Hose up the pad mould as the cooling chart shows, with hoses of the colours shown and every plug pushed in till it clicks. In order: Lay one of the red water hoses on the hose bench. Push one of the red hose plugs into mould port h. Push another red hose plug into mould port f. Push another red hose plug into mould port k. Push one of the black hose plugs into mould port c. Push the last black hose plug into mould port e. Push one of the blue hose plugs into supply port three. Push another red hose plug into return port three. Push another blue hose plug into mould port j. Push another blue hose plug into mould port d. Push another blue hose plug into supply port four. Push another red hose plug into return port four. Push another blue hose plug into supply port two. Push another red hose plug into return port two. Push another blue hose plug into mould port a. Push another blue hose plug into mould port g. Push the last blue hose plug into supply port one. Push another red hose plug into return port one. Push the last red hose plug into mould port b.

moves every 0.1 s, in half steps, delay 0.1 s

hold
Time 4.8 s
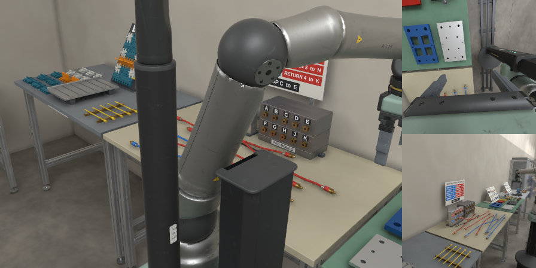C525 R601591427500600500427500431110e520530387

Re495496508
Re490492521
hold
hold
hold
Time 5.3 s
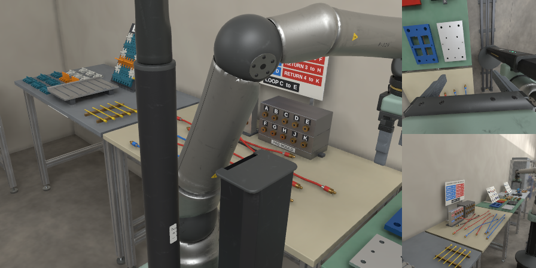C525 R601591427500600500427500431110e518529390

B502500500
B507500498
B516500495
B525500493
B534500491
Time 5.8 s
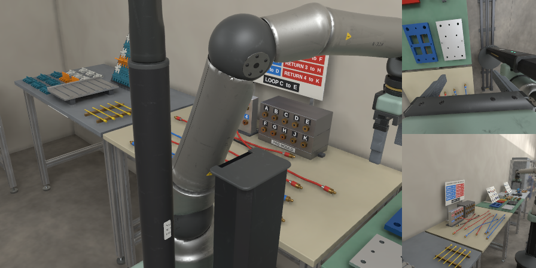C525 R597591430500600500427500432110e514529394

B542501489
B548501488
B554501486
B559503484
B563503483
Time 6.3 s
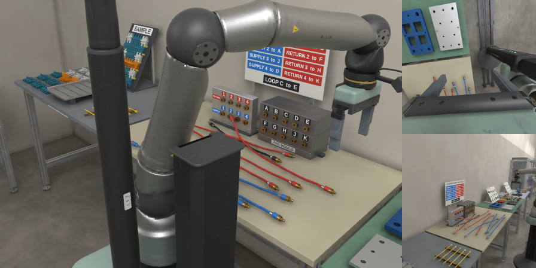C525 R579591445500600500423500436110e494529414

B565504483
B567506483
B568506482
B567507482
B564508483
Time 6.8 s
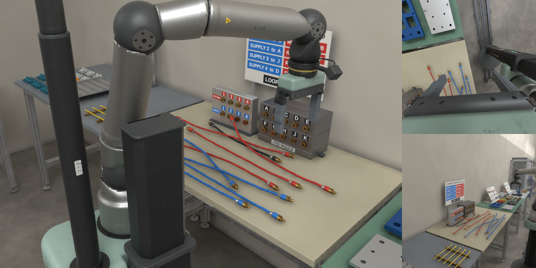C525 R554591466500600500419500441110e467529440

B561508484
B557508485
B552508486
B545508487
B538507489
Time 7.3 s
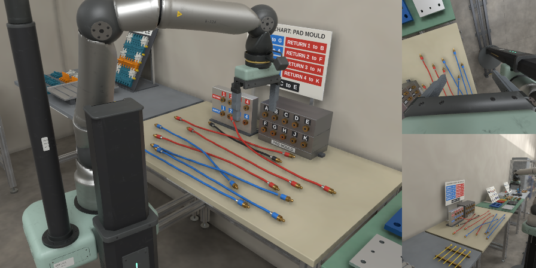C525 R533591483500600500416500446110e445529462

B530505492
B522505494
B514503496
hold
hold
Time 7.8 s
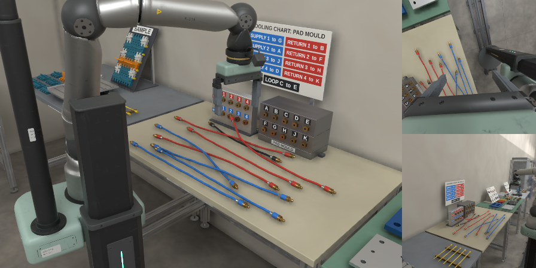C525 R525591489500600500415500448110e437529470

hold
hold
hold
hold
R501508516500500500460
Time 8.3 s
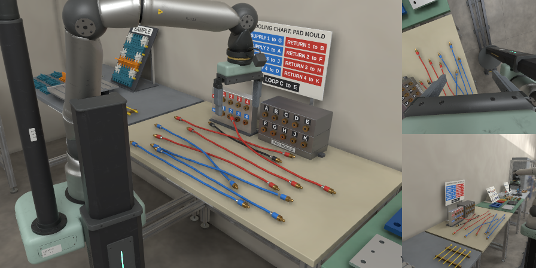C525 R525591488500600500415500448110e437529469

R503516536502502502460
R506524553504502502460
R507532565506502502460
R505538581506504502475e533504515
R508542595508504505500e540504527
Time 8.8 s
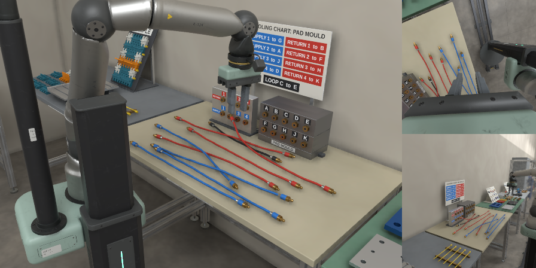C525 R527599504498600504413500450024e444530471

R507546605510506505500e548508530
R509550609512506505500e549508536
R509552611512506505500e551510542
R509550613514508505500e553514542
R509550613516508505500e555518543
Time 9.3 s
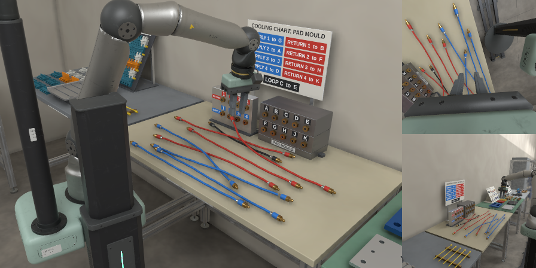C525 R529613535492599514411499455024e458533481

R511550613516508505500e557522541
R511550613516508505500e563530533
R511550611516510505500e573542520
R511550611516510505500e577552516
R511548613516508505500e570552528
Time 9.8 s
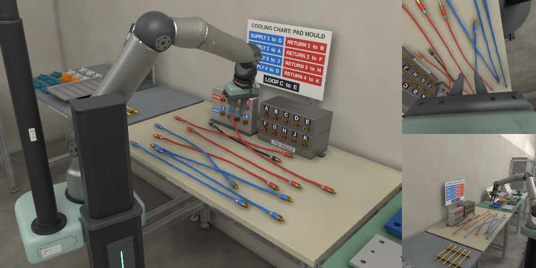C525 R532627566488595528407499463024e477543490

R511548613518508505500e563550541
R513550613518510505500e559554545
R513550611516510503500e563566539
R513548613516508503500e557568545
R513548613516508503500
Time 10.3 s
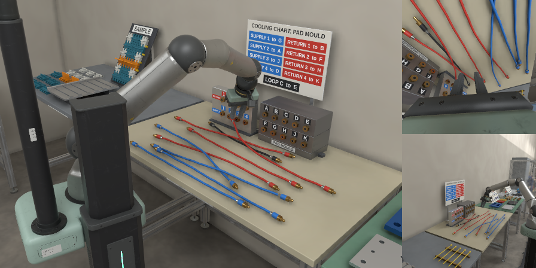C525 R535641598486589543405499470024e494560502

R513550611514508503500
R513548609514508501500
R513546607514506501500
R512542599510506501500
R513538585508506501500
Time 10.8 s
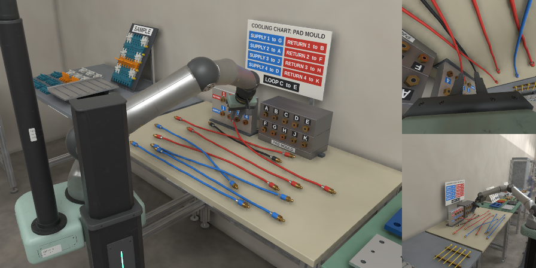C525 R538654628486584553403499475024e502579522

R510530571508504501500
R512524555
R509518539
R506512527502502498500
R505506514
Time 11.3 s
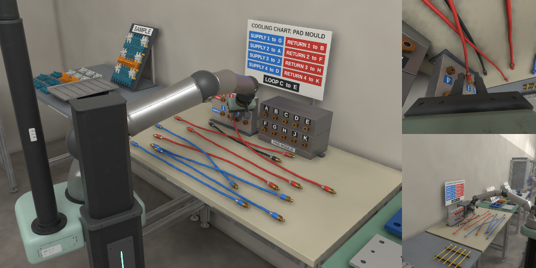C525 R539661642487582556403500477024e502590534

hold
hold
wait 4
R502498498
hold
R500500500
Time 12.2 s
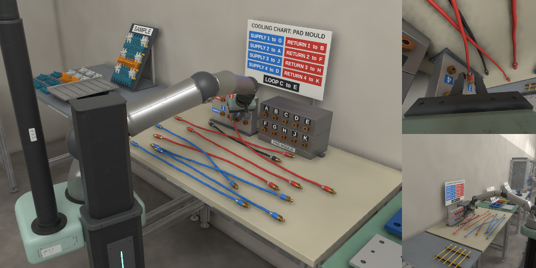C525 R540661642487582556403500477024e502590534

hold
R500504500
R500524498500498500500
R500544496500496502500e504522504
R500550496
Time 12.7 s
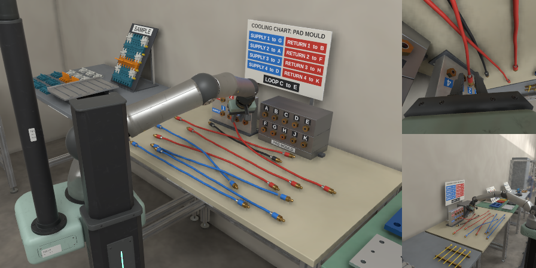C525 R540666642486582556403500476024e503593535

R498548498500498500500
R500538498
R502524498
R500510498
R500504500
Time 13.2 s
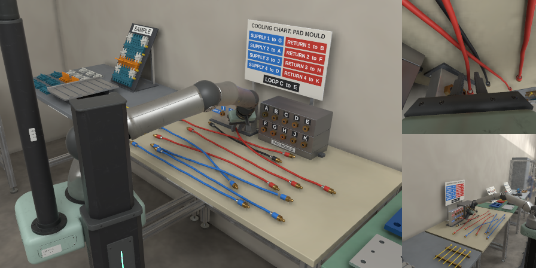C525 R540675641485582556403500475024e504598535

hold
R500500500500500500476
hold
hold
hold
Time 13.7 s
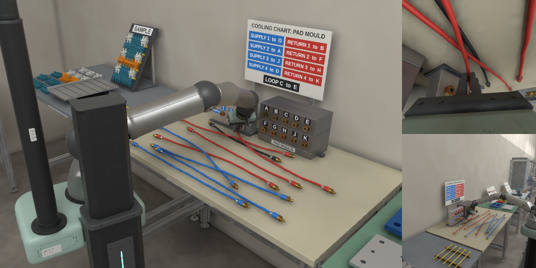C525 R540675641485582556403500475007e504598535

hold
hold
R489488491
R478472480
R468458471500498500500
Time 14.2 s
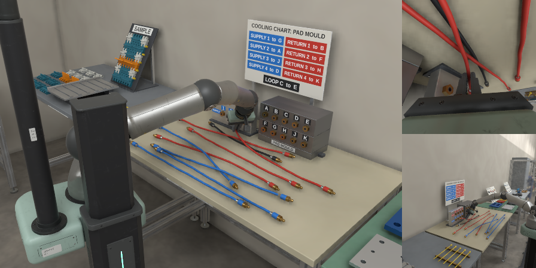C525 R537672639486582556403500475007e504593532

R458450468496494500500
R448442468490482497500
R439440467484472495500
R433458462481464492500e483456489
R429478460479460490500
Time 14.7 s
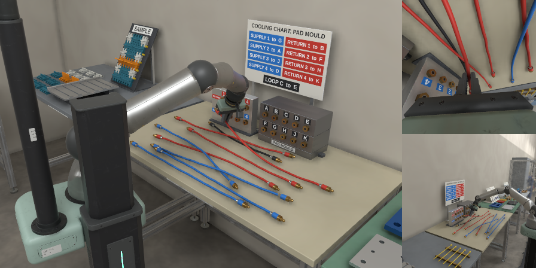C525 R520658629479589541412501453007e500577526

R433510458479458490500
R437538461481458488500
R456564468483462487500
R474576478485468487500
R485574489491478491500e515542517
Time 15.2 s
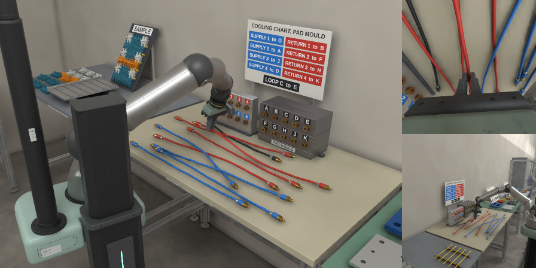C525 R508670621479596520432500427007e498576530

R495562494496490496500
R498546496498496498500
R498532500
R498516500
hold
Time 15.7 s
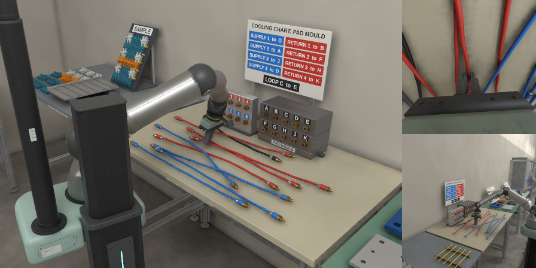C525 R507681620480597516436500424007e501584532

hold
hold
R500500500500500500525
hold
hold
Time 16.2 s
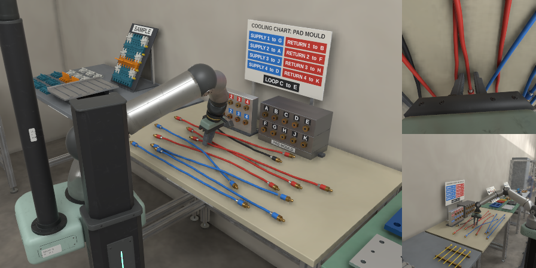C525 R507681620480597517435500424032e501583531

hold
R502498500
R504482498
R510466497500504500500
R531466491500518502500
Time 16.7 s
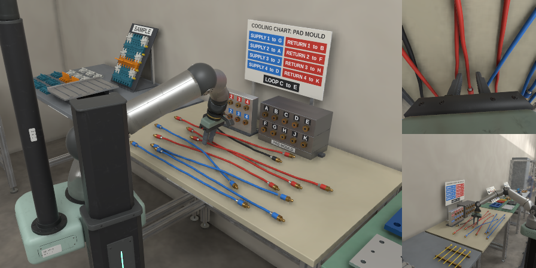C525 R508677620480597517435500424032e500582530

R551472484500534504491
R560480483500546504500
R555488485500554504500e508496473
R553492484500558506500
R551494484501560506500e506496474
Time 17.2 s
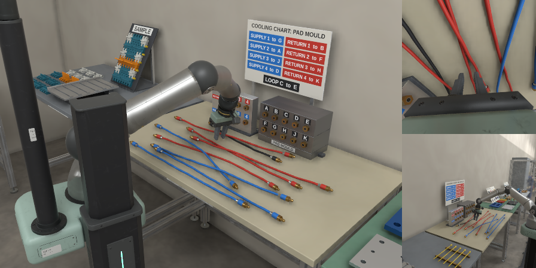C525 R523672615485596524408496460023e502579524

R549496486502560504500e506496476
R547498488504560504500e506498476
R547498488504560504500e504496480
R543498488504560504500e501494484
R543498488504560504500e501494486
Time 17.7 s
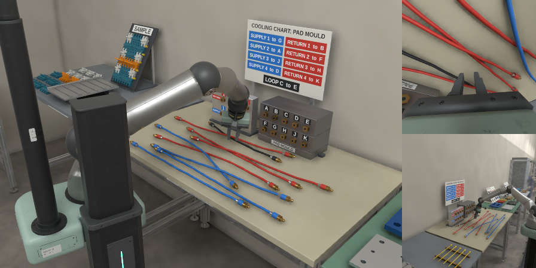C525 R537671611499595532403491523023e503578518

R543498488504560504500e501496488
R543498486504560502500e501496490
R543498486504560500500e503500490
R543498486504560500500e505504490
R543498486506560502500e505506492
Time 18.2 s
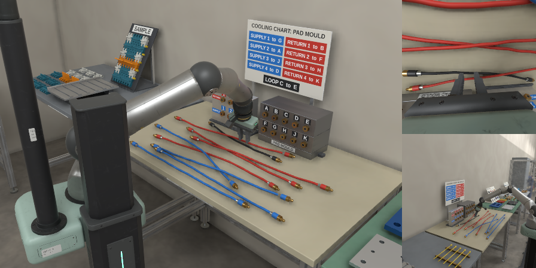C525 R548671607515594532428488568023e504578515

R543498486506562500500e502504500
R543500486504562498500e502506504
R543500486504560498500e504510504
R545498484506560499500e503512506
R546496482506562499500e501510514
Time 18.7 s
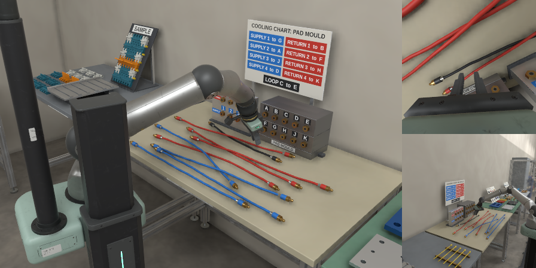C525 R561670603532592523477484596023e505581515

R546498480504562496500e503514518
R548498480504560496500e502516520
R550498478504560496500e500518528
R552498478502558496500e502528530
R554498476502556496500e506538529
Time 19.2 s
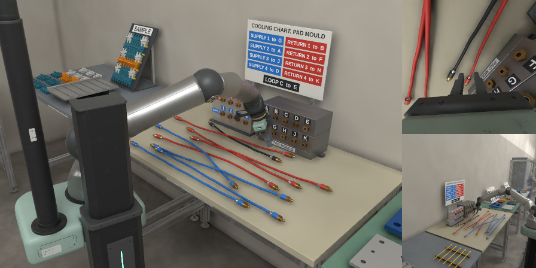C525 R574670597542590504533480592023e505586522

R554498476502552496500e504538530
R550498478500544496500
R540500483500526496500
R529500488500510498500
R517498493
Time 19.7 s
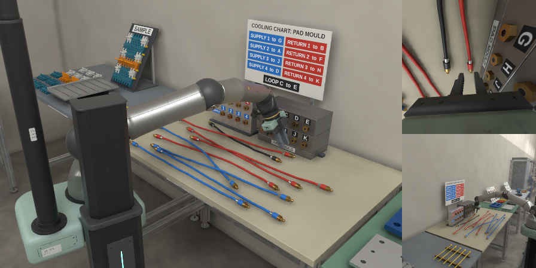C525 R587670591544589491561478576023e506595529

hold
hold
hold
R504518504502498496500
R509536509504496494500
R509542509504498496500
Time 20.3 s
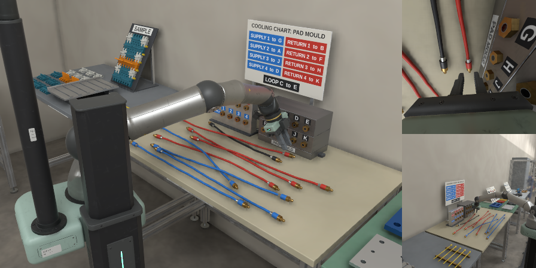C525 R588675593546588493559475577023e506597529

R507536507
R503528506
R502520502498500500500
R495512492487500507500
R486508481479500516500
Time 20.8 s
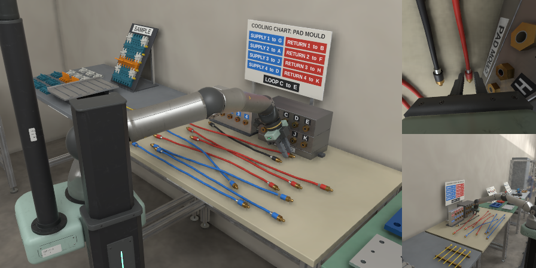C525 R589680593545589490559479577023e506603532

R482506480476500518500
R485504483481500516500
R493502489487500509500
hold
hold
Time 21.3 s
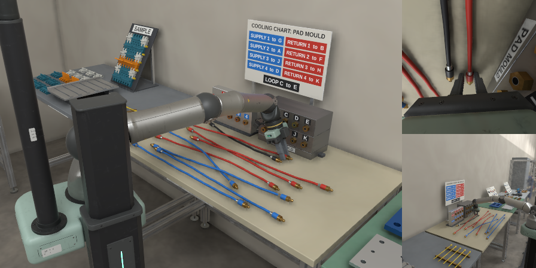C525 R586681589534591477561497579023e504609538

R500500500500500500477
hold
hold
hold
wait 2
R500482500500496500500
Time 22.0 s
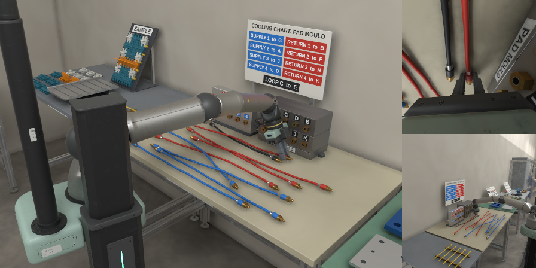C525 R586681589534591477561497579017e504609538

R500466502500488500500
R498468502500468500500
R498478504500450502500
R496482504500442502500
R496484506498438502500
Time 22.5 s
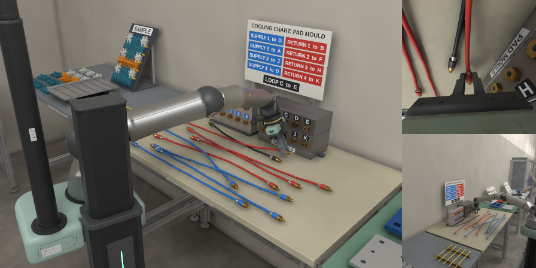C525 R585675590539591488535497593017e507598528

R493488507498438500500
R491490507500440500500
R490490505500440502500
R490490505498438502500
R485492507498438500500
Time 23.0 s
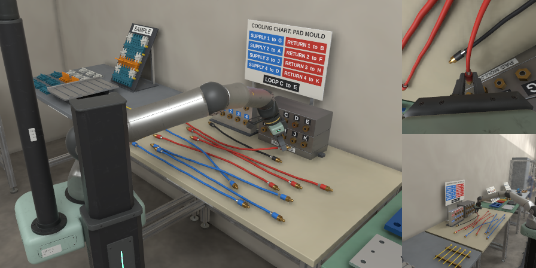C525 R583671591540591510477499597017e510593513

R481492506500440500500
R471492506500444500500
R463494507498452500500
R464496519500472500500
R473496532
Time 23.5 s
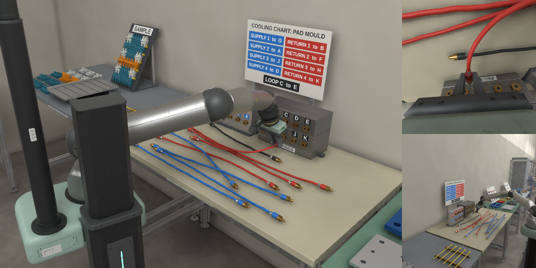C525 R575669595530591528432500573017e511593504

R493498532
R510498521
R511500511
hold
hold
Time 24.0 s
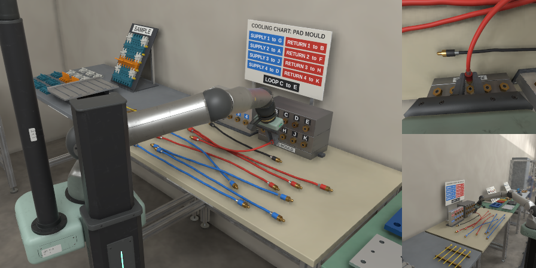C525 R575669600530591528431500573017e511595508

hold
hold
hold
hold
R513498511498500500500
R522498520
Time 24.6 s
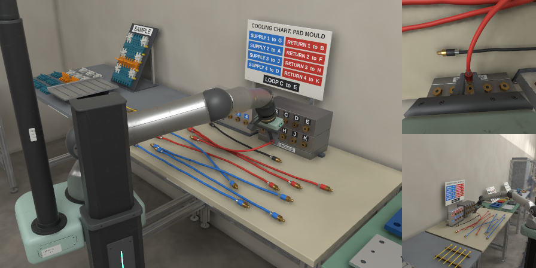C525 R576668600530591528432500573017e511596510

R518500520
R513500513
R511498509
R509500511
R511500511
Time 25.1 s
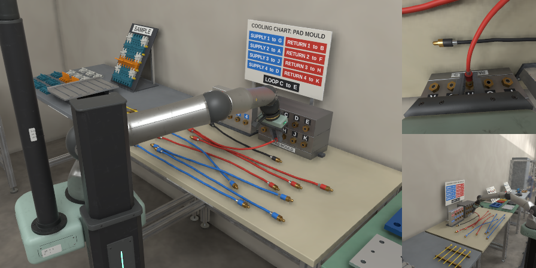C525 R580669604530591527432500573017e511599516

R515498513
R519500518
R519500518
R517500517
hold
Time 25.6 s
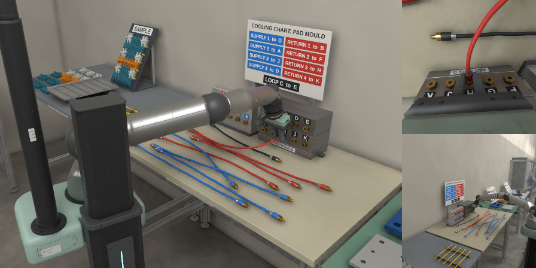C525 R582669606528592526432500573017e510602521

R506498504
R498500500
R498498498
hold
hold
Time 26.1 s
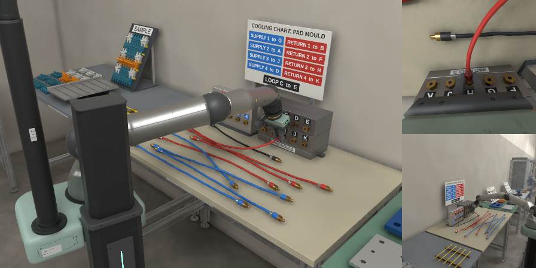C525 R582669606530591527432501573017e510601519

R498498498500500500515
hold
hold
hold
R496492496
R491478485
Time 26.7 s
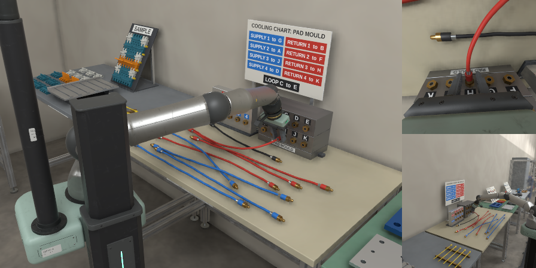C525 R582668606530591527432501573032e510600518

R493470467500508500500
R497478444500522500500
R500488428500536502500
R504496422500548502500
R506502424498556502500
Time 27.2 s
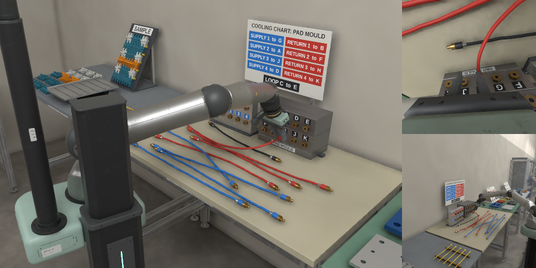C525 R581663592535591521448500586032e509589507

R506504426498558504500
R506506430500560504500
R506508432500560504500
R505508434500560502500
R503508436500560502500
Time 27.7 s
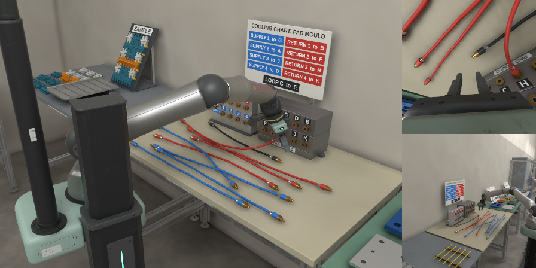C525 R582664572538593499503500600032e507583505

R501508436500560504500
R501508434500560504500
R504508430500558502500e507514483
R504508428500556502500e510520475
R504510428502550502500e506510478
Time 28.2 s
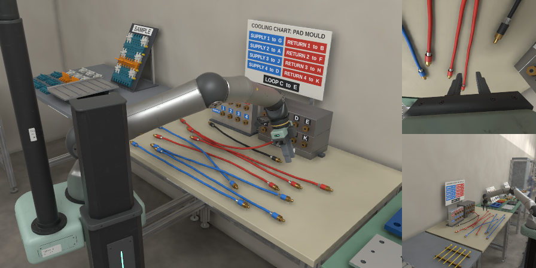C525 R583667553529593480557500582032e508584501

R501510436502542500500
R502506446500528500500
R503506460500514502500
R502504476
hold
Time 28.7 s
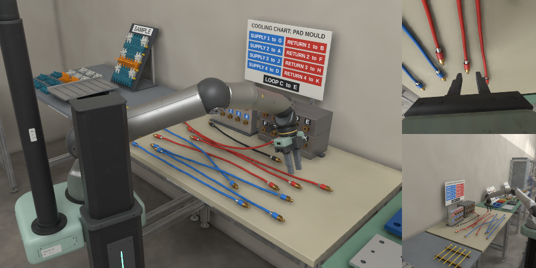C525 R584669539521594473578500563032e508584496

hold
R500500500
hold
R500510500
R502532500
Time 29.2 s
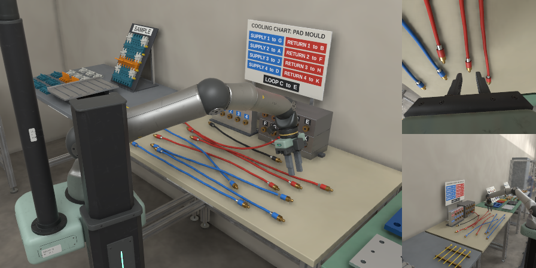C525 R584669538521594473578500563032e508585496

R502546500
R502546498500500498500
R500538498
R500528500
R500516500
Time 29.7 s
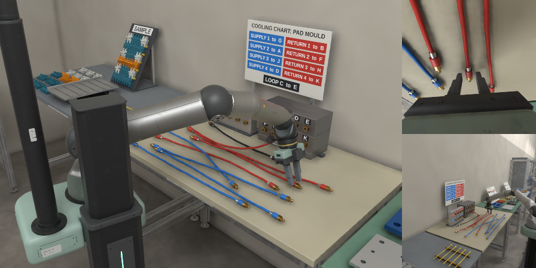C525 R584680538522594473578500563032e510590497

R500506500
hold
R500500500500500500468
hold
hold
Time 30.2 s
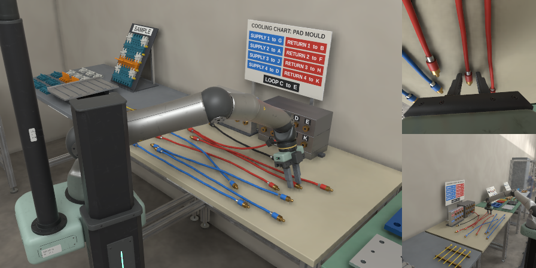C525 R584681538522594473578500563017e510591497

hold
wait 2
R498480502
R495462508500498500500
R486452527500490500500
R476454550500478500500
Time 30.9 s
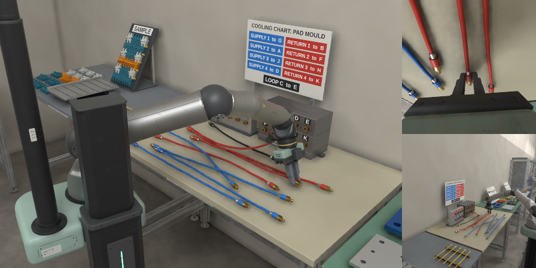C525 R583675540523594474575500566017e509586497

R466462569500466500500
R461470581500456502500
R459478585500448502500
R459484585500444500500
R461488581500442500500
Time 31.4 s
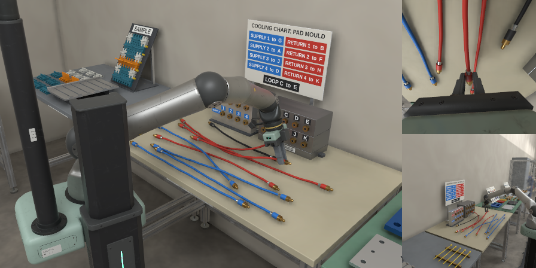C525 R573667560531594484545500589017e506579501

R461488581500442500500
R461488579500442500500
R462490577502442500500
R461490579502442500500
R461490581500442500500
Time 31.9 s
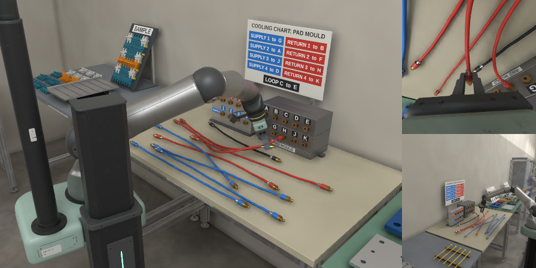C525 R563664582535594503490500600017e505579504

R463494585500442500500
R467496590500444500500
R474504592500450500500
R487512589500456500500
R504520575502468500500
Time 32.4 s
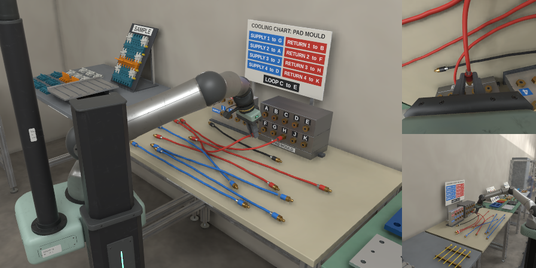C525 R554664607529594520442501581017e507587514

R517524556502480500500
R523522536
R520518520
R511508509
R504502502
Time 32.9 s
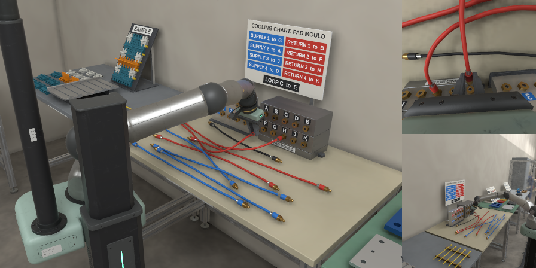C525 R559669618526594524432500573017e508596523

hold
hold
R509498507
R517498515500498500500
R515500517
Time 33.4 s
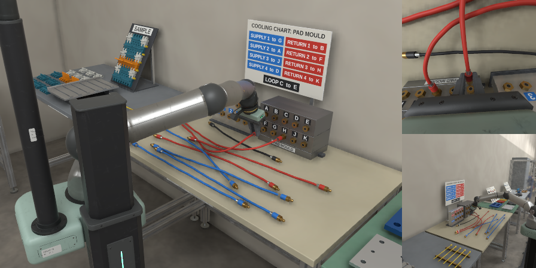C525 R560669620526594524431500573017e508598525

R511498511
R509498509
R509500509
R513500511
R515500515
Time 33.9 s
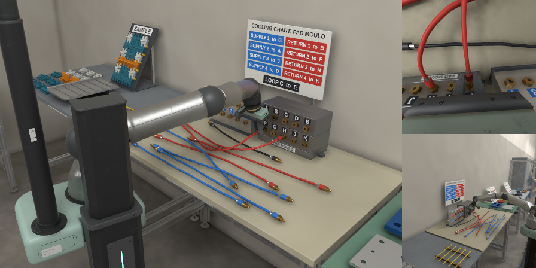C525 R563669623525594524431500572017e507600530

R519500518
R519500518
R517502517
R511500511
R505500506
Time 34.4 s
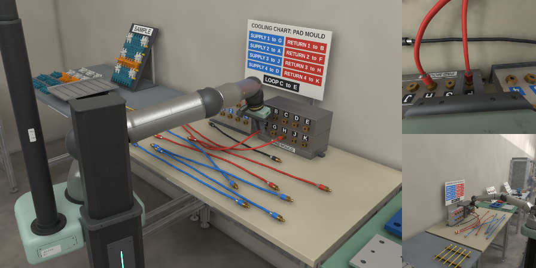C525 R565669624524594523431500572017e506603534

R500500500
R498500498
hold
hold
R498500498498500500515
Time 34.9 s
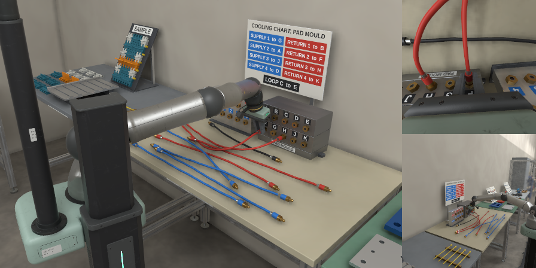C525 R565669624526593525431500572017e506601531

hold
hold
R500500500
R500496500
R497482494
R497468482500502500500
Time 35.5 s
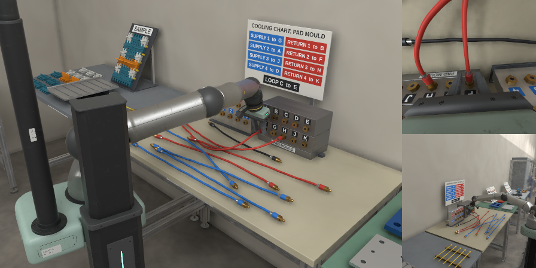C525 R564667624526594524431501572032e506600531

R507462458500510500500
R521464438500518500500
R537468421500528500500
R546474409500538502500
R550482404500546502500
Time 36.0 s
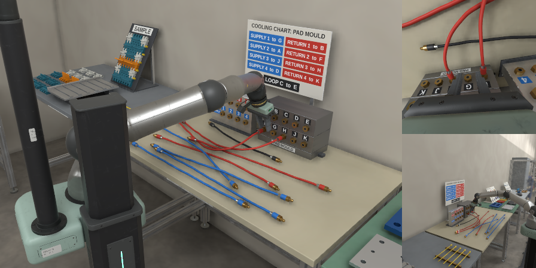C525 R570659608530594519445501583032e508591518

R550486402500550500500
R548492406500554500500
R548498408500556500500
R548502410500554500500
R546508409500554500500
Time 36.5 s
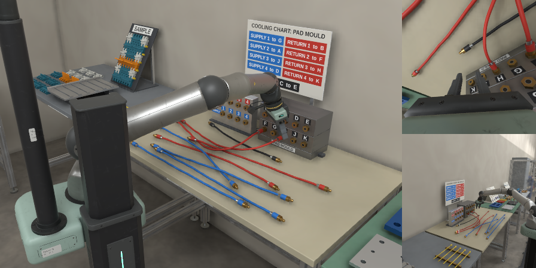C525 R584656582535594503492500600032e508586509

R546514407500556502500
R546518409500556502500
R546522409498552500500
R546526407498550500500
R543530411500546500500
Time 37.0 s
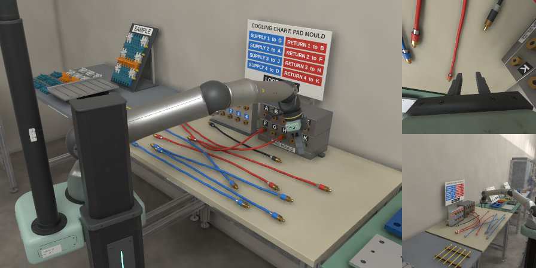C525 R596661556531594485543500590032e510592507

R539528417500538500500
R534524429500528500500
R529520442498520498500
R524516458498512498500
R516510471
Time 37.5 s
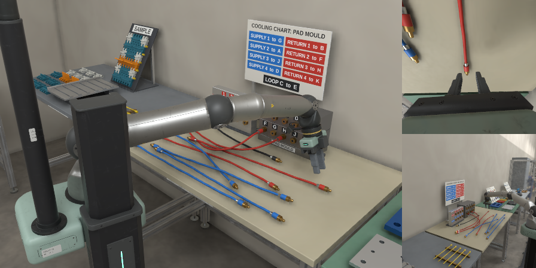C525 R606668536525594476568500574032e512601507

hold
R502500496500500500500
R500500500
hold
R500502500
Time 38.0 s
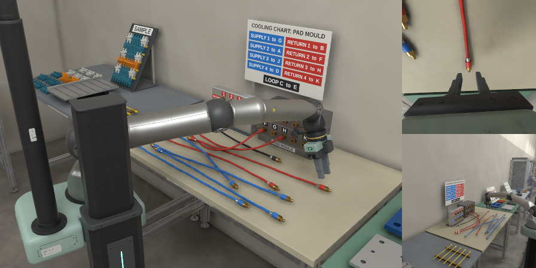C525 R607669533525594476568500573032e513602506

R500522500
R500542500500502500500
R502548500
R500544500
R500532500
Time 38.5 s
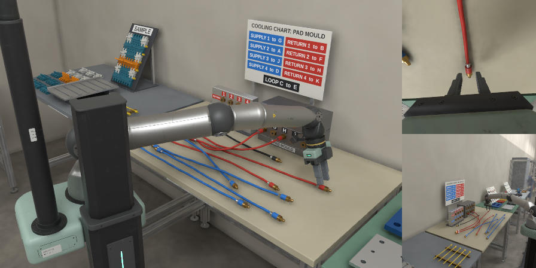C525 R607677533525594476569500572032e513607507

R500522500
R500512500
hold
hold
R500500500500500500468
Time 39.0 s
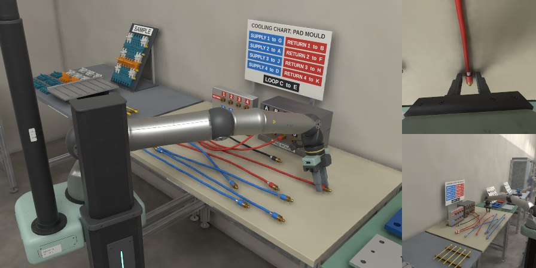C525 R607682533525594476569500572032e514609507

hold
hold
hold
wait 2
R500482502
R498464506500498500500
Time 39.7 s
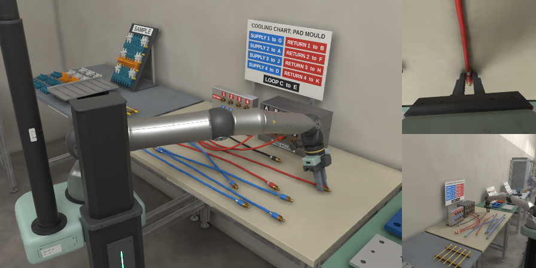C525 R607680533525594476569500572017e514608507

R490456519500486500500
R483460537500472500500
R478468548500458502500
R476480552500448502500e492456481
R476488552500446502500e494466481
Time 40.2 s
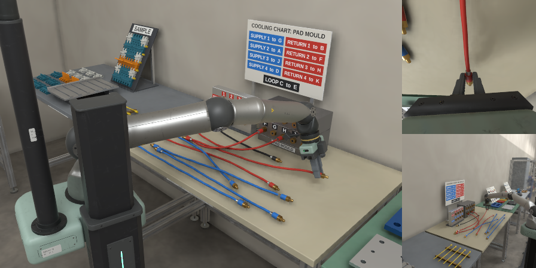C525 R603671542530594483548501588017e512597502

R476492550500444500500
R478496550500442500500
R478496548498442500500
R478498548498444500500
R478498548500444500500
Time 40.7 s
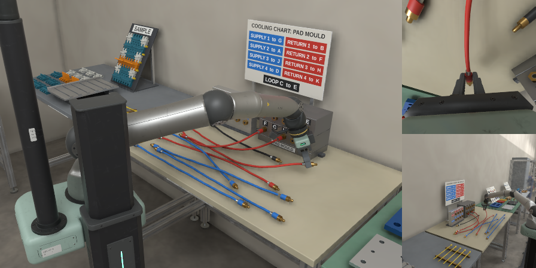C525 R597669556535594499495502600017e511593497

R478498550500444500500
R478500552500444500500
R479500556500446500500
R481498559500448500500
R491498559498460500500
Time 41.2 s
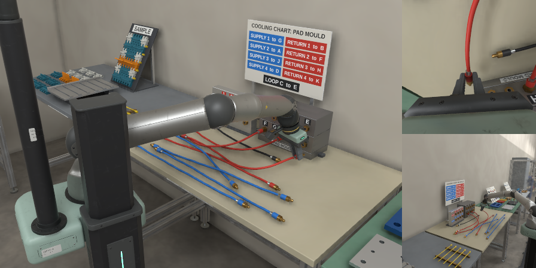C525 R591669573530594519441503581017e512597497

R502500554498474500500
R511500541500488500500
R514500523
R511500511
hold
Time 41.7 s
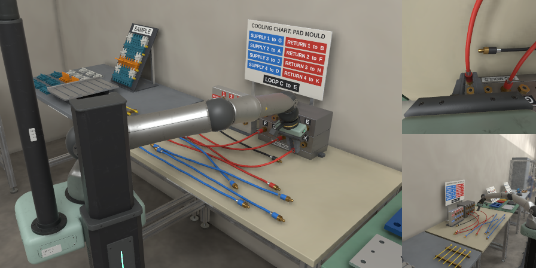C525 R593669582527594521432503573017e513602507

hold
hold
R509498507500498500500
R517496515
R515500515
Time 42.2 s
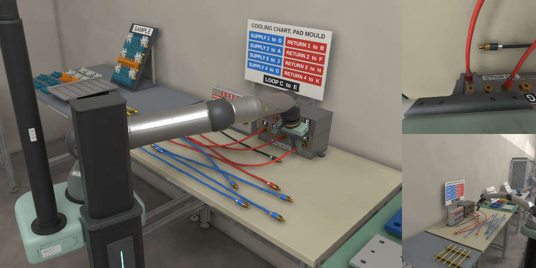C525 R595669584527594522431503572017e512604510

R511498511
R509500509500500498500
R509500511
R513500511
R515498513
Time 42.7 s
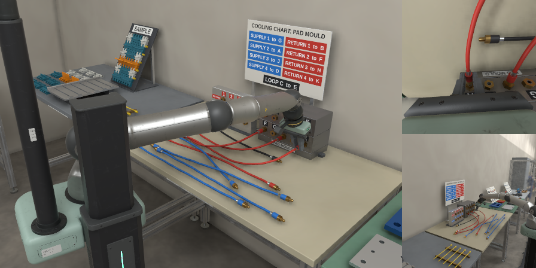C525 R598669586527594522431503572017e512607517

R519498518
R519498518
R517498515
hold
R506498504
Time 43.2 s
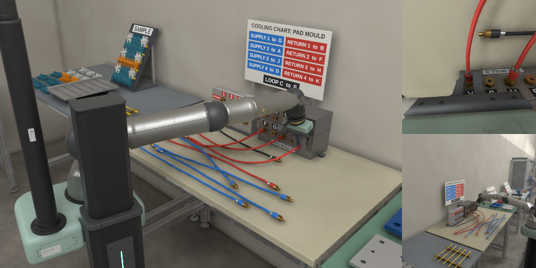C525 R599669588526594520431503572017e510610524

R500498498
R498498498
hold
hold
R498498498500500500515
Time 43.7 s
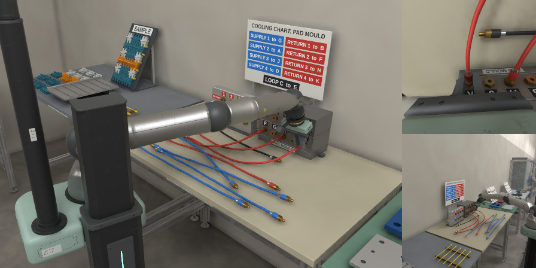C525 R599669588528594522431504572017e511608520

hold
hold
hold
R498498500
R490484497
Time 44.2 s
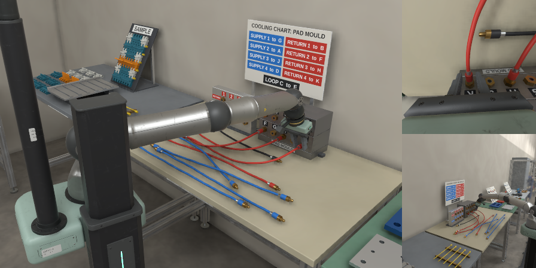C525 R599668588528594522431504572032e511608519

R480468498500498500500
R461462511500494500500
R440466525500488500491
R420472540498480498500
R408476551498472498500
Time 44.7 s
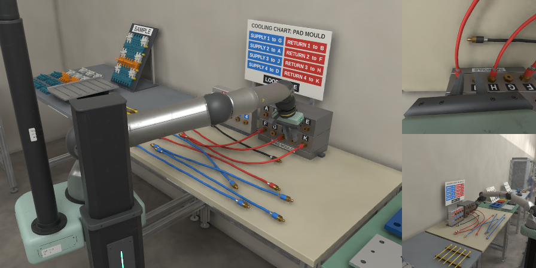C525 R586660592527593524425505566023e511596510

R399482560500466498500
R397486560500460498500
R398488564500456498500
R402492568500456498500
R406498572500454498500
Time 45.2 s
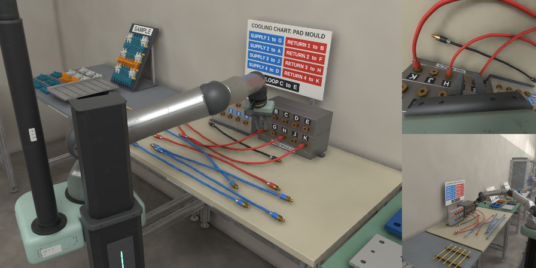C525 R558656610519593532406508533023e509589509

R409502577502452496500
R415510581502454496500
R421514586502454498500e489512557
R426518590502454498500e484512571
R430522593502456496500e479518579
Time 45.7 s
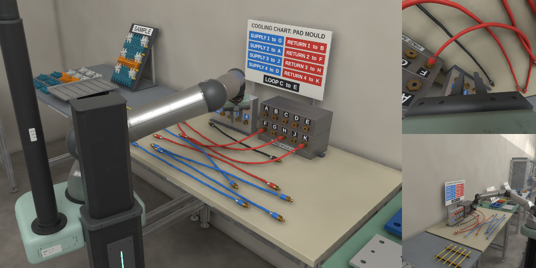C525 R535659633506592539401511489023e507593524

R434528595502458498500e473522588
R438528597502460498500e464528591
R442526592504466498500e461528589
R449526582504474498500e461534583
R458520569502480498500
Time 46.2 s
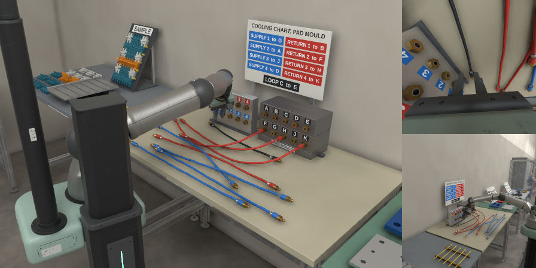C525 R518666659493591541411513456023e497601548

R465518555502486498500
R477512540502492498500
R486508527
R493504513500500500500
hold
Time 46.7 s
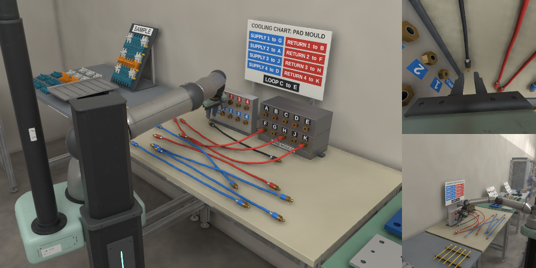C525 R512669669490591541415514449023e490607559

hold
R500500500
R500502500
R502520502500504500500
R506538504500506500500e493510511
R507544507e489514513
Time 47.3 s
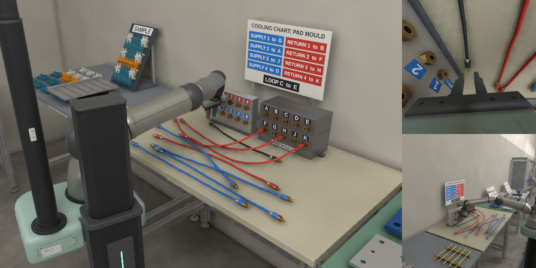C525 R512672669491591541414514451023e490608560

R506538504500502500500
R504530502
R502520502
R496512498498500506500
R491506493495500512500e491506511
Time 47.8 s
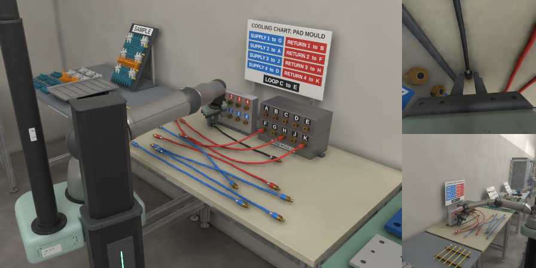C525 R513681670491591541413513452023e488613562

R487502493493500511500e487502515
R488500495493500509500e485504515
R494500498e493504509
R498500500500500502500e498500502
hold
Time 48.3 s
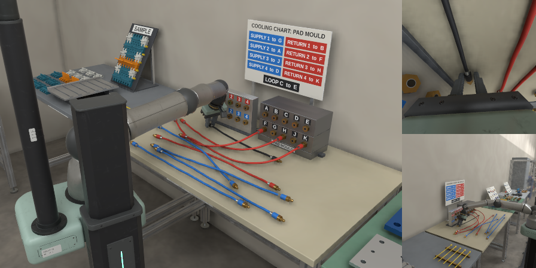C525 R511681669483591537412504452023e486613565

R500500500500500500477
hold
hold
hold
hold
hold
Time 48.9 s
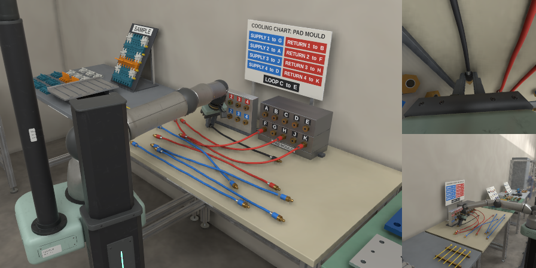C525 R511681669483591537412504452017e486613565

hold
Re496490502
hold
R498496502
R489482507500498502500e487488511
R479462514500494502500e481484514
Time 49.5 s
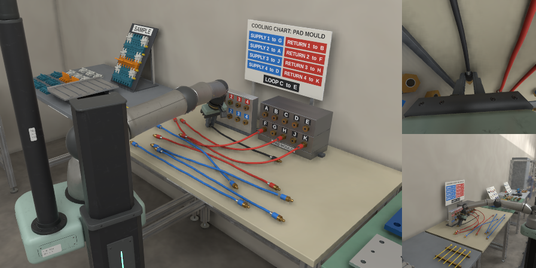C525 R509679670482591537413503451017e484611566

R468444517500492500500e483476515
R464430517500494502500
R456410516504494504500
R451396512507496507500
R452386504509498509500
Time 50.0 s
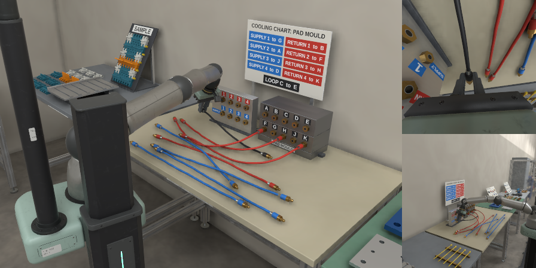C525 R499658674478590539416502447017e481599566

R450382502511498511500
R454380494511498511500
R459378487511498511500
R464378477511498509500e504428452
R471380467511500509500e504426446
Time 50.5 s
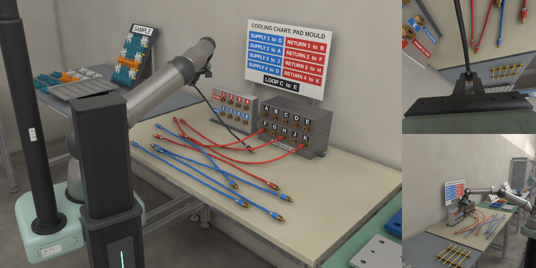C525 R486621670469582549416501446017e483580555

R477380458507504507500
R484384451506506504500
R487386445506506504500
R493390439506506504500
R499394434504504504500
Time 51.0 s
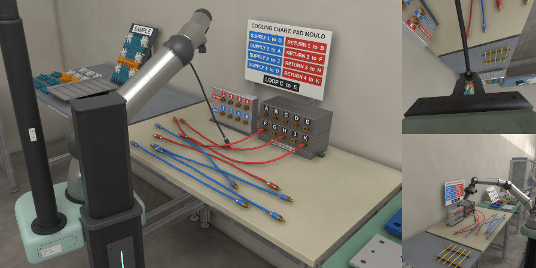C525 R482589655469577556413500451017e483560537

R510400427504504504500
R525408418504506504500e488452421
R538420409504508502500
R550436404502508500500
R564450403500508500500
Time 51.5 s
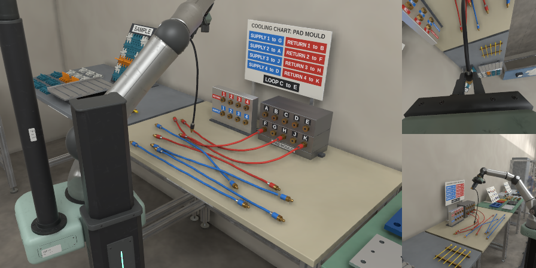C525 R490568634471574560410500456017e480548515

R574464404498510500500
R580476402498510500500
R586488403498510500500
R588496405498510500500e504500446
R590498407496510500500e504502454
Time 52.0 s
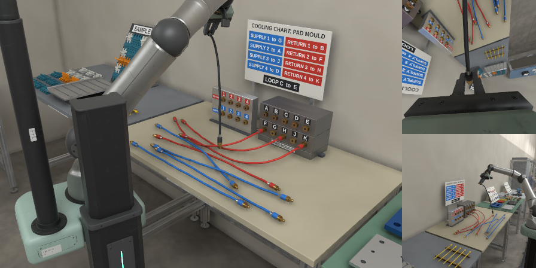C525 R512562607477575562406500465017e481546496

R592498409496510500500
R596502412498512500500
R597504416498512500500
R597504420498512500500
R602510426498514500500
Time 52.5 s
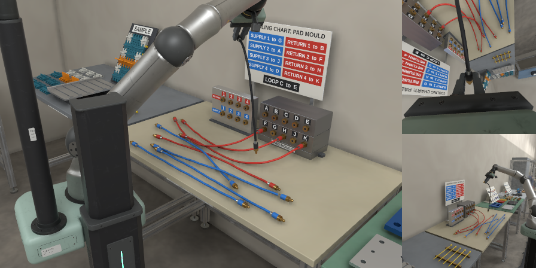C525 R541563580485576563403500477017e486551488

R608514431500518500500
R611518439502522498500
R615524449502524498500
R616532459502526500500
R615548471502526500500
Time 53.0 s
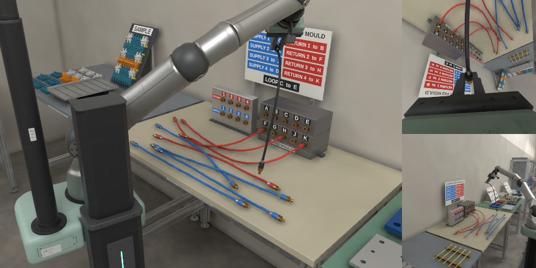C525 R569569566497575566400499496017e496562493

R604566484500524498500
R580590503494520500500
R554608521488516499500
R527614538486514499500e505510482
R502616546486514501500e498496476
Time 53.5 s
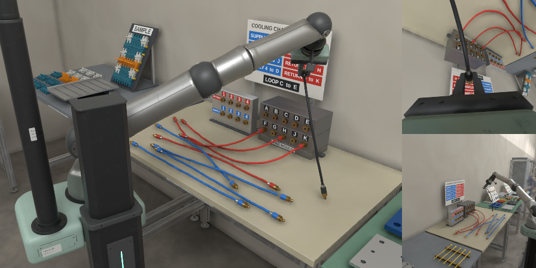C525 R588594568508579561401500514017e503574498

R488616551486514503500
R480616553486514503500
R473612554486518503500
R470606552486524503500
R466598551488536503500
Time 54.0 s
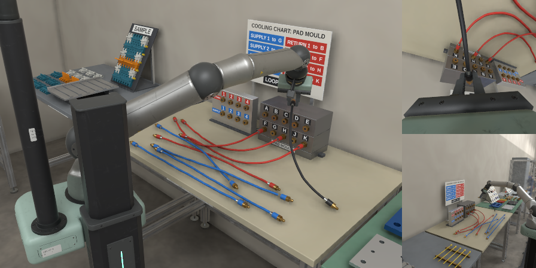C525 R583626582515587547405500531017e503573498

R464588547490544505500
R464576545490544505500e493494538
R470568544492540503500e503512536
R480556543494534503500e509524537
R491542541498528504500e511528537
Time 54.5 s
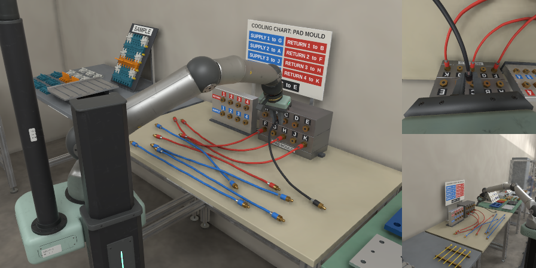C525 R575647595527591532423500564017e502573508

R501528534500522502500e507524535
R506516523500514500500e504520524
R505504510e503512512
R502500502500502500500e502504502
hold
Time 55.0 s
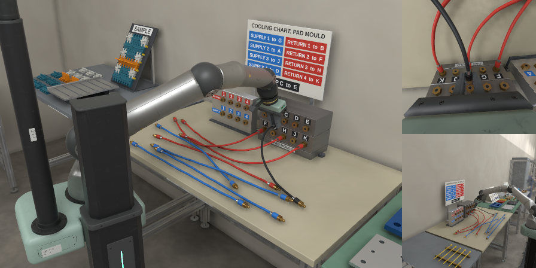C525 R576651600530591528431500573017e504578514

hold
hold
R509500509
R518500520
R518502520
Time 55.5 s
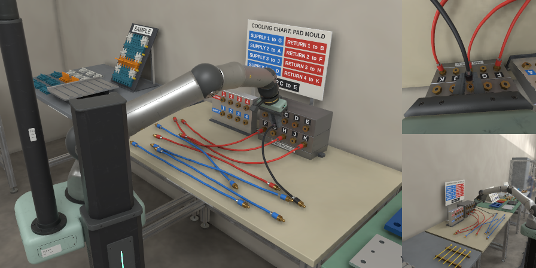C525 R578651602529591528431500573017e504581516

R513500513
R511500509
R509500509
R511500511
R515500513
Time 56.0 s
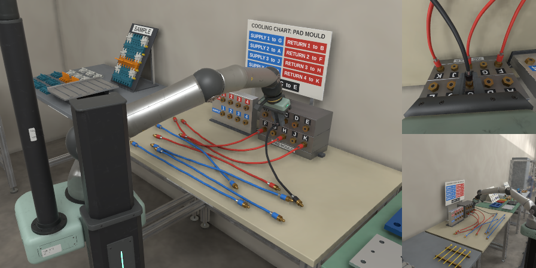C525 R581651605529591528431500573017e505585521

R519500518
R519500518
hold
hold
R504500504
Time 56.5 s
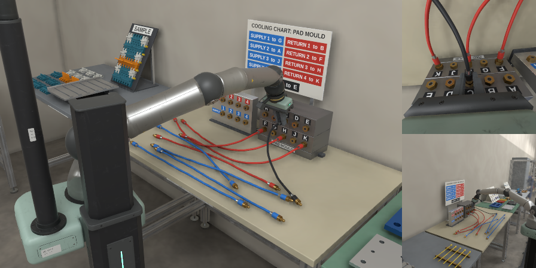C525 R582651606528592527431500573017e505588525

R498500500
R496500498
hold
hold
R496498498498500500515
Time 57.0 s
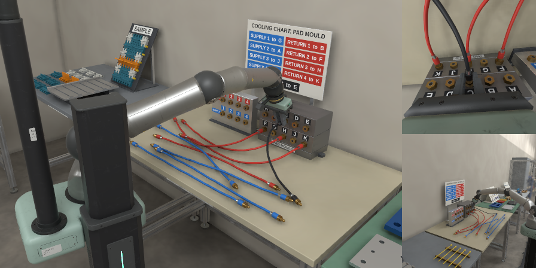C525 R582651606530591528431500573017e505586523

hold
hold
hold
R500498498
R495484492
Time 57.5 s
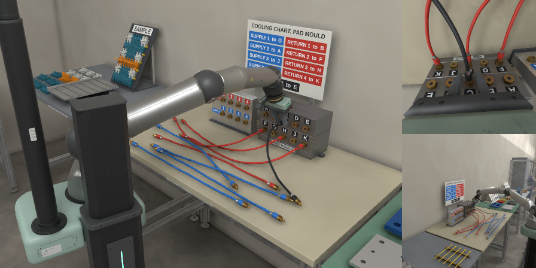C525 R582651606530591528431501573032e505586522

R492472479500502500500
R491468457500510500500
R493476435500522500500
R499484418500536500500e489452443
R502492408500546502500e491464441
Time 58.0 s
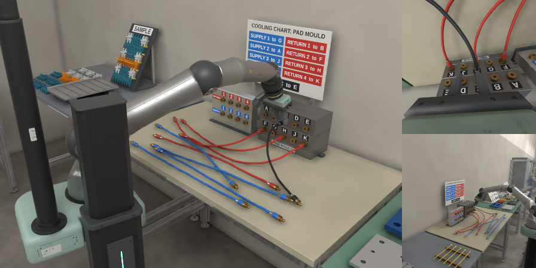C525 R580644589536591521449501586032e502574511

R504500408500552500500e488468451
R501504410500556500500e491476461
R503508416500558500500e493484469
R503514416498560502500e498496474
R500516422498560502500e502500480
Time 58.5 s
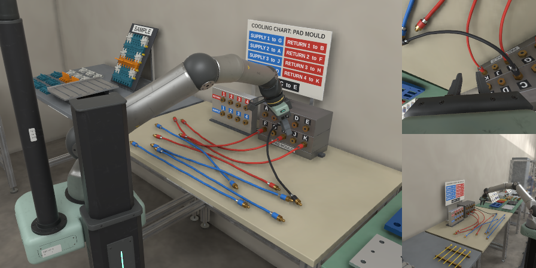C525 R581646567541591501495501600032e500568500

R502520422500560500500e506506480
R500522424500558500500e505508484
R498526426498558500500e507514485
R498528426498558500500e511518485
R498532426500558502500e513522485
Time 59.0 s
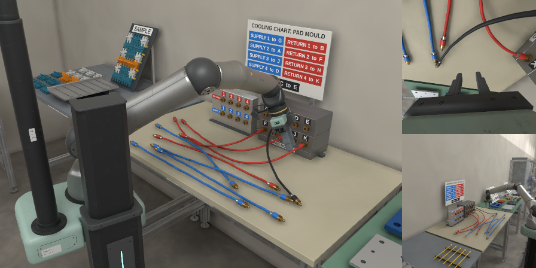C525 R581652546535591478550501587032e502571495

R498534424500558500500e518532477
R498538424498556500500e516532477
R498542422500552502500
R496540427500548500500
R497536434500538500500
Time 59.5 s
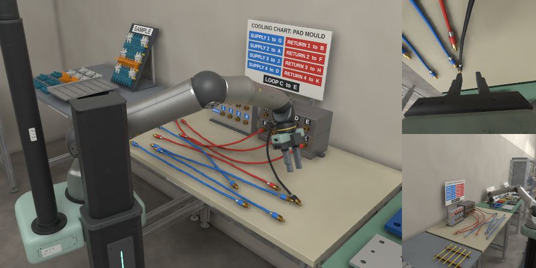C525 R580663525519591464587501550032e505578489

R499532444500526500500
R499524458500516500500
R498514472e500498496
R499508488
R500502498
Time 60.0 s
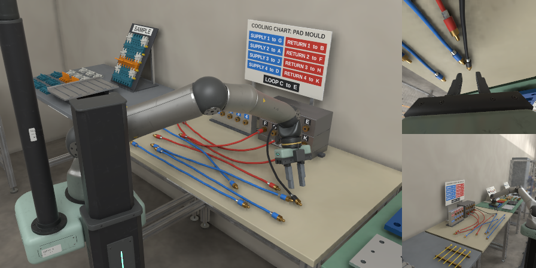C525 R579669515514591462593502538032e506580486

hold
hold
hold
Re497490512
Re494482522
R500500500500500500492e494482524
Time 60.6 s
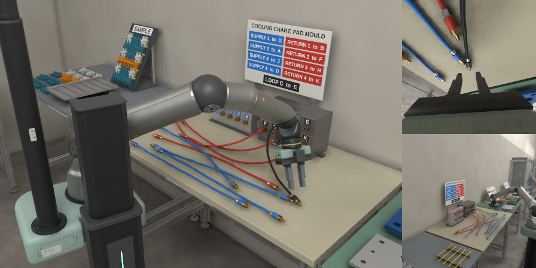C525 R580669514514591462592502538032e505578488

R505510492506500504500e500504496
R509526483515498507500e505518468
R508538477517496507500e504514474
R505538486512496505500e505514488
R502534494506498502500
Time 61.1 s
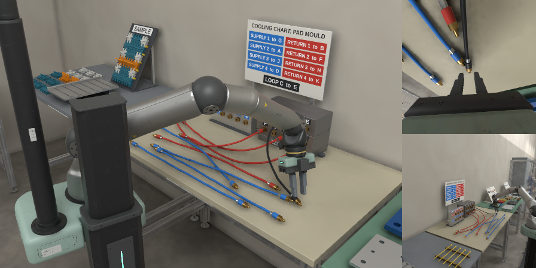C525 R581676511510595471591502540024e506580485

R502526496
R506514504
R511506511
R519500516
R525498518e513532509
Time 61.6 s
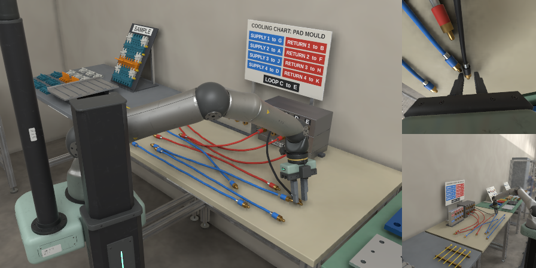C525 R584679512510596472591502541024e508585486

R516502523e512534501
R500506522e508520503
R492506521
R491504515
R495502508
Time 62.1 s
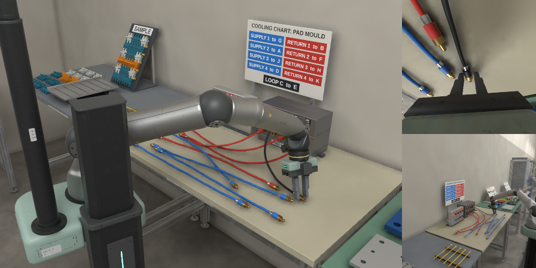C525 R585680518510596472591502541024e510589487

hold
R500502502500500500476
hold
R500500500
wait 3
R500482502
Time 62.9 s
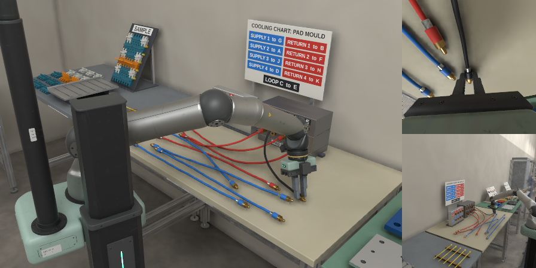C525 R584681518510596472591502541017e510589488

R500464506500498500500e497490494
R500452520500488502500e499494494
R503452538498474506500e497494508
R504456550496462506500
R501464558496452506500
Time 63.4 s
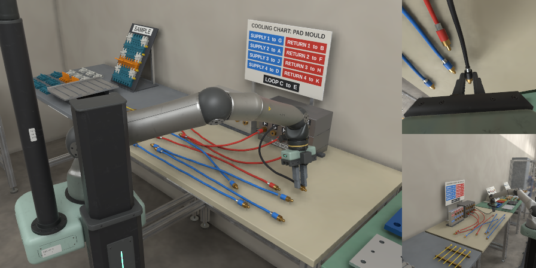C525 R585670524512595473585505553017e509587489

R501470558493446507500
R503474556491444507500
R504478554492444505500
R504480552492444503500
R504482552492444503500
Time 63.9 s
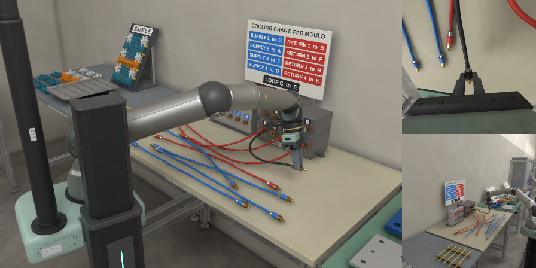C525 R586662540520594474546514588017e509585497

R504482552492444503500
R502484552492444501500
R504484550490444499500
R504482554490444499500
R505482557492444499500
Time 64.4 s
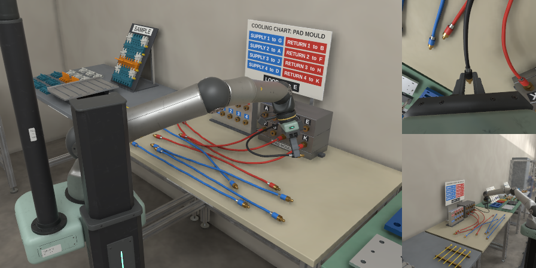C525 R587657556533593481488524596017e508584502

R507482557492444497500
R507482561492444495500
R509482565492448495500
R513482565492452495500
R517486564494462496500e497510540
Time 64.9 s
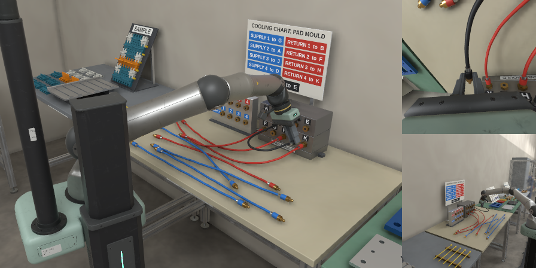C525 R589653571542590492447532578017e508586508

R520490554498476496500
R521494540500488498500
R518496524
R509500511
hold
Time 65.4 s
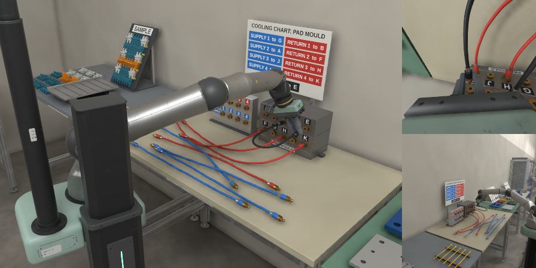C525 R594651583544590498435534568017e508590517

hold
R500498500
R502498502
R509498509
R515498515
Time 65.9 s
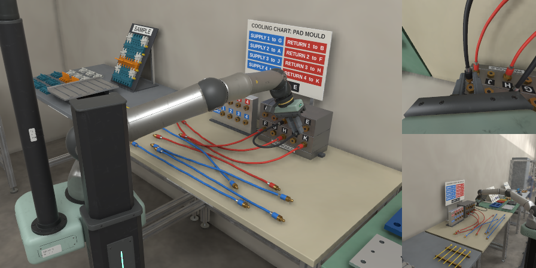C525 R596650584544590498435534568017e508591519

R515500515
R511500513
R509498509
R509500509
R511500511
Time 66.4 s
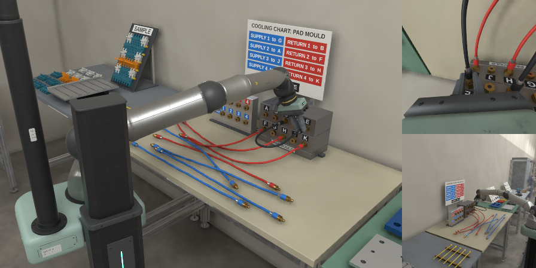C525 R598650587544590497435534568017e507596526

R517500515500500498500
R521500518
R519500518
R517500515
hold
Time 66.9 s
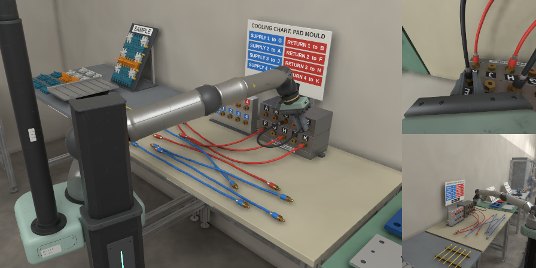C525 R600650589543590496435534568017e505602535

R507498507
R500500500
R498500498
hold
hold
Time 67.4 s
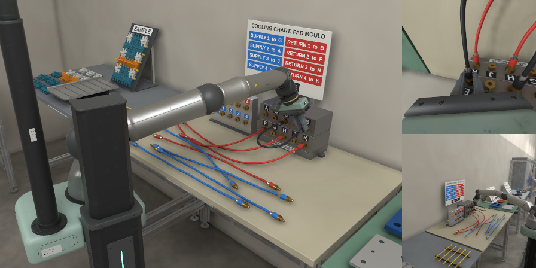C525 R600650589545589498435534568017e506598530

R498498500500500500510
R498498498500500500508
R498496498
R490486499
R476472504
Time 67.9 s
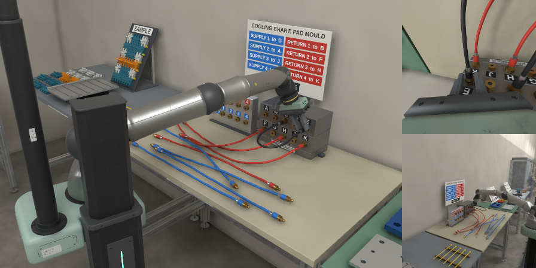C525 R599649589545589498435535568025e506596528

R453470506500494502500
R433476511502488502507
R412484515504480504500
R394492517503472506500
R384498521505466506500
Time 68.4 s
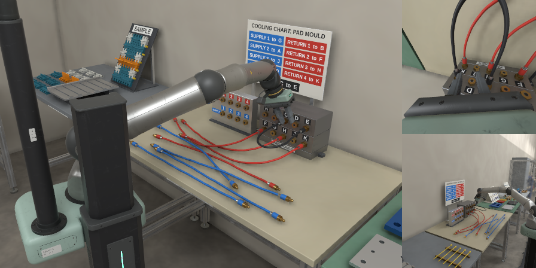C525 R579643592543590506425532558032e505581513

R380502522505462508500
R380504522505460510500
R380504522505458510500
R382506520505454510500
R384510523503452512500
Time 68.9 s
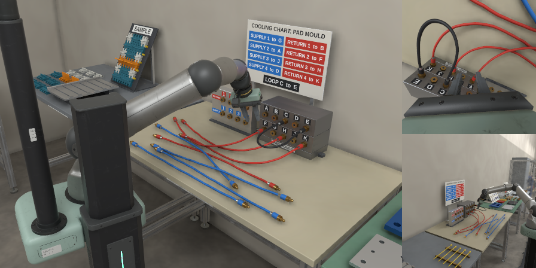C525 R543644598528592526405522522032e502572499

R384514521503452512500
R384518521503452512500
R386522519501452512500
R386524519499452512500
R386528517499452512500e519538508
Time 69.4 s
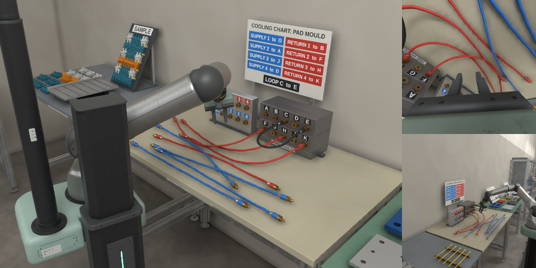C525 R511650604504594534403512478032e505576495

R386532517499454512500e521542516
R386536515497456510500e516538527
R384538515497456510500
R387538513495458510500e506524547
R389538513495462508500e495502558
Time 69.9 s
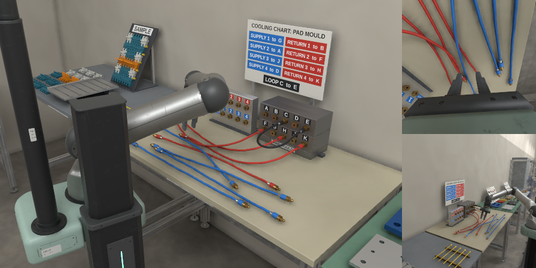C525 R482659607484594529418503443032e508585503

R395536513495468508500e493500558
R407532510498474506500e496512554
R423526508498480504500e496516548
R435522507498486504500e491498541
R453516506e483478533
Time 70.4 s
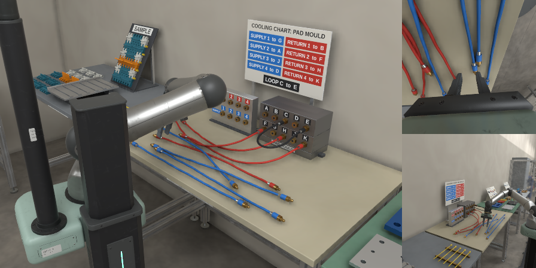C525 R458668611473594521434498425032e506586518

R470510504500498500500e486480523
R486504501
hold
hold
R494518503502494500492
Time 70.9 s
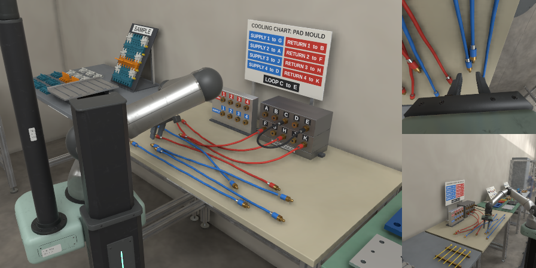C525 R454669611473594521434498425032e505584521

R487536507502490498500
R490540505502492498500
R494536503
R500528502
R502520502
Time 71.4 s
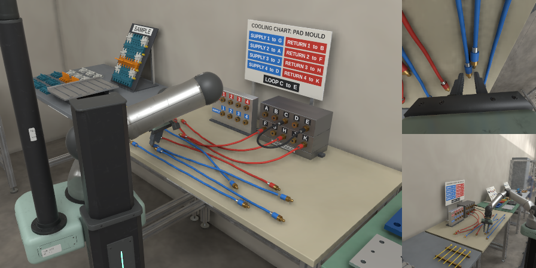C525 R452678612473594521438499421024e505589525

R507508507
R515502513e495496508
R521502518500498500500e491486511
R523506516e495494508
R520508504
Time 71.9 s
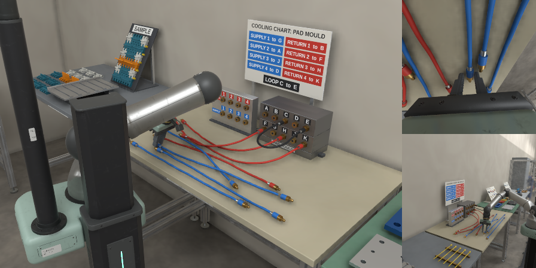C525 R456680616472594521439500421024e504588527

R513508493
R504506494
hold
R500500500
R500498500500500500476
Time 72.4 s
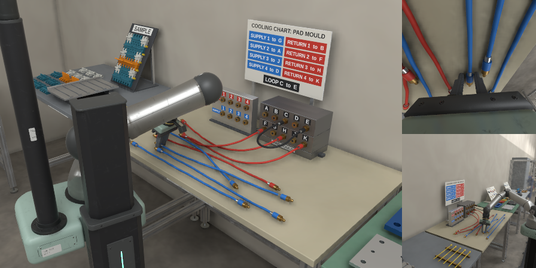C525 R457682615472594521439500421024e505589526

hold
R500500500
hold
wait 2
R502482500
R508462503500502500500
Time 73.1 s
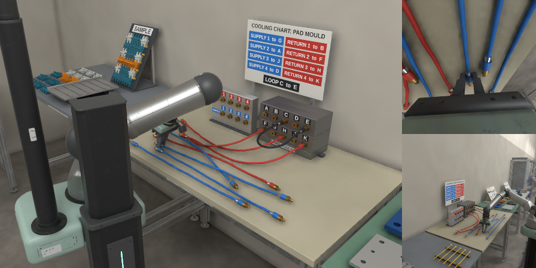C525 R457681615472594521439499421016e505588526

R529456510500512500500
R550460522500526500500
R568470530500540500500
R578482532500548500500
R580490533500554500500
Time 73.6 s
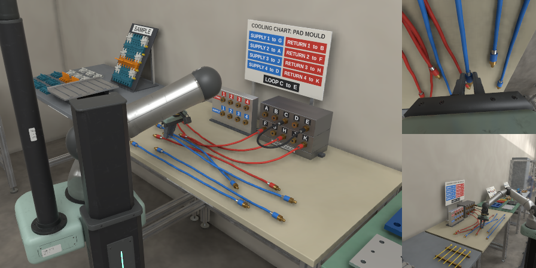C525 R472671621479594527419499441016e503582523

R576492530500558500500
R572496528500560498500
R572498528500560498500
R572498528500558498500
R572498526500558500500
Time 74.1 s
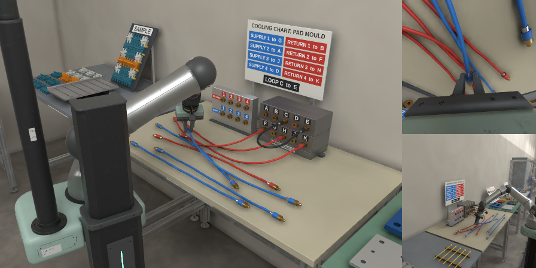C525 R491670628496594534401499489016e498575528

R570498526500560500500
R570498526500560498500
R572496528500558498500
R576498528500556498500e491518535
R576500530500554498500e501536534
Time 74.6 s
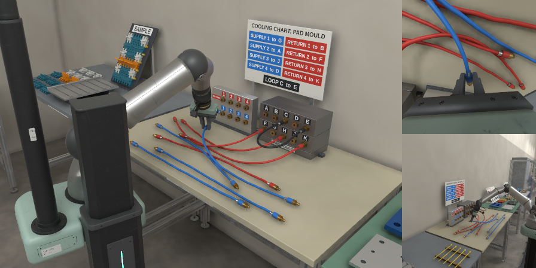C525 R511669636515594531410500544016e493575538

R576500530500548500500
R568500532500536500500
R556500531500524498500
R538500527500512498500
R524500520
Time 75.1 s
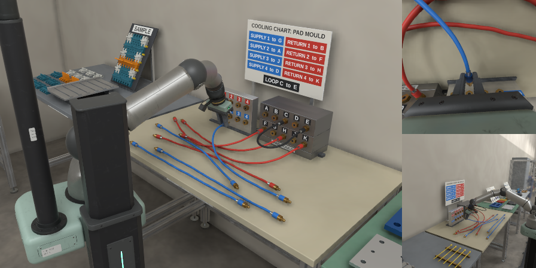C525 R530669645525594524431500573016e493586548

R513500511
hold
hold
hold
R507498507
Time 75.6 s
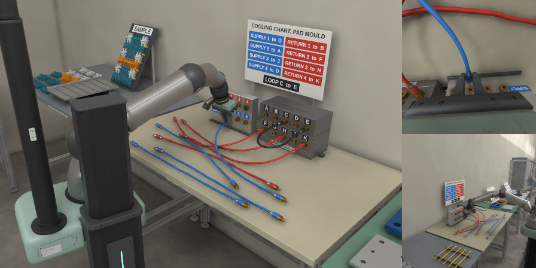C525 R532669646525594524431500572016e493587549

R517496515502500500500
R515498515
R511500511
R509500509
R509500509
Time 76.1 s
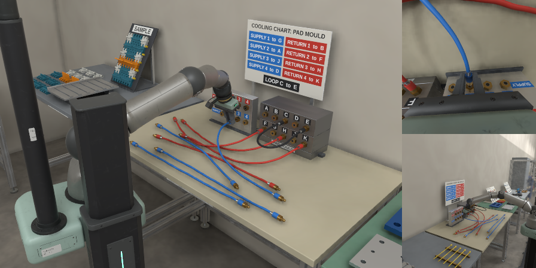C525 R535669649525594524431500572016e492592552

R511498511
R515498515
R518500520
R518500520
R517500517
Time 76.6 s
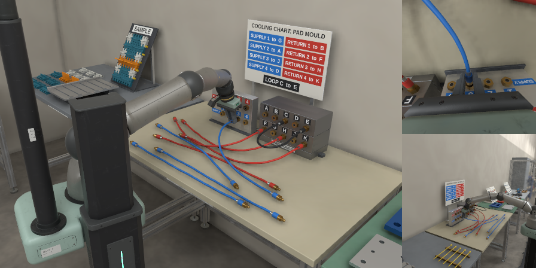C525 R538669652524594523431500573017e490597556

hold
R505500506
R500500500
R498500498
hold
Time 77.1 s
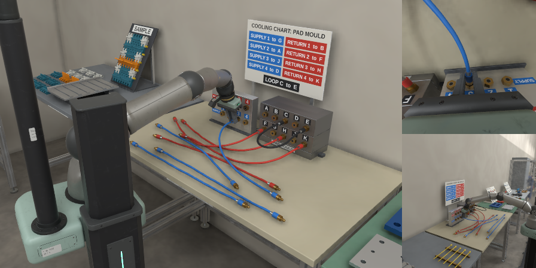C525 R538669652525594524431500572016e491595555

hold
R498498498500500500515
hold
hold
hold
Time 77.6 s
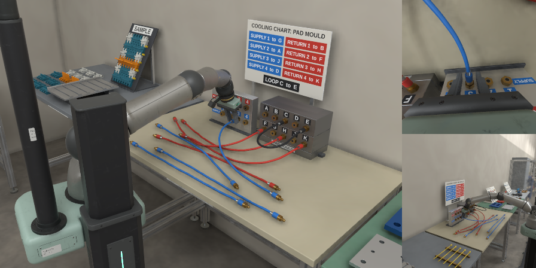C525 R538669651525594525431500572031e491595554

R498498500
R492484497
R482472499500498500500
R459472509500488500500
R438484521498476500500
R429492530498462500500
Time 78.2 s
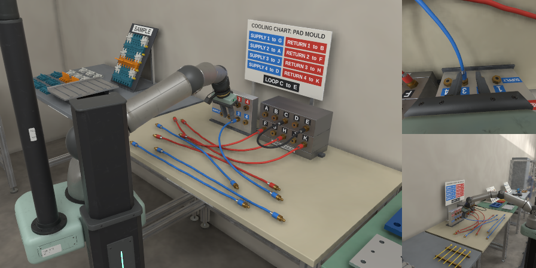C525 R529663653523594526424500566031e490589553

R425500536500452500500
R427506536500446502500
R429508534500442502500
R431510534500442500500
R431510532500442500500
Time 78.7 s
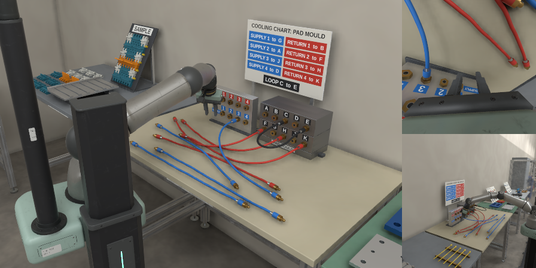C525 R509664663507594534402500519031e490593555

R431510532500442500500
R433510533500444500500
R431512534500446500500
R431512532500450500500
R435510529500460500500e465516537
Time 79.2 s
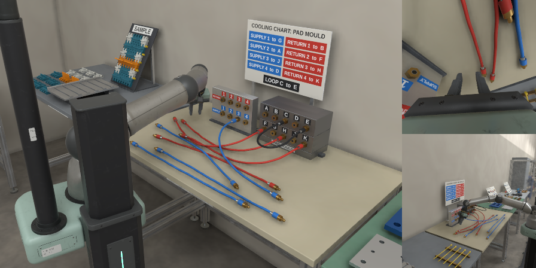C525 R490667672489594533406500467031e485603564

R444508525500472500500e463506537
R458504521500484500500e472506526
R473504514500494500500e482506519
R487502507e491500507
R496502504500500500500
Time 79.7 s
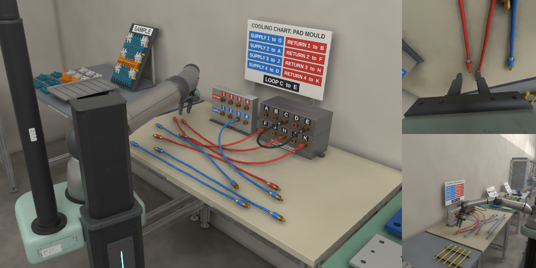C525 R479669677484594530411500454031e478604570

R502500500
hold
R500502500
R500522500
R500542502
R500548502
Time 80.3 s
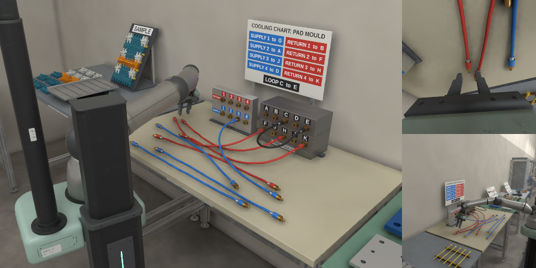C525 R480674678484594530411500454031e478607571

R498542500
R500532500
R500522500
R500510500
hold
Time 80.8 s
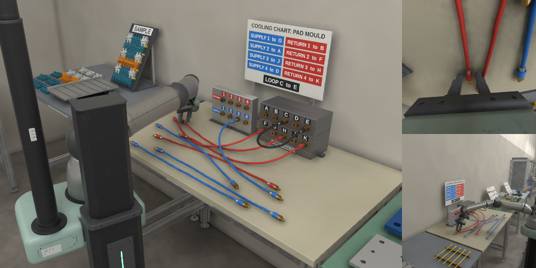C525 R479681678484594530411500454031e478611571

hold
R498500500500500500468
hold
hold
hold
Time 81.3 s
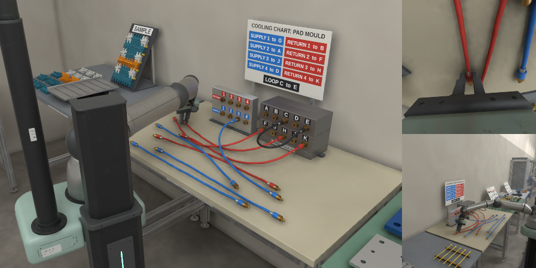C525 R479681678484594530411500454017e478611571

hold
hold
R502480498
R506460495500502500500
R523448484500514500500
R539446471500526500500
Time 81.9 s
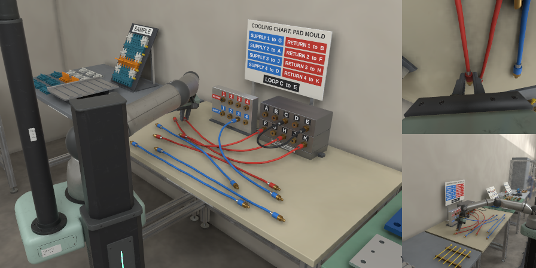C525 R482674676486594531409500458017e480605569

R554448458500538500500
R562454451500550502500
R566464449500556502500
R567470447500558500500
R564472449498560500500
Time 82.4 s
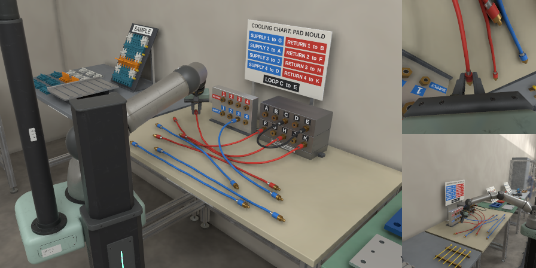C525 R498663663501594535400500504017e489588554

R564472449498560500500
R564474449498560500500
R569474447498558500500
R570472450498554500500e504476474
R572474454500548500500e514494475
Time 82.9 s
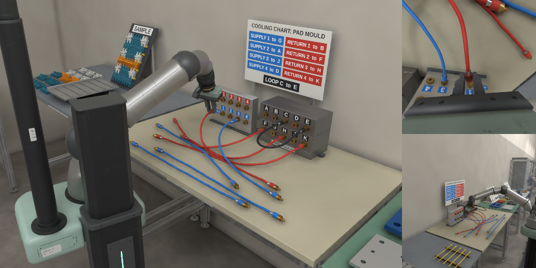C525 R517655649519594528418500557017e489576546

R569478470500536500500e517510483
R561482485498524500500
R546490502498512500500
R529498512
R513500511
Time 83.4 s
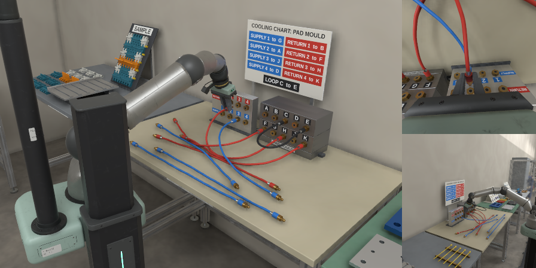C525 R532651646525594523431500573017e491581547

hold
hold
hold
R509498509502500500500
R519498518
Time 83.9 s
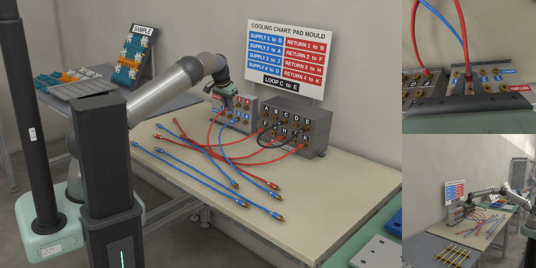C525 R534651647525594524431500572017e491582548

R517500515
R511500511
R509498509
R509500509
R511500511
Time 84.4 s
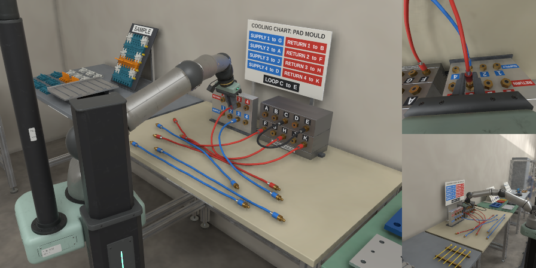C525 R536651650524594524431500572017e490587552

R515498515
R519498518
R519498518
R519500518
hold
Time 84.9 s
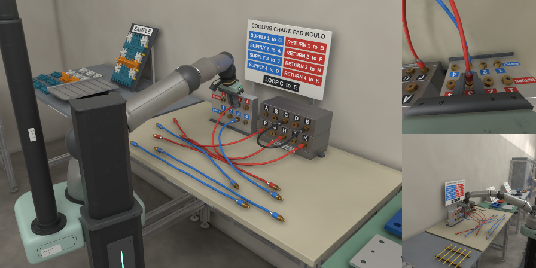C525 R538651652523595522431500573017e488592557

R506498504
R500498500
R500498498
R500498498
hold
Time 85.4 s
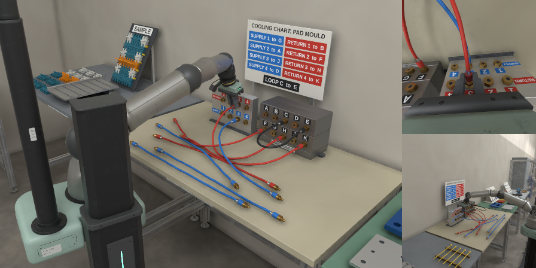C525 R538651652524594524431499572017e489590555

hold
R498498498500500498515
hold
hold
hold
R498492496
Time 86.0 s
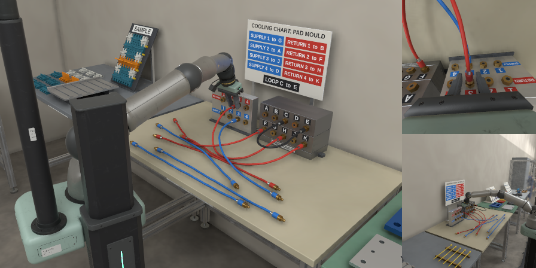C525 R538651652525594524431500572032e489589554

R493476487
R493466467500504500500
R497470440500510500500
R501480414500520502500
R503488394500528502500
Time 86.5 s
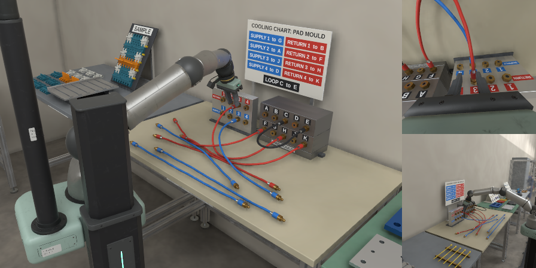C525 R537645642527594523435500576032e492576541

R504494384500534500500
R506500378500540500500
R508504376500544502500e492448425
R508504378500548502500e492458429
R510504380498550502500
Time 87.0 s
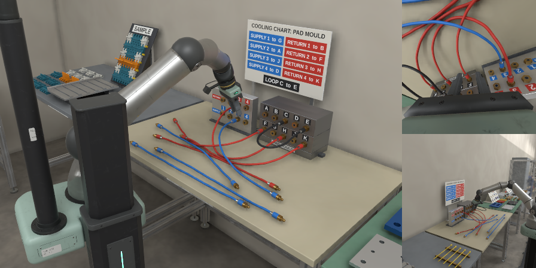C525 R538644609533594512467499595032e490559519

R512506383498550502500
R516512385500550502500e492478445
R520518385500550502500e498488448
R525524388498550502500e500492454
R527526392498550500500e510504453
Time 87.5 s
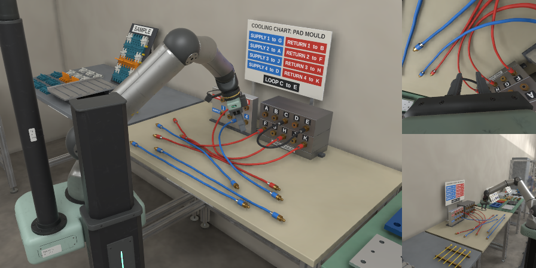C525 R542648576534594495515499599032e487553504

R533532392500550500500e514510455
R539536395500550500500e522522452
R541542397500548502500e526530454
R545546395500544502500e530538448
R544544401500540500500e528540448
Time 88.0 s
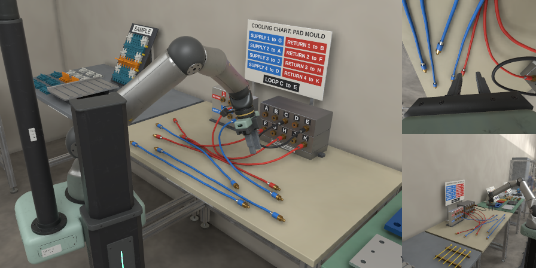C525 R554659543526594479562500578032e494559490

R542542409498534500500e517526467
R535536421498526500500e507510489
R530528434500518500500e502504496
R524522448500512500500e500502498
R517516465500506498500e500502500
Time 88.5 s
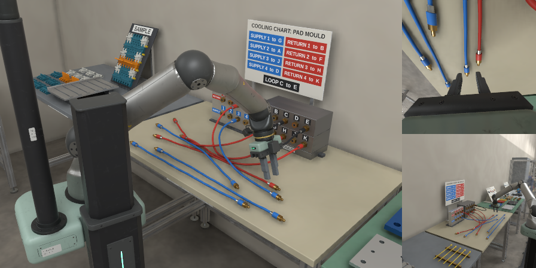C525 R562668524521594474578500563032e496563486

R510510481e500498504
R503504490500500500500
hold
R500500502
hold
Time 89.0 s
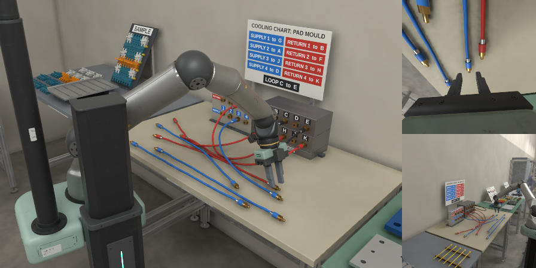C525 R564670520521594474579500561032e496563486

hold
R500520500498502500500e510516497
R500540500e518528497
R500546500e521532494
R500540500e518528496
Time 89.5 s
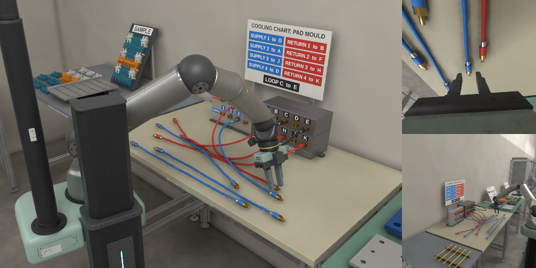C525 R564676520521594472580500561032e499568485

R500532498
R500522500
R500510500
hold
hold
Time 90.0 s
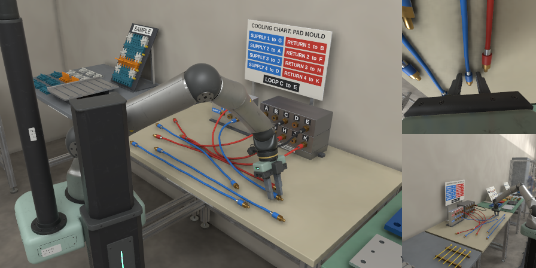C525 R564682520521594472580500561032e501571485

R498500502500500500468
hold
R500500500
hold
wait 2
R500482500
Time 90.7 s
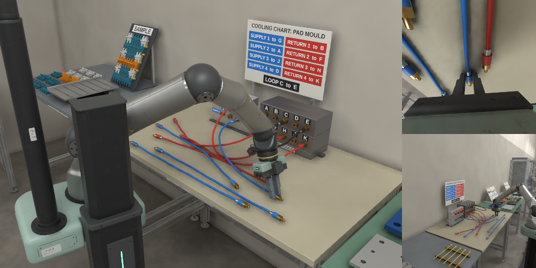C525 R564682520521594472580500561017e501571485

R502462504
R503444514500492500500
R504434526500482500500
R507428543500472500500
R509426559500462500500
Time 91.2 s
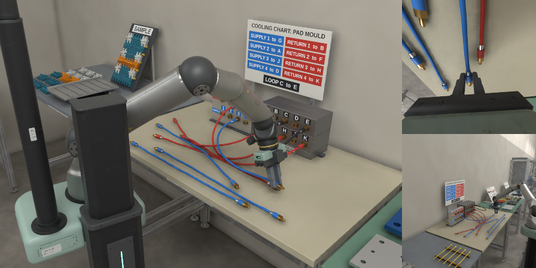C525 R565668525524594475573500568017e497564485

R513428567500454500500
R512432571500450500500
R512440575500446500500
R512446577500446500500
R510454577500446500500
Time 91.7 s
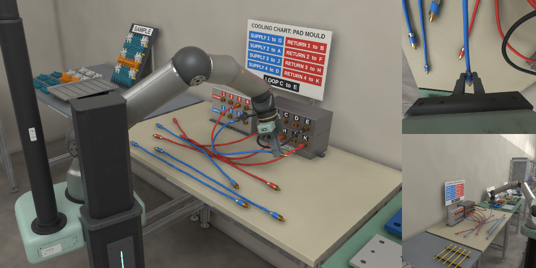C525 R568649544532594488534500594017e495561488

R509462581500446500500
R511472585502444500500
R513484587502444500500
R517504586500446500500
R521526586500446500500
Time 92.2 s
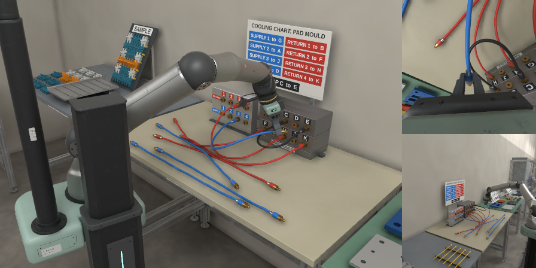C525 R571642567534594506482500598017e501569493

R528548577500448500500
R533564563500450500500
R532572553502456498500
R531572543502464498500
R528564530500474500500
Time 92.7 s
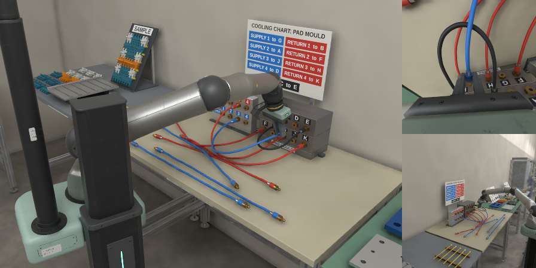C525 R579657586527594521440500580017e510590504

R522556522500484500500
R517540515500492498500
R511526511
R506514504
hold
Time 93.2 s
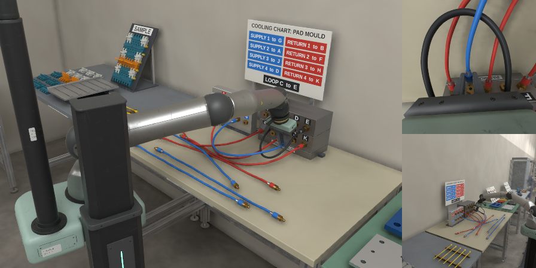C525 R584669591525594523431500573017e512599509

hold
hold
R509498511
R517496517
R515500517
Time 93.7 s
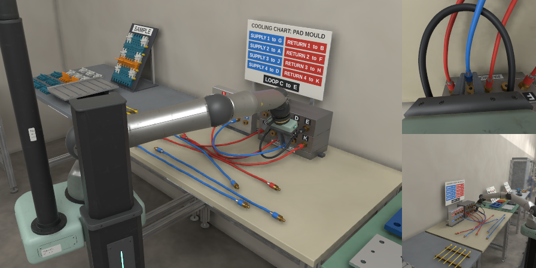C525 R586669593525594523431500573017e512601513

R511498511
R511500509
R511502511
R511500511
R515500515
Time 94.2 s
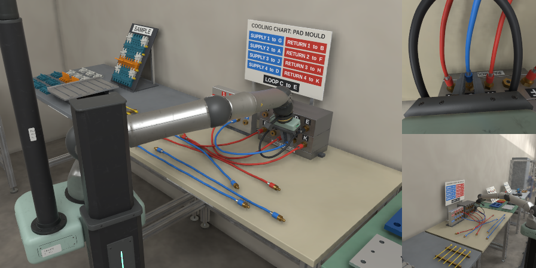C525 R589669595524594523431500573017e511604518

R518500520
R518500520
R519500518
R511500511
R507500507
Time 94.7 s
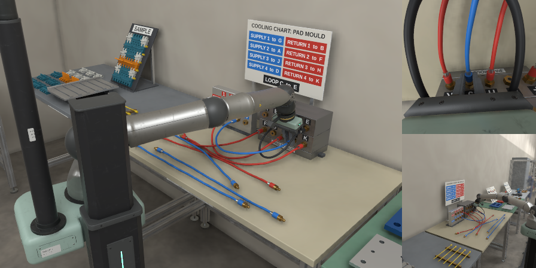C525 R591669597523595522431500573017e510607524

R500500500
hold
R498500500
hold
hold
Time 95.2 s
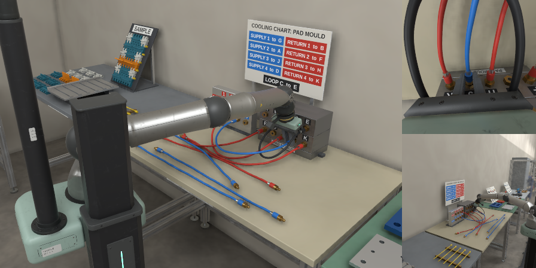C525 R590669597525594523431500573017e510605521

R498500500502500500515
hold
hold
hold
R500496500
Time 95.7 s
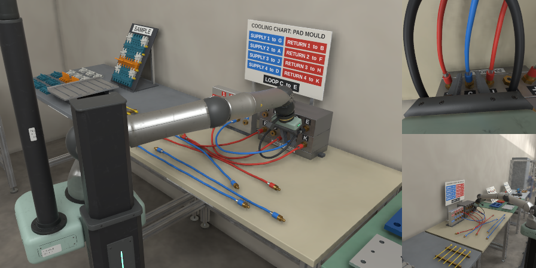C525 R590669597525594524431500573032e511605521

R496482496
R491464489500502500500
R485444483500512500500
R480432478500522500500
R471430467500536500500
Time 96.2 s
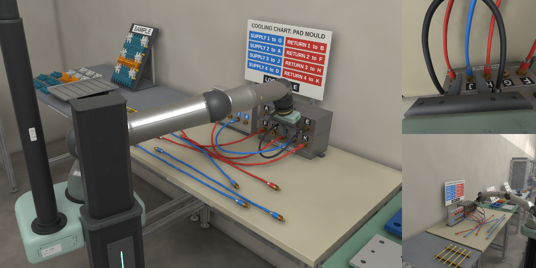C525 R586655593528594520441500581032e510595514

R461436457500546500500
R452452448500552500500
R445470441500556502500
R443490439500558502500
R445506441500560502500
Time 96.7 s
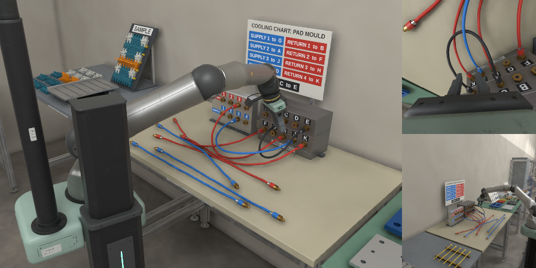C525 R574646579535594506484500599032e503573502

R446518445500560502500
R448526446500560502500
R448530446500560502500
R446530447500560502500
R446530449500558502500
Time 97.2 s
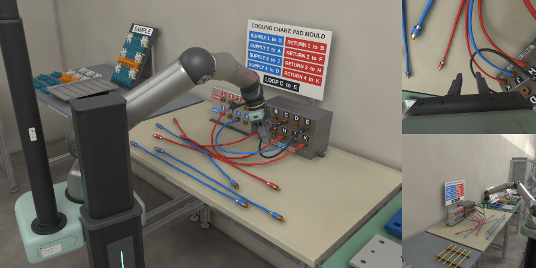C525 R559653564531594487541499591032e497563500

R446532447498558500500e493492491
R442534445498558500500e499500482
R440534445500558502500
R440534445500554502500
R440534447500548500500
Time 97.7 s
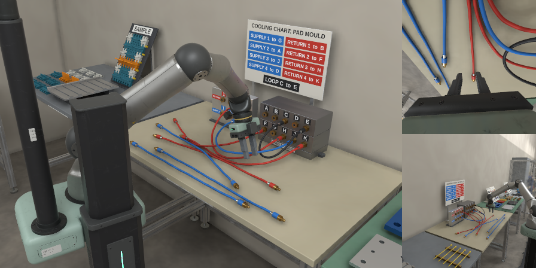C525 R542662549519594472582500557032e495560497

R446530451500538500500
R455526456500528502500
R468520469500514502500
R478514480500506500500
R489506489
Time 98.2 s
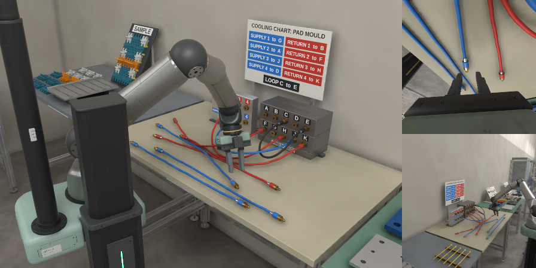C525 R531669538513594468593500537032e492557493

hold
hold
hold
R500522502500498500492
R498542504
R498548502500498502500
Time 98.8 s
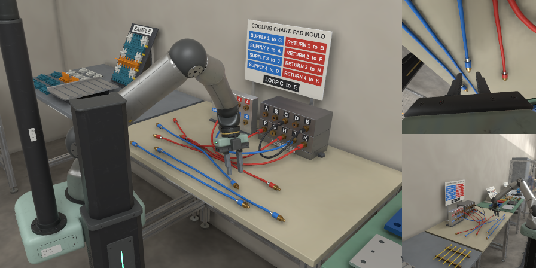C525 R531672538513594468593500537024e494560494

R500542502e526534498
R500532500e523534492
R500522500e517524491
R498510500e508514495
R500504500
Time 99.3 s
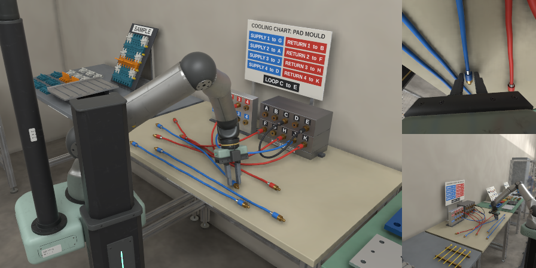C525 R530681538512594468592501538024e499567493

hold
R500498500500500498476
hold
R500500500
hold
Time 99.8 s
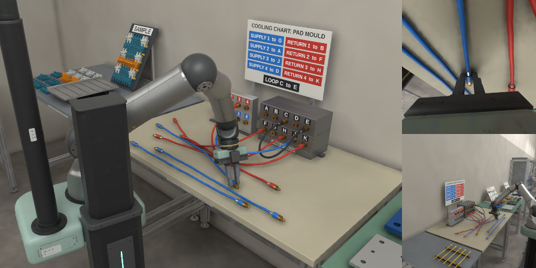C525 R531681538513594468592500538017e499567493

hold
hold
R502482500
R506462504500498502500
R517450515500488500500
R530446527500474500500
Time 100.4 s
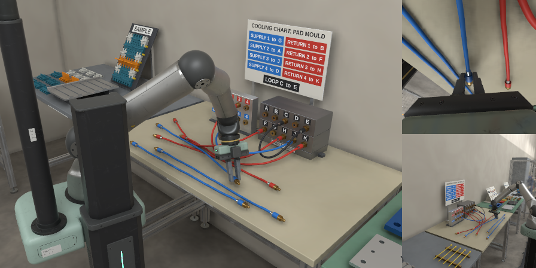C525 R533674540514594469591500542017e497563492

R539446537498462500500
R549452544500452500500
R552458548500444500500
R550464546500442500500
R546468546500442500500
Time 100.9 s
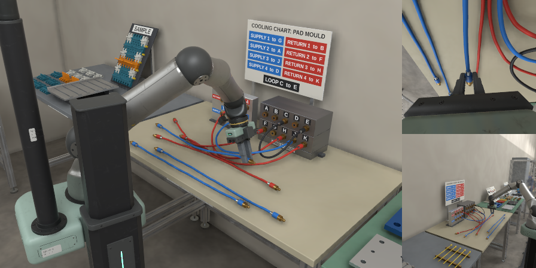C525 R545662552526594478562501578017e496563493

R547470544500442500500
R545472544502442498500
R545474544502442498500
R545474544500440500500
R543474544500440500500
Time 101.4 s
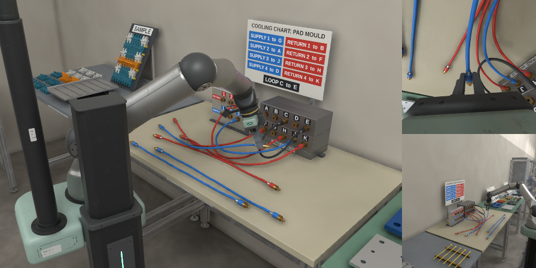C525 R558654564534594496510500599017e499567491

R542476546500442500500
R546476548500442500500
R548480552502442500500
R548482552502442498500
R552490554500446498500
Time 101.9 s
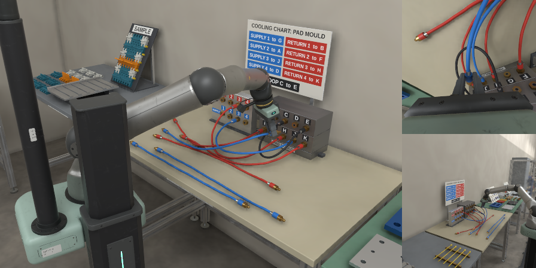C525 R572647579530594517451500587017e506578493

R554498557500452500500
R548510550500464500500
R539518539500476498500
R528518530500488498500
R518516520
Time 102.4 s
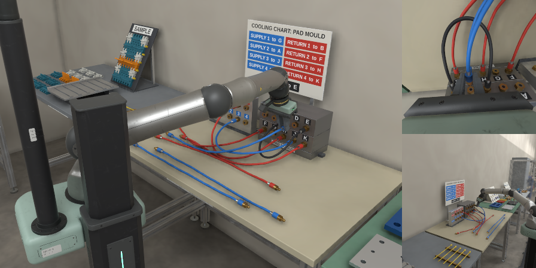C525 R583650590524594524431499573017e510592507

R509508509
hold
hold
R500500500
hold
R504500504500498500500
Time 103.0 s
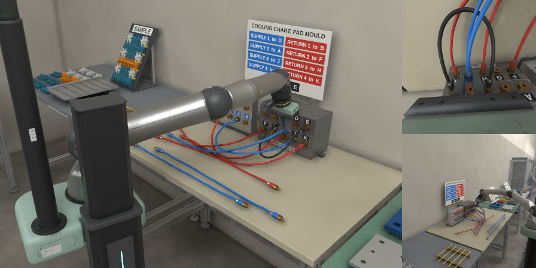C525 R584652591525594524431500573017e510594509

R513498511
R517498515
R513498513
R509500509500500498500
R511500509
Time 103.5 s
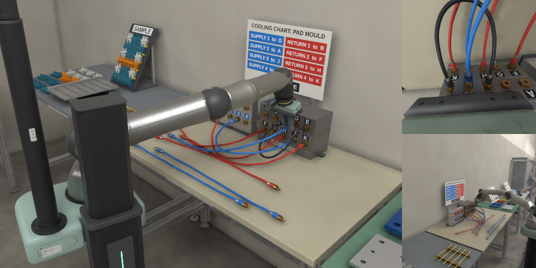C525 R588651594525594524431500572017e510596515

R511500511
R513500513
R517500517
R519500518
R519500518
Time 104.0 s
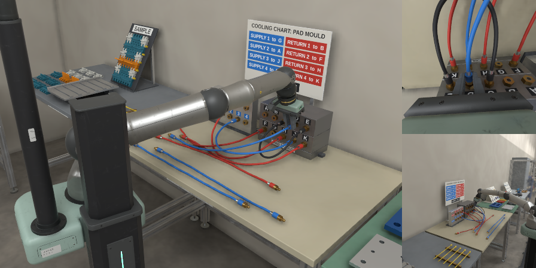C525 R590651597524594523431500572017e509600524

hold
R509500509
R502500502
R498500500
hold
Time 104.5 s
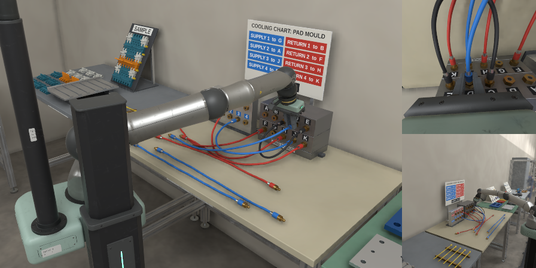C525 R590651597525594524431500572017e509599522

hold
R498498500500500500515
hold
hold
hold
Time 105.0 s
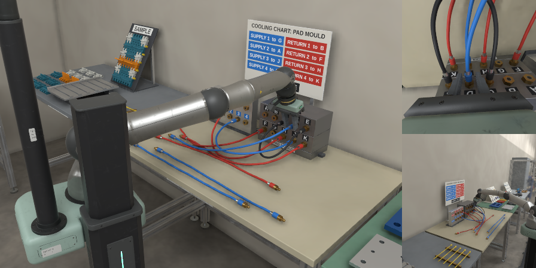C525 R590651597526594524431500572032e509599521

R498498500
R490486495
R480472494500498500500
R458468497500494500500
R434474503500488500500
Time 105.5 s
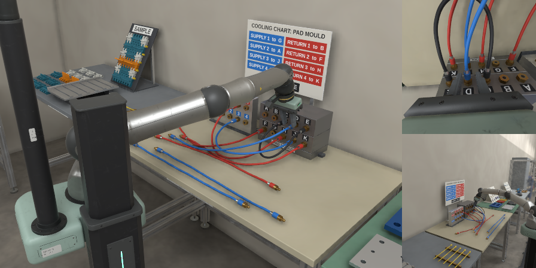C525 R585646596525594524429500571032e509593515

R413482505500480502500
R397490510500472502500
R386498515500464502500
R380502516500458502500e498484456
R382502518500456502500e499492464
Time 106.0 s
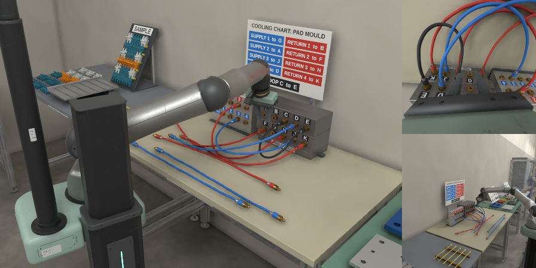C525 R556644599517594530412500548032e508584500

R384504519500454502500e500498474
R386508523500452502500
R388512525500452502500
R391514527500450502500
R393518531500450500500
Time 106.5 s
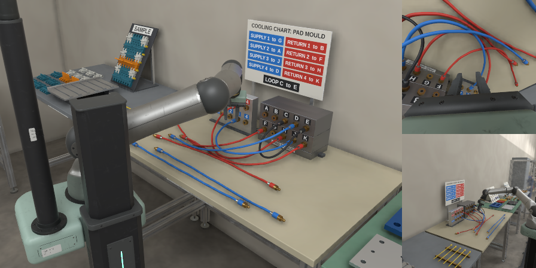C525 R525646606502594534400500504032e508584497

R397526536500452500500
R398530542500452502500e500508544
R404534546500452502500e497506556
R404538548500454500500e493500566
R406544550500458500500e492510572
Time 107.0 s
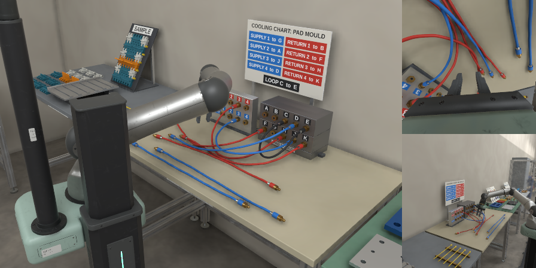C525 R497655618486594531409500459032e508586510

R409544553500460500500e488512577
R417542551500466500500e484510575
R424536546500472500500e484514569
R437532537500480500500e483510557
R451528530500486500500e478494548
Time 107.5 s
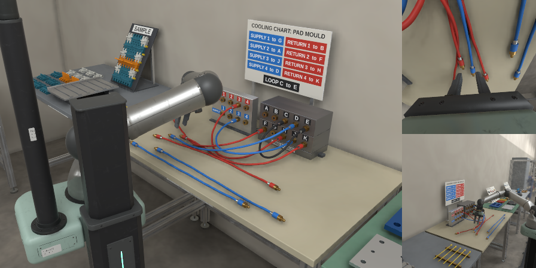C525 R475666631478594525425500434032e504589529

R464518523500492500500e481492537
R475510516
R487504509
hold
hold
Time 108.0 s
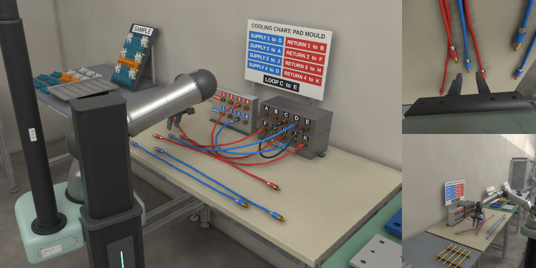C525 R469669635477594524427500431032e501589535

hold
R502520498500502500492
R504540498500504500500
R504546498500504500500
R500540500
R500530500
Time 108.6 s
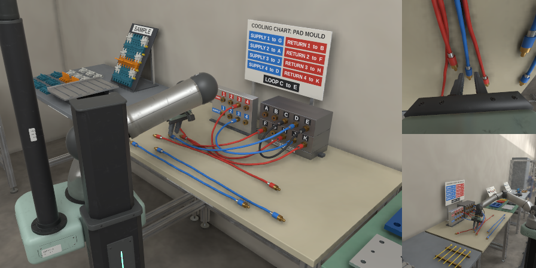C525 R470678634477594525426500433024e502593537

R500520500e493494509
Re494488505
R500502500
hold
R502500500498502500476
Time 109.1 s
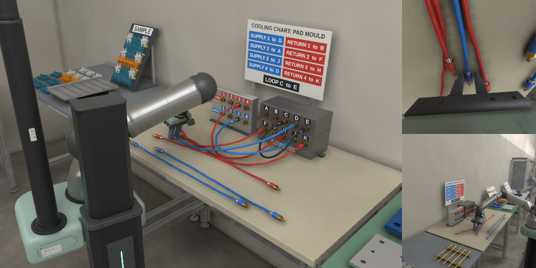C525 R470681634477594525426500433024e501592538

hold
hold
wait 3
R500482500
R502462498
R509444493500506500500
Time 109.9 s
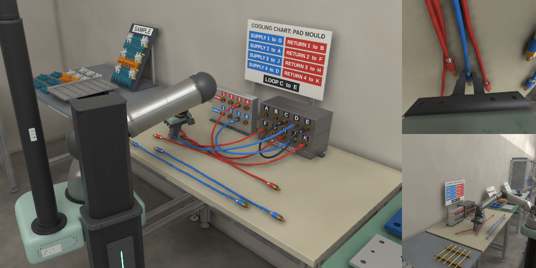C525 R470678634478594525425499434016e501590537

R517434485500514500500
R528424476500524500500
R539420469500534502500
R549420464500542502500
R557424463500546502500
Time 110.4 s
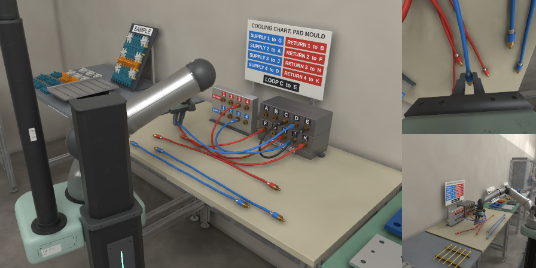C525 R478658628483594529412499452016e498573524

R569436470500548502500
R580446481500550502500
R587458491500552502500
R590470499500552500500
R594484508502552500500
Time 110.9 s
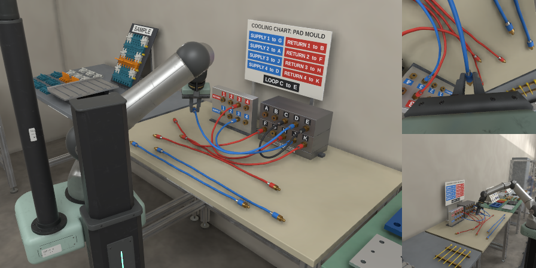C525 R501642622499594535400497504016e494562516

R595496514502552500500
R595512520500552500500
R590530526500552500500
R582548531502548498500
R572564532502546498500
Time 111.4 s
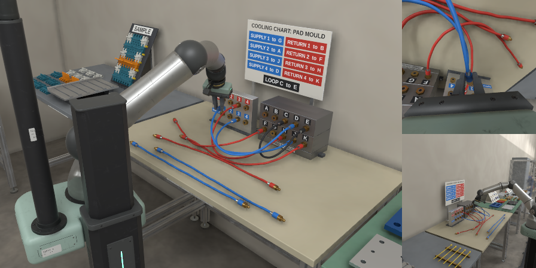C525 R527647628515594532414496551016e494567526

R559572533500540500500e512558555
R546572532500532500500e518568548
R534564527502522498500
R522554522500512498500
R515540515
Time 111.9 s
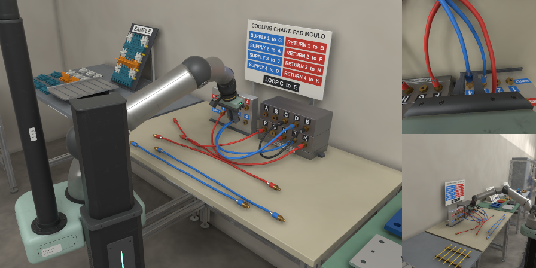C525 R538664635523593528430496571016e497582539

R509530511500502500500
R506514504
R502504502
hold
hold
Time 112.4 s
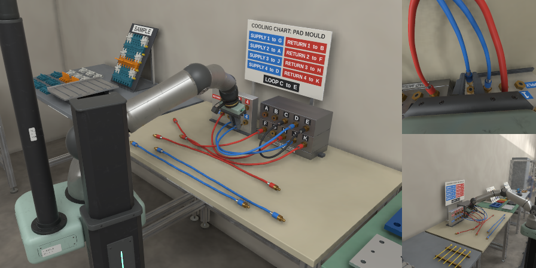C525 R540669637523593527431496573016e497586541

hold
R507498507
R515496515
R515498515
R511498511
R511498509500500498500
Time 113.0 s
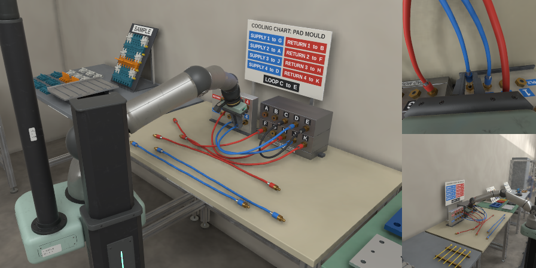C525 R543669640523593527431496572016e497589544

R511500509
R511500513
R515500515
R517500517
R520500520
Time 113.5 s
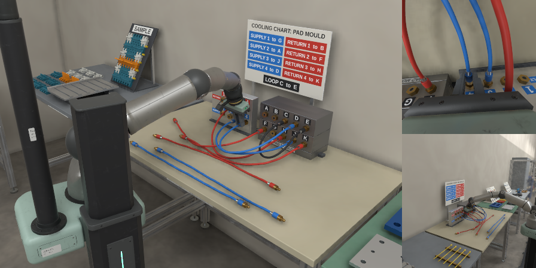C525 R545668642523594526431497572016e496593547

R519502518
R513500513
R507500507
R502502502
R500500500
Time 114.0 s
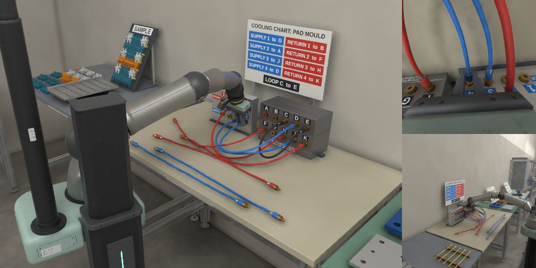C525 R546668643523594526431497572016e496593547

hold
R500500500
hold
R500500500500500500515
hold
hold
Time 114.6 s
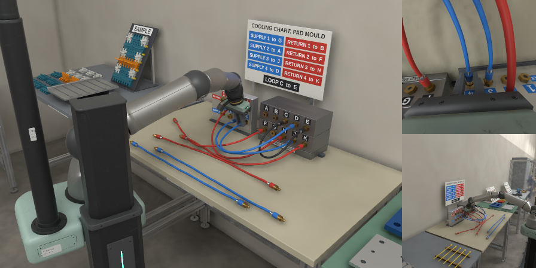C525 R546668643523594527431497572031e496593547

hold
R500498500
R496482496
R491464489500498500500
R485446483500490500500
R481434482500482500500
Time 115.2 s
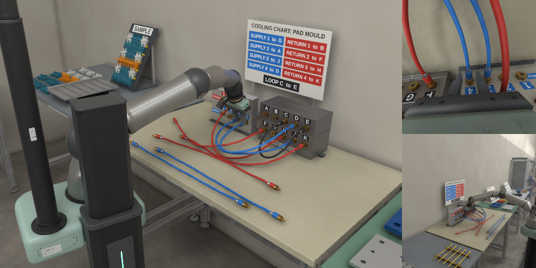C525 R545663641523593527430497571031e496587543

R476424480500470500500
R468420477498458500500
R456426474498450500500
R440440477500446500500
R427468482500444500500
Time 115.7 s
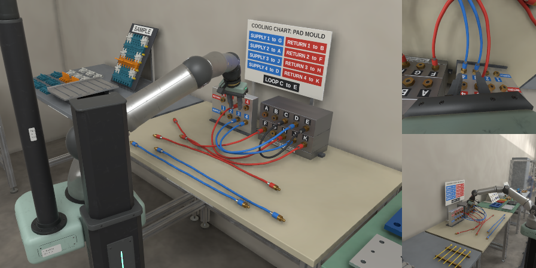C525 R535643635513593533409498541031e498575529

R419496487498444500500
R418520493498442500500
R422536498498442500500
R428546500500444500500
R428552500500444500500
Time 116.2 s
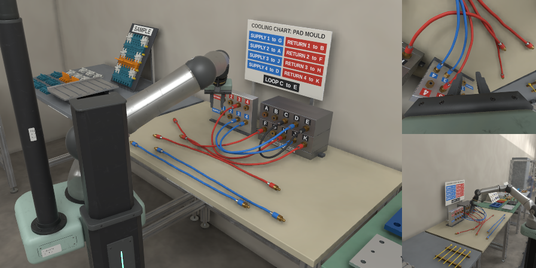C525 R513645633495594534401499488031e501579524

R428554500500446500500
R428556502500448500500
R428556500500452498500
R432552500500458498500
R440546499500468500500
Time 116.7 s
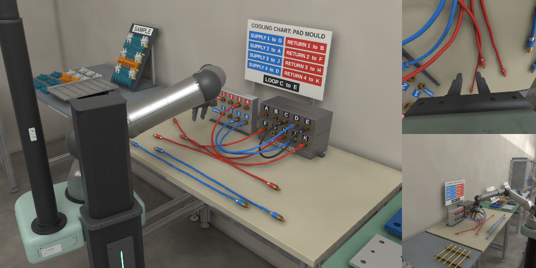C525 R493661633480594528419500442031e504589528

R450540500500476500500
R464528501500486500500e495504516
R476518500e493492511
R488510499
hold
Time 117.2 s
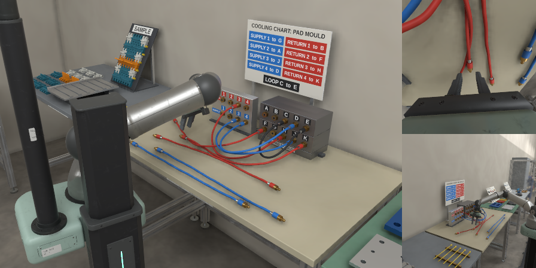C525 R482669633476594525429500430031e504591531

hold
hold
R485508511498500498493
R470518522496500498500
R461526529494502496500
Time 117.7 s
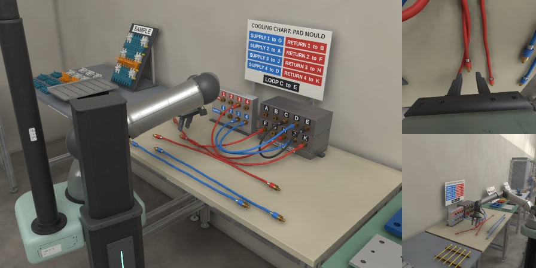C525 R479671635477595523429500430031e502591535

R464530527494502496500
R470534522496502496500
R481534514
R491528507
R498520504
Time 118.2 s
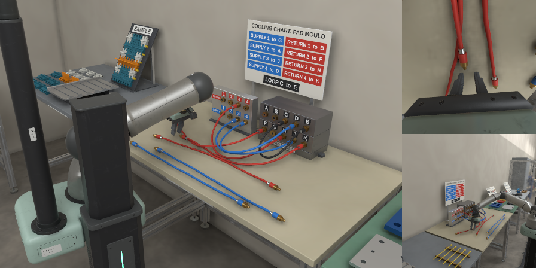C525 R472680640480596521427500431024e498594544

R504510504
R506502504
R508500505
R508500503
R510500497
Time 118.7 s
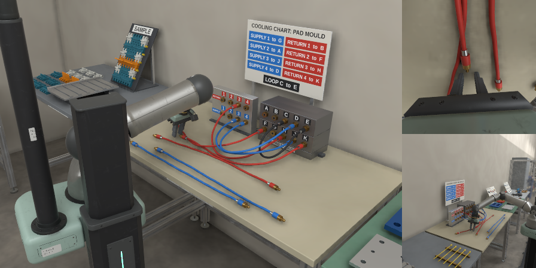C525 R474681641480596521428500431024e498596545

R513500489
R518500479
R524500474
R526500472
R526500474
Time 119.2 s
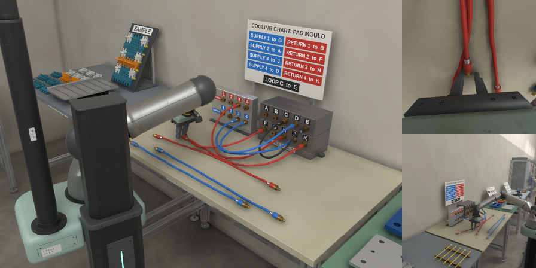C525 R479681636480596521427500431024e501595539

R520498482
R511498489
R504500494
hold
hold
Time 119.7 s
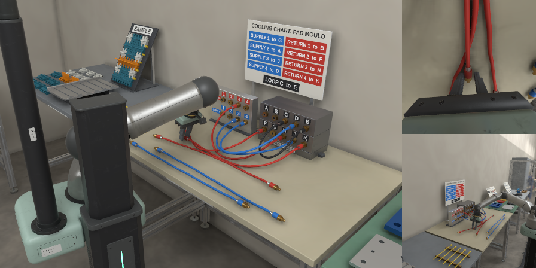C525 R482681633480596521428500431024e503594536

hold
R506500495498504500500
R511498489498510498500
R513498489500510498500
R511500491500508500500
hold
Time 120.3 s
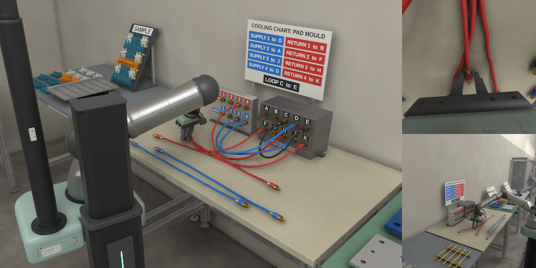C525 R485681631482596522423500436024e503593534

R500500498
R500500498498500500476
hold
hold
hold
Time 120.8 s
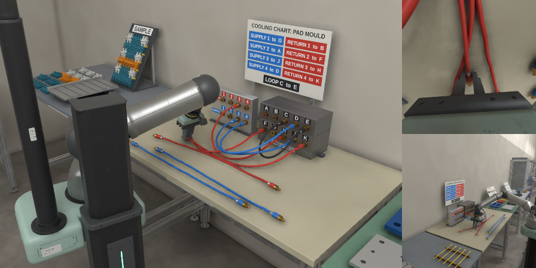C525 R485681630482596521423499436016e503592534

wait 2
R500480500
R502460500500502500500
R514444501502514500500
R526436502502526500500
R540430503502538500500
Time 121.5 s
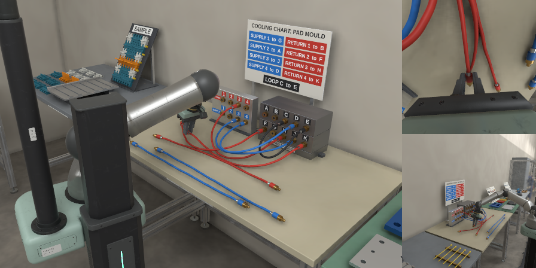C525 R488670631484596524417500445016e502585531

R548434504502548502500
R554440504502556502500
R556446503502558500500
R558452503502558498500
R560456503502558498500
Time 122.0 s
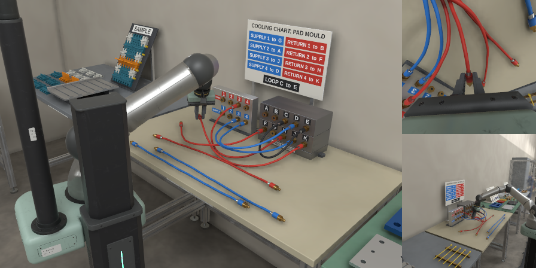C525 R503653632498595531400500494016e497572527

R562462503504558500500
R566468501504560500500
R570478500502560498500
R574484502502556496500
R580494505502552498500
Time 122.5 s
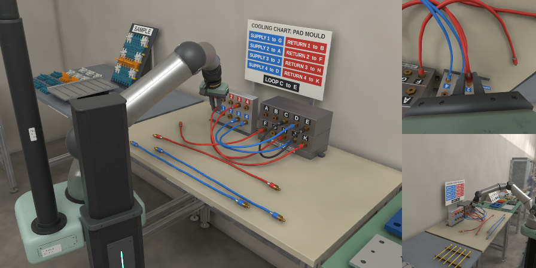C525 R522646632517594530413500549016e491566530

R580504509502548498500e502526530
R569516514500536498500e511542531
R555522519500524498500
R537522519500512498500
R521518516
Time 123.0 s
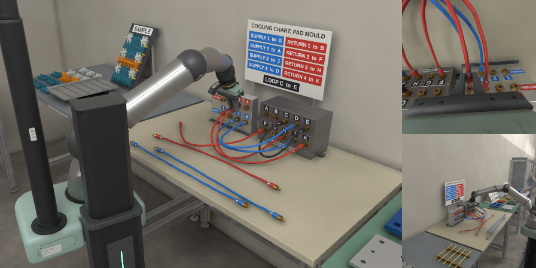C525 R539650636526594524431500572016e493576539

R509510509
hold
hold
hold
hold
R509498509500502502500
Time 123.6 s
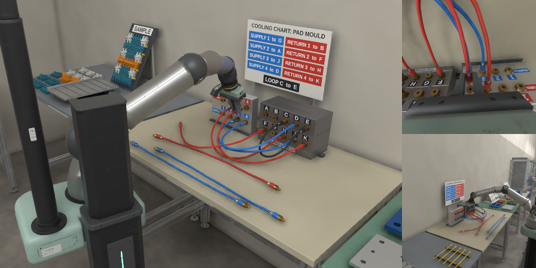C525 R540651637526593524431501572016e493577540

R517498515
R515502515
R511500511
R509498509
R509500511
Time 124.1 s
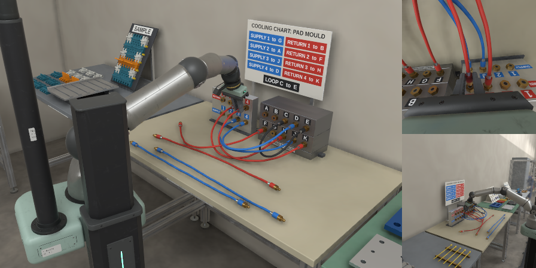C525 R543651640525594524432500573016e493582544

R511500511
R515500515
R518500520
R518500520
R519500518
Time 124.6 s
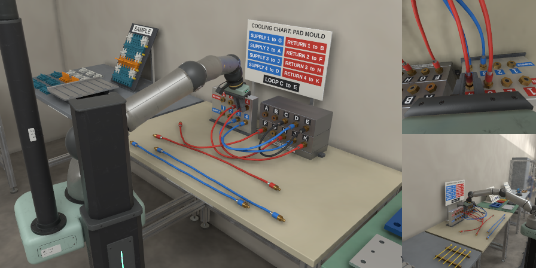C525 R546651643524594522432500573017e492587549

hold
R504500504
R498500500
R498500498
R498498498
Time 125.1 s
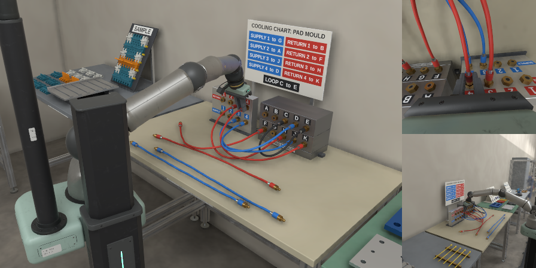C525 R546651643525594524432500573016e493586547

hold
hold
R498498498500500500516
hold
hold
hold
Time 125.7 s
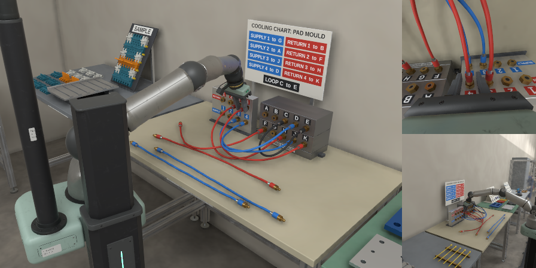C525 R546651643526594524431500573032e493585547

R494492498
R487476491
R469466481500494500500
R448470472500484500500
R429480464500474500500
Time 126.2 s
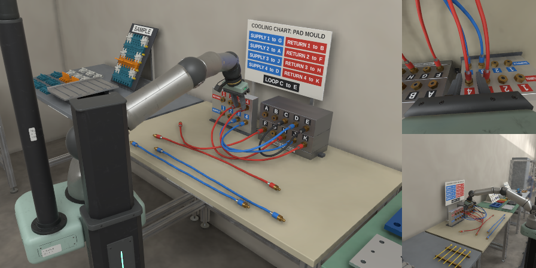C525 R541646640525594525429500570032e493576540

R411490459500462502500
R403498458500452502500
R403504458500446502500
R405510460500444502500
R409516460498442500500
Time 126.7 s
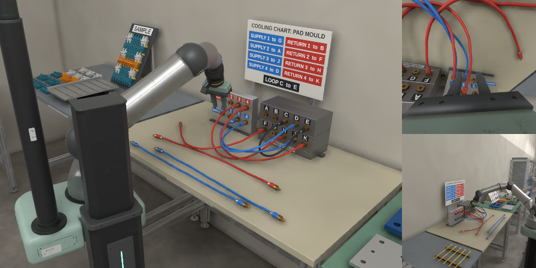C525 R516644629512594533406500535032e494565521

R413520463498440500500
R415524463500440502500
R415530463500442502500
R415534463500442502500
R415538463500442502500
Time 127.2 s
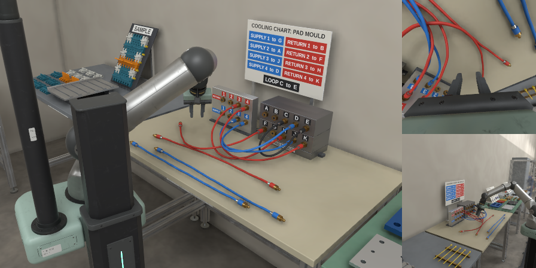C525 R491651618493594534402500480032e499569511

R417542461498444500500
R417546459498448500500
R419546461500452502500
R427542464500460502500
R436536471500472500500
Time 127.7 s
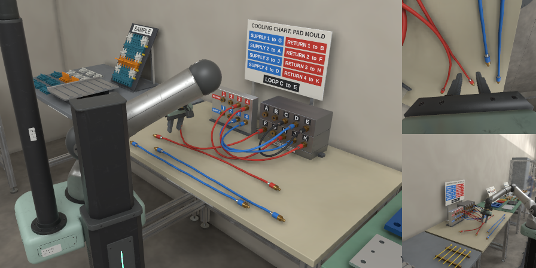C525 R468663607477594527424500435032e504577510

R452528476500482500500
R465520483
R479512490498498500500
hold
hold
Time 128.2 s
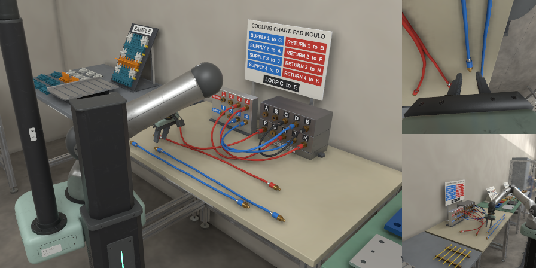C525 R458669602475594523432500427032e504577512

hold
R500522500
R500542500502498502500
R498546500
R500542500
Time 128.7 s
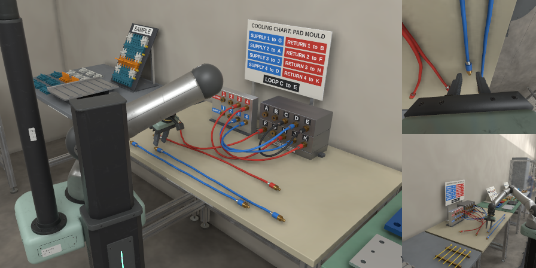C525 R458675602474594523432500426032e505581514

R500534500
R500522500
R500510500
hold
hold
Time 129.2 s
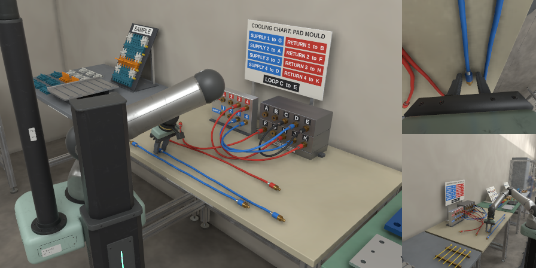C525 R458681603474594524432500426032e506583516

R500500500500500500468
hold
hold
hold
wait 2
R502482500
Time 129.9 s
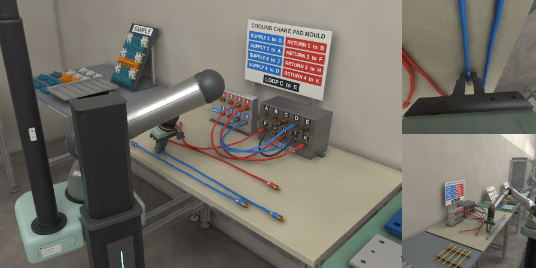C525 R458681603474594524432500426017e506583516

R506462504500502500500
R523456518500510500500
R541460536500522500500
R558470549500536500500e491486507
R567480558500546498500e488486519
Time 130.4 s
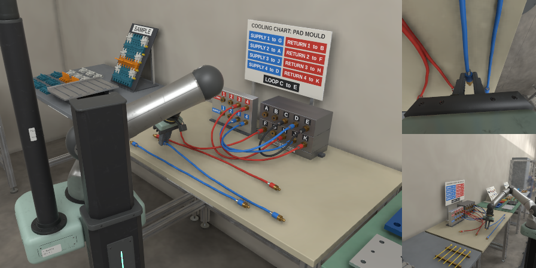C525 R465672608477594527424500435017e504579515

R569490560502552498500e484480527
R567494558502556498500
R566494554500558498500
R566496552500558498500
R564498549502558498500
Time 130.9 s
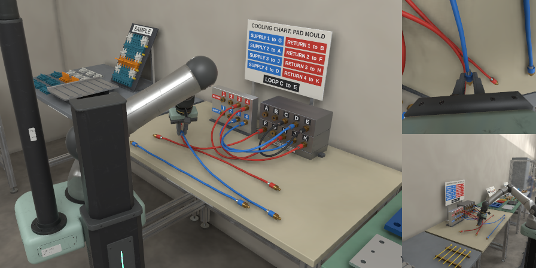C525 R484670624494594534402501482017e498573525

R564500549502558498500
R564498549500558498500
R564498547500558498500
R566498550500556498500
R568498552500556498500e489538555
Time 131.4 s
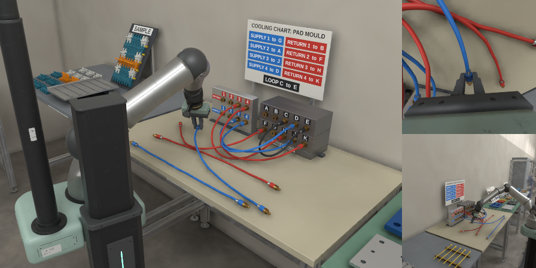C525 R502669637514593533407501537017e491573539

R568500552498552498500e493550556
R566500552498544498500
R556500547500532498500
R549502540500520498500
R536500531500510498500
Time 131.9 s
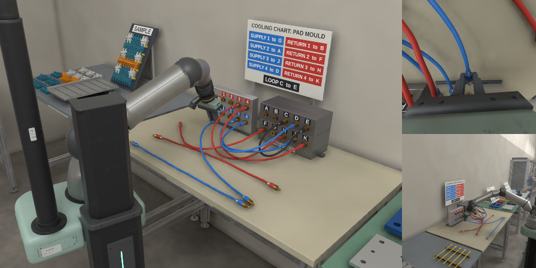C525 R519669651527593523429503571017e488587554

R522500522
R513500511
hold
hold
hold
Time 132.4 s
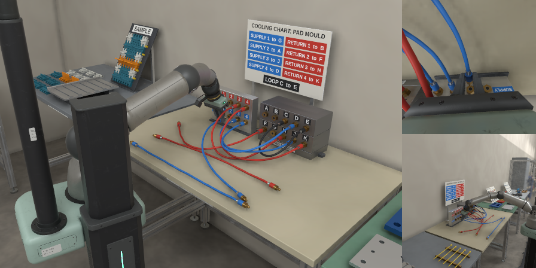C525 R524669655528593522431503573017e488591557

R509498507
R517496515
R515498515
R511500509
R509500509
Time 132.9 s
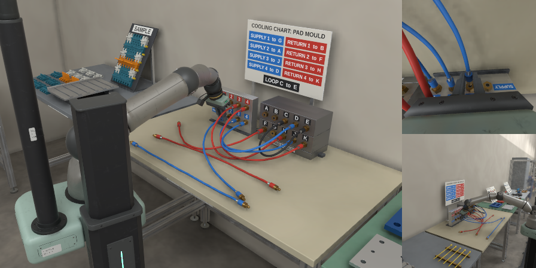C525 R527669658528593522431503573017e487594560

R509500511
R511500513
R515498515
R519498518
R519498518
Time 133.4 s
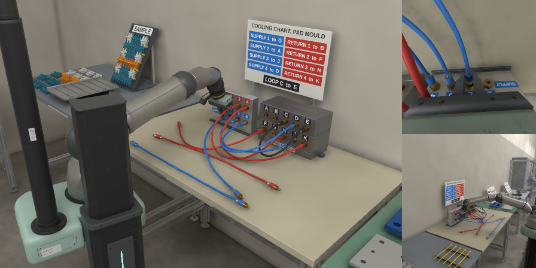C525 R529669660527594521431503573017e484600564

R517498517
hold
R505498506
R498498500
R498498498
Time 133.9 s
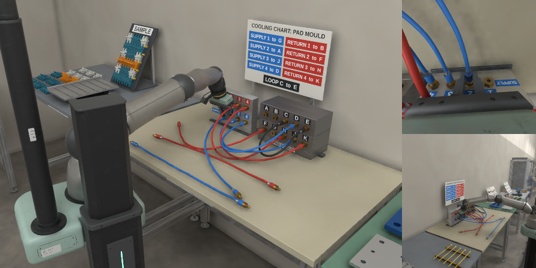C525 R530669661528594522431503573017e484600564

hold
hold
R498496498500500500515
hold
hold
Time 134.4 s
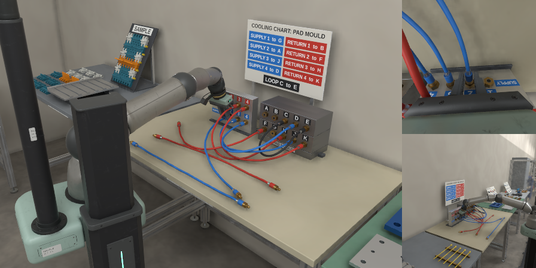C525 R530668661528593522431503572032e485599563

R496494498
R486478495
R470472496500494500500
R448478502500486500500
R429490508500476502500
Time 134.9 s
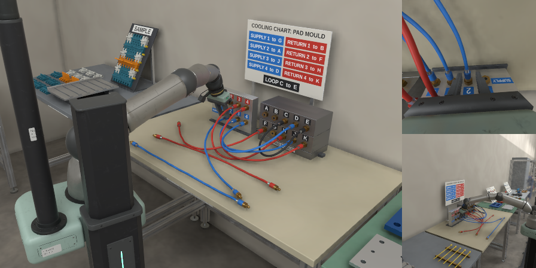C525 R525664660527593523429503570032e485592560

R419498513500464502500
R416504515500454502500
R414508517500448504500
R416512515500448504500
R418514515500448504500
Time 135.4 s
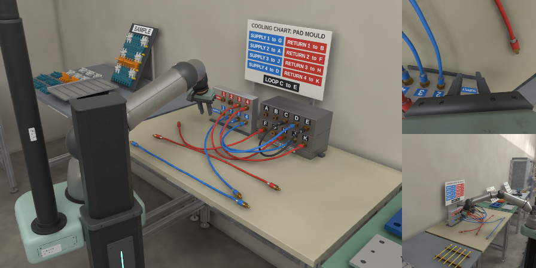C525 R502664664514594532407502537032e487589557

R418512515500450502500
R420512516500456502500
R427512512500464502500
R439510511500474502500
R453506508500484502500
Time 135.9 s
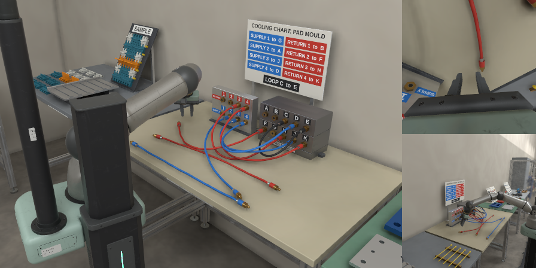C525 R479668668498594534400500494032e486593560

R465506505
R480504504500498500500
hold
hold
hold
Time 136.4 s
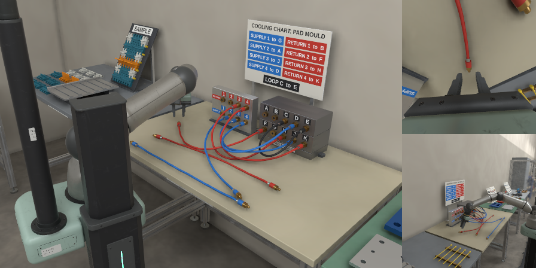C525 R474669669497594534400500491032e484593561

R500504500
R498522500
R498542502500502500500
R500548502
R500542502
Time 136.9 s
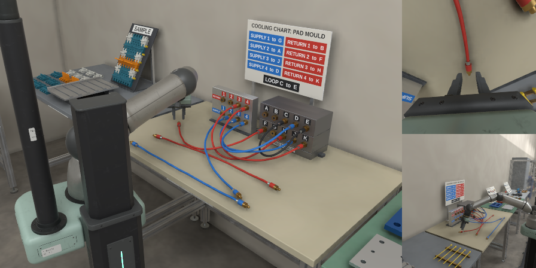C525 R474675669497594534400500492032e484597563

R500532500
R500522500
R500512500
hold
hold
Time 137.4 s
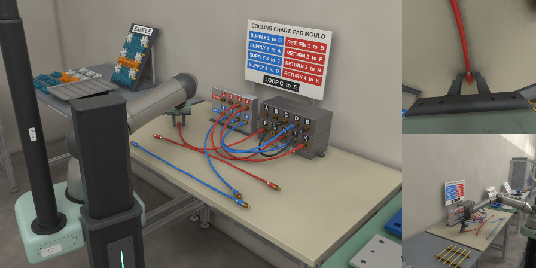C525 R474682670497594534400500492032e485600563

R500498498500502500468
hold
R500500500
hold
hold
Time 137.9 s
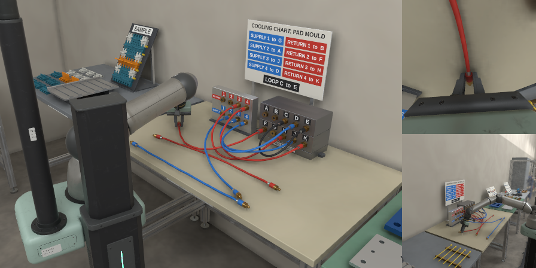C525 R474682669497594534400500492017e485600563

hold
R500482500
R504462498
R521448490500508500500
R540444481500518500500
R558446473500532500500
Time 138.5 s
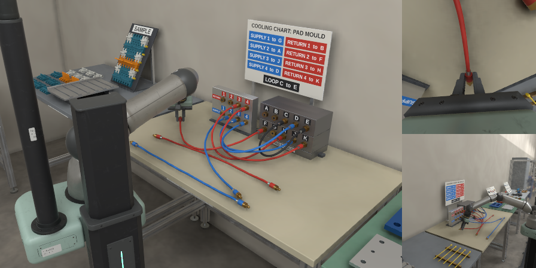C525 R480670667501594535400500503017e486593560

R571450468500544500500
R577454464500550500500
R577460464500552500500
R581464465500554500500
R581464465500552500500
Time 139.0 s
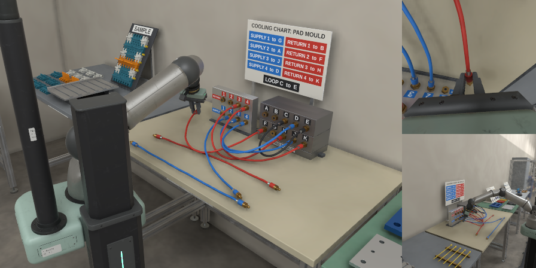C525 R502658657517594531413499550017e487581552

R583466469498546500500
R580470477498540500500
R571476490500530500500
R558482501500518498500
R541492509
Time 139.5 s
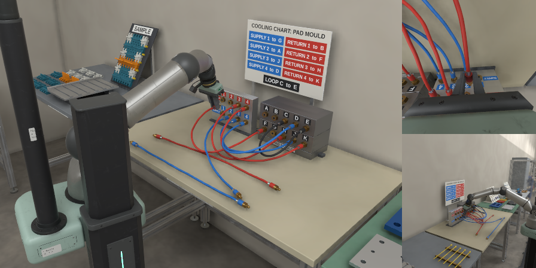C525 R520652653525594524431500572017e487580551

R525498514
R511500509500500500500
R504500504
hold
R500500500
R500500502
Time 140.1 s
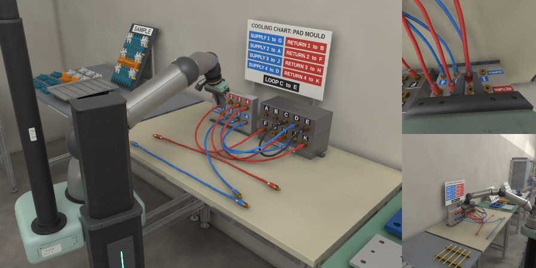C525 R524651655525594524431500573017e487583554

R509500509
R517500515
R517500515
R511498511
R509498509
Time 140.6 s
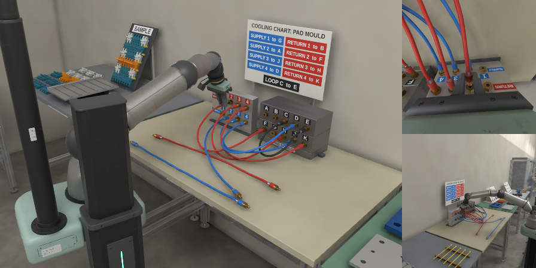C525 R527651658525594524431500572017e486588558

R509500509
R511500513
R515498515
R519500518
R519500518
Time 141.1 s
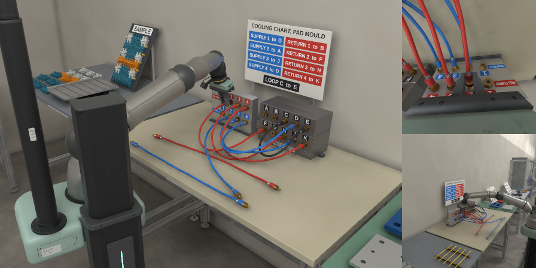C525 R529651660524594522431500573017e483593563

R517500517
hold
R505500506
R500500500
R498500498
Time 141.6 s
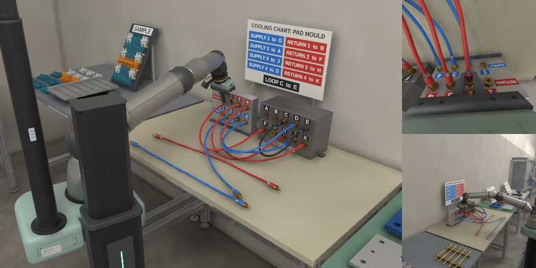C525 R530651661525594523431500573017e483593563

hold
hold
R498498498500500500515
hold
hold
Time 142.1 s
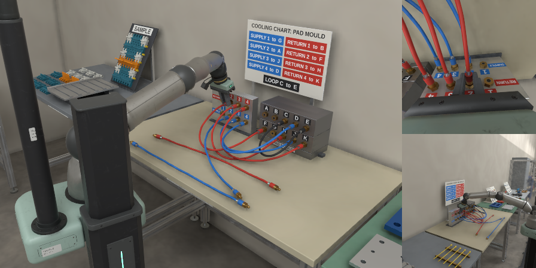C525 R530651660525594524431500572032e484592562

hold
R498500500
R495486492
R494470481500502500500
R493466457500508500500
R495474433500514502500
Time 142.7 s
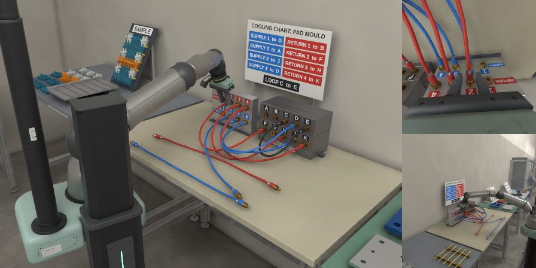C525 R529647657526594524432500574032e486585556

R501484412500522502500e516424425
R503492396498530500500e508422422
R503496388498538500500e509434420
R508500384500544502500e511448421
R507504386500548502500e502452430
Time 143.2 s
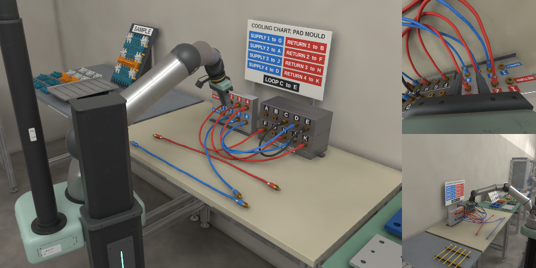C525 R529644630531594516455500589032e489566534

R505504388500548502500e489452441
R505506392498550502500e484456449
R505510392498552500500e496472448
R505512396500552500500e498478450
R505516396500552502500
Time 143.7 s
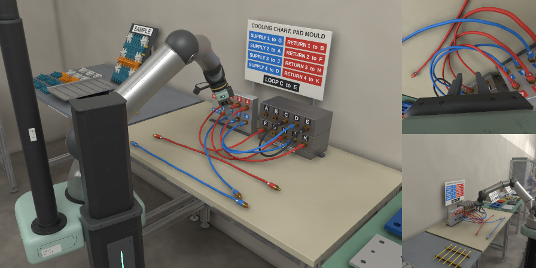C525 R530646599535594500502500600032e487555518

R502520398498552502500e495482457
R504522398498552500500e504492454
R504526398500552500500
R500530398500550502500e504496456
R500534398500550502500e510502453
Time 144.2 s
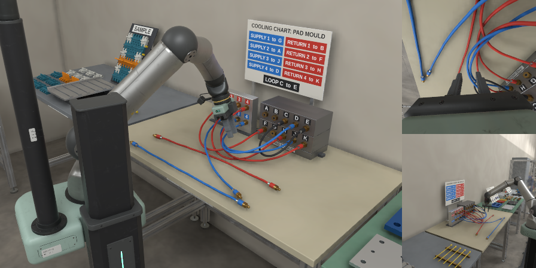C525 R531652571530594483550499587032e486552506

R503538396500548500500e508502456
R501538396498546500500e508506450
R501536396498544500500e511512445
R502534402500536502500
R501532412500530502500
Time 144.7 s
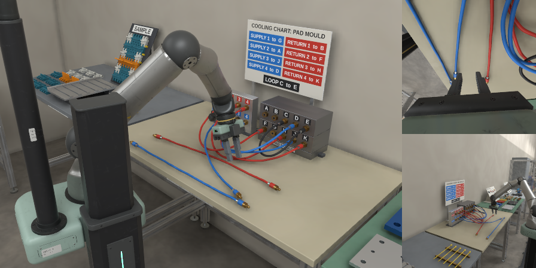C525 R531662542520594472582500557032e488553491

R502528426500524500500
R501522438500516500500e493494483
R502516454500508500500e491490493
R500510472e492490501
R501504486500502500500e494494505
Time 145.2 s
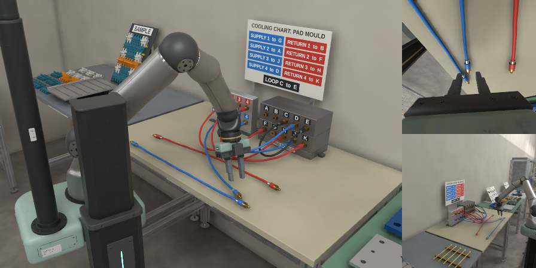C525 R531669524514594469590500543032e486552487

Re498498504
R500500500
hold
R500504500498498500492
R500522500e516518495
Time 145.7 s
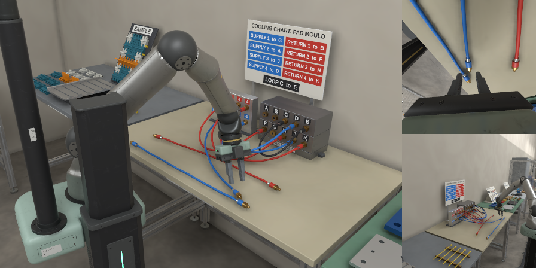C525 R531669523514594469591500543024e486551488

R500540500500498500500e529530492
R500546500500498500500e531536493
R500542502500498500500e526532496
R500532500e518522501
R500522500e512514503
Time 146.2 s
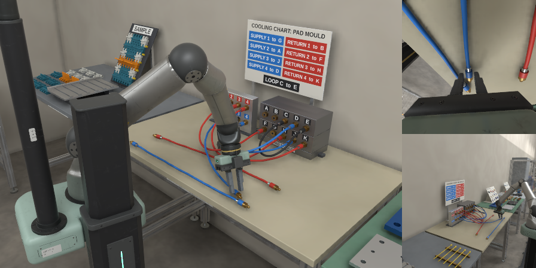C525 R531680523515594469590500544024e493560486

R500512500
hold
hold
R500500500500500500476
hold
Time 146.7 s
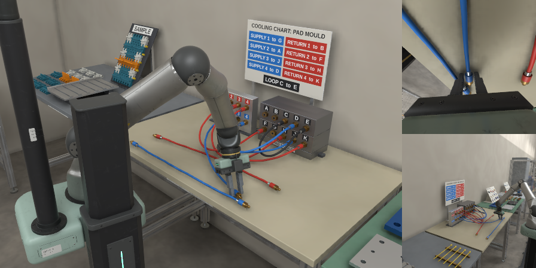C525 R531682523515594469590500544017e494561486

hold
hold
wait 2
R500480502
R501460508500498500500
R508450527500488500500
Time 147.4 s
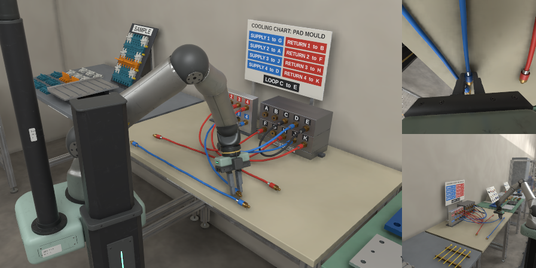C525 R532677524515594469590500545017e492558486

R514448549500478500500e492490505
R518450574500466500500e506506504
R521458586500456500500e513512513
R524466592500448500500
R524470592500444500500
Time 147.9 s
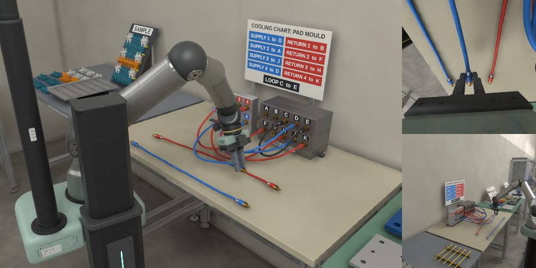C525 R537665544525594476568501573017e493558489

R523474590500442500500
R523476588500442500500
R521478586502442500500
R519478584502440500500
R519478584502440500500
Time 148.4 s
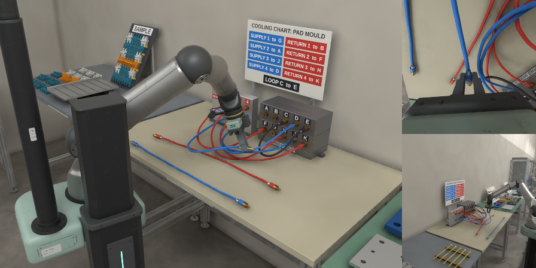C525 R543658568533594493518501598017e497563496

R519476586502442500500
R519476586500442500500
R519476588500442498500
R521478592500442498500
R521480592500444500500
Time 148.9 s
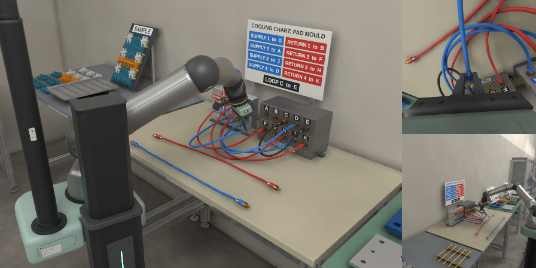C525 R549651596531594514457501590017e502572503

R522482592502450500500e516542553
R525488590502456500500e511544561
R526498578500468500500
R527510560500480498500
R523514540502490498500
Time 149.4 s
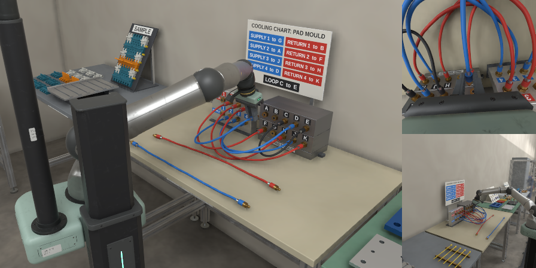C525 R556650615525594523432500573017e505585519

R518516522
R509510509
hold
hold
hold
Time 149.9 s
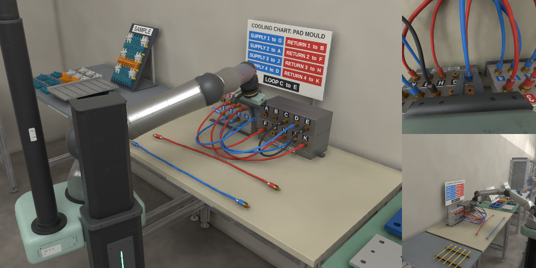C525 R558652618525594524431500572017e506588523

R511498509
R521496516
R517498515
R511498511
R511500509
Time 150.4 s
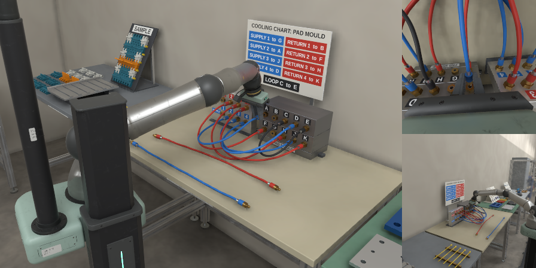C525 R562651621525594524431500572017e505591528

R511500509
R511498511
R515500515
R519500518
R519500518
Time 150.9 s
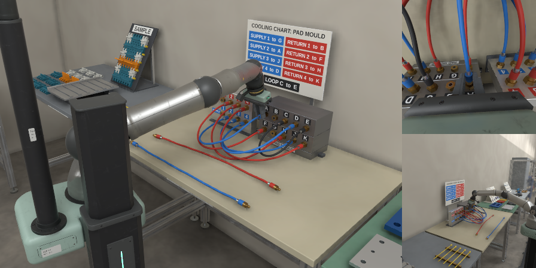C525 R564651624524595523431500572017e504594533

R517500517
R511500511
R505500506
R500500500
R498500500
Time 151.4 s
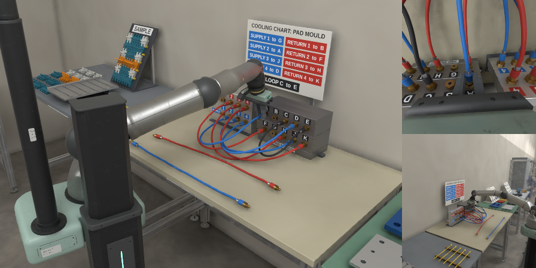C525 R565651624524594523431500572017e504594533

hold
hold
R498498498500500500515
hold
hold
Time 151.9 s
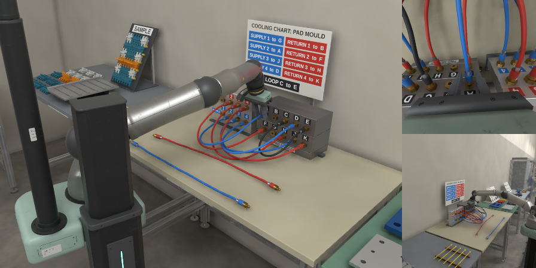C525 R565651624525594524431500572032e504593532

R500502500
R496492496
R491476487
R487468469500504500500
R482470446500512500500
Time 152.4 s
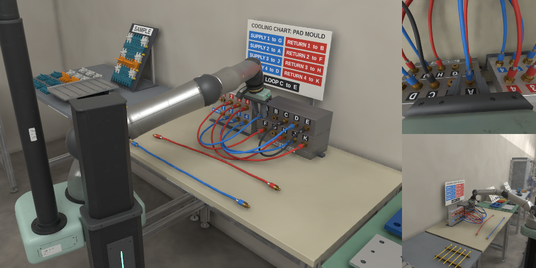C525 R563647621526594523432500573032e504589528

R479478420500520500500
R474488400500530500500
R473496389500538502500
R473500385500544502500
R475504386500548502500
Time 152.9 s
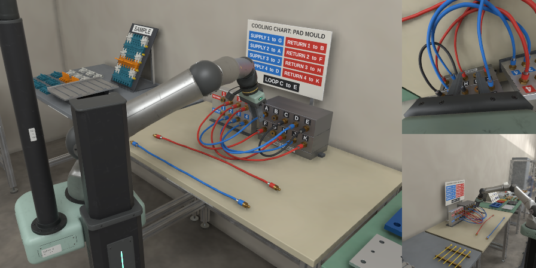C525 R556644594532594515457500591032e502571503

R475508388498550502500
R475514390498552502500
R475518392500554500500
R477522392500554500500
R477526394498554502500
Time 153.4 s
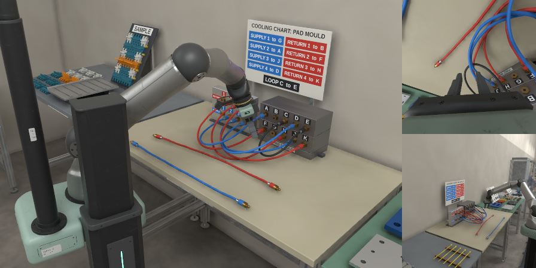C525 R549648563535594498506500600032e492558489

R475530396498552502500e463462483
R474534398500552502500e458456497
R473538395500550500500e460460503
R475542394500548500500e466470503
R474542398500544502500e474478502
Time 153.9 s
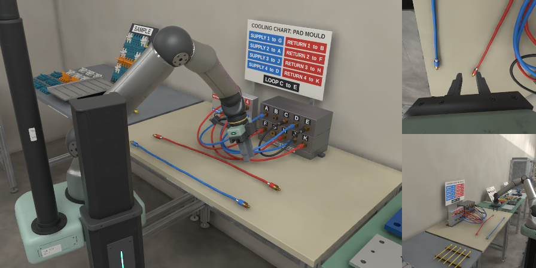C525 R541658533530594482553500585032e482547487

R474540406500538502500e480482502
R479536416498530500500e486488499
R482530430498522500500e490492499
R486522447500512500500e492492501
R491516463500506500500e494494501
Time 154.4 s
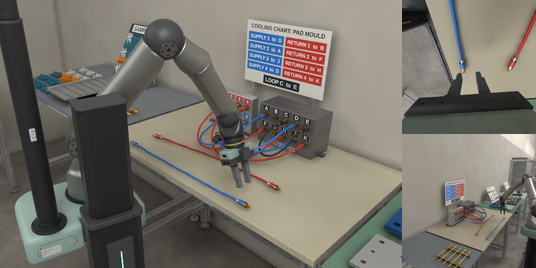C525 R536667512524594475573500569032e478544487

R494510477e496498500
Re498498500
R500500498
R500500500
hold
R500510502500498500500
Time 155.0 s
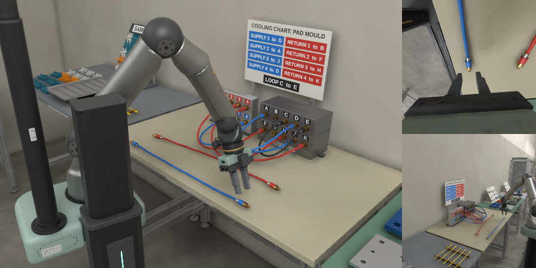C525 R535669509523594474573500568032e477544487

R500532502500496500500
R500546500e533528495
R498548500500498500500e535532489
R498538500e529528490
R500528500e520518498
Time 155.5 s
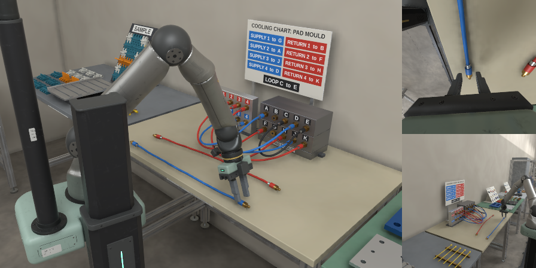C525 R535678509524594475572500570032e485550486

R500516500
R500508500
hold
hold
R500498500500500500468
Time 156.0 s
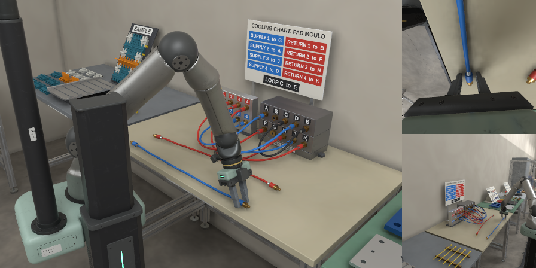C525 R535682509524594475572500570032e486552486

hold
hold
hold
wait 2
R500482502
R500462506500498500500e474474504
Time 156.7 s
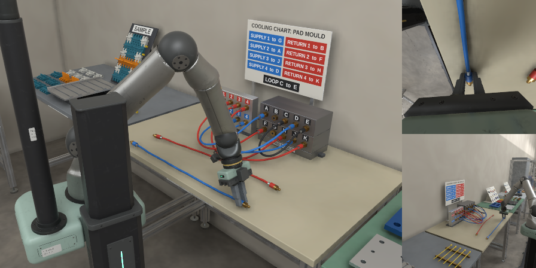C525 R535680509524594475572500570017e485551486

R499448518500494500500e465468509
R499442536500488500500e465470509
R499440560500480502500e472478504
R499442582500472502500e482486503
R502446596500464500500e494496501
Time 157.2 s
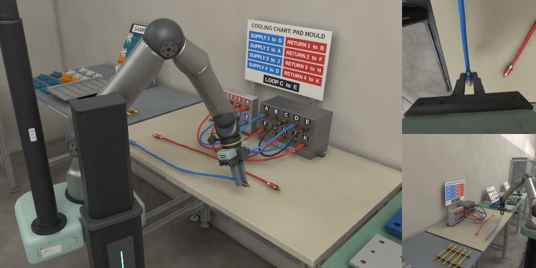C525 R535664523527594479560501580017e477544488

R508452603500458500500e506504500
R512458601502456500500e515510507
R518462604502454500500
R524464602500452500500
R528468601500452500500
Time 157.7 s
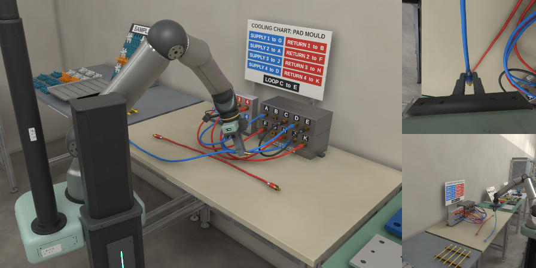C525 R539652551533594492521501598017e482547491

R532470599502452500500
R534472597502450498500
R536476597500452498500
R538480599500452500500
R542494600500452500500
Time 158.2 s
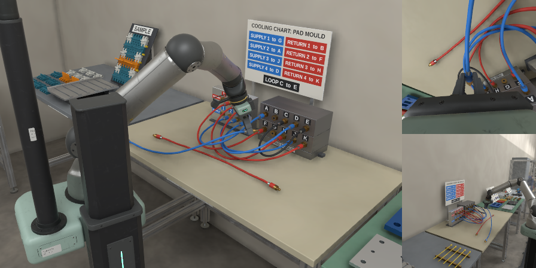C525 R548645579533594508474501597017e493558497

R544510598502454498500
R546532594502456498500
R547552584502460498500
R543566566500466500500
R536568547500474498500e522568544
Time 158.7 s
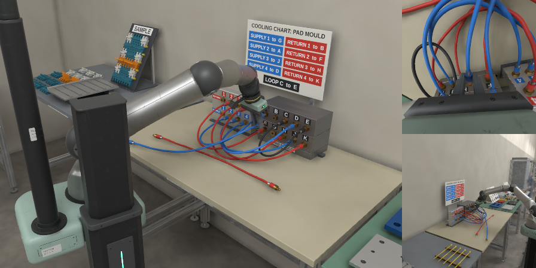C525 R561655603526594521439500579017e505580512

R529564535502482498500e513552535
R524554524502488498500
R517540515
R511526511500498500500
R506512504
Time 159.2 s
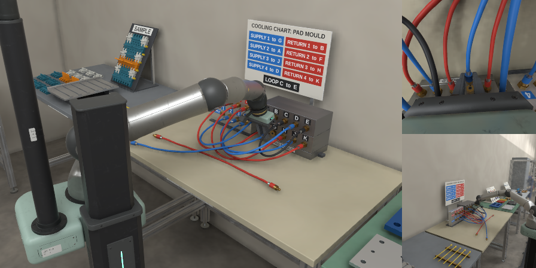C525 R567668609525594524431500572017e508592519

hold
hold
R500500500
R502500500
R509500509
R517498515500500498500
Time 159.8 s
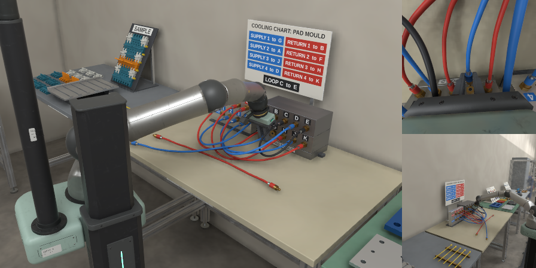C525 R568669609525594524431500572017e508593520

R517498515
R511500511
R509500511
R509500509
R513500511
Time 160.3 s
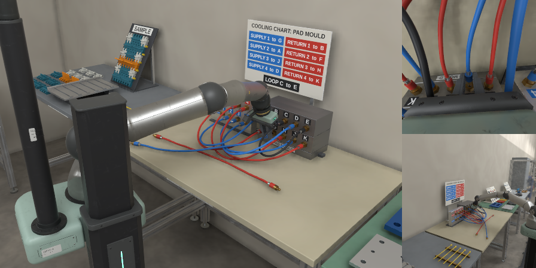C525 R571669613525594524431500572017e507596525

R515500515
R519500518
R519500518
R519500518
R511500511
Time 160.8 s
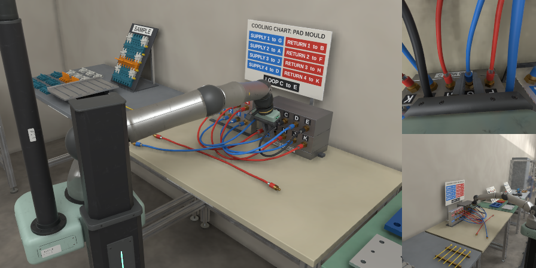C525 R573669615524594523431500572017e507600530

R506500504
R500500500
R498500498
hold
hold
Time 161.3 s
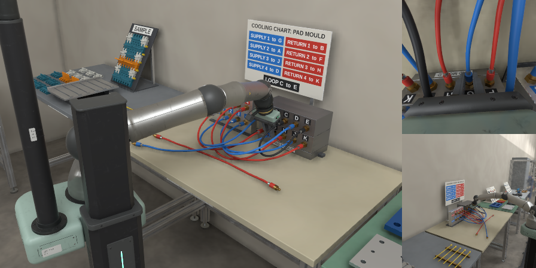C525 R573669615525594524431500572017e507599528

R498500498500500500515
hold
hold
hold
R500498500
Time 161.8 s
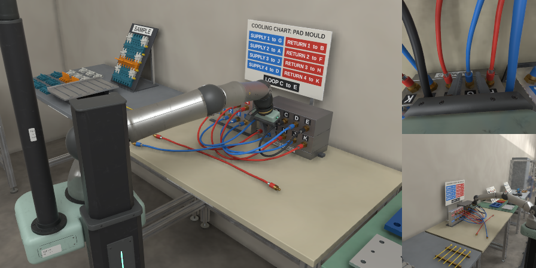C525 R573669615525594524431500572032e507598528

R496482496
R491464491
R483442485500494500500
R479428482500486500500
R470414479500478500500
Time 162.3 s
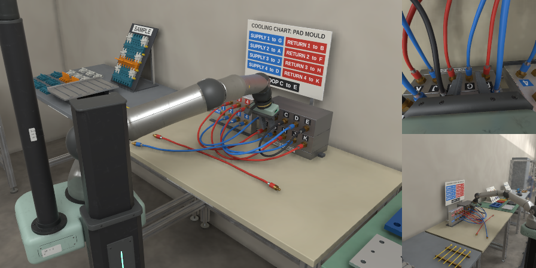C525 R570657612524594525428500569032e507590522

R456408478500470500500
R434412478500464500500
R413428483500460502500
R396458491500456502500
R386488501500454502500
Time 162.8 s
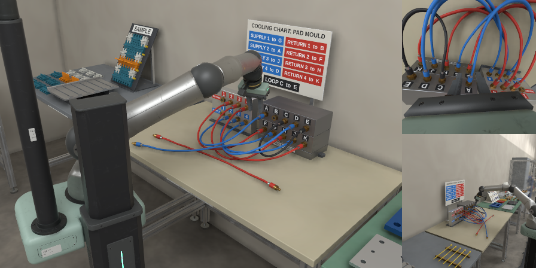C525 R550636607515594532408501540032e503575506

R383512506500452502500
R387526509500450502500
R389532511498448502500
R391534511500448502500
R391536511500448502500
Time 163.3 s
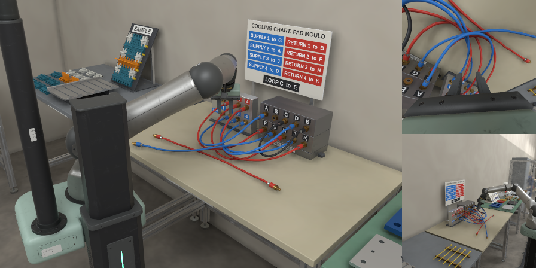C525 R518643609498594535400500493032e504575501

R391534509500450500500
R391534509500450500500e513528515
R391534507500448502500e514534521
R393534507498450502500e509530531
R391534507498452500500
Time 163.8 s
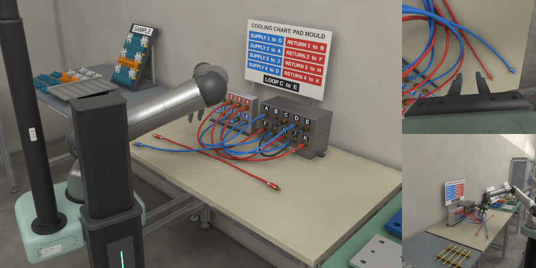C525 R485653612481594528418500443032e507582506

R389534507500452500500
R389536507500454502500e496510552
R387536509500456502500e487498561
R387536507500460500500
R395532505500466500500
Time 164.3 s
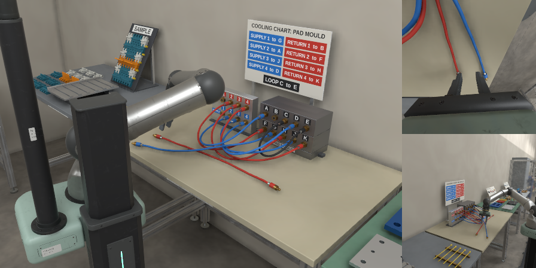C525 R456662614471594518446500416032e505585521

R405530506500470500500
R419526505500478500500
R433520505500484500500e474484546
R453514504e475478534
R470508504500498500500e486490519
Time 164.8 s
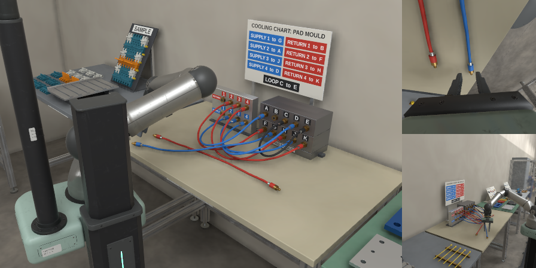C525 R436669616469594512463500407032e499584535

R486504501e495498508
Re498500504
hold
hold
R500522498500498502500
R498542498
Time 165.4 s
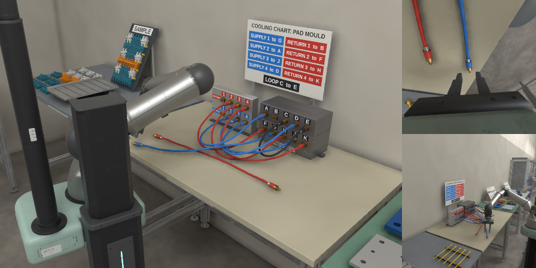C525 R434670616468594512463500407032e499586537

R498546500502498500500
R498542500
R500534500e497506510
R500522500e495498508
R502510498e496496504
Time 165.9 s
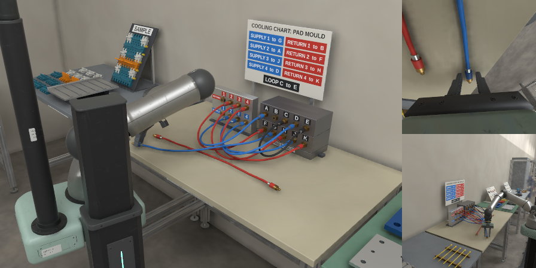C525 R434681616468594512464500407032e499589540

R502502500
hold
R500500500500500500468
hold
hold
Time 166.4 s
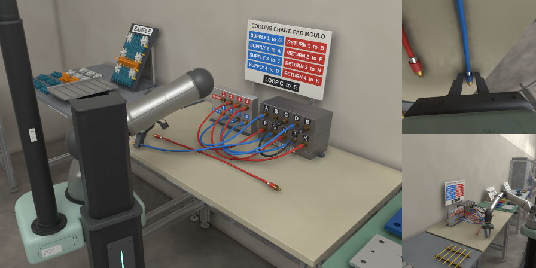C525 R434682616468594513464500407017e499589540

hold
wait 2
R502480500
R508462505500502500500
R529456518500512500500
R550460532500526500500
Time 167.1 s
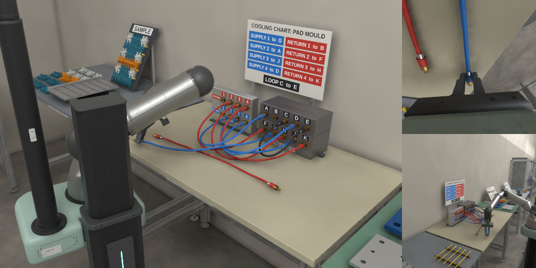C525 R437675617468594514461500408017e499586537

R569470542500540500500
R576480546500550500500
R578490549500556500500
R574494546500560500500
R571496544500560500500
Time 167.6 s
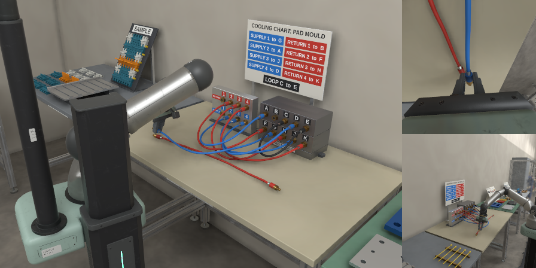C525 R457670630478594527422499437017e497579535

R571498542500560500500
R571498540500562498500
R569498538500562498500
R567498538500562498500
R569498538502560500500
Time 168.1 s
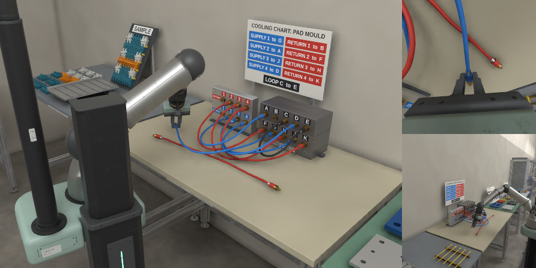C525 R476670641497594534400500492017e490573541

R569498538502560500500
R571498538500560500500e483510535
R573498540500560498500e499534532
R577500540500560498500e501544536
R577500542500556500500
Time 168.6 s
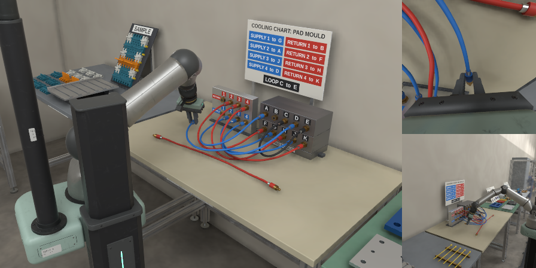C525 R497669651516594531412499548017e487579550

R573498544500550500500
R567500540500538498500
R557500537500524498500
R540500531500512500500
R526500524
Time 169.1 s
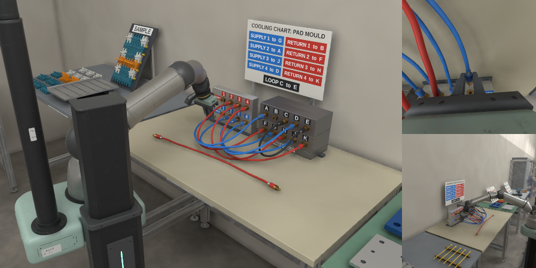C525 R514669662525594524431500573017e483591562

hold
R504500502
hold
R500500500
hold
hold
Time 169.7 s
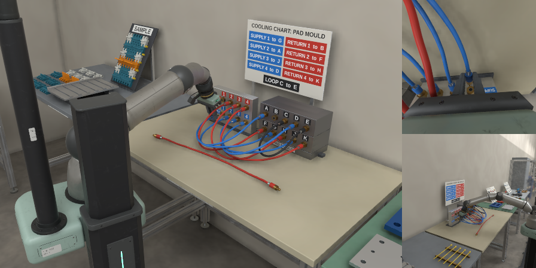C525 R515669663525594524431500573017e482593563

R498500502
hold
hold
hold
R509498509
R519496516500500498500
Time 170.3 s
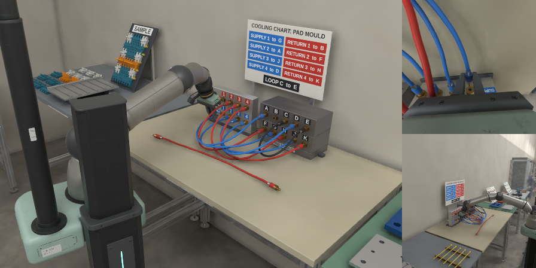C525 R515669664525594524431500573017e482594564

R519498516
R513500511
R509500511
R509500511
R513500511
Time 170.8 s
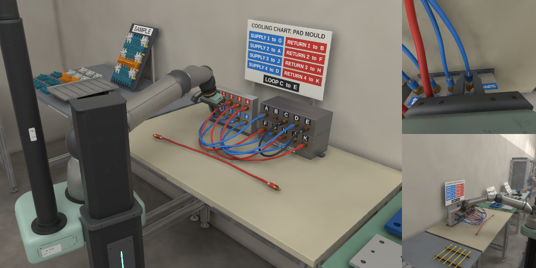C525 R519669667525594524431500572017e479599568

R515498515
R518498520
R518500520
R517500517
hold
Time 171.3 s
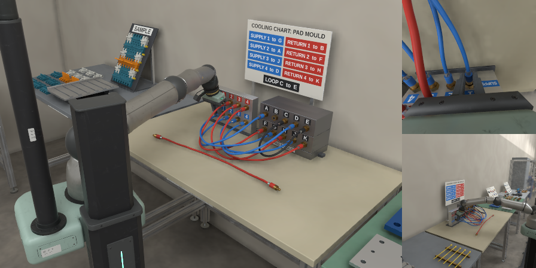C525 R522669669524594522431501573017e475606573

R505498506
R498500500
R498500498
R498498498
hold
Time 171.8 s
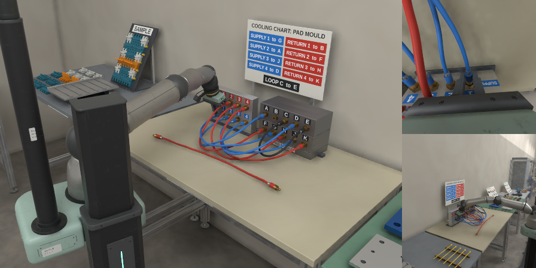C525 R522669669526594524431500572017e478603570

hold
R498498498500500500515
hold
R498498500
hold
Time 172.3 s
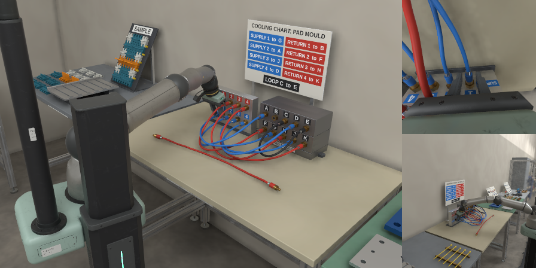C525 R522669669526594524431500572032e478602570

R496492498
R489476491
R477462484500494500500
R460460477500482500500
R442466471500468500500
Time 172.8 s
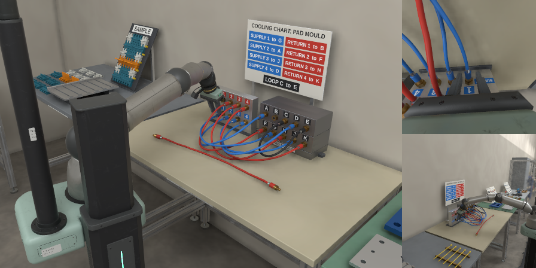C525 R516662666524593526426500568032e481592564

R433472466502456500500
R431478466502446500500
R431484466500442500500
R432492468500440500500
R434498470502440502500
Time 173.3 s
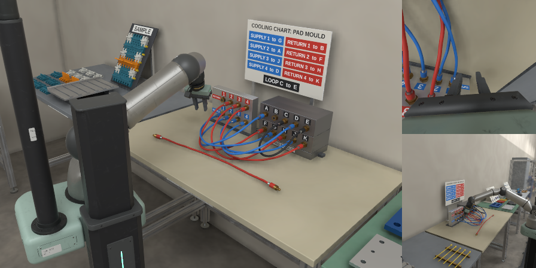C525 R497656657510593536403501524032e489580548

R436504471502440502500
R436508471502440500500
R436510469502440500500
R438514469502440502500
R438518469500442502500
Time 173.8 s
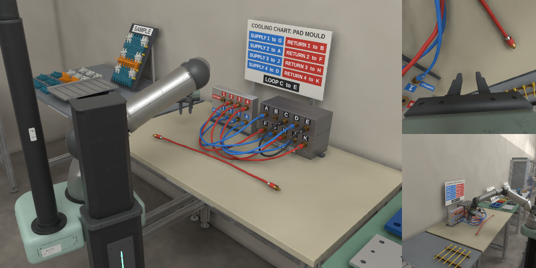C525 R479658648488592537406501467032e497584539

R435520467500442502500
R435524465502444502500
R435528465502448502500e508520499
R439528467500454502500e500506504
R444526469500462502500e500506504
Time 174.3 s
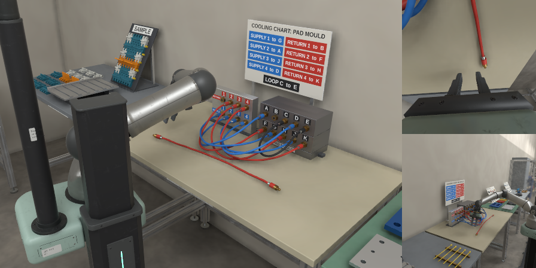C525 R461665639470592527434500425032e500590538

R456522474500476502500e500504504
R467516481500488500500e494488503
R479510488e490478503
hold
hold
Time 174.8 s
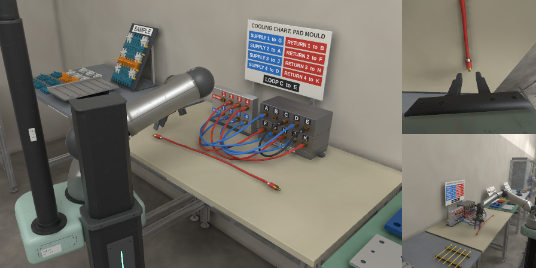C525 R454669635467591523443500418032e499587539

hold
hold
R498522502
R496542502500498502500
R498548502
R500542500
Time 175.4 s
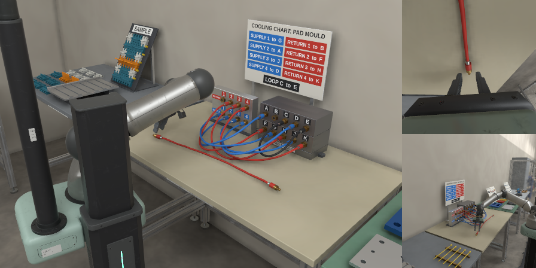C525 R453675635466591523444500417032e499592541

R500532500
R500522500e493498511
R500512500e493492507
hold
hold
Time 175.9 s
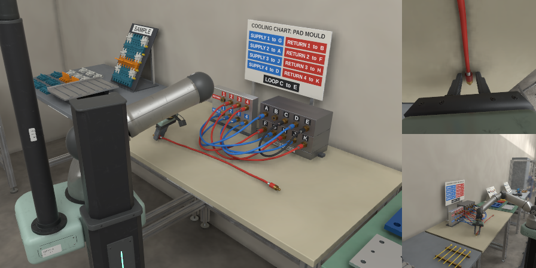C525 R453681635466591523444500417032e499593542

R500500500500500500468
hold
hold
hold
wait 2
R502480500
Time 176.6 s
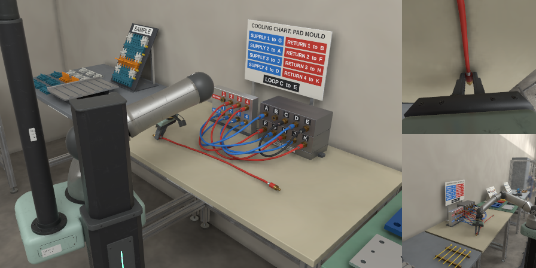C525 R453681635466591523444500417017e499593542

R508460503500502500500
R523450510500514500500
R538450521500528500500
R554454527500542500500
R562460529500552500500
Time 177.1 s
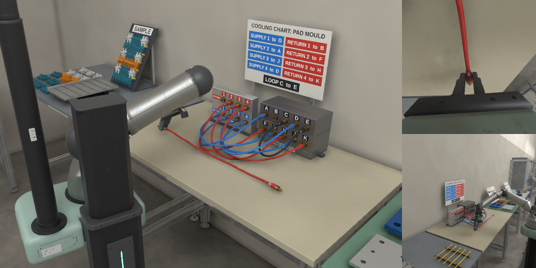C525 R461669639471591529428500430017e497584539

R564468529500556500500
R562472527500558500500
R560476525500560498500
R558478525500560498500
R556480527500560500500
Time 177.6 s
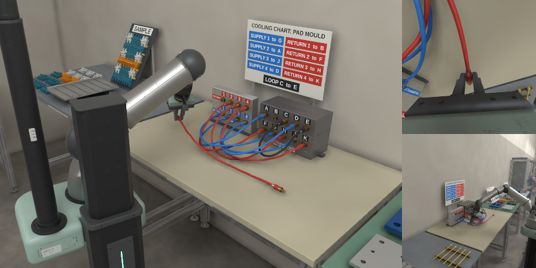C525 R478662646491591540402500479017e490572540

R558480525500560500500
R558480523500560498500e464476525
R558480523500560498500e482498523
R562482523500560500500e496518522
R564482525500560500500e504530524
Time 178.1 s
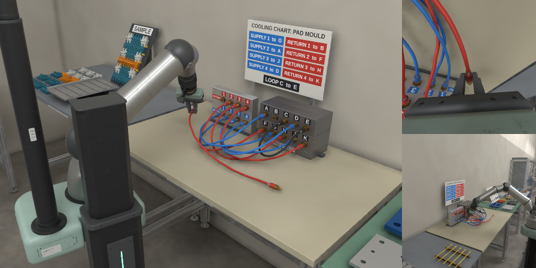C525 R495656653515591538407500536017e483569547

R564480527500556498500e500534530
R566480530500552498500e495538536
R562484531500540500500e497544538
R554490531500526500500e495544538
R538496525500514500500
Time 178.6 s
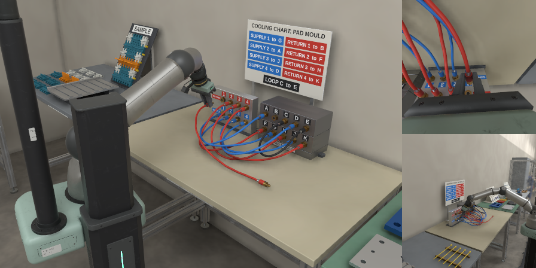C525 R512652661529591529430500571017e483581556

R524498520
R513498511
hold
hold
R507498509502500498500
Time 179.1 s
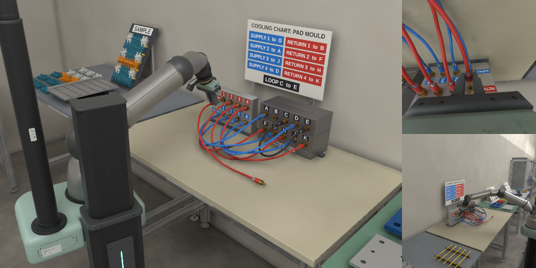C525 R516651664530591528431500573017e482584559

R517498515
R515498515
R511498511
R509500509
R509500509
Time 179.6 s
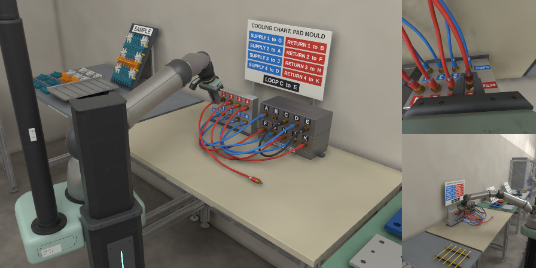C525 R519651667531591529431500573017e481588563

R511500511
R515498515
R518498520
R519498518
R517500517
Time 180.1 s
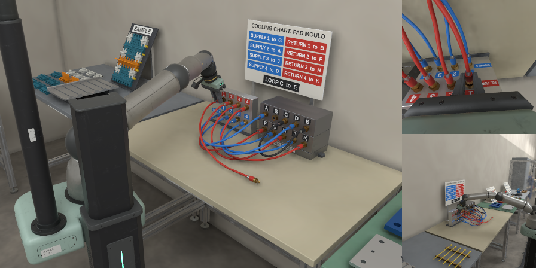C525 R522651670529592527432500573017e478594567

R509498511
R503498506
R498498500
R498498498
R498498498
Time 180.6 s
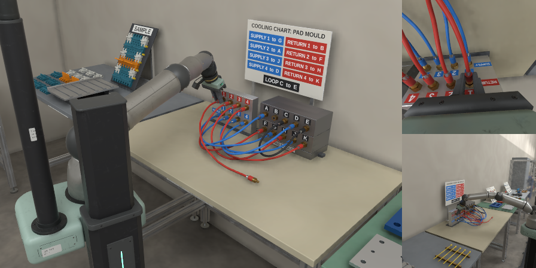C525 R522651670530591529431500573017e479592566

hold
hold
R498498498500500500515
hold
hold
hold
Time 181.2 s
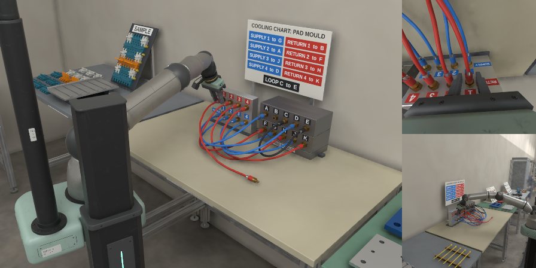C525 R522651669531591529431500573032e479592565

R496492496
R491478487
R491470467500502500500
R495474443500508500500
R499484420500516500500
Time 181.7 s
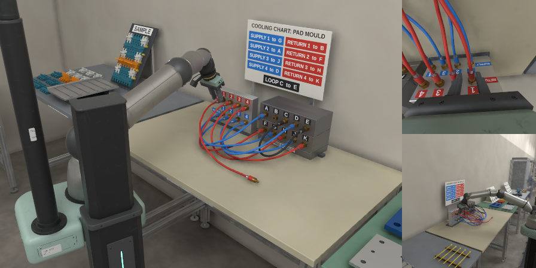C525 R520646662532590528433500575032e483582558

R502496400498524502500
R505504386498532504500e521438421
R508508380498538504500e517446421
R508510380498540502500e506448430
R508510382498544504500
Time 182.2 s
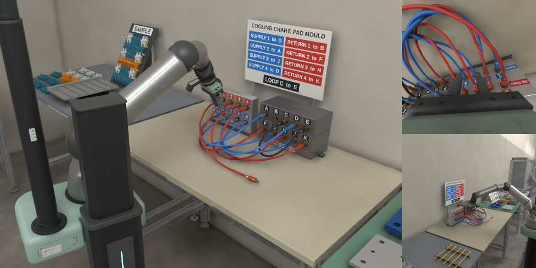C525 R521647631538591517459500591032e487565536

R510510384498546504500
R516512385498548504500e501468444
R520514385500548504500e509480441
R523514388500548504500e505480444
R527512390500548504500
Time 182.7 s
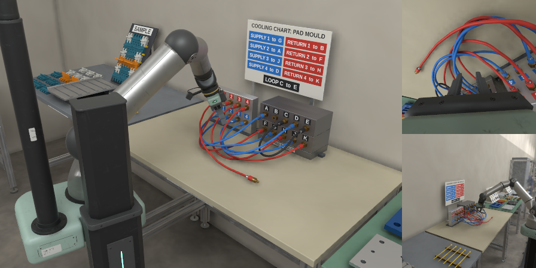C525 R525650599538592499503499600032e487555520

R533512392500548504500
R539514393500548502500e514500447
R543514393500546502500e519508443
R549516396500544504500e510504451
R549518398500542504500e510504455
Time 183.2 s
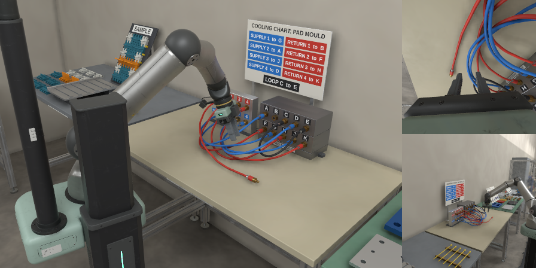C525 R536654569532593484547499588032e489554506

R548524404500536502500e523520446
R545534411500530500500e526526448
R536540431500524500500
R522546458500518500500e528534474
R512546477500510500500e530540478
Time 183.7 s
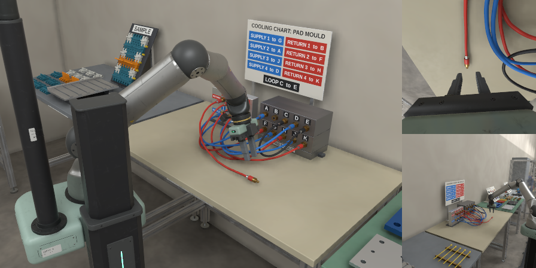C525 R547664548525594476569500572032e495561494

R505536490500504500500
R500522500
R500510502
hold
hold
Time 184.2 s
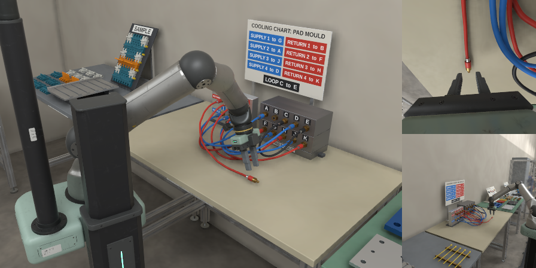C525 R547669547525594476570500571032e498565493

hold
R498520500
R498540500498502500500
R500546502e522536502
R500542502e525542490
R500532498e517530491
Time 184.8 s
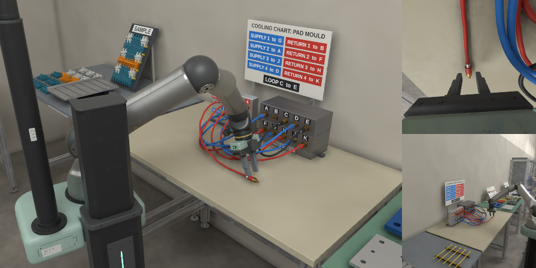C525 R547677547524594475571500571032e502572494

R500520500e508516499
R498510502
hold
R500500500
R500500500500500500468
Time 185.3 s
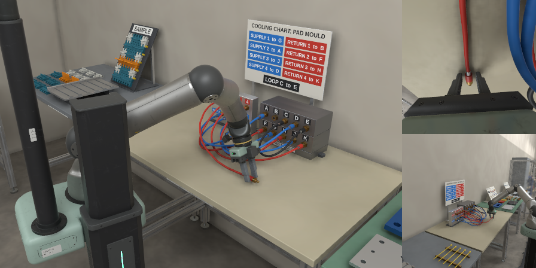C525 R547681547525594475571500571032e504574494

hold
hold
hold
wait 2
R500482500
R500462500500498500500
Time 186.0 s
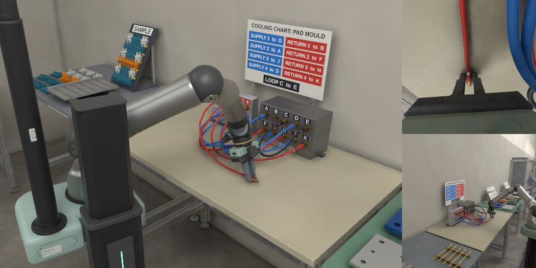C525 R547681547524594475571500571017e503574493

R502444502500490500500
R504432504500482500500
R505424516500468500500
R509422531500458500500
R514430547500452500500
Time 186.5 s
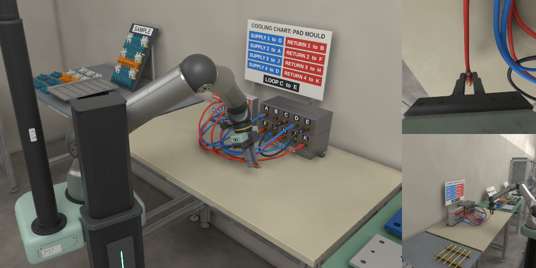C525 R548663550529594480556500583017e497564489

R517442558500446500500
R519456566500444500500
R520468570500444500500
R520478574500444500500
R520484576500444500500
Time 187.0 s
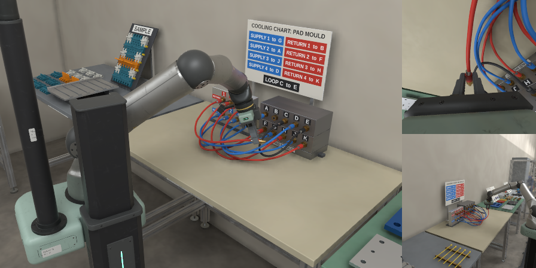C525 R553650567535594497507500600017e498566491

R520488578502444500500
R520492578502446500500
R519494582500446500500
R521496584500446500500
R523500582500452500500
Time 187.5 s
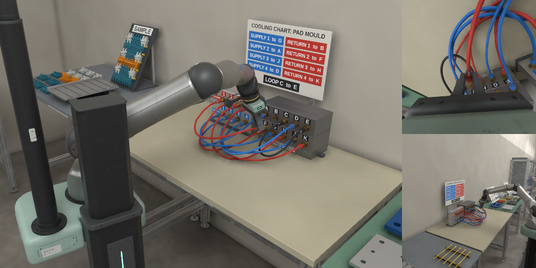C525 R559647590531594515455500590017e505578501

R526504576500460500500
R527510566500470498500
R526516552502482498500
R521516534502492498500
R515516517
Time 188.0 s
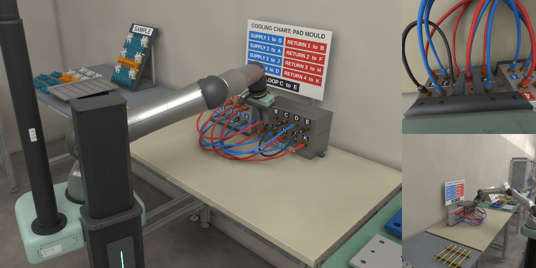C525 R566650608525594524431500573017e508589515

R507508507
hold
R500500500
hold
R502500502
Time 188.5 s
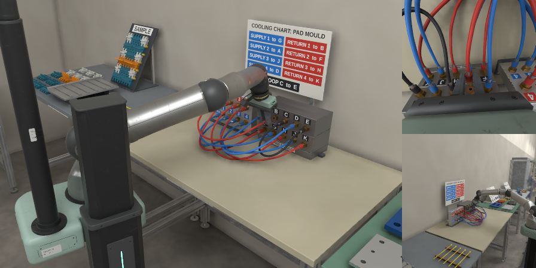C525 R567651609525594524431500573017e508590516

R509498509
R515498515
R515500515
R513500511
R509500509
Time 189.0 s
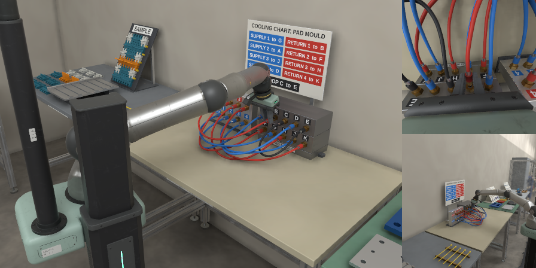C525 R571651612525594524431500573017e508593522

R509500509
R513500511
R517500515500500500500
R519500518
R520502520
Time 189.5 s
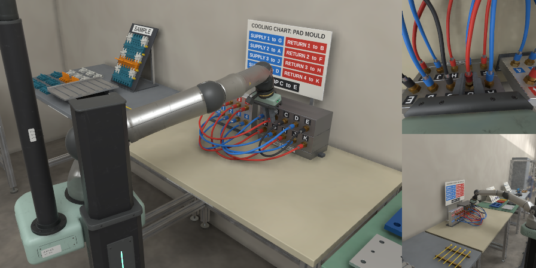C525 R573651615524594523431500573017e506596528

hold
hold
R507500507
R502500502
R500500500
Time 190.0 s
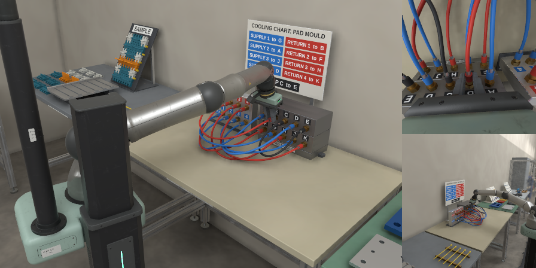C525 R573651615524594523431500573017e506596528

R500500500
hold
hold
R500500500500500500515
hold
hold
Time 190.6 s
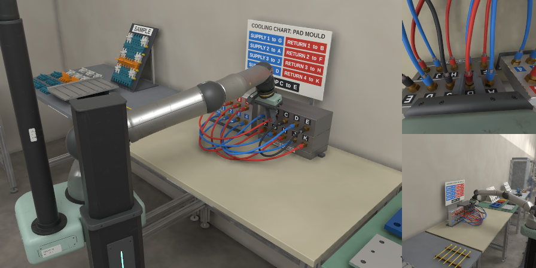C525 R573651615525594524431500573032e507596527

hold
R498490498
R493474493
R485456489
R479440486
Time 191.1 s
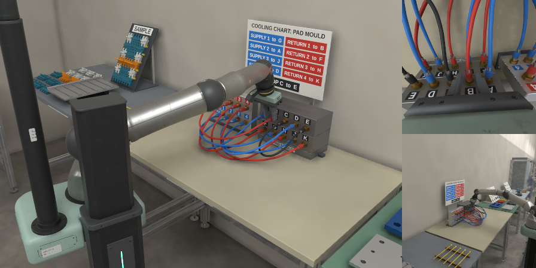C525 R572646613525594524431500573032e506592524

R471428488502500498500
R461422489504500496500
R457428490504500494500
R460440495504500494500
R468456497504500496500
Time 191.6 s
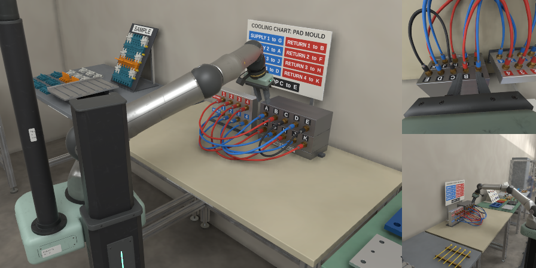C525 R561626611529592527431501573032e503577515

R478468498504500498500
R486482501e497492488
R494494500e502502494
hold
hold
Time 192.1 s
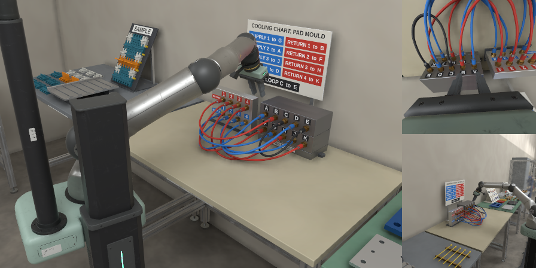C525 R558622610530591529431500573032e502575512

hold
hold
hold
hold
hold
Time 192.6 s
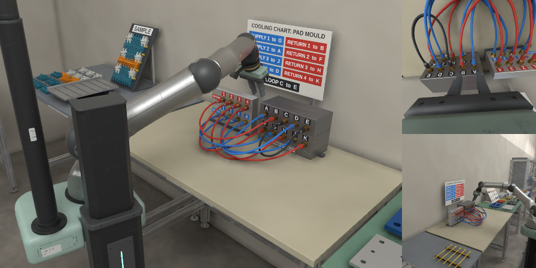C525 R558622611530591529431500573032e502575512

hold
hold
hold
hold
hold
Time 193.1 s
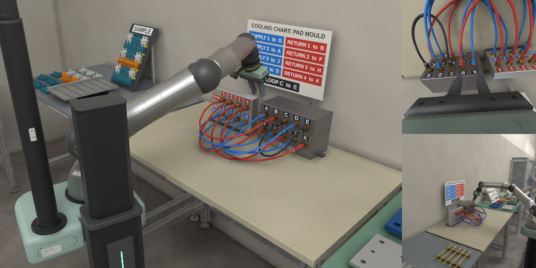C525 R558622611530591529431500573032e502575512

done
